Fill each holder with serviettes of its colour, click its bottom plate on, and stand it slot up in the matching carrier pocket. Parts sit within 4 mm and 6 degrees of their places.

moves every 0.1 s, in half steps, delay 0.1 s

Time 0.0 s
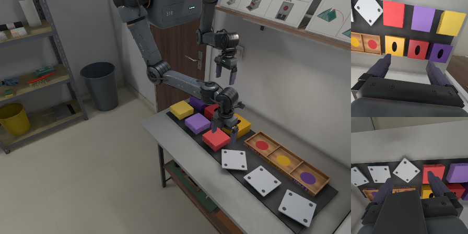C540 R549689434504600500432503574094e477636491 L563668520498600492446506584094e542640608

hold
R492500498496500497500 L505498493497498499500
R481498494493500495492 L514494484494496497500
R461498487487502489500 L528488467488494495500
R441496479479502482484 L544482447482490491500
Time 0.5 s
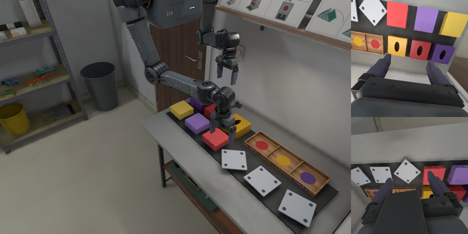C540 R545689433509599494433510574087e471639494 L566667516501599487444511582094e543641606

R418494473472502476500 L553472429476488488500
R402492468465504473492 L556460423473488487500
R395490465464504470500 L546444428477492490500
R393486464463504468492e430500607 L526430439483496493500
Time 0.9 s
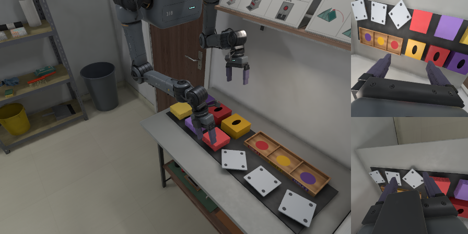C540 R524687426528591470440541569070e450644511 L577658500510595469439530573094e548643596

R393486464461504469500 L510428454488500495500
R390486463462504470492 L496436471496504497500
R389486466462504470500e451484566 L493454483
R389484466461504469492 L495474491500502500500
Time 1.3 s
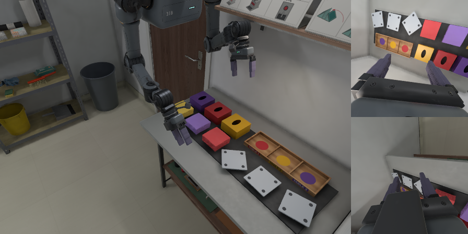C540 R500684418546570445456572553054e439641530 L578644493512593465441535572094e554643585

R397484468464504471500 L496490497
R414486475469502476500
R435488480476502481500
R457492487484502486500 L500500500
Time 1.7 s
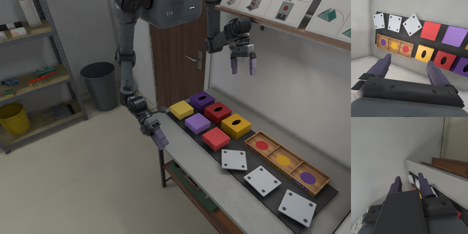C540 R480681412555545430472589535046e429638534 L578642492512593465441535573094e554643584

R478496493
R494500497496500497500
hold
hold
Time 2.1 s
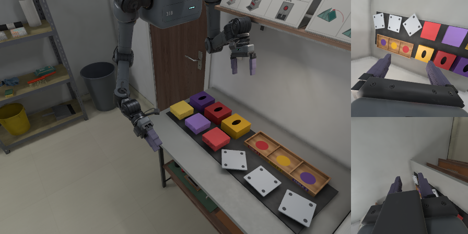C540 R477680411557540428475592532046e428638534 L578642492512593465441535573094e554643584

hold
R500502500 L500504500
R500512500e498512501 L500512500e495514498
R500526500e498528501 L500526500e495528498
R501536502e500538500 L500536500e499538498
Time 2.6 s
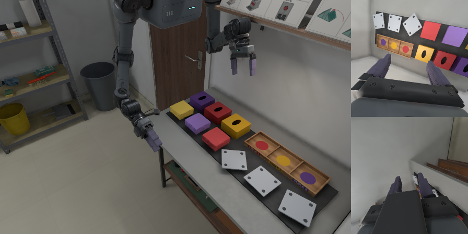C540 R477682411557540428475591532046e428641534 L578645492512593465441535573094e553646584

R501544502e502540499 L500544500e500540504
R500552500e502542499 L500550500e498540508
R500546500e501540497 L500546500e498540505
R500538500e500540500 L500540500e500540500
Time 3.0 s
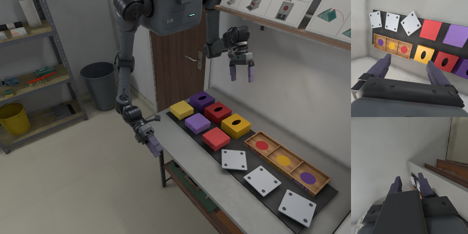C540 R477693411557540428475591532046e428650534 L578655492512593465441535573094e553655585

R500538500e500540500 L500538500e500540500
R500540500e500540500 L500540500e500540500
R500538500e500540500 L500538500e500540500
R500536500e500540500 L500536500e502540499
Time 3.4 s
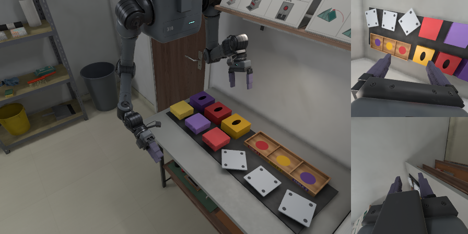C540 R477702411557540428475591532046e428659534 L578664492512593465441535573094e553664585

R500538500e500540500 L500536500e502540499
R500540500e500540500 L500540500e498540501
R500538500e500540500 L500540500e500540500
R500540500e500540500 L500540500e500540500
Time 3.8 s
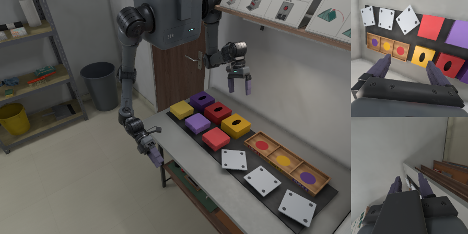C540 R477710411557540428475591532046e428668534 L578673492512593465441535573094e553673585

R500540500e500540500 L500540500e500540500
R500538500e500540500 L500538500e500540500
R500530500e498540501 L500532500e502540495
R500520500e498530501 L500518500e502532492
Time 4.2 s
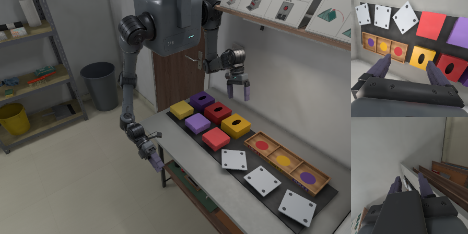C540 R477719411557540428475591532046e428677535 L578681492512593465441535573094e553682584

L500506500e503514496
hold
hold
hold
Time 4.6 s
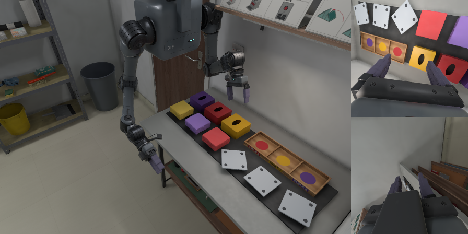C540 R477720411557540428475591532046e428678535 L578683492512593465441535573094e554684584

hold
B500500501
B498498505
B496495514
B493492523
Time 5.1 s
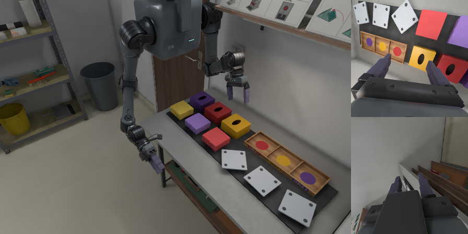C540 R478721411558540429475592531046e427678533 L578683494512593465440535572094e552684585

B490488532
B488485541
B486483549
B483480555
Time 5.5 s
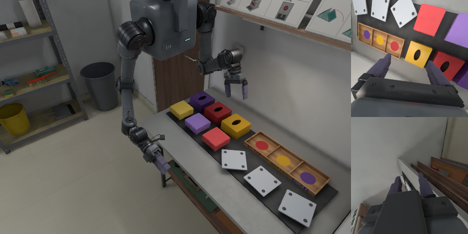C540 R487721411565540436471591528046e422678526 L577683504516593466432535565094e540684592

R500500500 B481477561
L497502499 B481476567
B480474572
B479473575
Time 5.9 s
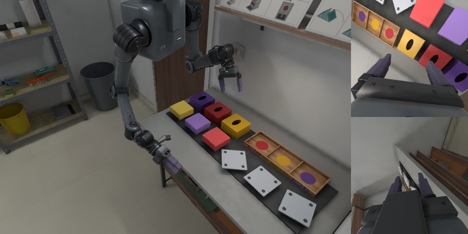C540 R502721413576540450466591522046e416678512 L572683521522593470421535550094e517684601

B478471577
B477471578
B477471579
B478472578
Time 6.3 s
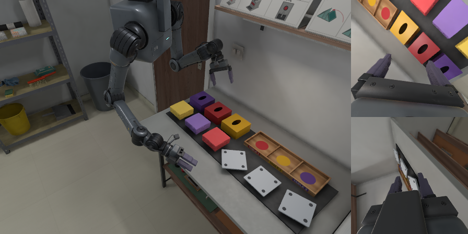C540 R520721419586540469462591513046e412678494 L562683541529593476411535530094e489684605

B478472576
B479473573
B480475569
B482477563
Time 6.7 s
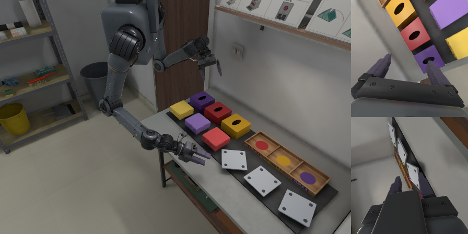C540 R536721429591540490460591504046e413678478 L548683557533593484407535508094e463684603

B483479558
B485481551
B487484544
B489487536
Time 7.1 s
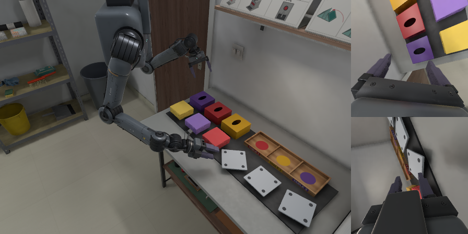C540 R545721438591540506460591497046e416678466 L535683567536593490407535492094e445684598

B492491527
B495494518
B497497509
hold
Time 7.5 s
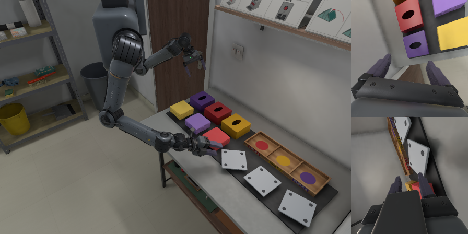C540 R549721443591540513460591494046e418678462 L529683571537593492408535485094e438684595

hold
hold
hold
hold
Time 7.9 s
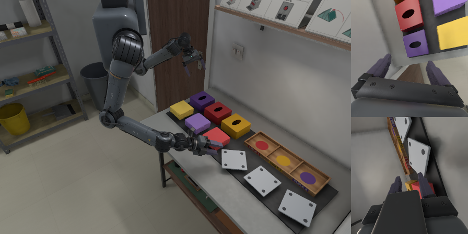C540 R549721443591540513460591494046e418678462 L529683571537593493408535485094e438684595

R499506498501500497500
R500514496501500493500
R501526493502500487500
R502536492502500483500
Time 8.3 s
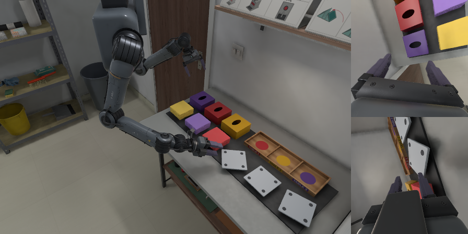C540 R549723442592537514464593494046e419679462 L529683571536593493408535485094e438684595

R504542491501502481500
R507544492502502483500
R513536495502500487500
R520526499501500493500
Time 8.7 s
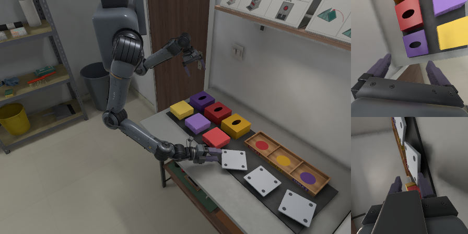C540 R551732441596524513476597496046e424680460 L529683571536593493408535485094e438684595

R526516502
R529510503
R527504504
R522502504
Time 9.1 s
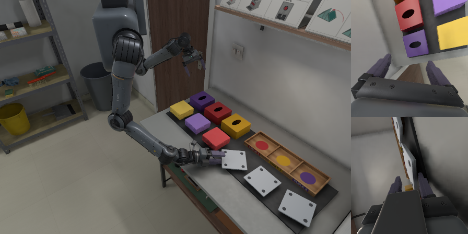C540 R557735441597522513478598497046e430682459 L529683571537593493408535485094e438684595

R515502503
R510502502
hold
hold
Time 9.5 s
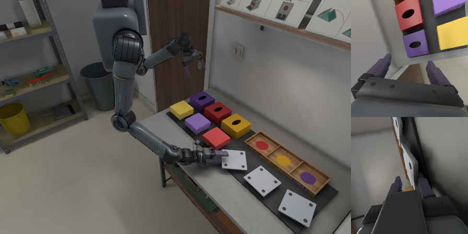C540 R560735442597522513478598497046e432682459 L529683571537593493408535485094e438684595

R500500500500500500462
hold
R500500500
hold
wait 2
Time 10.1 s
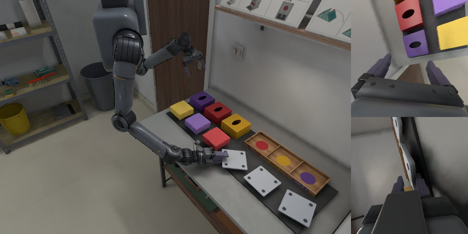C540 R560736442597522513478598497020e432682459 L529683571536593493408535485094e438684595

hold
hold
hold
R497504499499500503495
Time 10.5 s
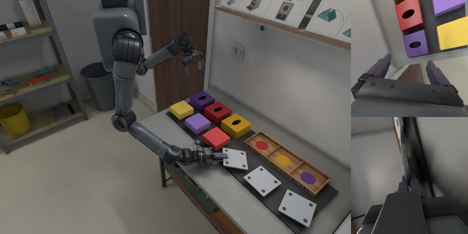C540 R560735442597521514480598497012e432682459 L529683571537593493408535485094e438684595

hold
hold
hold
hold
hold
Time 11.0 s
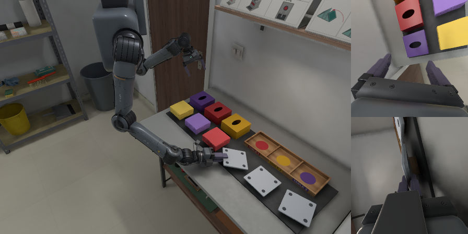C540 R560735442597520514481598496011e432682459 L529683571537593493408535485094e438684595

R497506499501500506504
hold
hold
hold
R498500501 L500500513499496498500
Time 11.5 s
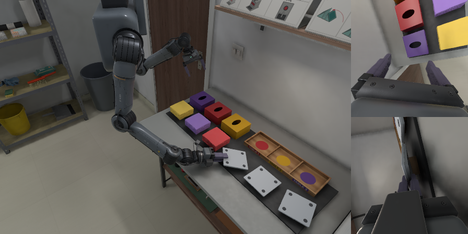C540 R560734441597520514480598496011e432682459 L529683571537593493408535485094e438684595

R498490501 L502500529500492496500
R497476499494500501500 L502498551501486493500
R499462498486496496500 L503498573502478490500
R502456499471492493500 L506498592500472487500
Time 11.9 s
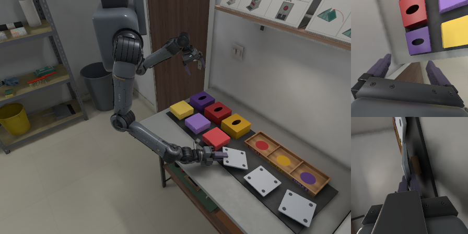C540 R560731441597522514479597493011e430682459 L530683579541591496411539477094e434684599

R503458496454488490500 L507498607501470484500
R504464495439482487500 L505498613501468486500
R505470493428478484500 L503498614501466486500
R507472492423478482500 L495498611501466486500
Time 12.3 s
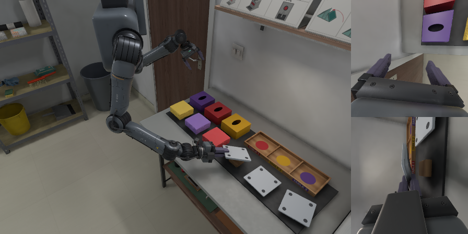C540 R560722441597520516489588454011e426680451 L531682603550586507423548457094e427683601

R505474493421478483500 L481498610502466490500
R503476494419478484500 L468498607502466495500
R506476494419478484500 L459500606503468496500
R505480493421480483500 L450500603501468497500
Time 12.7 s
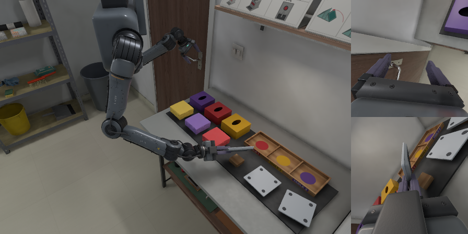C540 R561717439596520521510545411011e425676439 L526682627552583521440553440094e421683599

R505486493422480480500 L447500601500466500500e486498494
R503496494421478479500 L444500600501466502500e487498505
R505506493421480479500 L439500598503466501500e486498507
R505514493420480477500 L432502590502466499500e482498505
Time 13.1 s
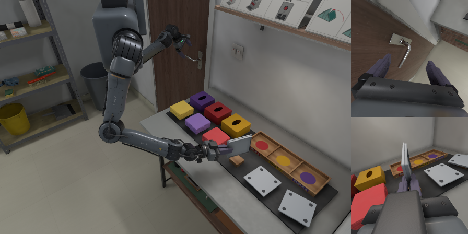C540 R563715437595519525528483405011e427671428 L514682650546582534457553427094e419683598

R505518493422480476500 L424502583500468500500e481496503
R505520493422480476500 L418500575500468500500e477494499
R505522493421480474500 L410500570501466502500e475494495
R503522494421482474500 L406500566501466502500e477496494
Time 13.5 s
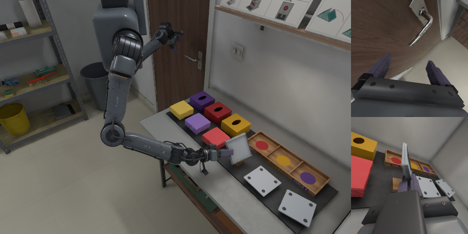C540 R564719436594518528532427439011e432667419 L496682668536582544477554419094e416682596

R503522494424482477500 L407500563500468500500e484496495
R504528495434482478500 L417500557500470500500e490498498
R505534493445486482500 L430502548501474502500e493498504
R503536496462492488500 L449500536501482502500e494498506
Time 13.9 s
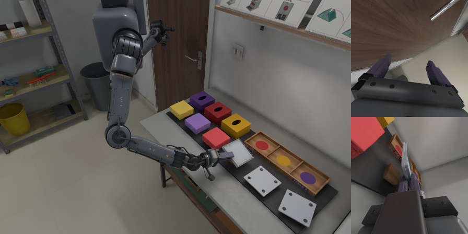C540 R565725435593517532521403491011e439665415 L477682681525582551497553416094e414682595

R500538500478494493500 L467500524500488500500e497498506
R500532500 L483500511e496498505
R502524499497500499500 Le495500503
R500516500 L500500500
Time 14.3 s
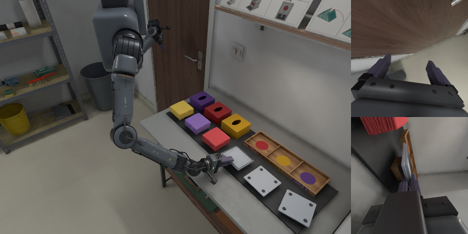C540 R565732434593518533517402506011e443667417 L470682685521582553503553416094e414682595

R500508500500500500533
hold
hold
hold
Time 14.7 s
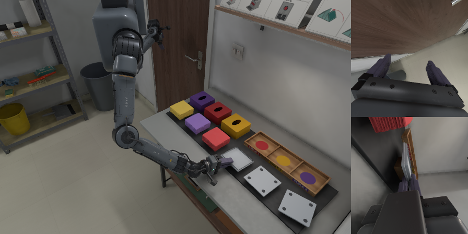C540 R565734434593517533516401506011e443667418 L470682685521582553503553416094e414682596

hold
hold
hold
hold
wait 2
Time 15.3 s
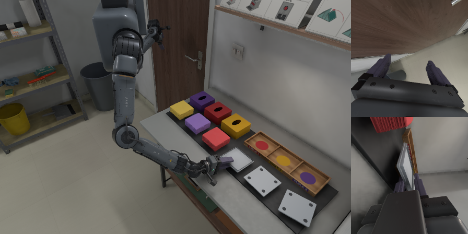C540 R565734434593518532516402506041e443667418 L470682685521582553503554416094e414682596

hold
hold
R495498498
R486498496
R476498493
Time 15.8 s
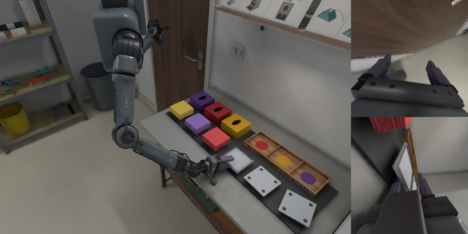C540 R564734434593518532517402506044e442667417 L470682685521582553503554416094e414682596

R467494488499498503503
R456490489498492505500
R449490493497486506507
R442488510496484509500
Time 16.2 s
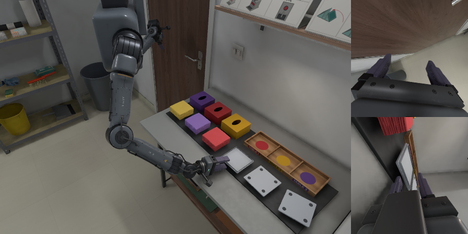C540 R556732432591521536519402508048e436661411 L470682685521582553503553416094e414682596

R441486534495484512504
R440486561495486512500
R440486584494488510500
R440488600496490509500
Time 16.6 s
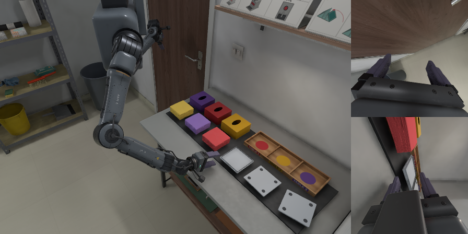C540 R542729442584530545526405515055e428652405 L470682685521582553503553416094e414682596

R439488607496492509505
R439486607496494509500
R441486606495494507503
R441488606495494507500
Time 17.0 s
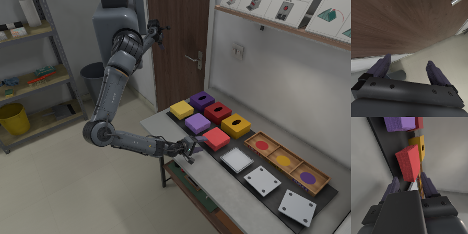C540 R529726465579538548532407520063e421650406 L470682685521582553503554416094e414682596

R442488603496494509503
R448488593498494508500
R455490578497494506500
R468494555497496504500
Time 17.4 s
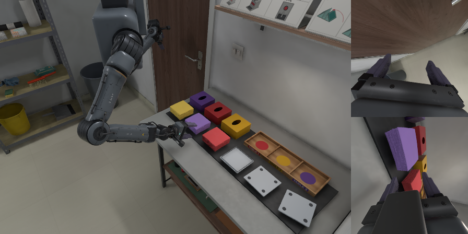C540 R517724487575544550536410525066e415653411 L470682685521582553503554416094e414682596

R479496534499498503500
R492496515
hold
R500500500
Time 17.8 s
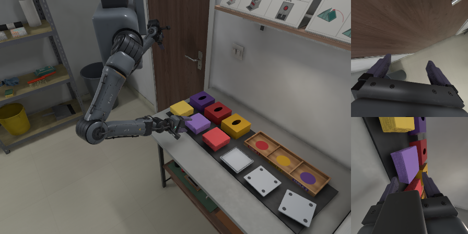C540 R513723493573546550538411526066e414654412 L470682685521582553503554416094e414682596

hold
hold
hold
R501504502503500496500
R502508504505500493500
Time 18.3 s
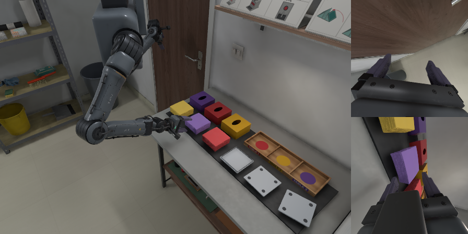C540 R513723493574545551537411525066e414654413 L470682685521582553503553416094e414682596

R502514508509500486500
R504520512513498482500
R506524515516498478500
R508526516516500478500
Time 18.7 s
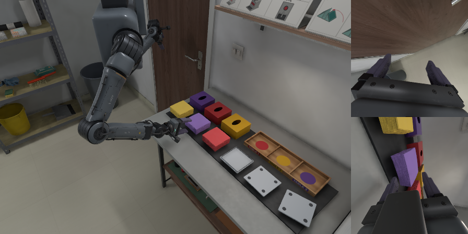C540 R514727496578530555524405517066e414659418 L470682685521582553503554416094e414682596

R512524519511500483500
R517520518507500487500
R523514517505500493500
R525510518
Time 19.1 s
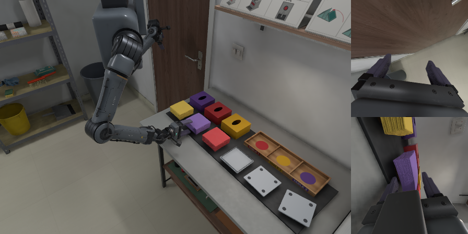C540 R517732500581518556514402510066e417666425 L470682685521582553503554416094e414682596

R525506518
R522504516
R515502510
R510500506
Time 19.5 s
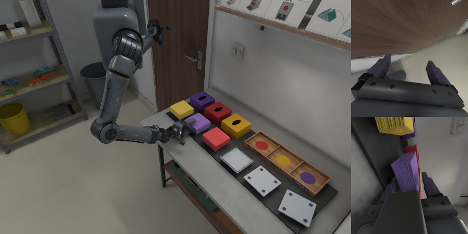C540 R522733503581517557514402510066e420669428 L470682685521582553503554416094e414682596

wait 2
R499500498500500500460
R500500500500500500460
R500500500500500500460
hold
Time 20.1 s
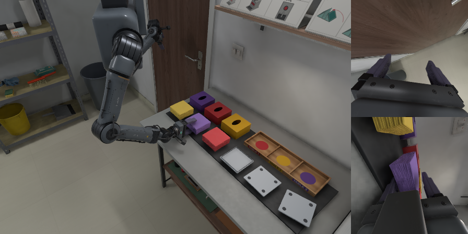C540 R523733504581518557514402510066e421669428 L470682685521582553503553416094e414682596

R500500500500500500460
R500500500500500500467
hold
hold
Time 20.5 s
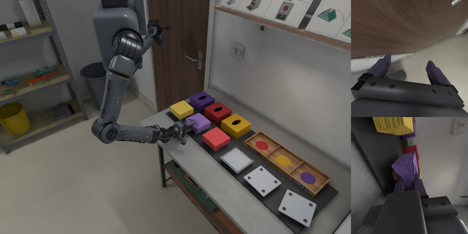C540 R523733504581518557514402510027e421669428 L470682685521582553503553416094e414682596

hold
hold
hold
hold
R500490500501500497496
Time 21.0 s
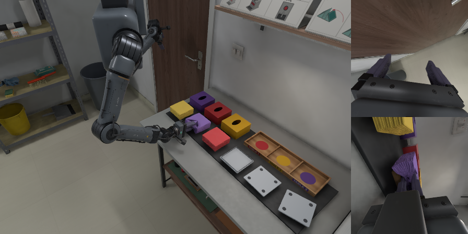C540 R523733504581518557514402510016e421669428 L470682685521582553503553416094e414682596

R499476498503500494500
R499458498506500490500
R498442496509500486500
R501432493512500485500
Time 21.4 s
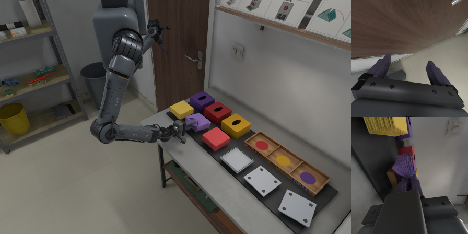C540 R522726503581511557509401507015e419667426 L470682685521582553503553416094e414682596

R507430483513500482500
R519442467510500485500
R534460453508500489500
R546478437
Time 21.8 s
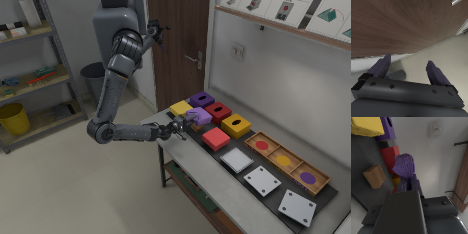C540 R525712498582498557498400499015e419664422 L470682685521582553503553416094e414682596

R554492426
R559498419
R560500416
R559500419
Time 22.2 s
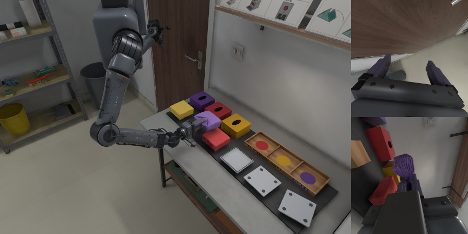C540 R537710481582496558496400498015e426662415 L470682685521582553503553416094e414682596

R559500419
R561500418
R559500419
R559500419
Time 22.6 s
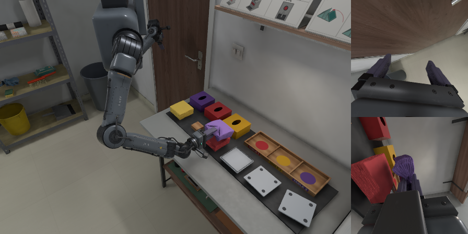C540 R551711463582496557496400498015e435661411 L470682685521582553503553416094e414682596

R556502423
R553506429498500501500
R549510438497500504500
R541512449497500504500
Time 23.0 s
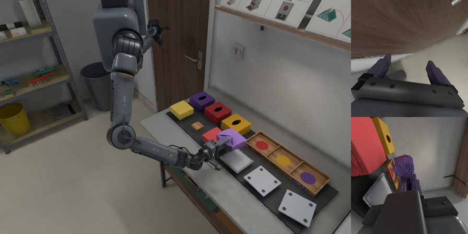C540 R563712446582497558497400498015e445661410 L470682685521582553503553416094e414682596

R531512461497500504500
R520510474497500504500
R512506485
R506504494498502501500
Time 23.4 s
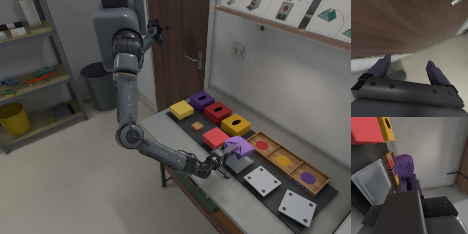C540 R569714438581500558500400500015e451660409 L470682685521582553503553416094e414682596

hold
R500500500
hold
hold
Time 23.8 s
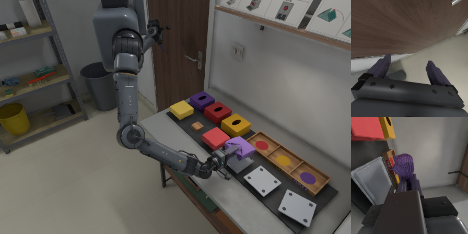C540 R569714438582500557500400501015e451660409 L470682685521582553503554416094e414682596

hold
hold
R500510500498500501500
R500522500496500502500
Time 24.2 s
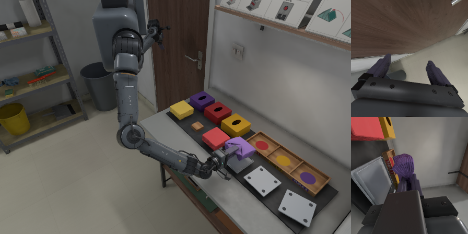C540 R570714438582501557500400501015e452661409 L470682685521582553503553416094e414682596

R502538499493500504500
R502550499490500507500
R500550496490502512500
R494546494493502513500
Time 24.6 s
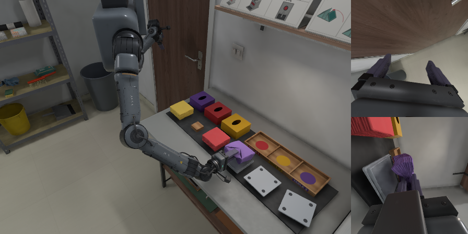C540 R570724438582508557505400507015e455662411 L470682685521582553503554416094e414682596

R492536493496502514500
R495524496496502514510
R499510498495500512507
R501498502494500510523
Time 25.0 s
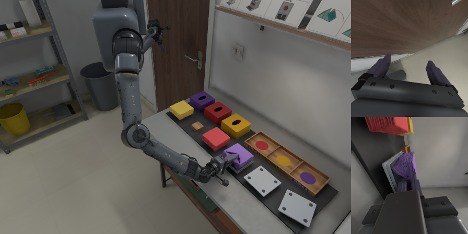C540 R569730437581518555515402510015e456661410 L470682685521582553503554416094e414682596

R504490503492500511500
R506486503491500514540
R509484504491500514500
R507484505490500515540
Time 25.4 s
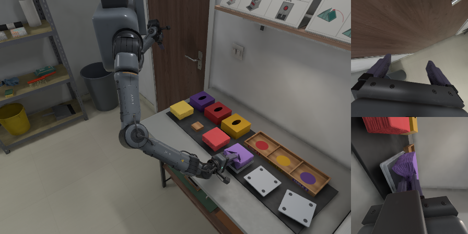C540 R570728437579529554524404516015e455656405 L470682685521582553503553416094e414682596

R506484503490500515540e500478482
R506484503491500514540
R505488504494500510500
R503492501496500505515
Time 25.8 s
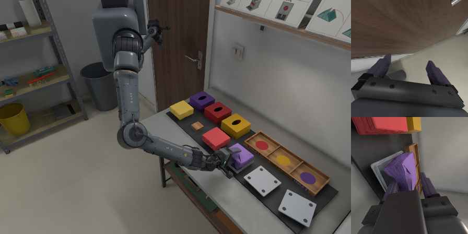C540 R571725438575541551534409523072e455651402 L470682685521582553503553416094e414682595

R500496500
R500498500499500503500
R500502500497500506500
R500502500493498508500
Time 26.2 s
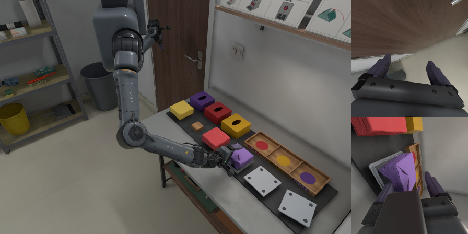C540 R571724438574544550536410525080e455650401 L470682685521582553503553416094e414682595

R502504499489500517500
R500506500484500525500
R500508500481500528500
R497508499480500531500
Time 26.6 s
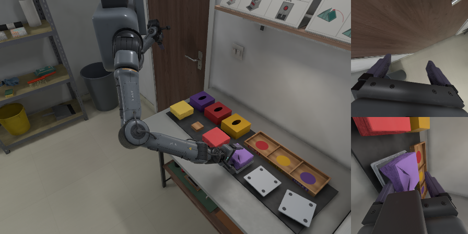C540 R571725438567559546548419534080e460646398 L470682685521582553503553416094e414682595

R494506497481500528500
R492504493484500525500
R486502491487500518500
R485496488492500511500
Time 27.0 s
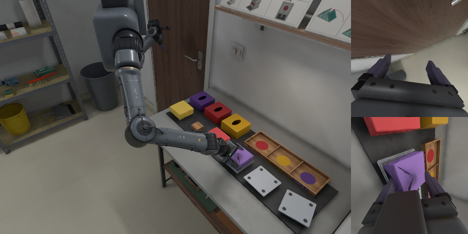C540 R570727437553576536563436543080e466642397 L470682685521582553503554416094e414682595

R475494479
R470490473502500499500
R467488468503498496500
R465488464503498496500
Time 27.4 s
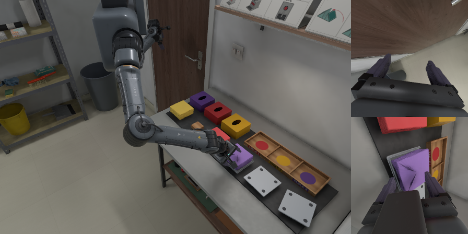C540 R564725432551578535565438544080e462635392 L470682685521582553503553416094e414682595

R473488471
R482492483502500499500
R494496492
hold
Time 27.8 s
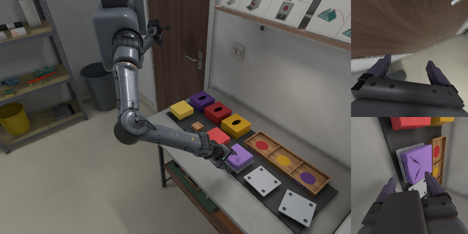C540 R559723427552577536563436544080e459629389 L470682685521582553503553416094e414682595

hold
hold
hold
R497496511503504501500
R494488523504508503497
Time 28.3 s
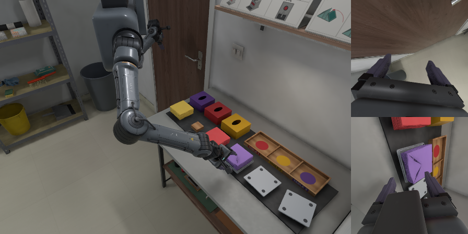C540 R559722428553577536564436542080e459629389 L470682685521582553503553416094e414682595

R491480543506514506500
R488472563510520511500
R483472584514524513500
R480474599516528514497
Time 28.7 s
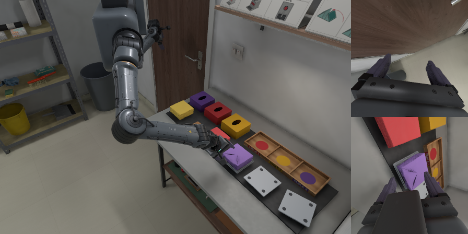C540 R556717441552578534574439528077e458629389 L470682685521582553503554416094e414682595

R478482609516530514500
R477490614516528514500
R477496619516528514500
R477498619515530515496
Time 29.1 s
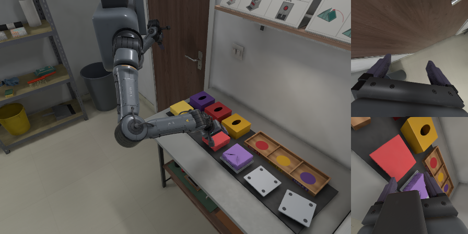C540 R551714466551580532584445502074e458643396 L470682685521582553503554416094e414682595

R476500621515530515500
R476500621516528514500
R475500620516528514500
R474498618515530515497
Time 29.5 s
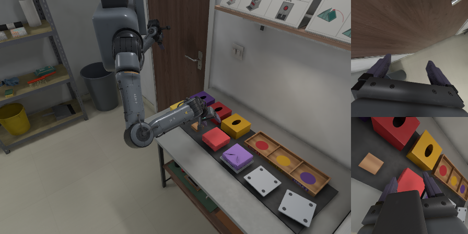C540 R545714493549582530587456477070e461661412 L470682685521582553503554416094e414682595

R475498620515530515500
R475500620516530514500
R475500620516528514500
R475500620515528515496
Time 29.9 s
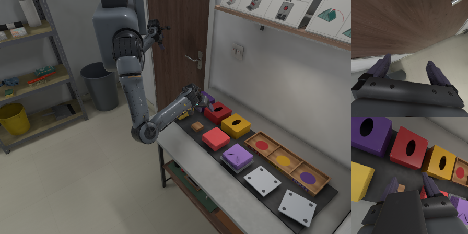C540 R539714520547583529583471452067e462675433 L470682685521582553503554416094e414682595

R475500620515530515500
R474498618516530514500
R476498617516528514500
R476500617515528515497
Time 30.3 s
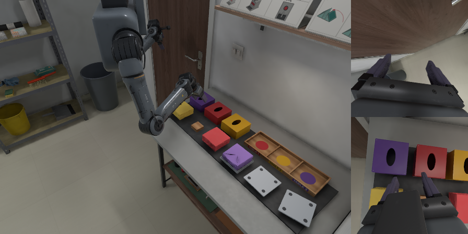C540 R534714547544585529572487432063e470680451 L470682685521582553503554416094e414682595

R476500605514526513500
R481498587512522510500
R487500561508514507500
R493500538507508505500
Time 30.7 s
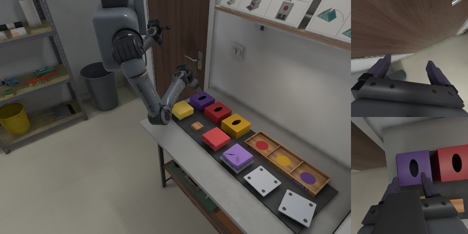C540 R530713567542586529560498420060e477679466 L470682685521582553503554416094e414682595

R495500516504504503500
R497500504
hold
hold
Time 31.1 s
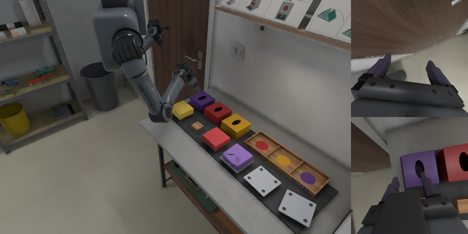C540 R529713569541586530558500419060e477679468 L470682685521582553503554416094e414682595

hold
R504506503
R509514504
R516522509
R521532514500502500500
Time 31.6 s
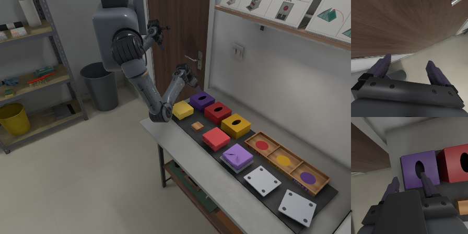C540 R530716570541586530559500419060e477679469 L470682685521582553503553416094e414682595

R524540515
R523542513e517494511
R514540509
R509534504
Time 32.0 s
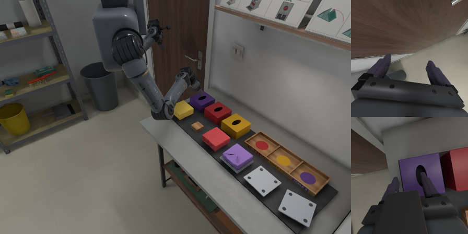C540 R535725573541586529558500418060e481678472 L470682685521582553503554416094e414682596

R504528503
R500522500
R500514500
R500508500
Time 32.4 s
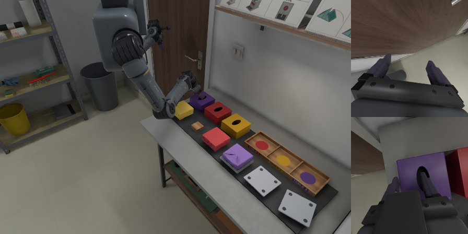C540 R536730573541586529558500418060e481678472 L470682685521582553503554416094e414682596

hold
hold
R499500498500500500473
hold
hold
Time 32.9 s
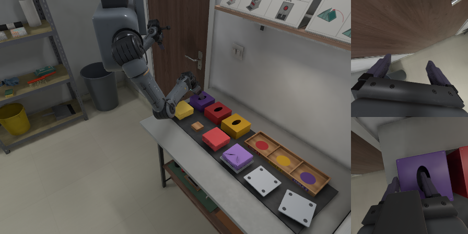C540 R536731573541586530558500418060e481678472 L470682685521582553503553416094e414682596

hold
hold
hold
hold
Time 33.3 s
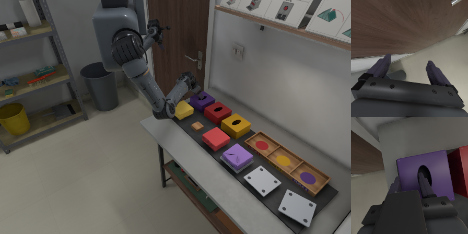C540 R536731573541586530558500418048e481678472 L470682685521582553503553416094e414682596

hold
R500490500
R500476500
R501456502
R501440502
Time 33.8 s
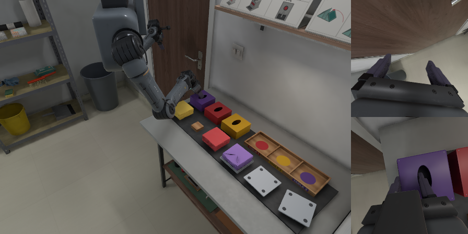C540 R536726573541586530558500418048e480678472 L470682685521582553503553416094e414682596

R501432502
R500434500
R500450500
R500470500
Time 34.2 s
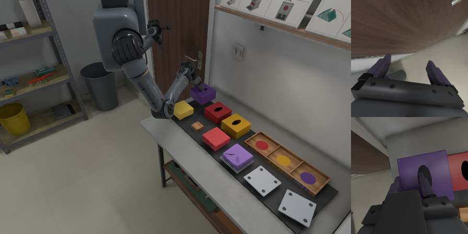C540 R536712573541586530558501418048e479678474 L470682685521582553503553416094e414682596

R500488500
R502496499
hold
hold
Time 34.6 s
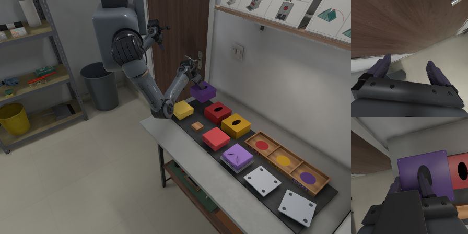C540 R536710573541586530558500418048e479678474 L470682685521582553503553416094e414682596

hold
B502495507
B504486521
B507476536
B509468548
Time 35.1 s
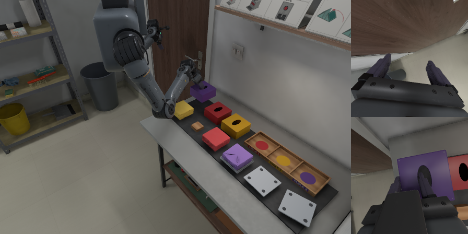C540 R536710574540586531561500421047e484678472 L465682683518582554507554416094e413682589

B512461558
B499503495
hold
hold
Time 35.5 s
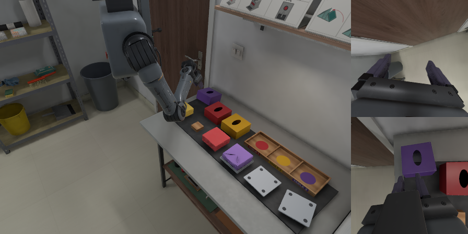C540 R537711570539586532565499424033e487679470 L461684676516583554511552416094e412682585

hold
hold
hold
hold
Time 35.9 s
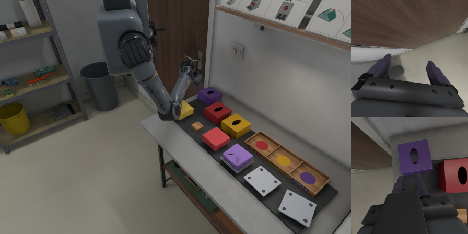C540 R536711573539586533565500424033e487678471 L460682679516582554511553416094e412682585

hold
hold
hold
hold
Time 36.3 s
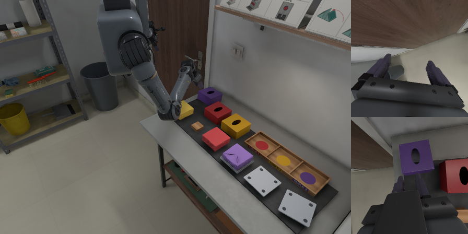C540 R535710574538586533565500424033e487678471 L459682680516582555511553416094e412682585

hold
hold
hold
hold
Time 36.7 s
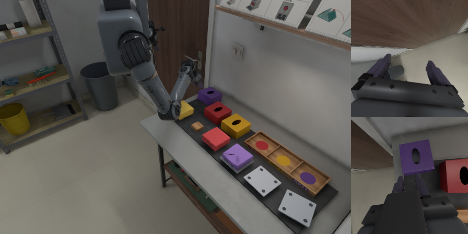C540 R535710574538586533565500424033e487678471 L459682680516582555511553416094e412682585

R505504504
R511508508498500501507
R520512517497502504500
R527518524496502505514
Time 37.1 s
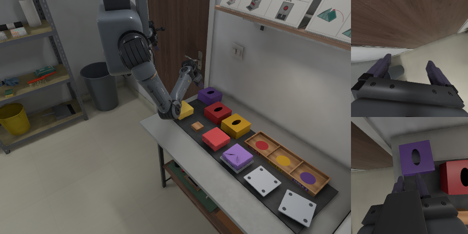C540 R538712576537587532564500424033e488678474 L459682680516582555511553416094e412682585

R533526532494502506500
R539530536494502506510
R542530537494502506500
R541530535495502507505
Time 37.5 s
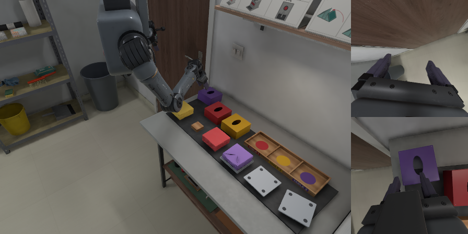C540 R546719584534590527563499423054e491674486 L459682680516582555511554416094e412682585

R534532530497502506500
R523532522497502504500
R513532511
R507530505498500501500
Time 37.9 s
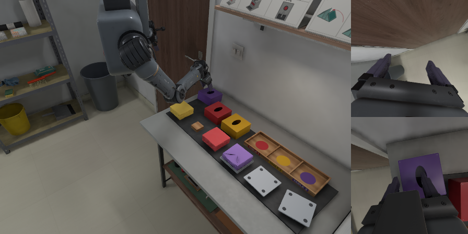C540 R551726589531592525562500422059e494669494 L459682680516582555511554416094e412682585

R503526501
R500520500
R496516497
R497510499
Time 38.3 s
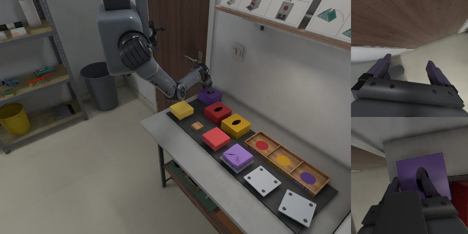C540 R552731589531592524563500422059e494668496 L459682680516582555511553416094e412682585

hold
hold
R500500500500500500474
hold
hold
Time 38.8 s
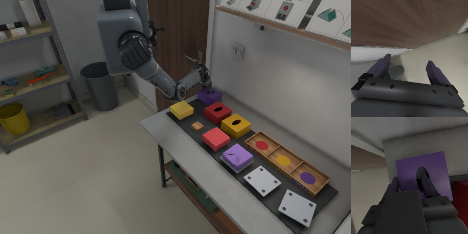C540 R551731589531592524563500422059e494668496 L459682680516582555511553416094e412682585

hold
hold
hold
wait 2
R499490498
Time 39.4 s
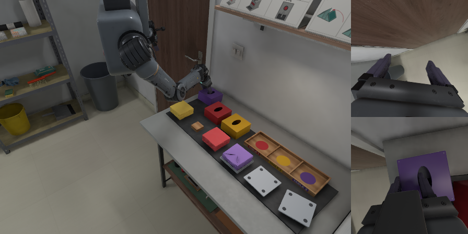C540 R551731589531592524563500422048e494668496 L459682680516582555511554416094e412682585

R498478496
R491460491501502497500
R482448483503502496500
R467444468506504494500
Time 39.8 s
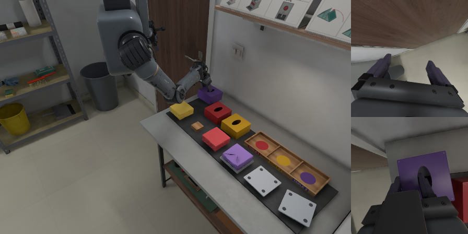C540 R549723587532591525562500421048e493671491 L459682680516582555511553416094e412682585

R455444454507506492500
R451452449506506490500
R453462455506504490500
R466474466505504493500
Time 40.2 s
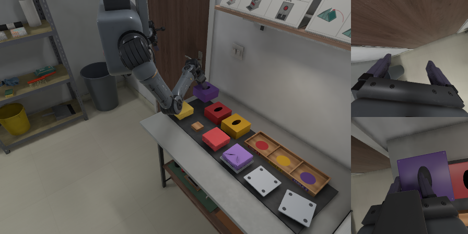C540 R539712576540587528559500419048e490677475 L459682680516582554511553416094e412682585

R480484479
R491492491502502499500
hold
hold
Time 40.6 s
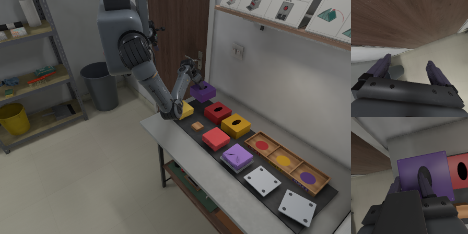C540 R536710573541586529557500418048e490677471 L459682680516582555511553416094e412682585

hold
hold
B500499501
B502494508
B504485522
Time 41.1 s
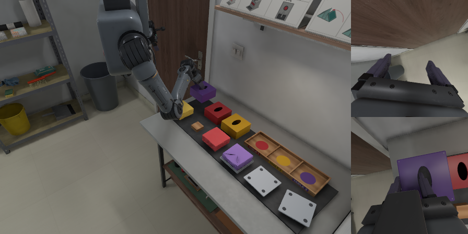C540 R536710574541586530558500418048e491677470 L458682679515582555512554416094e412682584

B507475538
B510466551
B513459561
B515455567
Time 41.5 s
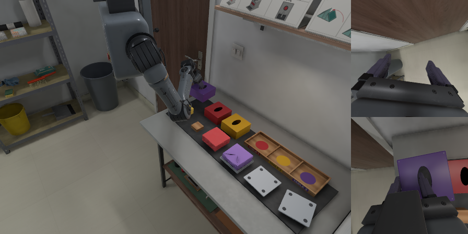C540 R534710575536586535569500428048e505677467 L442682668507582556524553419094e410682567

B515454568
B514456565
B512461559
B510468549
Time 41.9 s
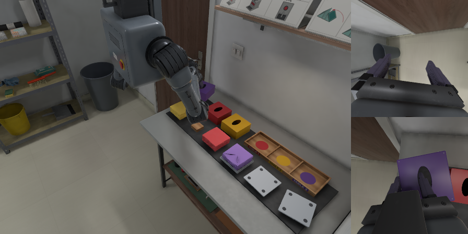C540 R533710576529586542582500443048e525677465 L423682649496582557540553425094e412682544

B507476536
B504486521
hold
hold
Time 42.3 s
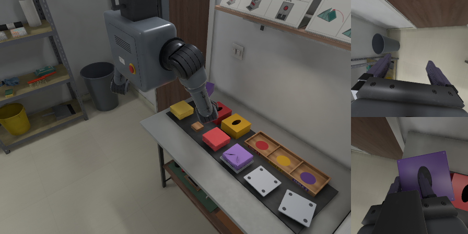C540 R532710577525586544586500450048e533677465 L417682641491582556545553429094e414682536

hold
hold
hold
hold
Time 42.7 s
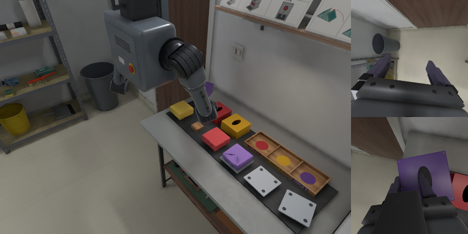C540 R531710577525586544586500450048e532677465 L417682642491582556545553428094e413682536

hold
R504500486
R509500470500502500500
R515500447500506500500
R522500425500508500500
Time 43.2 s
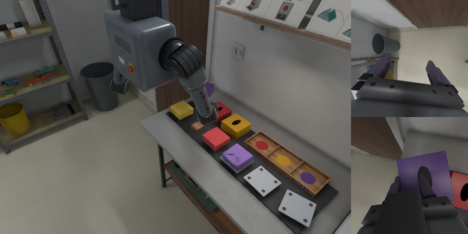C540 R533710573526586544586500448048e534678459 L417682642491582556545553428094e413682536

R529500405500510500500
R534500389499512498500
R536500384499512498500
R534500385498510501500
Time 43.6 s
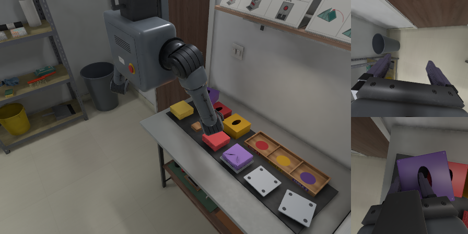C540 R540710551530586542581500442048e539678436 L417682642491582556545553428094e413682536

R534500385498512501500
R534502385499512498500
R539500385499512498500
R537500386500512500500
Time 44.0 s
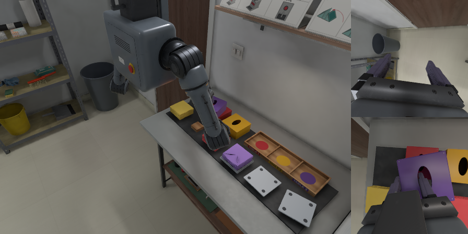C540 R547710525533586538576500435048e538671411 L417682642491582556545553428094e413682536

R532500386500512500500
R535498386499512498500e432452393
R537498390499510498500e408454408
R535500391500510500500e411450421
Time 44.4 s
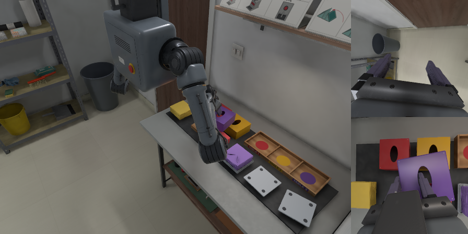C540 R555710499536586535570500429048e522662387 L417682642492582556545553428094e414682536

R537500386500512500500e436436425
R538500383499514498500e465416426
R538500383497512499500e483404430
R537498386497512499500
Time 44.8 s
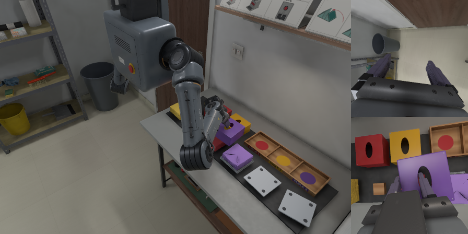C540 R562711474539586532564500423048e512643371 L417682642491582556545553428094e414682536

R534498398499510498500e456428460
R529498414499508498500e425472486
R519500438500508500500e423502504
R511500460500506500500e443512512
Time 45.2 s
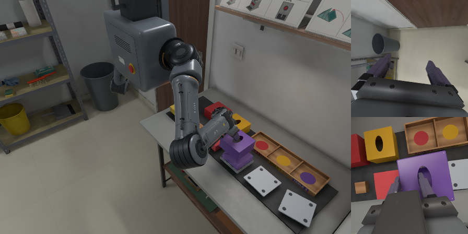C540 R569710452541586529558500419048e499634366 L417682642491582556545553428094e413682536

R508500480e469510510
hold
hold
hold
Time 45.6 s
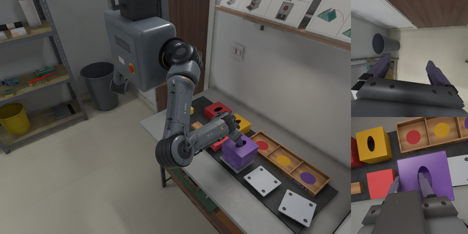C540 R570710449542586529557500418048e495636367 L417682642491582556545554428094e413682536

hold
R499504498e489508506
R499512498e475520513
R499520498502500499500e463530524
R499526498504500500500e455534531
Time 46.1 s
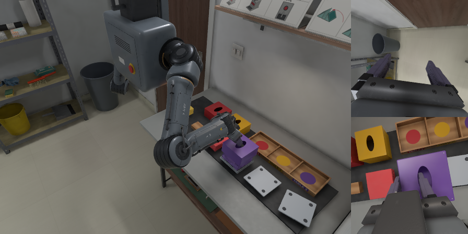C540 R570712448542586529557500418048e490640370 L417682642491582556545553428094e413682536

R498528496504500500500e455530531
R499524494505500497500e459520526
R500520491506500499500e464516521
R498518488504500500500e470514520
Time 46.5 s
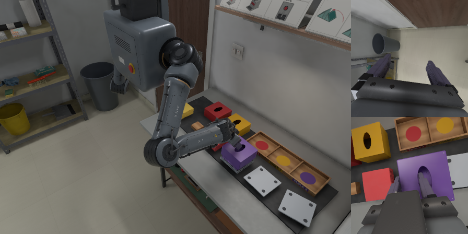C540 R570718447543585532557503418048e482645376 L417682642491582556545553428094e413682536

R499516494502500499500e476514519
R499516498e483516518
R500510500e490510512
R500504500
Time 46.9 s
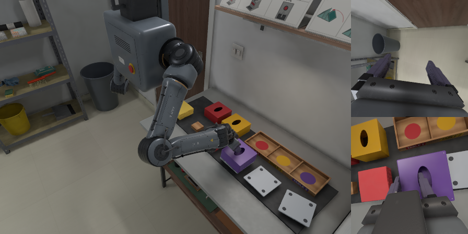C540 R569722446543584534557504418048e478648380 L417682642491582556545554429094e413682536

hold
R502500504
R501500506
R502500508
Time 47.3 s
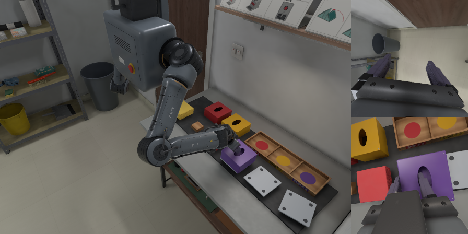C540 R570722447543584534557504418048e478649380 L417682642491582556545553428094e413682536

R502500508
R501500511
R501502511497500499500
R502506508494500501500
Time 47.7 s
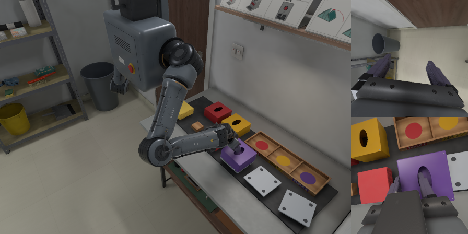C540 R570723449543584533557504418048e479650381 L417682642491582556545553428094e413682536

R501506506494500501500
R501508506494500501500
R500510504
R497514504502498504500
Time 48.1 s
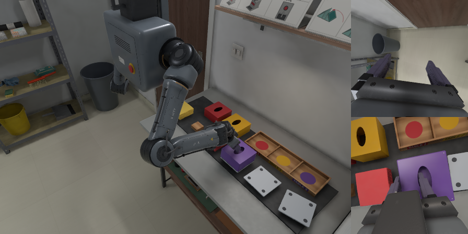C540 R570724450542586528556499417048e480652382 L417682642491582556545553428094e413682536

R494520501505498504500
R492526502506498506500
R488532502506500508500
R487536500505500509500
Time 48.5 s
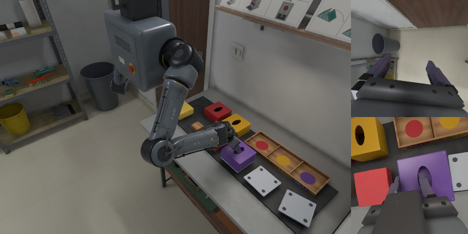C540 R570724450542586530557501418048e480652382 L417682641491582556545553428094e414682536

R487540500
R486540499502500508500
hold
hold
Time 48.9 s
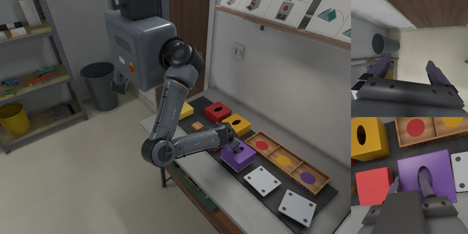C540 R570725450540586532557503418048e480652382 L418682641492582556545553428094e414682536

hold
R489530497
R492522498
R496504497501500506500
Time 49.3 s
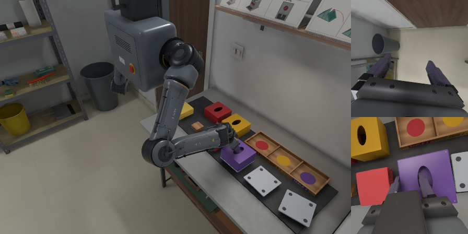C540 R570725450540586532557504418048e481652381 L417682642491582556545553428094e413682536

R507486496502500504500
R531470490
R559462483502500499500
R581472473
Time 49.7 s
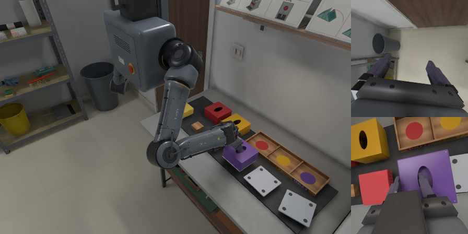C540 R576720448538586533557506418048e489651378 L417682642491582556545554428094e413682536

R594486464498500501500
R604494461
R609498458497498499500
R609500458
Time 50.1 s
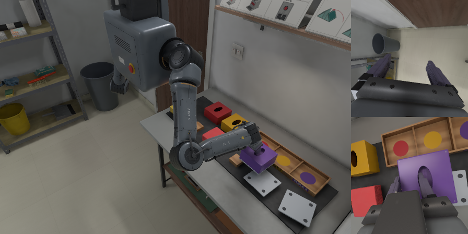C540 R598719440537586533558506419048e510651376 L417682642491582556545553428094e413682536

R609498458498500501500
R609498458496500502500
R608498456
R606500457
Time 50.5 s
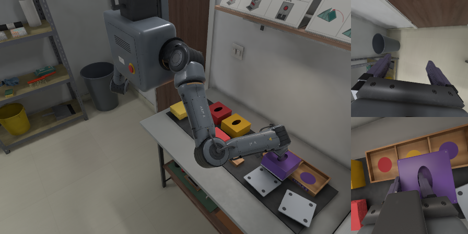C540 R623719431536587533558507419048e531649378 L417682642491582556545553428094e413682536

R605500458498500501500
R594498464
R579496470496500500500
R553500476
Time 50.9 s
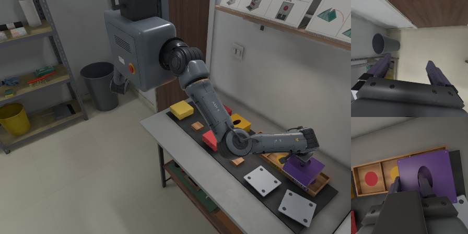C540 R644719423535588532558507419048e549644384 L417682642491582556545553428094e413682536

R531500486
R512500493
hold
hold
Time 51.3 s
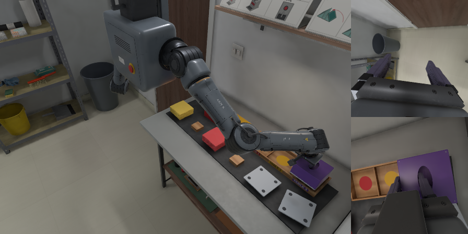C540 R648719421535588532558506419048e552643386 L417682642491582556545554428094e413682536

R502500499
hold
R500498500
hold
hold
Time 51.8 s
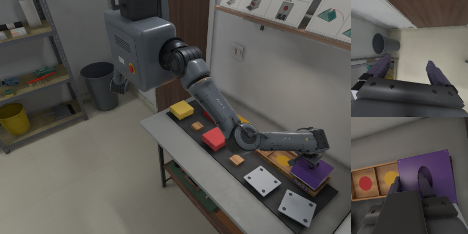C540 R648719421535588532558506419048e552643386 L417682642491582556545554428094e413682536

hold
R507498501502500504500
R513500500506498508500
R517500502506500508500
R516504505504500507500
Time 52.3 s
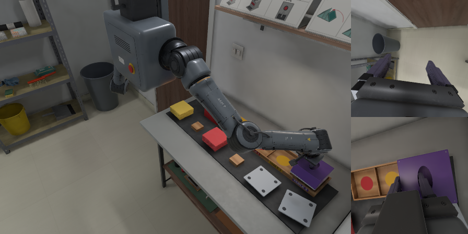C540 R650719421531588535559511420048e557642389 L417682642491582556545554428094e413682536

R510510506
R506510503501500502500
R504512500
R507512501
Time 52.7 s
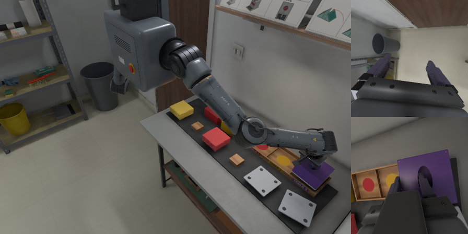C540 R651721422528589537558515420048e561642393 L417682642491582556545554428094e413682536

R506512499
R503514494501502497500
R499518494500500491500
R493520499498500488500
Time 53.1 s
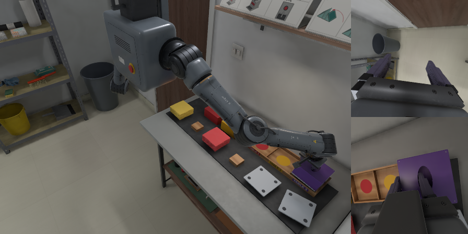C540 R652725422530588537558514420048e560644394 L417682642491582556545554428094e413682536

R492518502498500488500
R494514501499500489500
R496510502
R496506502500500500500
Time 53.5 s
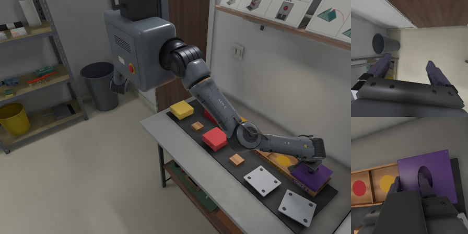C540 R651728422538586535559507419048e554647391 L417682642491582556545553428094e413682536

hold
hold
R498500501500500500500
hold
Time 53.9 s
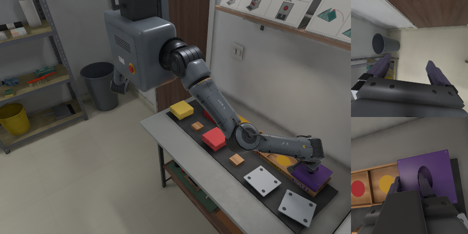C540 R651728422538586535559507420048e554647391 L417682642491582556545553428094e413682536

hold
hold
R500498500
hold
hold
hold
R500498500500500500510
R500500500500500500509
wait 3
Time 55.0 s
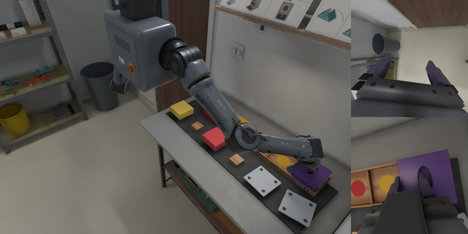C540 R651728422538586535559507419050e554647391 L417682642491582556545554428094e413682536

hold
hold
R499498498 L493500499500498500500
R496496497501500502500 L482500496500494500500
R490484494 L463500490500490500500
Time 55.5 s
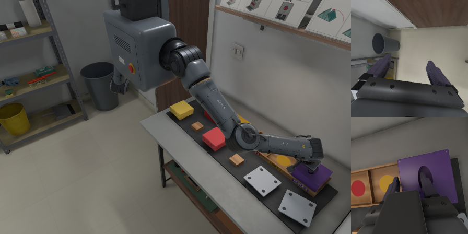C540 R651728422538586535559507419057e554647390 L416682642491582556546553429094e413682535

R488468490 L444500484500484500500
R486454487 L426500476500478500500
R486442487500500500490 L409500469500472500500
R490442489 L401502462500470500500
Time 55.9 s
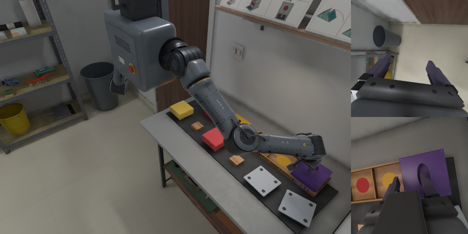C540 R648720420537586535559508419057e550643384 L402682637483582554556553436094e413681532

R494452494 L401502458498468501500
R499468498 L410500459499472503500
R497484499 L422498464501476502500
R500492500 L447500472500482500500
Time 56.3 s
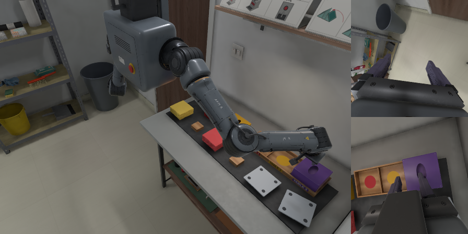C540 R647711418537586535559508419047e549640381 L381682628471582549568554450094e413681528

L465502480498488501500
L481500490
L494498497500498500500
L500500500
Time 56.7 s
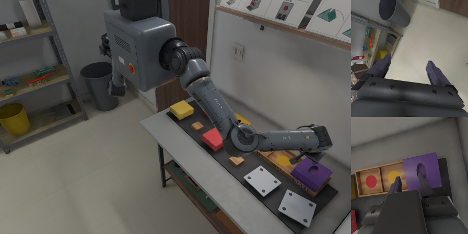C540 R647710418537586535559508419047e549639381 L374682624468582546572553455094e412680527

hold
hold
R501500502
R505500509502502499500
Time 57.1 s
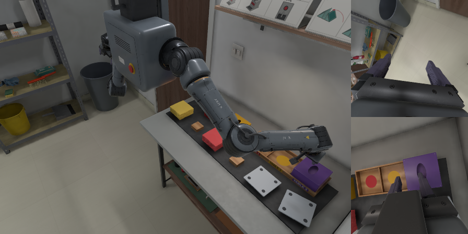C540 R647710419537586535559508419047e549639381 L374682624468583546572553455094e412681527

R511496517504506498500e505490497
R517494527507512496500e507480492
R521492539509514495500e510478493
R517494554513516495500e510474493
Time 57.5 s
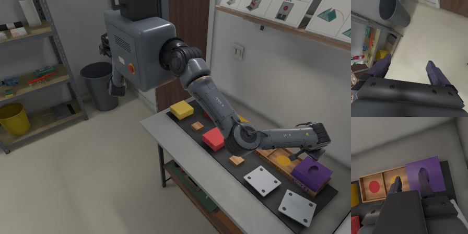C540 R650709425542583536553510416047e551636380 L374682624468583546572553455094e412681527

R510494567520518496500e511470492
R498496578524520499500e511466490
R482500586530518502500e513462491
R464504589536518508500e513458491
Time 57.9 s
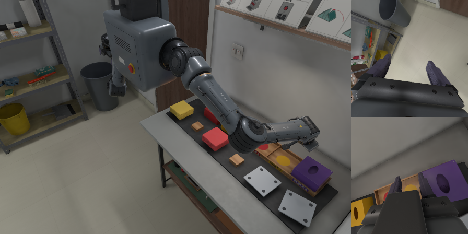C540 R650708442549575544540526412047e554629378 L374682624468583546572553455094e412681527

R444508586539516513500e514456493
R428508581543514521500e515454494
R413508571545514526500e513456495
R403506556544514531500e512458496
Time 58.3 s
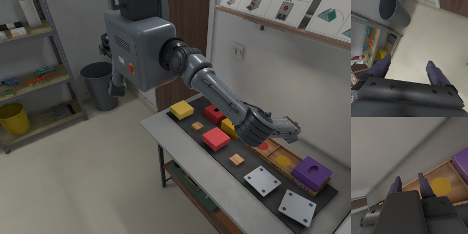C540 R635710460544566561523557421047e557619377 L375682625468583546572553455094e412681527

R401502543541514535500e510460497
R406496532537514535500e512462501
R415494520531512533500e510466502
R427492512528510531500
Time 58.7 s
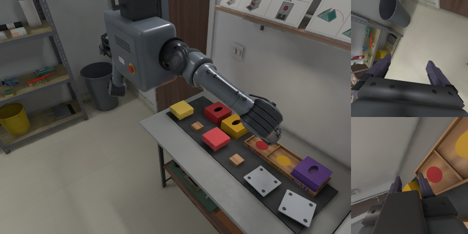C540 R614710467535558574497580439047e560610377 L374682625468582546572553455094e412680527

R442490506523510526500
R458492502515506519500
R478494501508504511500
R491498500
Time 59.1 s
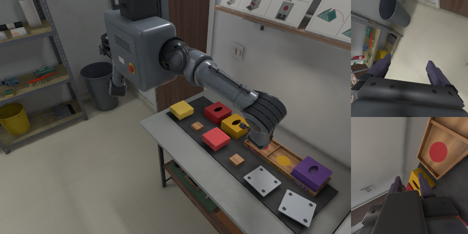C540 R604708468531553579481585450047e561607377 L374682624468583546572553455094e412680527

hold
hold
hold
B501500495
B502501484
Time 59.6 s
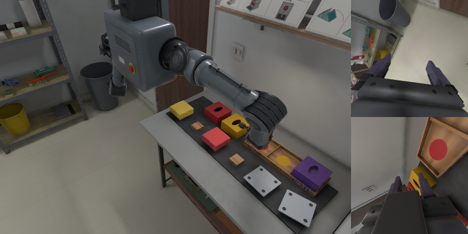C540 R604708468531553579481585451047e560607377 L375682625468582546572553455094e413680528

B503501470
B505501457
B506502447
B507502439
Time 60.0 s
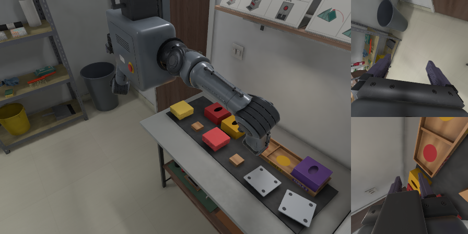C540 R602708454539553575476585453047e547607367 L391682634473583550567553448094e419680535

B508502433
B509502428
B509502427
B508502430
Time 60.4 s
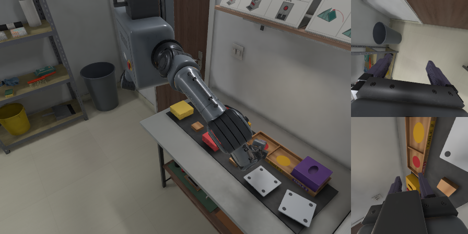C540 R595708428554553565466585459047e522607355 L427682649484583554554553435094e434680546

B508502434
B507502440
B506501449
B505501460
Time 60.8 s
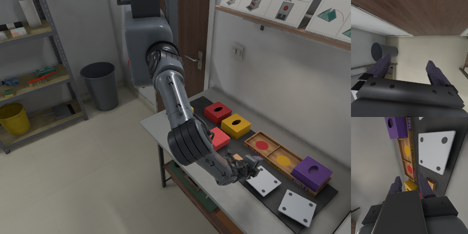C540 R583708405566553553459585467047e498607348 L462682655495583556540553425094e447680553

R500500500 B503501472
B501501485
hold
hold
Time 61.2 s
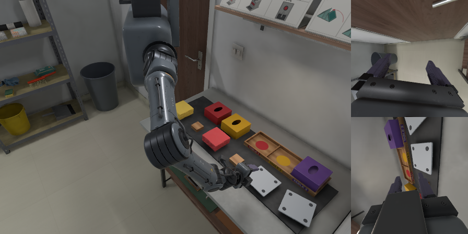C540 R577708398570553548457585470047e491607347 L475682656499582557534553423094e452680554

hold
hold
hold
R500508500501500497500
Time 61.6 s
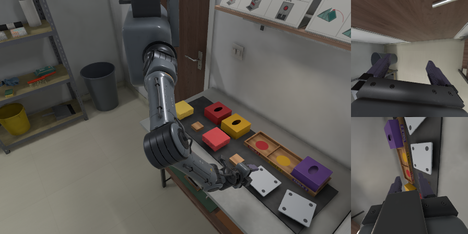C540 R577708398570553548457585470047e491607347 L474682656499582557535553423094e452680554

R502518499503500494500
R504534500508500489500
R508546498512500485500
R508558498515500481500
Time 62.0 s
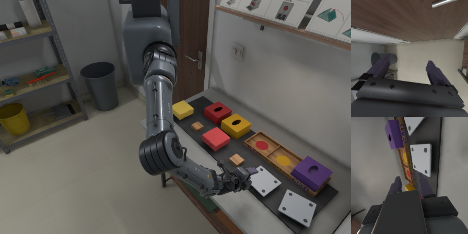C540 R578715398574544551464590475047e485621349 L474682656499582557535553423094e452680554

R507566496514500479500
R508566498514500479500
R512560501513500482500
R514546506510500488500
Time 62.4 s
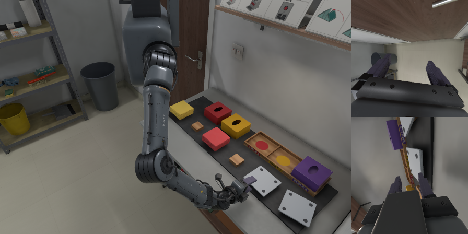C540 R580729397579526555478596485047e480645360 L474682656499582557535553423094e452680554

R519536510505500493500
R523524513
R525514516
R524506515
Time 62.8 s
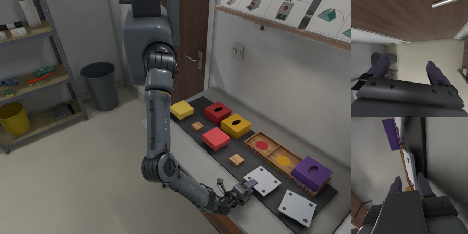C540 R585735400580522556482598487047e483654366 L474682656499582557535553423094e452680554

R521504514
R516502509
R510500506
R504500503
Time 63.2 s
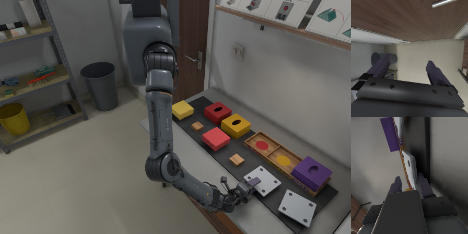C540 R589735403580523556482597487047e485655368 L474682656499582557535553423094e452680554

hold
R500500500500500500462
hold
hold
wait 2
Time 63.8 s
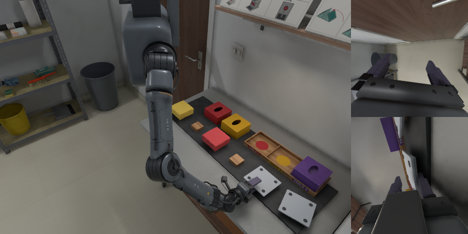C540 R589735403580523556482597487035e486655368 L474682656499582557535553423094e452680554

hold
hold
R498502501500500500496
hold
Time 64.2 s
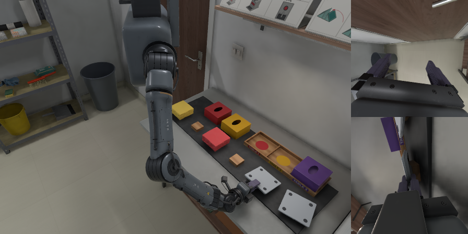C540 R589735403580522556482598488011e486655368 L475682656499582557535553423094e452680554

R498504501498500501496
R498504501499500503504
hold
hold
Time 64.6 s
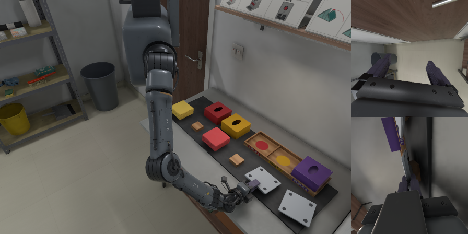C540 R589735403580521556483598488011e485656368 L475682656499583556535553423094e452680554

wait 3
R500494500
R498484501496500502500
R496468502493498495500
R496456505485496490500
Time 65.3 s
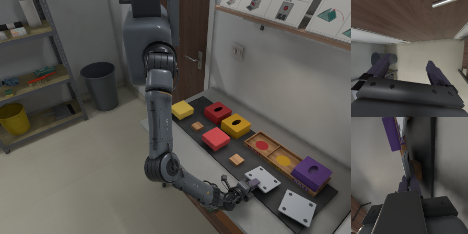C540 R589731403580523556483597485011e484652365 L474682656499583557535553423094e452680554

R491454514471492479500e496460471
R487456518455488467500e502462474
R482464525444484457500e502468478
R477472530434482451500e504472482
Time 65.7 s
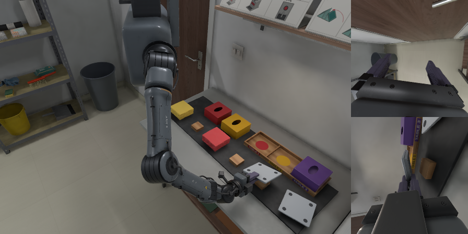C540 R586722407580522555507588453011e484644359 L474682656499583557535553423094e452680554

R477474533430482449500
R478472532429480447500
R477474530428480450500
R477476530428482450500
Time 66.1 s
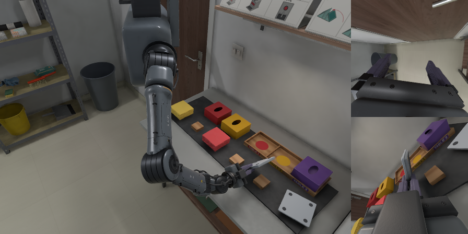C540 R580716414581521555543541420011e485638356 L474682656499582557535553423094e452680554

R476484531427482448500
R477494533427480448500
R477506533427482448500
R478516532427484448500
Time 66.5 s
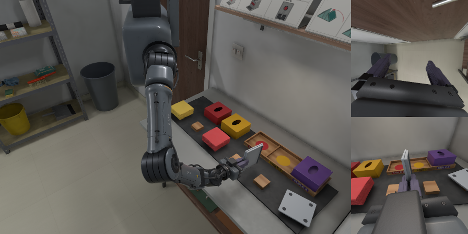C540 R575715421581520555558474423011e485638356 L475682656499582557535553423094e452680554

R477520533428484450500
R476522531428482450500
R477522530425482449500
R477524530428484450500
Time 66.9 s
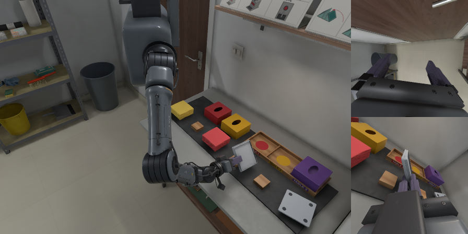C540 R570720428582519554544419461011e485643359 L474682656499582557535553423094e452680554

R479526529435486453500
R482532525443488460500
R487538518460490471500e507530521
R492540511475494482500
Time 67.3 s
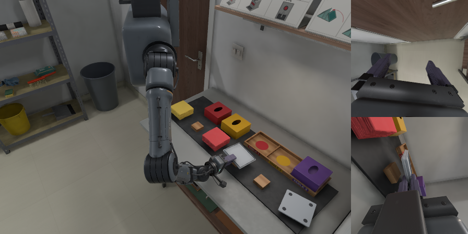C540 R566727434582517554519402503011e485650364 L474682656499582557535553423094e452680554

R497534504486498491500
R498528501
R500518500
R502508499500500500533
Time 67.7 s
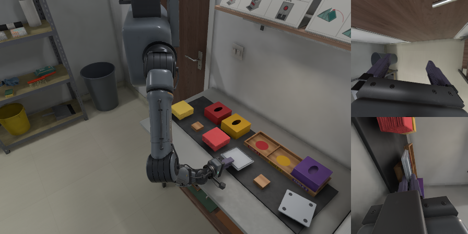C540 R565733435582518554515402509011e485655367 L474682656499582557535553423094e452680554

hold
R500500500
hold
hold
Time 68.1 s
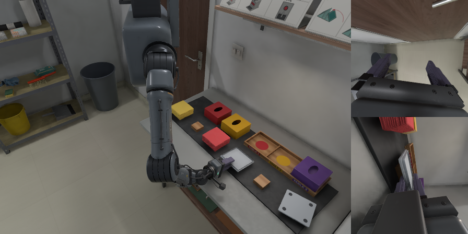C540 R566734434582517554515402509037e485655367 L474682656499582557535553423094e452680554

hold
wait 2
R494498497
R489498492
R479496486
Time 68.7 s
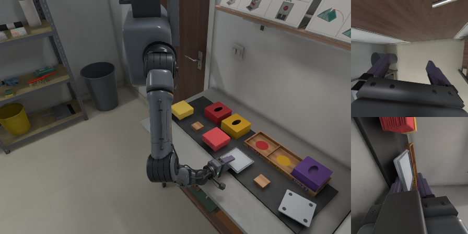C540 R565733434582517554515402509044e484654367 L475682656499582557535553423094e452680554

R467494481498498501504
R455492479496498505500
R448488482495498507508
R440486507494498510500
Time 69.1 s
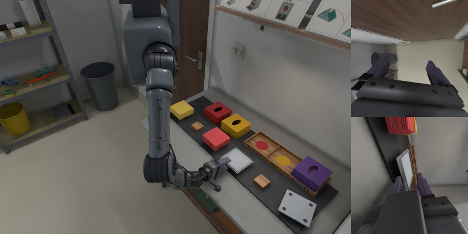C540 R557732430581521555517402512044e482648362 L474682656499583556535553423094e452680554

R437488535494498510500
R436490568496500509500
R437492590497500506503
R439492602496498505500
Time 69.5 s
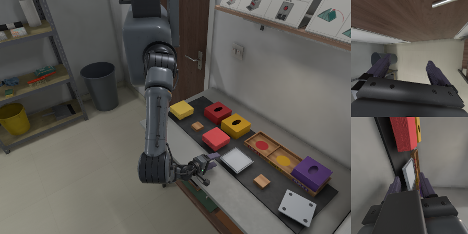C540 R543729440579529554524404516055e478648362 L474682656499583556535553423094e452680554

R438492605496498505500
R438492605497500506500e476544540
R435492604497500506504e475546547
R438492605497498504500
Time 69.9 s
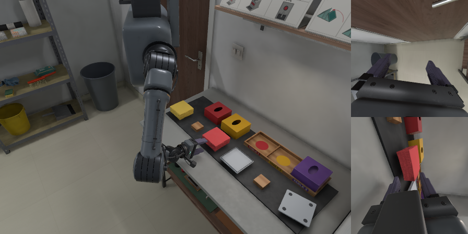C540 R528727464577534553528406519059e472657371 L474682656499582557535553423094e452680554

R438492605497498504500
R435492604497500506500
R435492604497500506504
R437492603497498506500
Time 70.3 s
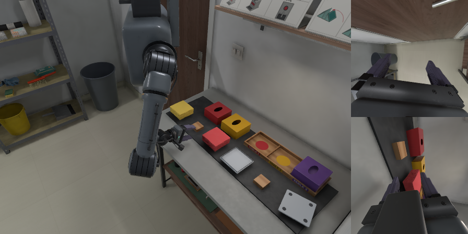C540 R514726487576538553531408522063e462667386 L474682656499582557535553423094e452680554

R440492604496498505500
R438492605496500505500e456530593
R437492603498500505503
R444494591498500505500
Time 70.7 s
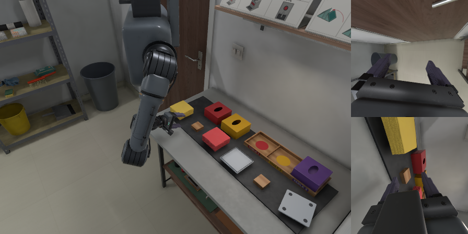C540 R500724511574542552535409524066e452674406 L474682656499582557535553423094e452680554

R453494574497498504500
R467496554497498504500
R481498533
R492498515
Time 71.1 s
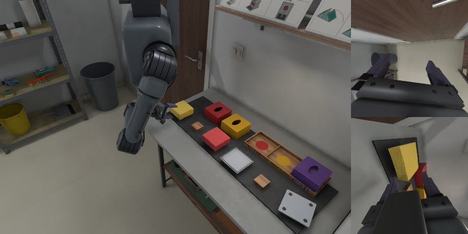C540 R491723526573545552537411526066e446674418 L474682656499582557535553423094e452680554

R497500504
hold
hold
hold
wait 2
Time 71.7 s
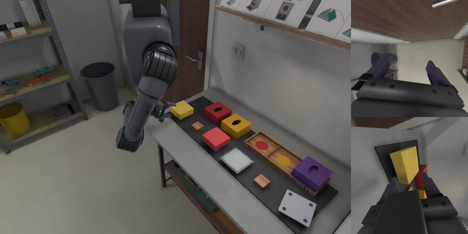C540 R491723527572545552537411526066e446674419 L474682656499582557535553423094e452680554

R499502503503500496500
R500508504505500493500
R501514506509500486500
R501520511513500482500
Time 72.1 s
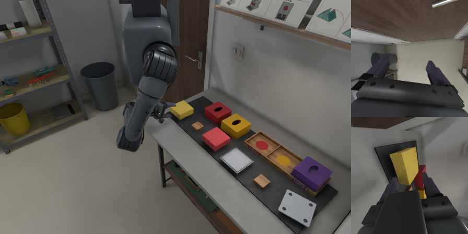C540 R491724528575539554532408523066e447675420 L474682656499582557535553423094e452680554

R503524514516502478500
R507526517516502478500
R511524517511500483500
R516522517508498489500
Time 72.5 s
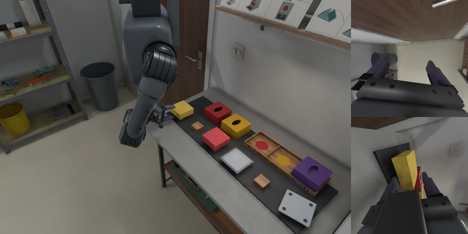C540 R492730531580521556517402512066e448676429 L474682656499582557535553423094e452680554

R521516518505498493500
R526510520
R528504519
R524502515
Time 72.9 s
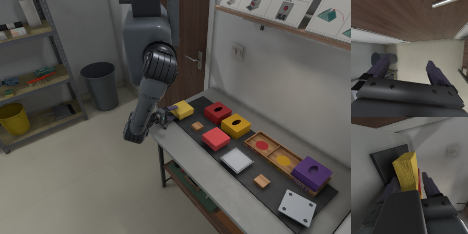C540 R497732535580517557514401510066e451677434 L474682656499582557535553423094e452680554

R515500510
R508500507
R505500504
hold
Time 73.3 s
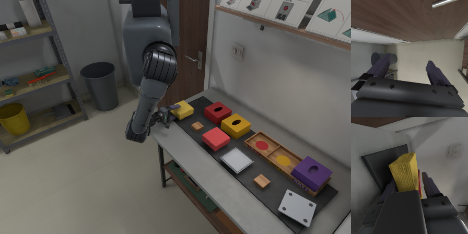C540 R500732537580517557514401510066e452678435 L474682656499582557535553423094e452680554

hold
R500500500500500500460
R500500500500500500460
R500500500500500500460
R500500500500500500460
R503498501500502500464
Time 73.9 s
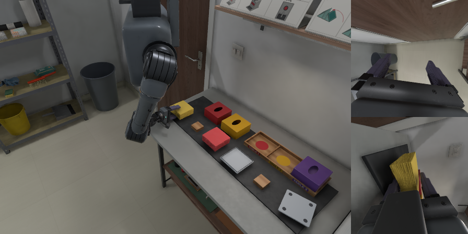C540 R499733537580517557514402510042e452678435 L474682656499583556535553423094e452680554

hold
hold
hold
hold
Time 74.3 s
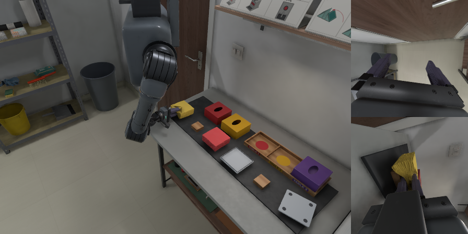C540 R500732537581517557514402510016e452678436 L474682656499582557535553423094e452680554

hold
R500500500500498500495
hold
R500500500500500500500
hold
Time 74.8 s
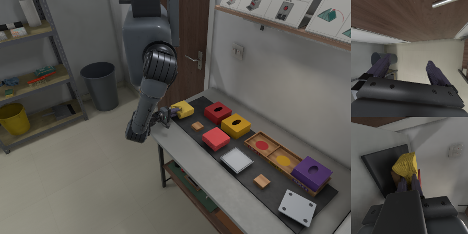C540 R500732537580518557514402510015e452678435 L474682656499583556535553423094e452680554

hold
R500498500
R500490500503500496500
R499476498503500494500
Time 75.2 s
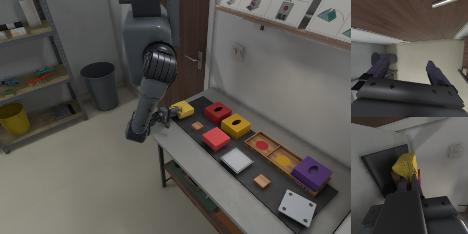C540 R500732537580517557514401510015e452678435 L474682656499582557535553423094e452680554

R496456497506500490500
R497440495510500485500
R502430490513500482500
R509428479513500482500
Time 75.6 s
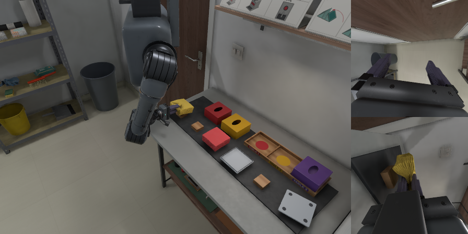C540 R499721536581507558505400504015e452678431 L474682656499583557535553423094e452680554

R522444461510500485500e525508453
R535464446508500489500e534508441
R549482431
R557494420
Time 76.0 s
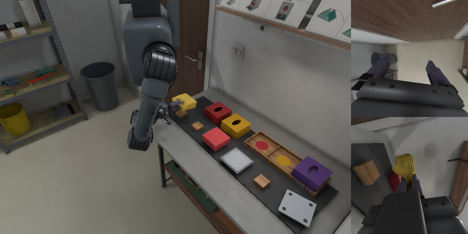C540 R505711526581495558496400497015e459679417 L474682656499583556535553423094e452680554

R562500415
R563500414
R562500415
R562500415
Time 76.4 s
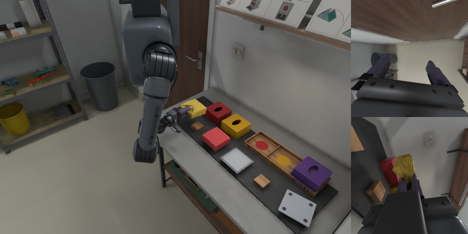C540 R519710508581495558496400497015e467676399 L474682656499583556535553423094e452680554

R562500415
R562500415e537472437
R562500415e536470440
R562500415e531466443
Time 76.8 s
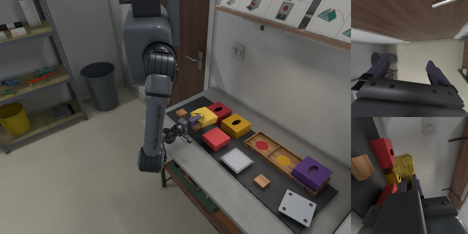C540 R533710488581495558496400497015e475670385 L474682656499583556535553423094e452680554

R562500415e529464448
R562500415
R562500415
R560500416
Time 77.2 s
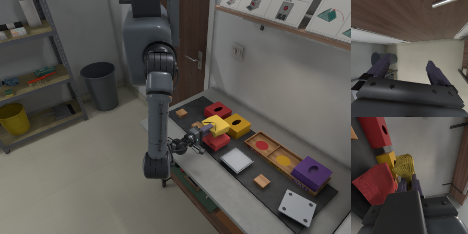C540 R547710469581495558496400497015e481661374 L474682656499583556535553423094e452680554

R560500416
R559502419500502500500
R556506425499502503500
R550510433497500504500
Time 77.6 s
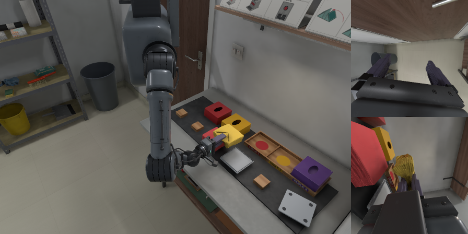C540 R560711451582495558496400497015e485654367 L474682656499583556535553423094e452680554

R543512445497500504500
R534512457497500504500
R522510473497500504500
R514506484
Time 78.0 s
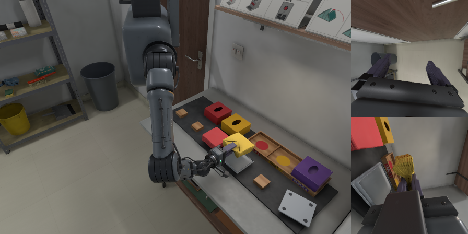C540 R569713440581499558499400499015e487651364 L474682656499582557535553423094e452680554

R507504492498502501500
hold
hold
hold
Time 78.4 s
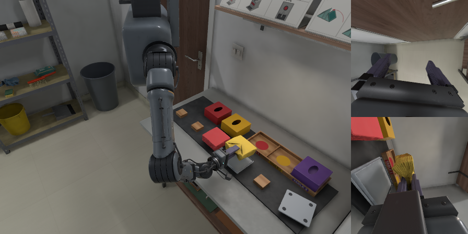C540 R570714438582500557500400500015e488651364 L474682656499582557535553423094e452680554

hold
hold
hold
hold
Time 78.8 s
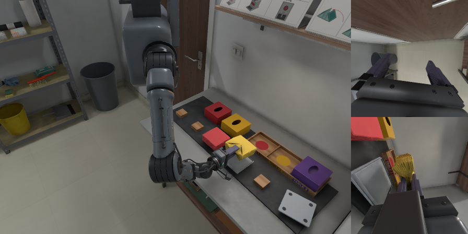C540 R570714438582500557500400500015e488651364 L474682656499582557535553423094e452680554

hold
R500510500498498501500
R499526498496498500500
R500544496490498503500
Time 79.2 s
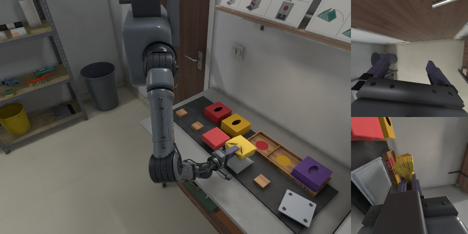C540 R570716438581501558500400501015e488652365 L474682656499582557535553423094e452680554

R498558496488498507500
R497556495490500512500
R497548495493502517510e510500502
R497530495494502519500
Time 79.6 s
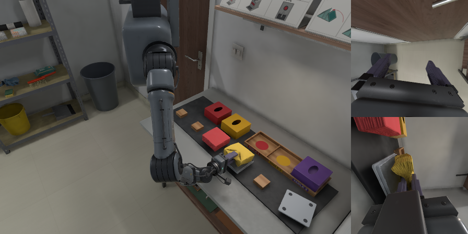C540 R569727437581511558507401509015e489654367 L474682656499582557535553423094e452680554

R501512497495500516518
R503500501494500514500
R505490504491500514525
R505484504490500515500
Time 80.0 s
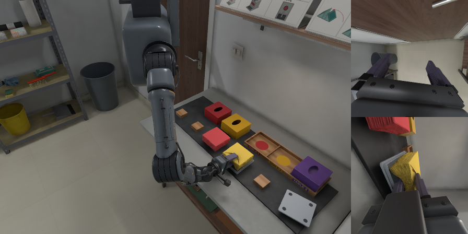C540 R570729437579523557519403513040e491649363 L474682656499583557535553423094e452680554

R505486504488500515523
R506482506490500515500
R504488503490500515511
R504488503492500511500
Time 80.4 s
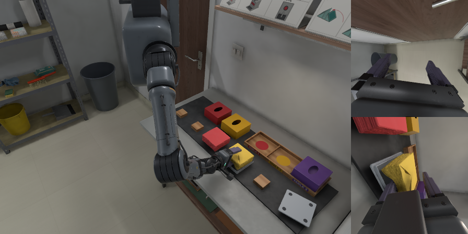C540 R571726438576537554530407521075e493642359 L475682656499583556535553423094e452680554

R504490503495500507504
hold
hold
R500500500497500504500
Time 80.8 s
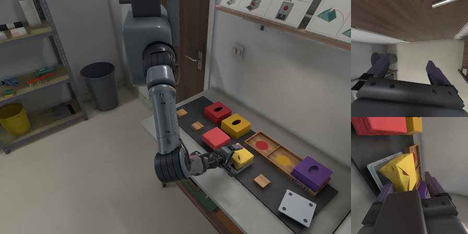C540 R572724439574542553534409525080e494640358 L474682656499582557535553423094e452680554

R500502500494500510500
R502504499489500517500
R500506500484500525500
R497508499479500529500
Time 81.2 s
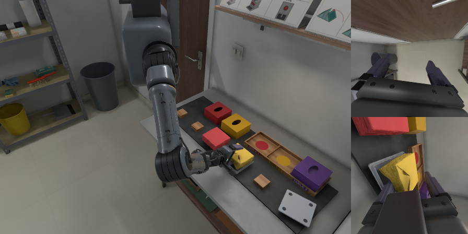C540 R571725439569553550543415530080e496636356 L474682656499582557535553423094e452680554

R497506499479500529500
R495504496481498528500
R492504493482498525500
R488500490487500518500
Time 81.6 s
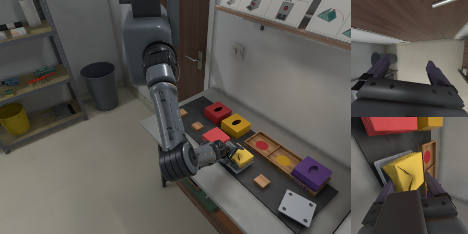C540 R571726438555573540560432542080e500632355 L474682656499582557535553423094e452680554

R482498487494500510500
R475494479497500504500
R471492470500500500500
R466488466503500496500
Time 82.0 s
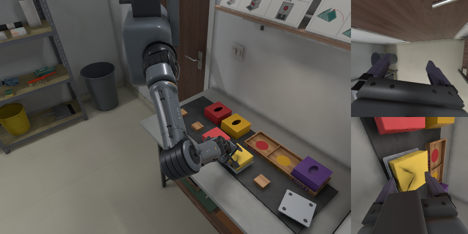C540 R566725434550579536564438545080e498627353 L474682656499582557535553423094e452680554

R465486464503500496500
R474488473
R486492482501500497500
R492498493
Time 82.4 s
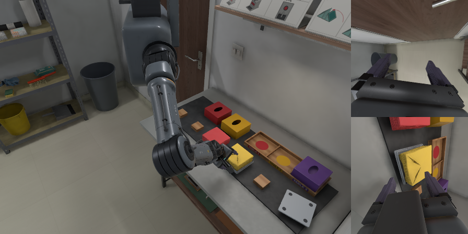C540 R560723427552577537563436545080e494620350 L474682656499583556535553423094e452680554

R496500497
hold
hold
hold
hold
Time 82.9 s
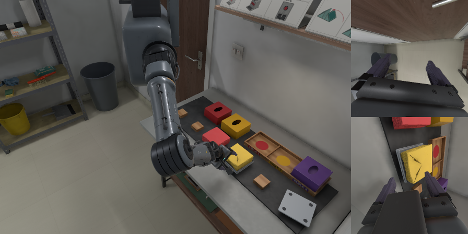C540 R559723426552577537562436545080e494619350 L474682656499582557535553423094e452680554

hold
R502494508504504503500
R503486519506510506497
R507476535509518509500
R511472551514528513500
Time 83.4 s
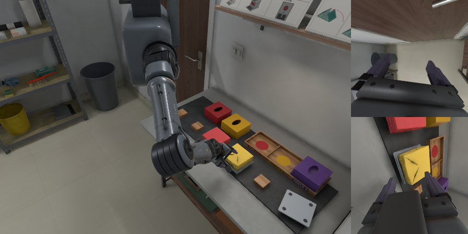C540 R560719431552577537568437536080e495620350 L474682656499582557535553423094e452680554

R513472572519536519500
R515474589523542522494
R519484601524548524500
R521494609524550524497e553594558
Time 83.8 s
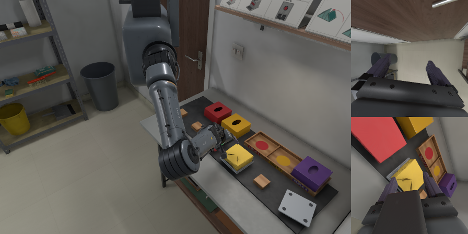C540 R563714449551580533584446502071e501634356 L474682656499582557535553423094e452680554

R520496611527550524500
R520498611527550524500
R520500611525550525500
R520498611525550525494
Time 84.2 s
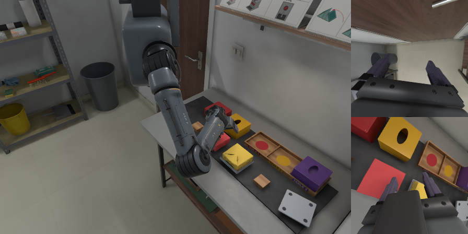C540 R568714474548583530585466460068e513655375 L474682656499582557535553423094e452680554

R520498611527550524500
R517500609526548523500
R513498597523542522500
R513498579518536517500
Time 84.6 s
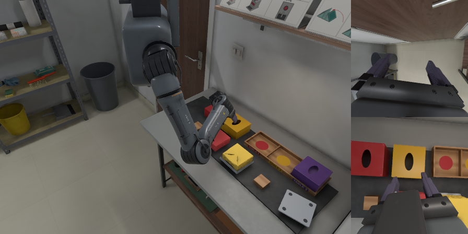C540 R572713498543585530568491427062e514673403 L474682656499582557535553423094e452680554

R508500554511526512500
R506498533508514507497
R503498514504506503500
R502500504
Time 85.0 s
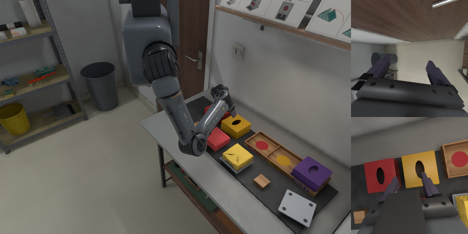C540 R574713506542586529558500418062e513676414 L474682656499582557535553423094e452680554

R500500500500500500500
hold
hold
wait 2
R504506503
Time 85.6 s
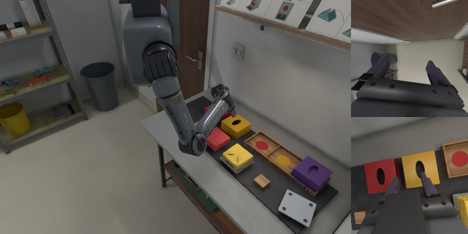C540 R574713506542586529558500418059e513676414 L474682656499582557535553423094e452680554

R509514504
R515524508
R520532512
R523540513500502500500e535486497
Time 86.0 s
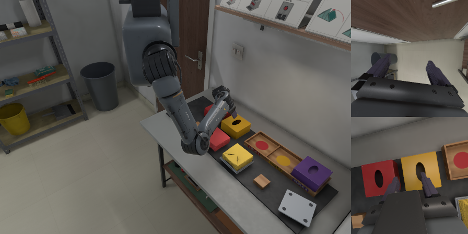C540 R577718508542586529558500418059e517674413 L474682656499582557535553423094e452680554

R520544512
R515540508
R509534504
R504528503
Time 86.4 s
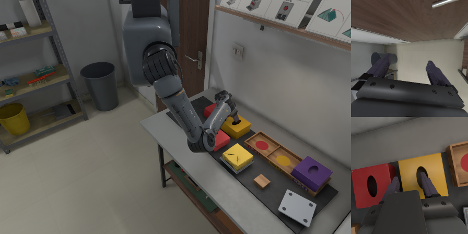C540 R580727510542586529557500418059e522672413 L474682656499582557535553423094e452680554

R500520500
R499514498
R500508500
R500504500
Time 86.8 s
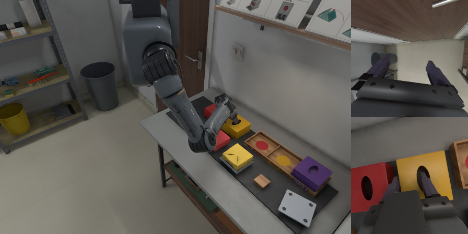C540 R581731510542586529557500418059e523672413 L474682656499582557535553423094e452680554

hold
hold
R500500500500500500474
hold
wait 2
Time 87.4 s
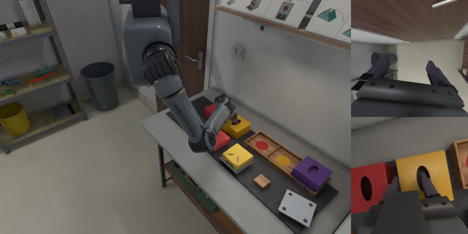C540 R581731510542586529557500418058e523672413 L474682656499582557535553423094e452680554

hold
hold
hold
hold
R500490500
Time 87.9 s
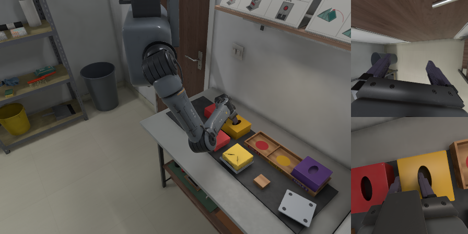C540 R581731510542586529557500418048e523672413 L474682656499582557535553423094e452680554

R500478500
R500458500
R500442500
R499434489e484510508
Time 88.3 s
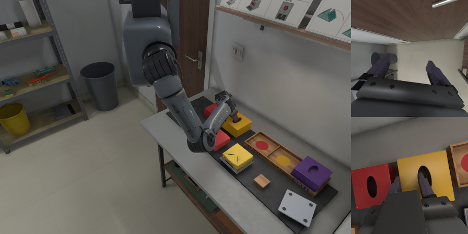C540 R580722510542586529557500418048e521673414 L474682656499583557535553423094e452680554

R496434475
R492448450
R487468428
R484484406e448506453
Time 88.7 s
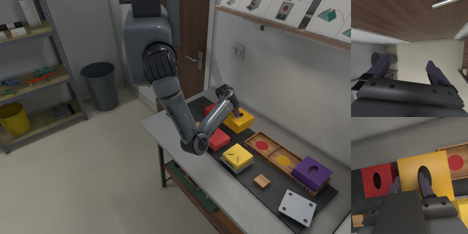C540 R578711500542586529557500418048e512677413 L474682656499582557535553423094e452680554

R483494391e452494430
R482498385e453486416
R480500386
R480500386
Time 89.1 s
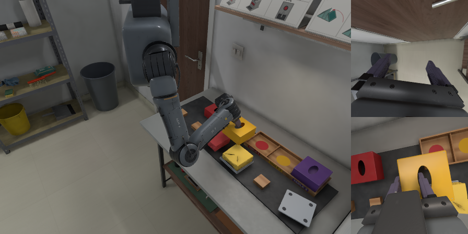C540 R574710475542586529557500418048e501674395 L474682656499583556535553423094e452680554

R481500390
R483498403
R487498419
R492500443
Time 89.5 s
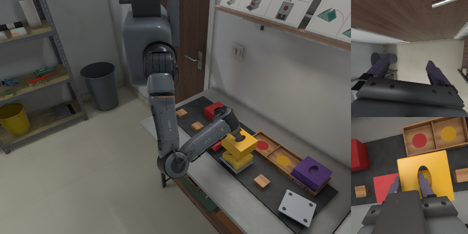C540 R570710453542586529557500418048e491664377 L474682656499583556535553423094e452680554

R496500466
R497500486
hold
hold
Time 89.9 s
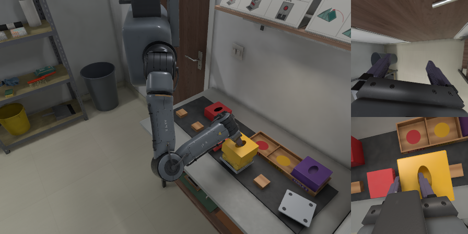C540 R570710448542586529557500418048e488661374 L474682656499582557535553423094e452680554

hold
R501506502
R500514504502500499500
R499520503504500498500
R499526498504500498500
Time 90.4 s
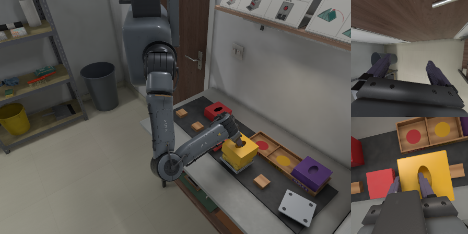C540 R570712449542586530557501418048e486662374 L474682656499582557535553423094e452680554

R499526494504500498500
R497524490505500497500
R496522488506500499500
R494518489506500499500
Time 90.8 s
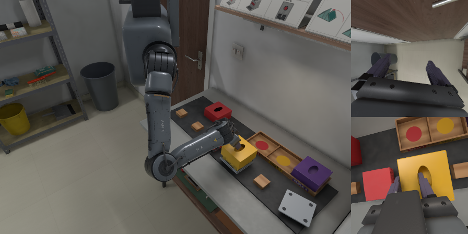C540 R569718447543584533557503418048e481661373 L474682656499582557535553423094e452680554

R496516493
R498516496
R500510500
hold
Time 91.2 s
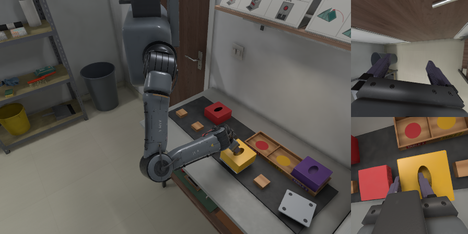C540 R569722446543583535557505418048e478661373 L474682656499582557535553423094e452680554

R501500502
R502500504
R501500506
R502500508
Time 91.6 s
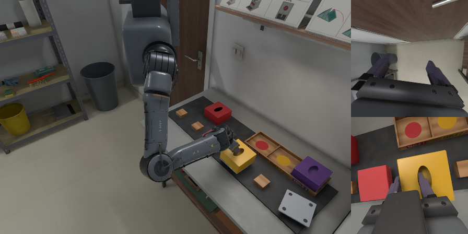C540 R569722447543583535557505418048e479661374 L474682656499582557535553423094e452680554

R502500508
R503500510499500498500
R503502510497500499500
R502504508494500501500
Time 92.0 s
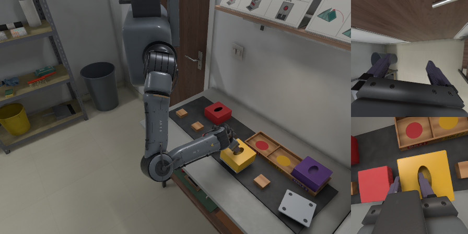C540 R569722449544583534557503418048e480663375 L474682656499582557535553423094e452680554

R501506506494500501500
R499508507495500503500
R498510505
R495514503
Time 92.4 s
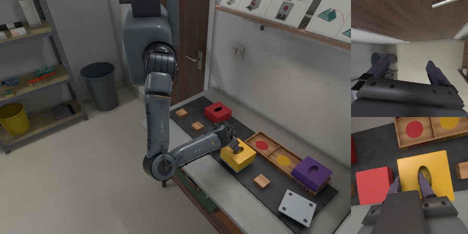C540 R569723450543586529557500418048e481664377 L474682656499582557535553423094e452680554

R492520502505498504500
R489526501506498506500
R488532502506498508500
R485538501
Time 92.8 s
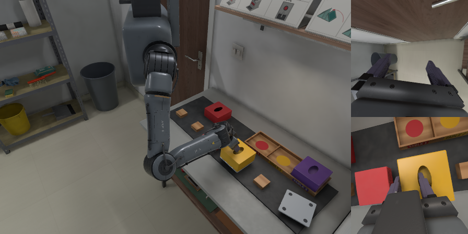C540 R569724450542585530557501418048e481664377 L475682656499583556535553423094e452680554

R483540502505500509500
R482542500
hold
hold
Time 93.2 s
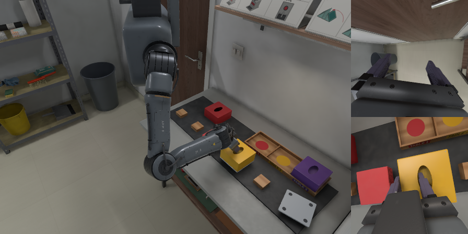C540 R569725450541585533557504418048e481664377 L475682656499583556535553423094e452680554

hold
R486532499
R487522498
R495504498500500504500
R505484497
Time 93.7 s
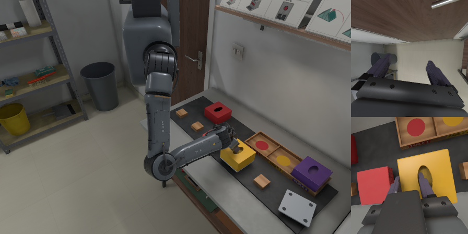C540 R569725450541585533557504418048e481664377 L475682656499583556535553423094e452680554

R530468498501500502500
R564458498
R588470496499498498500
R602484496497498499500
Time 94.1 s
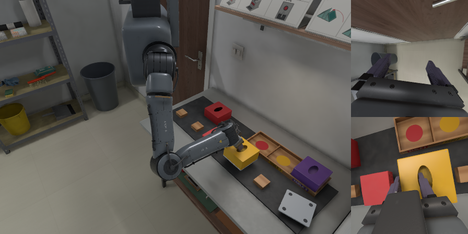C540 R578719450539586533557506418048e494666380 L474682656499582557535553423094e452680554

R613494495
R619498494496500502500
R619498494496498502500
R617498495498498501500
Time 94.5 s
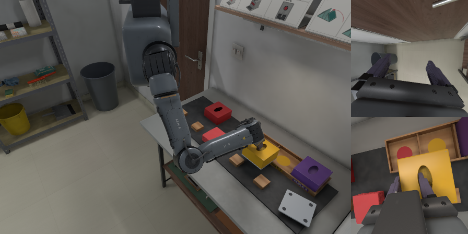C540 R603718449537587533558506419048e515665389 L474682656499582557535553423094e452680554

R603500493498500501500
R588498494496500500500
R561498495
R537498496
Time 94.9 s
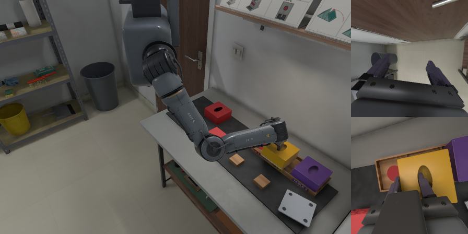C540 R625718448536588532559505420048e531660398 L474682656499582557535553423094e452680554

R516500496
R504500498500500500500
R500498500
hold
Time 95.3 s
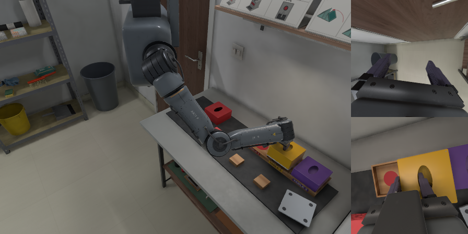C540 R628718448536588532559505419048e533659399 L474682656499582557535553423094e452680554

hold
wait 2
R505502504
R511506508498500501500
R513508511496500500500
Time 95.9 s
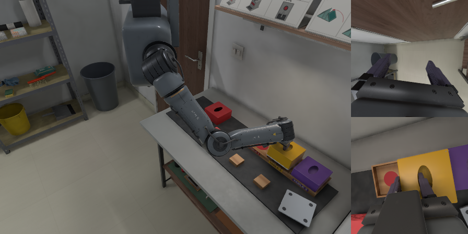C540 R629719449535588532559505420048e534659400 L474682656499582557535553423094e452680554

R515510510492500498500
R508514507492500498500
R505514504495500498500
R506512503
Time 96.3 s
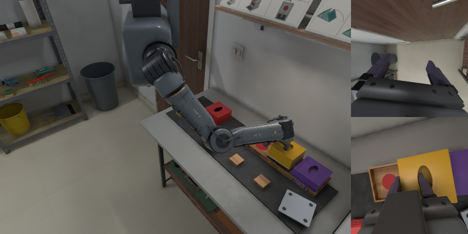C540 R631722451536589528559501419048e536659403 L474682656499582557535553423094e452680554

R506512503
R500512504501500497500
R496512505503500496500
R496512500507500496500
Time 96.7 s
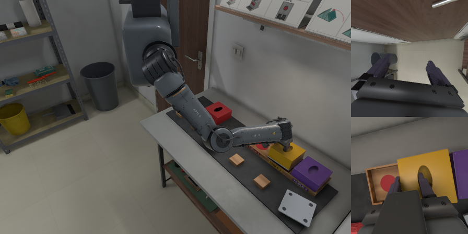C540 R631726451537589528559501419048e535660403 L474682656499582557535553423094e452680554

R499512494512500496500
R498514492512500498500
R500512491509502500500
R502506495504502500500
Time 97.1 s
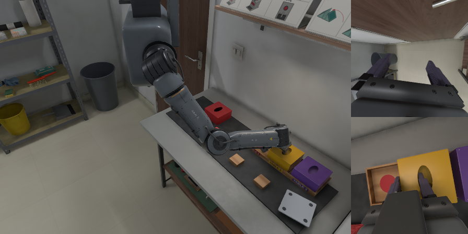C540 R631728450538585536559508420048e533661402 L474682656499582557535553423094e452680554

hold
hold
R500498500
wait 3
R500500500500500500510
R500500500500500500509
hold
hold
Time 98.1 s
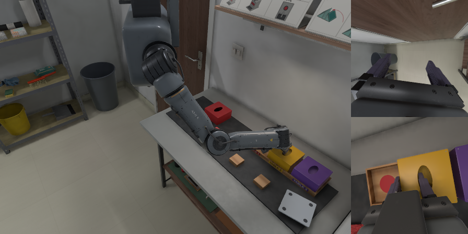C540 R631728450538585536559508419048e533661401 L474682656499582557535553423094e452680554

hold
hold
hold
R496498497
R495494496
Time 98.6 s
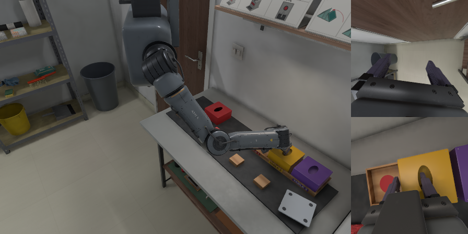C540 R631728450538585536559508419057e533661401 L474682656499582557535553423094e452680554

R491482491
R489466488
R488446486
R487432489500498500489
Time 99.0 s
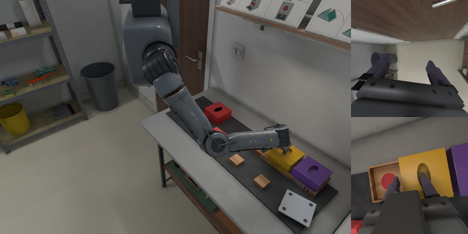C540 R628722447538585536559507419057e531661397 L474682656499583556535553423094e452680554

R491432491
R495438496
R497452499
R500468500
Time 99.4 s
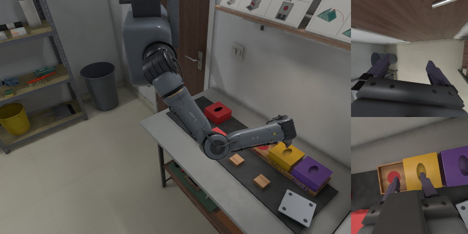C540 R627708446538585536559507420053e532658394 L474682656499583556535553423094e452680554

R500486500
R500496500
hold
hold
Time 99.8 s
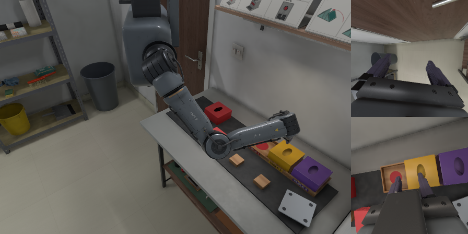C540 R627705446538585536559507420046e532657394 L474682656499582557535553423094e452680554

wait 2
R500500500502502499500
R501502497504504500500
R503506489509512504500e497494486
R507510478514522506500e495486473
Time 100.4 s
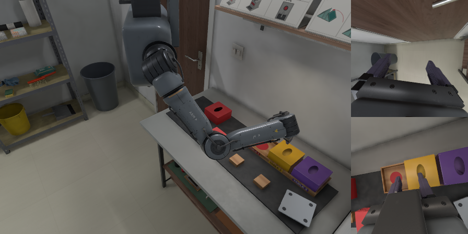C540 R627706445539584538555511418046e532657393 L474682656499582557535553423094e452680554

R511512465522530507500e488484464
R513516452529536507500e481480456
R516516440534542509500e476474447
R517512425539548509500e473468440
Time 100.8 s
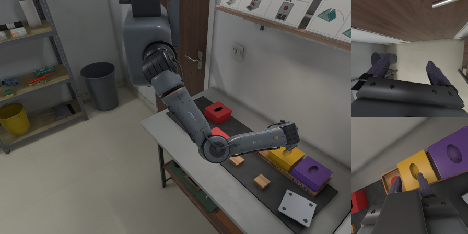C540 R630709435545578543530532410046e528653383 L474682656499582557535553423094e452680554

R515506408542550507500e466464436
R509500393546548505500e461458435
R503490381548544504500e459450436
R494480372548540504500e458446438
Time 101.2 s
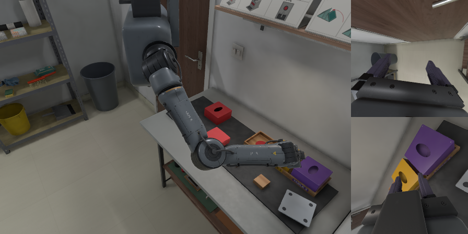C540 R632709412558565549496563422046e520643369 L474682656499583556535553423094e452680554

R484470371547534503500e456444442
R468462372544526502500e456442446
R456454378540518504500e458440454
R450450388535512506500e462442463
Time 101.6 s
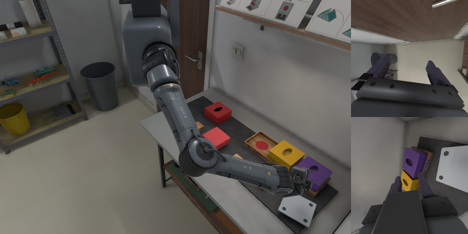C540 R626700383567549555480584449046e510630357 L474682656499583556535553423094e452680554

R444452403531508506500e464446470
R441456418524504507500e468452474
R446460436520500508500e470460482
R456466451514498506500e482468487
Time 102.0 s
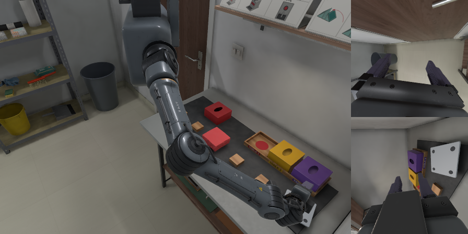C540 R613690364567542561473591467046e503619351 L474682656499583556535553423094e452680554

R467478468509498504500
R482486483506500503500
R493496495
hold
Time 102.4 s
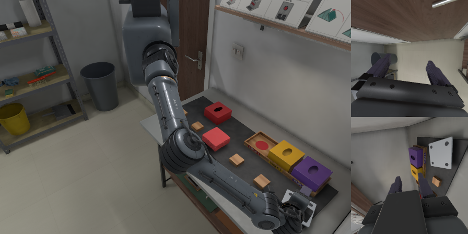C540 R608687359565541564471591472046e501615350 L474682656499582557535553423094e452680554

hold
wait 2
R500504500 L500504500
R500514500e500512500 L500512500e498514501
R500526500e500526500 L500526500e496528502
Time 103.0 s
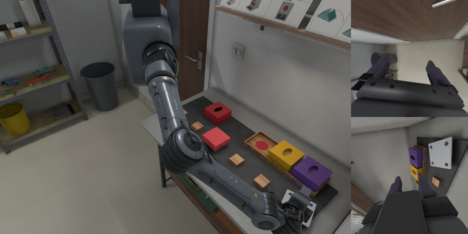C540 R608688359565541564471591472046e501617350 L475683656499582557535553423094e452681554

R500538500e500538500 L500538500e500538500
R500548500e503546501 L500548500e508542494
R500546500e503546501 L500548500e508542494
R500540500e500540500 L500542500e504540498
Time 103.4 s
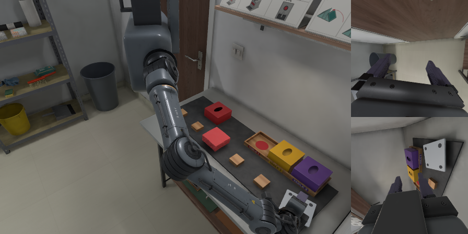C540 R608698359565541564471591472046e501626350 L475693656499582557535553423094e453690553

R500538500e500538500 L498538501e498540501
R500542500e500542500 L498542501e500540500
R500542500e500542500 L500542500e502540499
R500538500e500540500 L500538500e499540498
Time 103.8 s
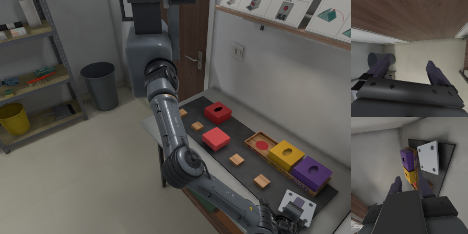C540 R608707359565541564471591472046e501635350 L475703656499582557535553423094e454699553

R500538500e500538500 L500538500e498540501
R500540500e500538500 L500538500e496540502
R500540500e500540500 L500540500e498540501
R500536500e499538498 L500538500e496540502
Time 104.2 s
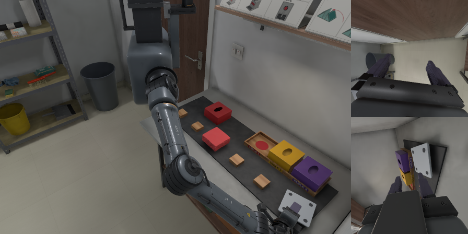C540 R608716359565541564471591472046e501644350 L474711656499582557535553423094e453708553

R500528500e496532497 L500530500e489538508
R500516500e496520497 L500514500e489524508
Le495506503
hold
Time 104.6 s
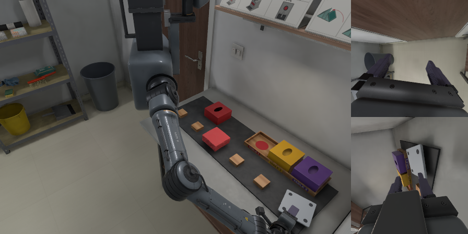C540 R608720359565541564471591472046e501649350 L474715656499582557535553423094e451714554

hold
hold
hold
R502506499501500497500
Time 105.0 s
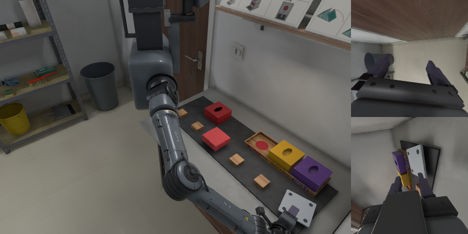C540 R608720359565541564471591472046e501649350 L474715656499582557535553423094e452714554

R506514499504500495500
R510526502509498491500
R513536502513500486500
R515544503513500486500
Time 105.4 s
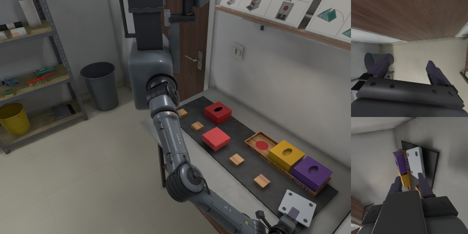C540 R610725359568532567477595478046e504658353 L475715656499583556535553423094e452714554

R516544505512500489500
R521534509509500491500
R521526514504500495500
R521516518
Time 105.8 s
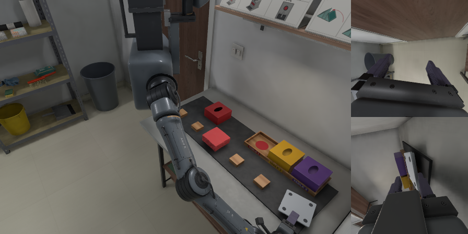C540 R614733361569523569484597484046e511670361 L475715656499582557535553423094e452714554

R521510518
R518506517
R516504517
R513502511
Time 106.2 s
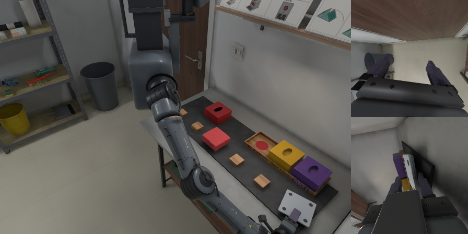C540 R618735365569523569483597484046e514671363 L475715656499582557535553423094e452714554

R508500507
hold
hold
hold
R500500500500500500462
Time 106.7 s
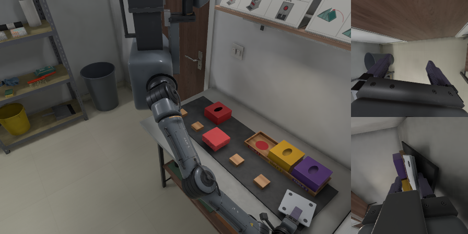C540 R620735366569523569483597484046e515671363 L474715656499582557535553423094e452714554

hold
hold
hold
hold
L500500500
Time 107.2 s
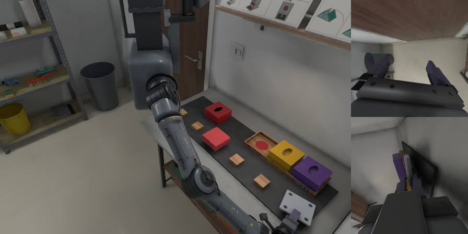C540 R619735366569523569483597484012e515671363 L474715656499583557535553423094e452714554

hold
hold
R501502502499500498496
R501502502499500498504
hold
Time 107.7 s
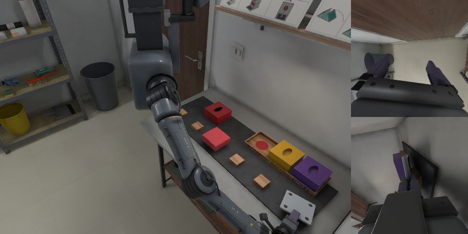C540 R619735366569522569484598485011e515672363 L474715656499582557535553423094e452714554

hold
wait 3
R501492502
R501482502
R497466506494498494500
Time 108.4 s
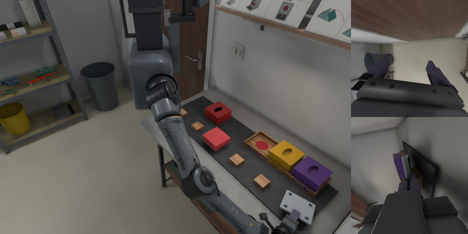C540 R619733367569523568484597484011e514670362 L474715656499582557535553423094e452714554

R490458512486496487500
R477456526475492475500
R465456541462488462500
R455464556451484449500
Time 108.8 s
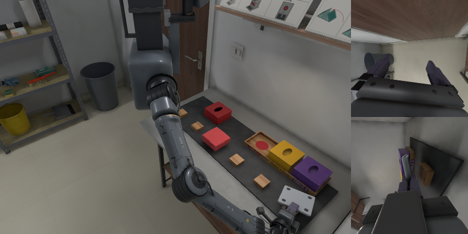C540 R615724372570523568504593464011e504661354 L474715656499582557535553423094e452714554

R449470566442480442500
R446472569440480439500
R446472569440480437500
R444476570438480438500
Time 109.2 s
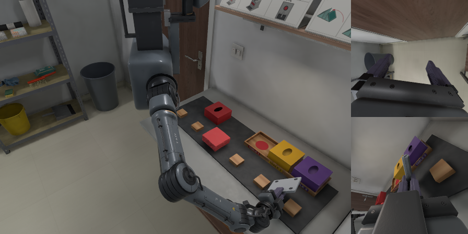C540 R603717387571522567547556432011e496648349 L474715656499582557535553423094e452714554

R445478567438480438500
R447484567438480438500
R446494569438480438500
R446506569437482436500
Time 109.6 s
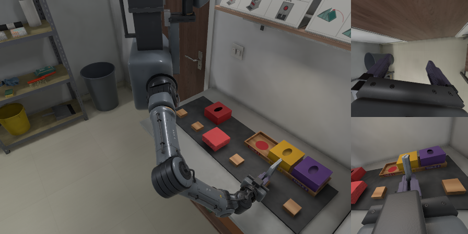C540 R591714402571521567570492429011e493639347 L474715656499582557535553423094e452714554

R447514567435482437500
R447520567436482439500
R447522567438482438500
R446524569438482438500
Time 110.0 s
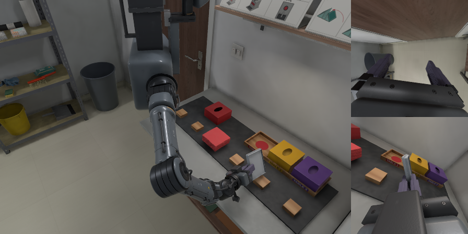C540 R579718417572520567558430458011e492642347 L474715656499582557535553423094e452714554

R448524568438482438500
R450526560442484442500
R457530552450486452500
R470538538463490465500
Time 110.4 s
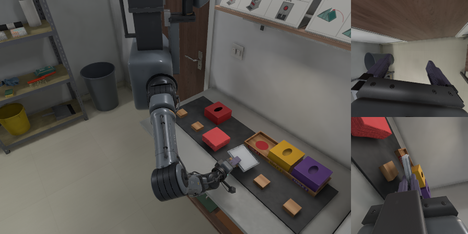C540 R568724431572518567524403500011e491650349 L474715656499582557535553423094e452714554

R482540525478494475500
R490536512489498488500
R496528502
R501518497
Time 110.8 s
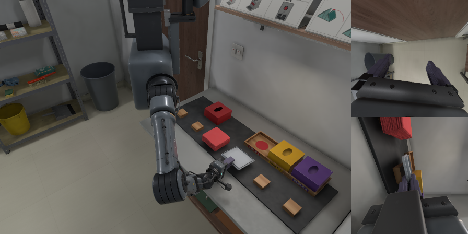C540 R565732434572517567513401511011e491658351 L474715656499582557535553423094e452714554

R502508499500500500533
hold
hold
hold
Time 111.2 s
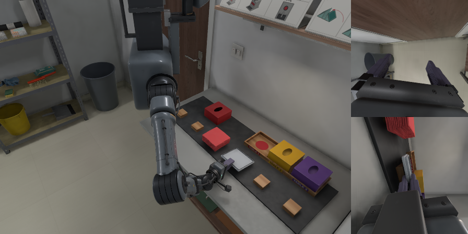C540 R565733434572517567513401511011e491659351 L474715656499582557535553423094e452714554

hold
hold
hold
hold
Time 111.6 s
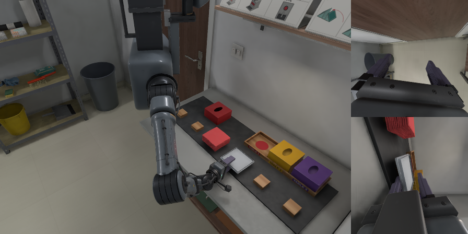C540 R565733434572517567513401511044e491659351 L474715656499582557535553423094e452714554

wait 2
R498500496
R494500492
R486498487
R478496480498500501500
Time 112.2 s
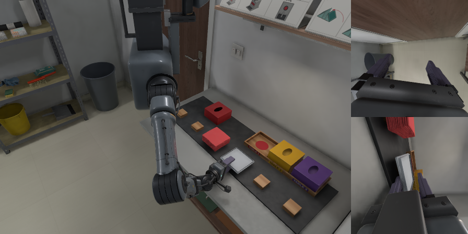C540 R564733433572517567513401511044e490658351 L474715656499582557535553423094e452714554

R470494473497502504500
R466490466496506505506
R467490468494506506500
R472492472495506507500
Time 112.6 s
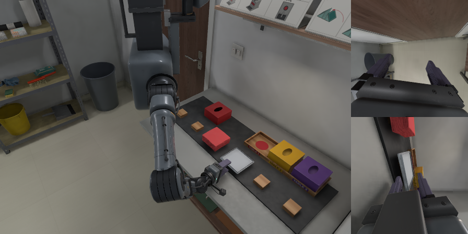C540 R557731426574522564517402514044e489650348 L474715656499583556535553423094e452714554

R480492479497506506500
R486494487497504504500
R493498495498502501500
hold
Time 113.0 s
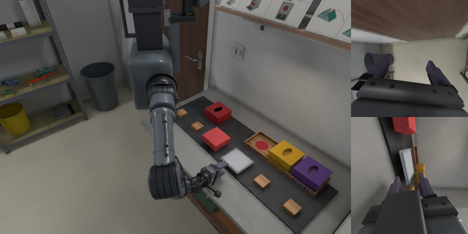C540 R554730422575526561520403516050e489645348 L474715656499583557535553423094e452714554

R500500500
hold
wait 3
L500496500
R500502500e501500502 L500492500e498492501
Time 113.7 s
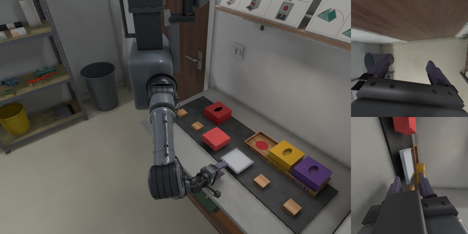C540 R554730422575526561520403516050e489645348 L474715656499583556535553423094e452713554

Re501500502 L500488500e502486499
Re499500503 L500484500e504484498
Re499500503 L500482500e502480499
Re500498504 L500478500e500476500
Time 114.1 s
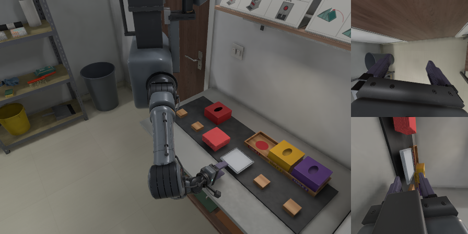C540 R554730422575526561520403516050e489645348 L474712656499583556535553423094e452710554

Re498498505 L500474500e500472500
Re498498505 L500470500e500470500
Re499498507 L500468500e502468499
Re498496510 L500466500e502464499
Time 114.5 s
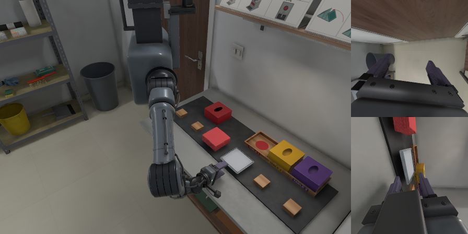C540 R554730422575526561520403516050e488644350 L474706656499582557535553423094e452703554

Re498496510 L500462500e502462499
Re499496512 L500460500e500462500
Re498496513 L500460500e498460501
R500502500e498494513 L501458502e498458501
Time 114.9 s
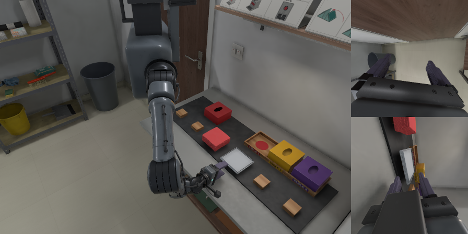C540 R554730422575526561520403516050e488643352 L474697656499583556535553423094e451694554

Re499494514 L500456500e498458501
Re499494514 L500456500e496458502
R500500500e497492515 L500456500e496458502
Re498492517 L500458500e498458501
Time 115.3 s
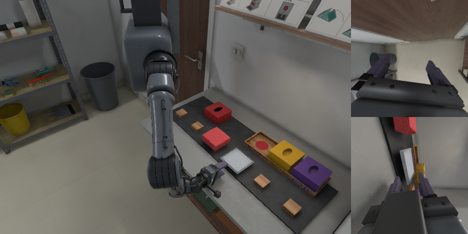C540 R554730422575526561520403516050e487642356 L474687656499582557535553423094e451685555

Re498492517 L500458500e500458500
R500500500e499492519 L500458500e500460500
Re497492520 L500460500e500460500
Re497492520 L500462500e502460499
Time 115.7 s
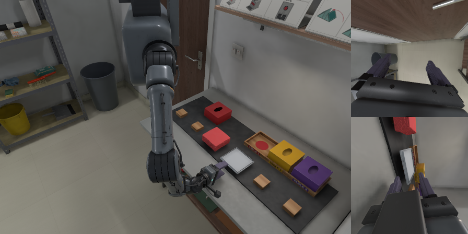C540 R554730423575526561520403516050e487640360 L474678656499582557535553423094e451676555

Re498492522 L500464500e503460496
Re499492523 L500466500e506462494
Re499492523 L500468500e508464494
R500498500e497492520 L500472500e503468496
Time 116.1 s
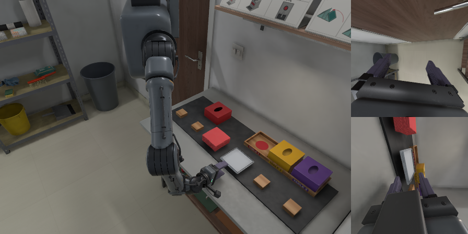C540 R554730422575526561520403516050e486639365 L474670656499583556535553423094e452667554

Re497494515 L500476500e500474500
Re499496514 L500478500e500480500
Re499496512 L500480500e498482501
L500486500e498486501
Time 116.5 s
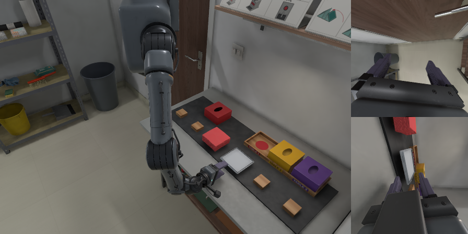C540 R553730422575526561520403516050e486638369 L474664656499582557535553423094e452662554

L500490500e500490500
L500494500e500494500
Le498498501
hold
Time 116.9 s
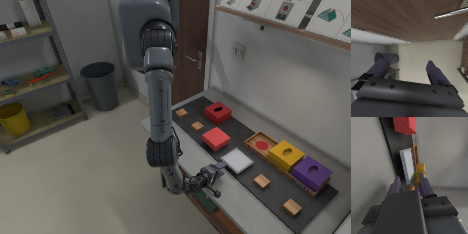C540 R554730423575526561520403516050e486638370 L474663656499582557535553423094e452661554

hold
R495496512498500501500
R486492530497502504506
R477488555495502507500
R466484577492502511511
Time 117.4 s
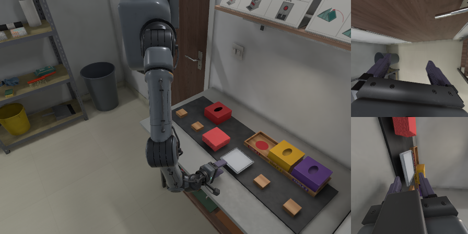C540 R551729427575528559522404517050e486636368 L474663656499583557535553423094e452661554

R459480594490504512500
R451478605491506514505
R453478599491504514500
R461482584492502511500
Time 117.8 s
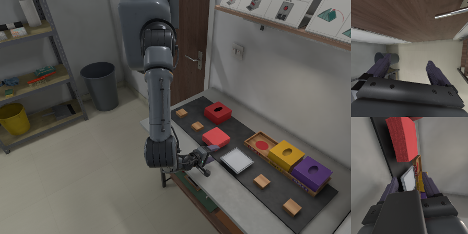C540 R542725449574540555532408523066e484636368 L474662656499582557535553423094e452661554

R474488559495502507500
R484492538497502504500
R493496517
hold
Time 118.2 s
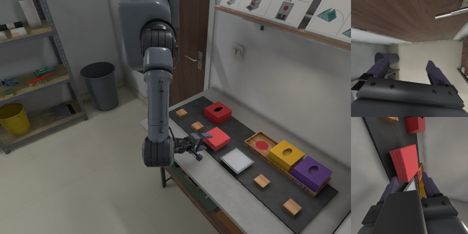C540 R537722460573545552537411526066e482639371 L474662656499582557535553423094e452661554

hold
R500500500
hold
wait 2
R501502502501500497500
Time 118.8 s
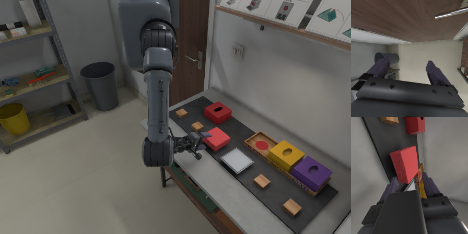C540 R537722460573545552537411526066e482639371 L474663656499582557535553423094e452661554

R500506504503500494500
R500514509510500488500
R502520512513500482500
R504524516516500478500
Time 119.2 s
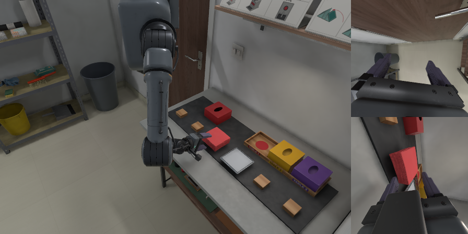C540 R537725462575537554530407521066e480644376 L474663656499582557535553423094e452661554

R506526520516502478500
R510524519513502482500
R515520519510500488500
R523516517503500494500 L502500499
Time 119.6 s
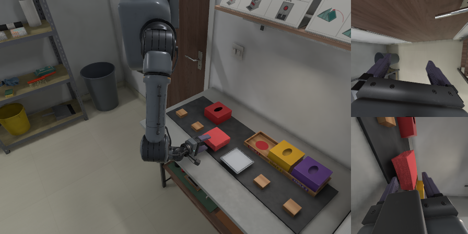C540 R539730466580519557516402511066e478653389 L474662656499582557535553423094e452661554

R528510519
R525504518500500500500e521508514
R524502515
R516502509
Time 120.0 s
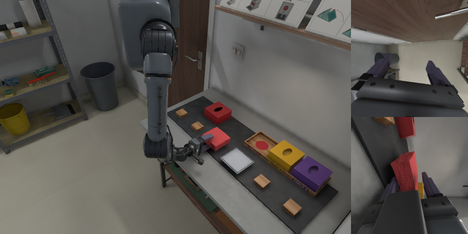C540 R544732470580517557514401510066e481655393 L475662656499582557535553423094e452661554

R508500507
R504500503
hold
R500500500
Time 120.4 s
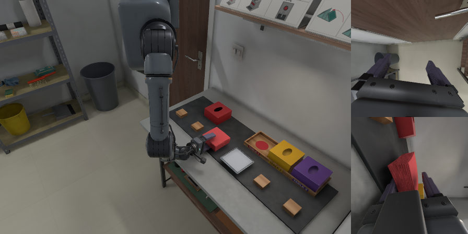C540 R546732471580517557514401510066e482655393 L474662656499582557535553423094e452661554

R500500500500500500460
R500500500500500500460
R500500500500500500460
hold
R500498500500500500461
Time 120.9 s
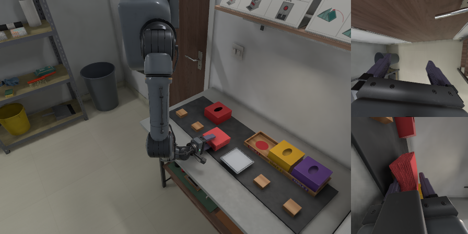C540 R546732471580517557514402510037e482655393 L474662656499583556535553423094e452661554

hold
hold
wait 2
R500500500500500500496
hold
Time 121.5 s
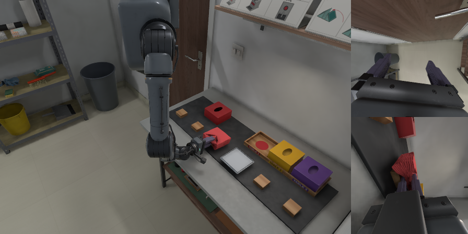C540 R546732471580517557514402510015e482655393 L474662656499582557535553423094e452661554

hold
R500490500503500496500
R499478498503500494500
R500464491506500490500
R505454484510500488500
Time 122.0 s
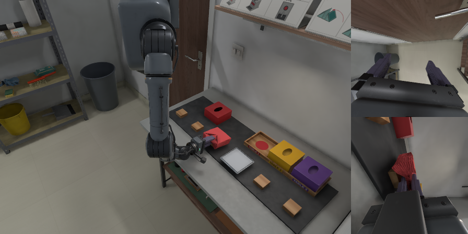C540 R546729471581514557511401508015e481654392 L474662656499582557535553423094e452661554

R519452467510500488500
R533454451508500489500
R547466435504500491500
R556478425503500494500
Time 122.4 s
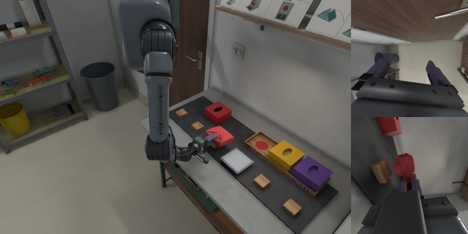C540 R551719462582504558503400502015e483650384 L474662656499583556535553423094e452661554

R558484422
R560484421502500499500
R554486431502500499500
R544490443501500497500
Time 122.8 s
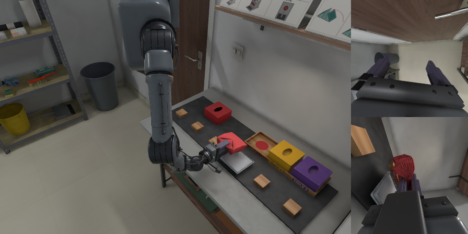C540 R564715445581501558501400501015e487645378 L475662656499583556535553423094e452661554

R530492459
R518494475
R510498488
hold
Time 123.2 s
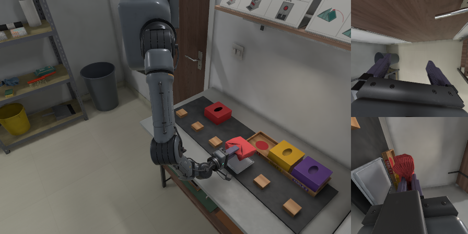C540 R570713437581500558500400500015e489644376 L475662656499583556535553423094e452661554

hold
hold
hold
hold
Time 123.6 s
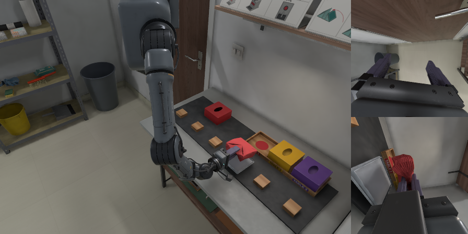C540 R570714437582500558500400500015e489644376 L474662656499582557535553423094e452661554

hold
hold
hold
hold
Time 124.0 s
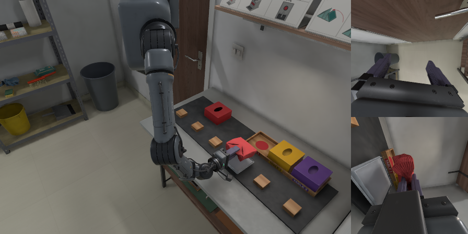C540 R570714437582500558500400500015e489644376 L474662656499582557535553423094e452661554

hold
hold
hold
hold
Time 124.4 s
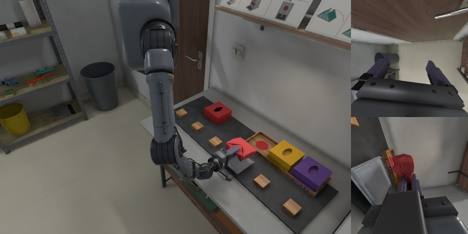C540 R570714437582500558500400500015e489644376 L474662656499582557535553423094e452661554

hold
hold
R500510500497500499500
R503522501494500501500
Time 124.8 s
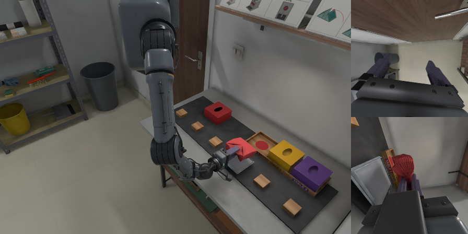C540 R570714437582500558500400501015e489644377 L474662656499582557535553423094e452661554

R505538504489500501500
R504550503487500505500
R498550501489502510500
R495544496494504514500
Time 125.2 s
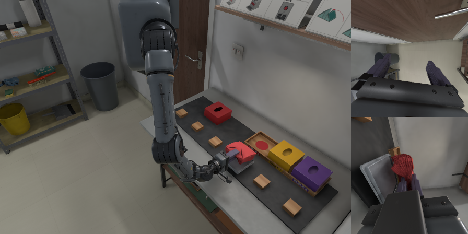C540 R571723437581507558503400509015e490647381 L475662656499582557535553423094e452661554

R494534492499504514500e507500501
R493526495500502513510e507496496
R498514496498500513505
R500502500497500511522
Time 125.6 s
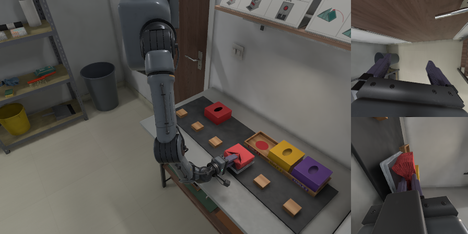C540 R569730436581517556514401510015e491646380 L475662656499582557535553423094e451661554

R505490502495500512500
R507486505491500514539
R509484504490500515500
R506484503490500515540
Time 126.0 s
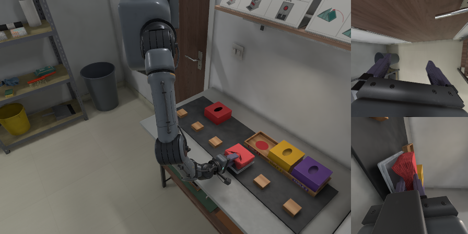C540 R571728437579528554523404515037e493640372 L475662656499583556535553423094e451661554

R506482503490500515527
R505484504491500514518
R505488504494498510500
R502494504495498507504
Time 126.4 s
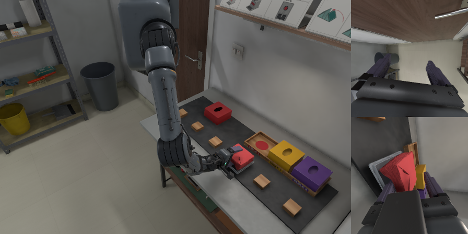C540 R572724437576540552533408522076e496633367 L475662656499583556535553423094e451661554

R501496502
hold
R500500500497500504500
R502502499494500510500
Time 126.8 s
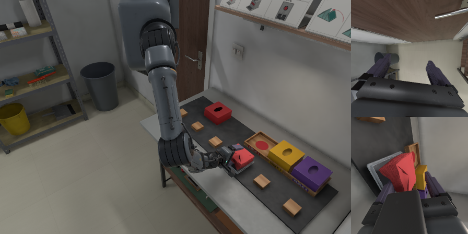C540 R572724438574543551535410524080e496632366 L474662656499582557535553423094e451661554

R501506497489500517500
R499508498484500525500
R497506499481500528500
R496506497479500529500
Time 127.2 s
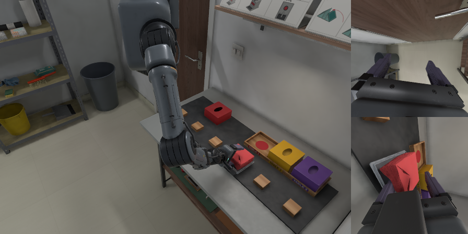C540 R572725438567559546548419533080e500627363 L474662656499582557535553423094e451661554

R494506497481500528500
R493504495482500525500
R488500490487500518500
R484496486494500510500
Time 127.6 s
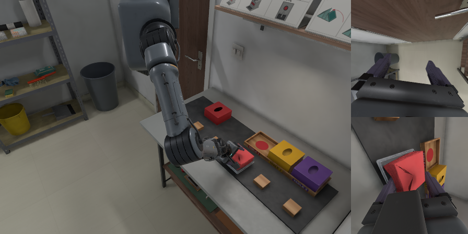C540 R570726437553576536563435543080e503623361 L475662656499582557535553423094e451661554

R475494479
R469490476
R464488467502500499500
R465486464503500496500
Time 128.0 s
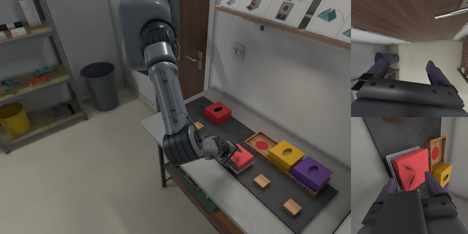C540 R564724432551578535565438544080e500617357 L474662656499582557535553423094e451661554

R473490471503500496500
R483494482
hold
R499500498
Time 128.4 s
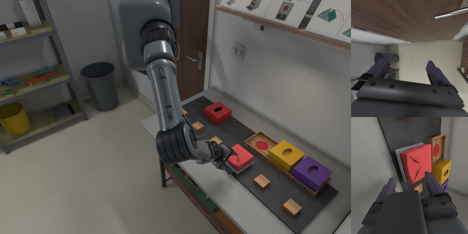C540 R559722426553577536564436543080e497613355 L474662656499583556535553423094e451661554

R500500500
hold
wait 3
R500494509503504501500
R500486521505508504497
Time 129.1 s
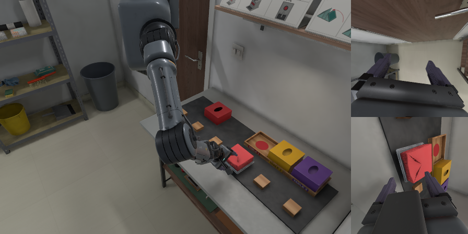C540 R559722426553577536564436543080e497613355 L474662656499582557535553423094e451661554

R496478540508516507500
R497472558512522510500
R495472580515528515500e514528518
R494474596518534517495e518544526
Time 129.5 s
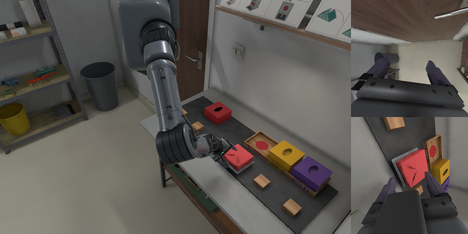C540 R558717436553578535573438528077e498617357 L474662656499582557535553423094e451661554

R494482609520536517500e517564541
R492492613518536517500
R492496617519536519500
R492498617521538518496
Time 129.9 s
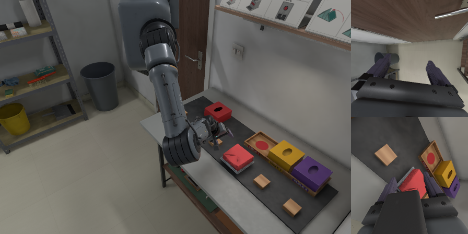C540 R557714461551580532585447498073e502633368 L474662656499582557535553423094e451661554

R492500617518538517500
R492500617518536517500
R492498617521536518500e505568599
R491498616521536518495
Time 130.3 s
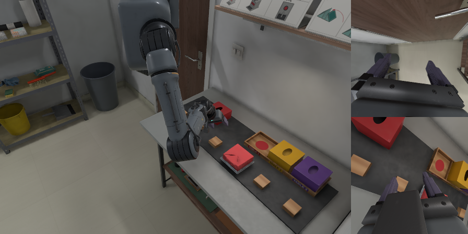C540 R555714487548582530586462465069e502650389 L474662656499582557535553423094e451661554

R491498616518536517500
R492498617518536517500
R492498617518536517500
R492498613518536517496
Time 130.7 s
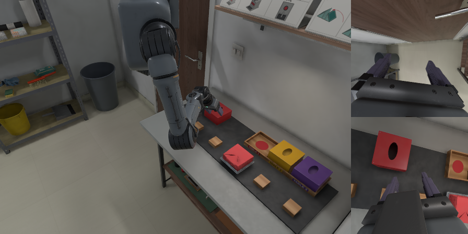C540 R553713513545584529576481438064e502661415 L474662656499582557535553423094e451661554

R491498602517532516500
R493498585514526513500
R497500558509518509500
R498500535507512505500
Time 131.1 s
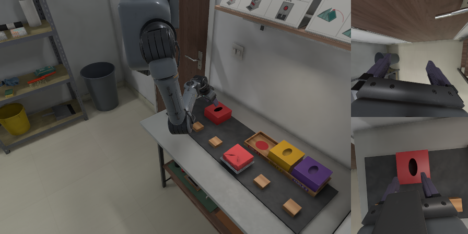C540 R552713535542586529561497421060e500663435 L474662656499582557535553423094e451661554

R499500514
hold
hold
hold
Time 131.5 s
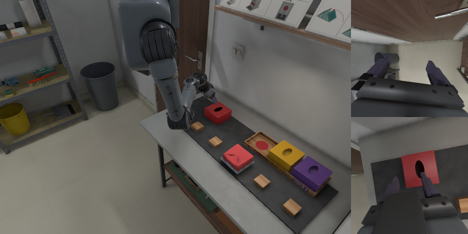C540 R551713538542586530558500418060e500663437 L474662656499582557535553423094e451661554

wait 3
R504506503
R510514506
R515522510
R520532512500502500500
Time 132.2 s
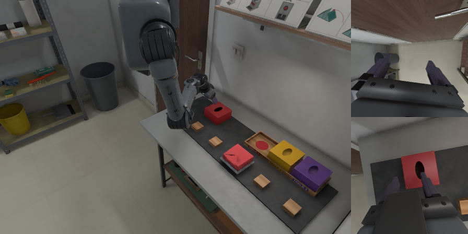C540 R553715539542586530558500418060e499662439 L475662656499582557535553423094e451661554

R523540513
R521544514
R516542509
R509534504
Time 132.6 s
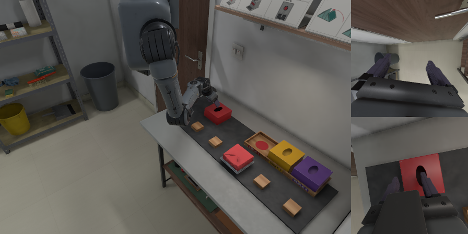C540 R558724542542586529557500418060e499662445 L475662656499582557535553423094e451661554

R504526503
R500520500
R500514500
R500510500
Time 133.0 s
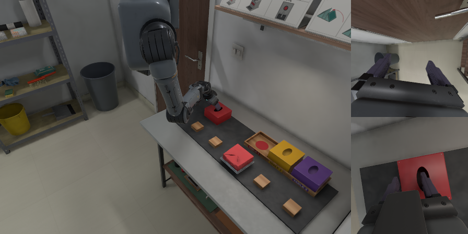C540 R558730542542586529557500418060e498662447 L474662656499582557535553423094e451661554

hold
hold
R500498500500500500473
hold
hold
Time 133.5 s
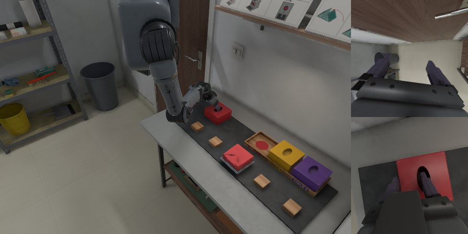C540 R558730542542586529557500418060e498662447 L474662656499582557535553423094e451661554

hold
hold
hold
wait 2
R500490500
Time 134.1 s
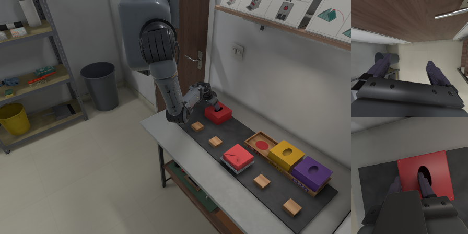C540 R558730542542586529557500418048e498662447 L474662656499582557535553423094e451661554

R500476500
R502456499
R501440497
R501432486
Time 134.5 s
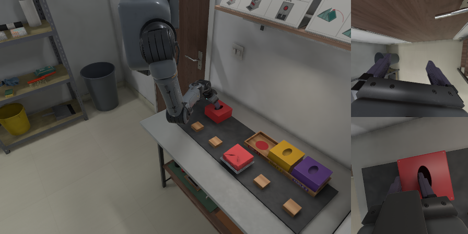C540 R558723542542586529557500418048e499662444 L474662656499583557535553423094e451661554

R504434469
R507452440
R511472417
R514488398e471504416
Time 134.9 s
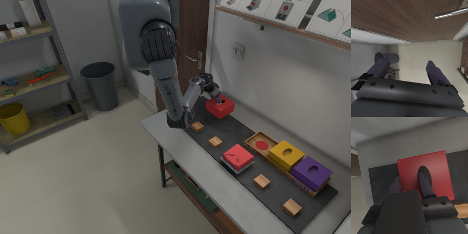C540 R560711532542586529557500418048e498663432 L475662656499583556535553423094e452661554

R514496386
R516500381
R516500381
R516500381
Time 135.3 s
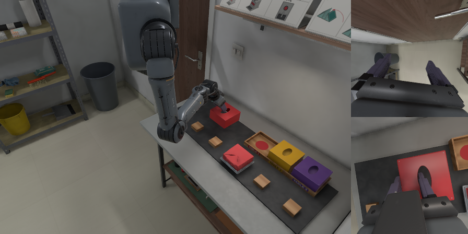C540 R563710506542586530557500418048e484663415 L474662656499583556535553423094e452661554

R516500381500502500500
R516498381
R516498381
R518500380e461492496
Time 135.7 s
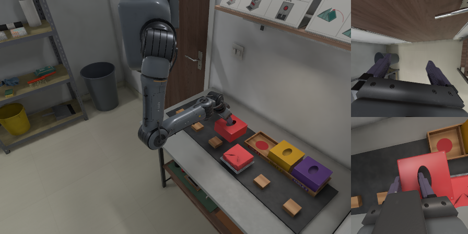C540 R566710480542586530557501418048e468661412 L474662656499583556535553423094e452661554

R517500382e479494491
R516498394
R512500412
R508500437
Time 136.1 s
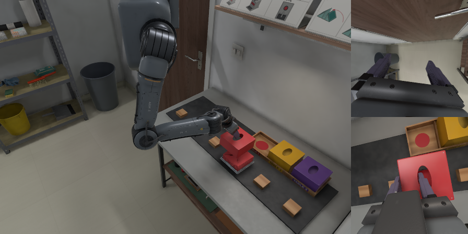C540 R569710455542586529557501418048e466659409 L474662656499583556535553423094e452661554

R504500461
R502500483
hold
hold
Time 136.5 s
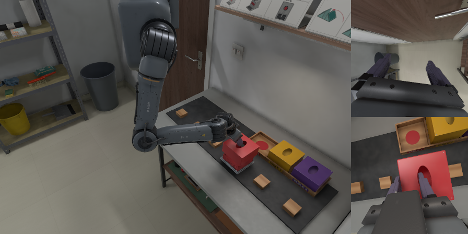C540 R570710447542586529557501418048e466659407 L475662656499582557535553423094e452661554

hold
R499504503499500498500
R499510503501500497500
R498518501503502496500
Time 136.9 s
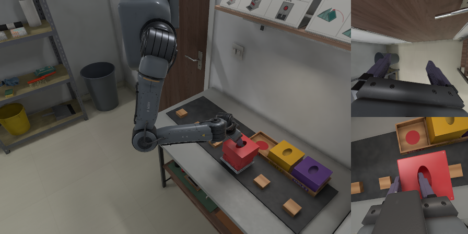C540 R570711448542586529557500418048e465659407 L474662656499582557535553423094e452661554

R499524498504502498500
R497526495504500500500
R498524492506500499500
R498522488505500497500
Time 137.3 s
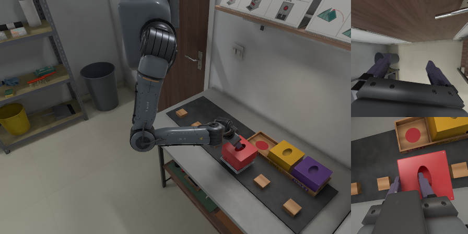C540 R570717447543584532556503417048e463658406 L475662656499582557535553423094e452661554

R498520488505500497500
R499516494
R499514498
R500510500
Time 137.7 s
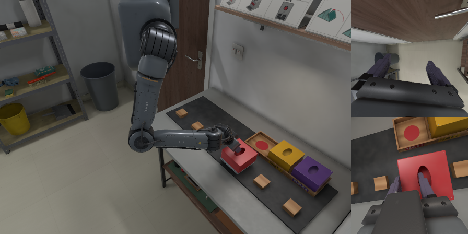C540 R569721445544583535556504417048e463658406 L474662656499582557535553423094e452661554

R500506500
R501500502
hold
R501498506
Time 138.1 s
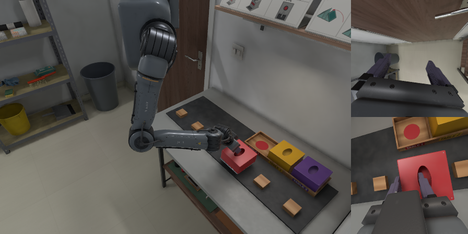C540 R569721446544583534556504417048e463658406 L474662656499582557535553423094e452661554

R502500508
R503500510498500501500
R503500510
R503502510497500499500
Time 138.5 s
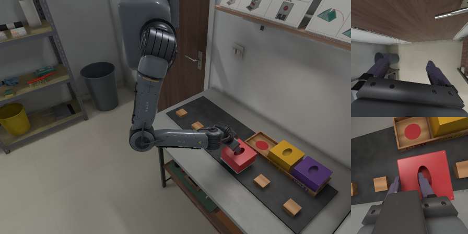C540 R570721448544583534556504417048e463658407 L474662656499582557535553423094e452661554

R500506509496500500500
R499506507494500501500
R501506506494500501500
R500508504496500502500
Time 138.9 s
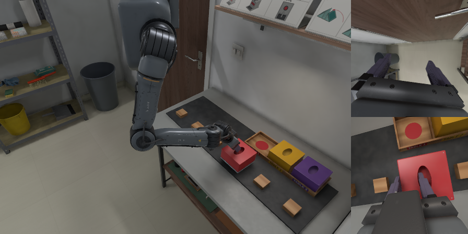C540 R570723449543585530556500417048e464659408 L474662656499582557535553423094e452661554

R496512502
R493516499502498504500
R490522498505498504500
R488530499506500506500
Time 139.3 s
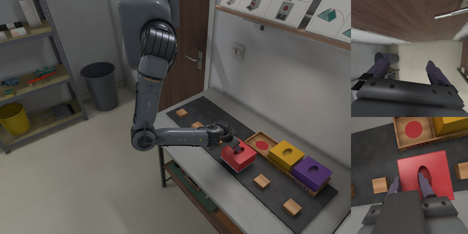C540 R570724449543585530556500417048e464659408 L475662656499582557535553423094e452660554

R486536499
R484536499505500509500
R483538498
R483540498
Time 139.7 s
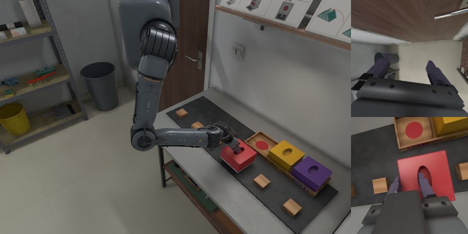C540 R570724450543584532557502418048e464658408 L475663656499583556535553423094e452661554

R483538498501500511500
hold
hold
R485530497
R487520498497502506500
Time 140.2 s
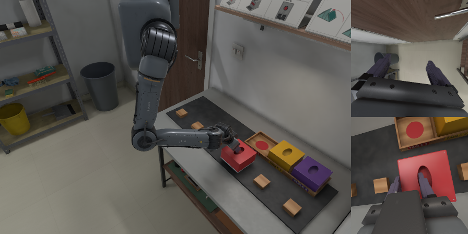C540 R570724450542584533557504418048e464659408 L475663656499583556535553423094e452661554

R493502499497500504500
R502482504499500503500
R527466517498500501500
R554460530
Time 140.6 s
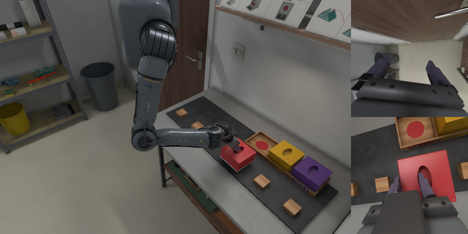C540 R572721451541585532557504418048e467660409 L474662656499583556535553423094e451661554

R575472544499498498500
R587488553
R595494560498498501500
R596498562496498502500
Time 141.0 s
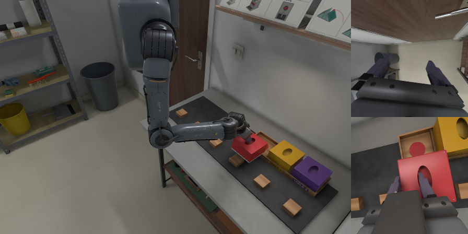C540 R590717463541585533558504418048e486663417 L474662656499582557535553423094e451661554

R588498555496498502500
R573498545
R550500530498500501500
R530500518
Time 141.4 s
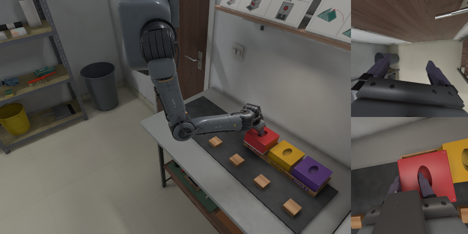C540 R607717473539587532559503419048e504661424 L475662656499582557535553423094e451661554

R514498509
hold
hold
hold
hold
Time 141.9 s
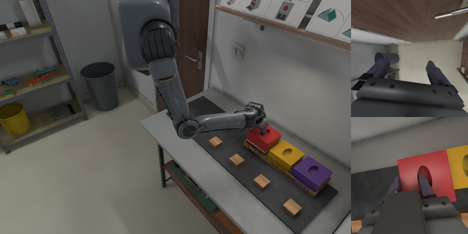C540 R608717475539587532558503419048e506661425 L474662656499582557535553423094e451661554

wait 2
R505502504497498499500
R507504510496498500500
R511506512495500498500
R510512511493500499500
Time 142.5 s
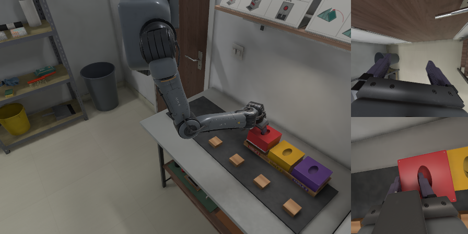C540 R610718476538587530559502419048e508660425 L474662656499582557535553423094e452661554

R508514507493500499500
R506514503495500498500
R504514503
R505512504499500498500
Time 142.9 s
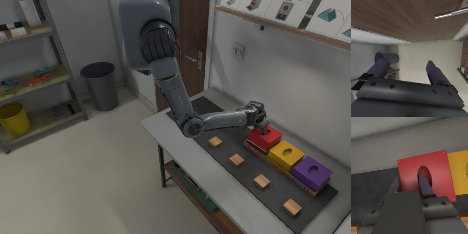C540 R611722478539588527559498419048e511659425 L474662656499582557535553423094e452661554

R501512506501500497500
R496512505503500496500
R495514498507500496500
R498512492512500496500
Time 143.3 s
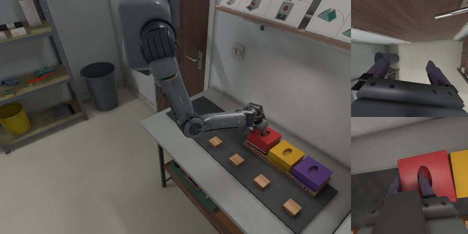C540 R611725478541587528559498419048e510660425 L474662656499582557535553423094e452661554

R500512491512500498500
R500510491511500499500
R500506496
hold
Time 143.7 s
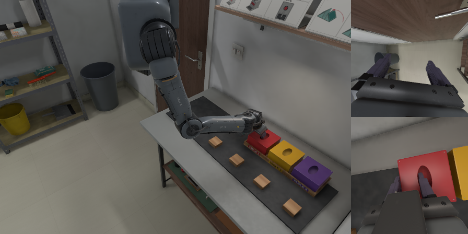C540 R611727477541584536559505419048e509660424 L474662656499582557535553423094e452661554

R500500500
hold
R500502500500500500510
R500502500500500500509
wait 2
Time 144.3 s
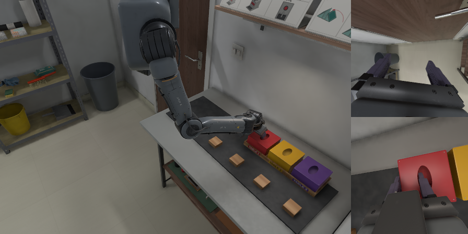C540 R611728477541584535559505419048e509660424 L475662656499582557535553423094e452661554

hold
R500500500
R500498500
R498492496
R494484494
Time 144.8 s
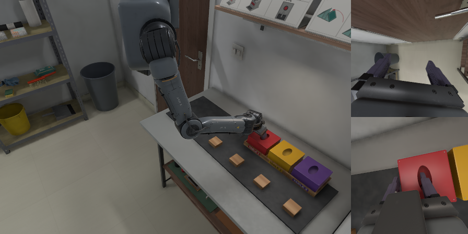C540 R611727477541584535559505420057e508660424 L475662656499582557535553423094e452661554

R487470489
R480456483500500500503e472508494
R471442475
R460434467501500502508
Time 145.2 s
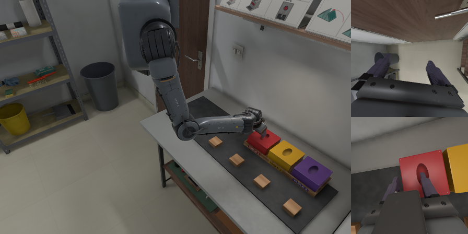C540 R607719473541584535559505420057e502662422 L475662656499583556535553423094e452661554

R450438456
R442444449500500500505
R442452449
R449462455
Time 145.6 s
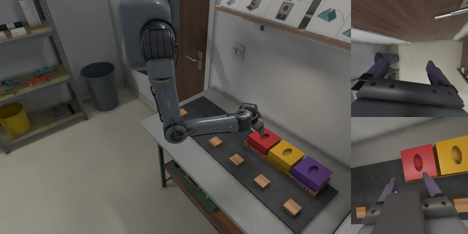C540 R595706463542584535559505419070e491663420 L474662656499583556535553423094e452661554

R463474468
R476484481
R489494492
hold
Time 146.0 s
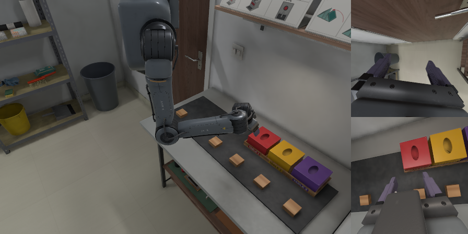C540 R588700457542584535559505419070e487663419 L474662656499583556535553423094e452661554

R500500500
hold
hold
hold
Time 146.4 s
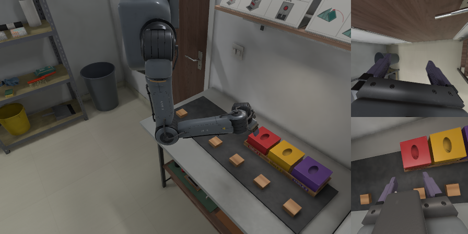C540 R588700457541584535559505419070e487663419 L475662656499582557535553423094e452661554

hold
hold
hold
hold
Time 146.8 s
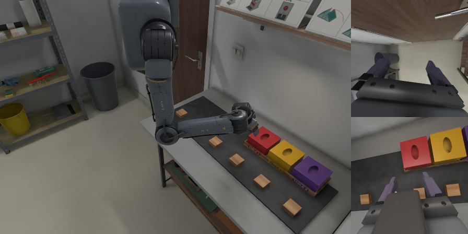C540 R588700457541584535559505419070e487663419 L474662656499582557535553423094e451661554

hold
hold
hold
hold
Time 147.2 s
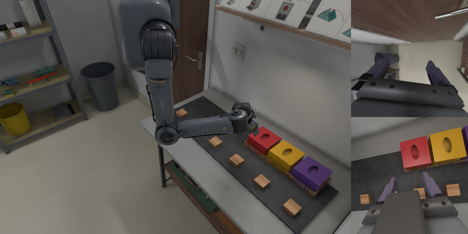C540 R588700457541584535559505419070e487663419 L474662656499582557535553423094e451661554

done
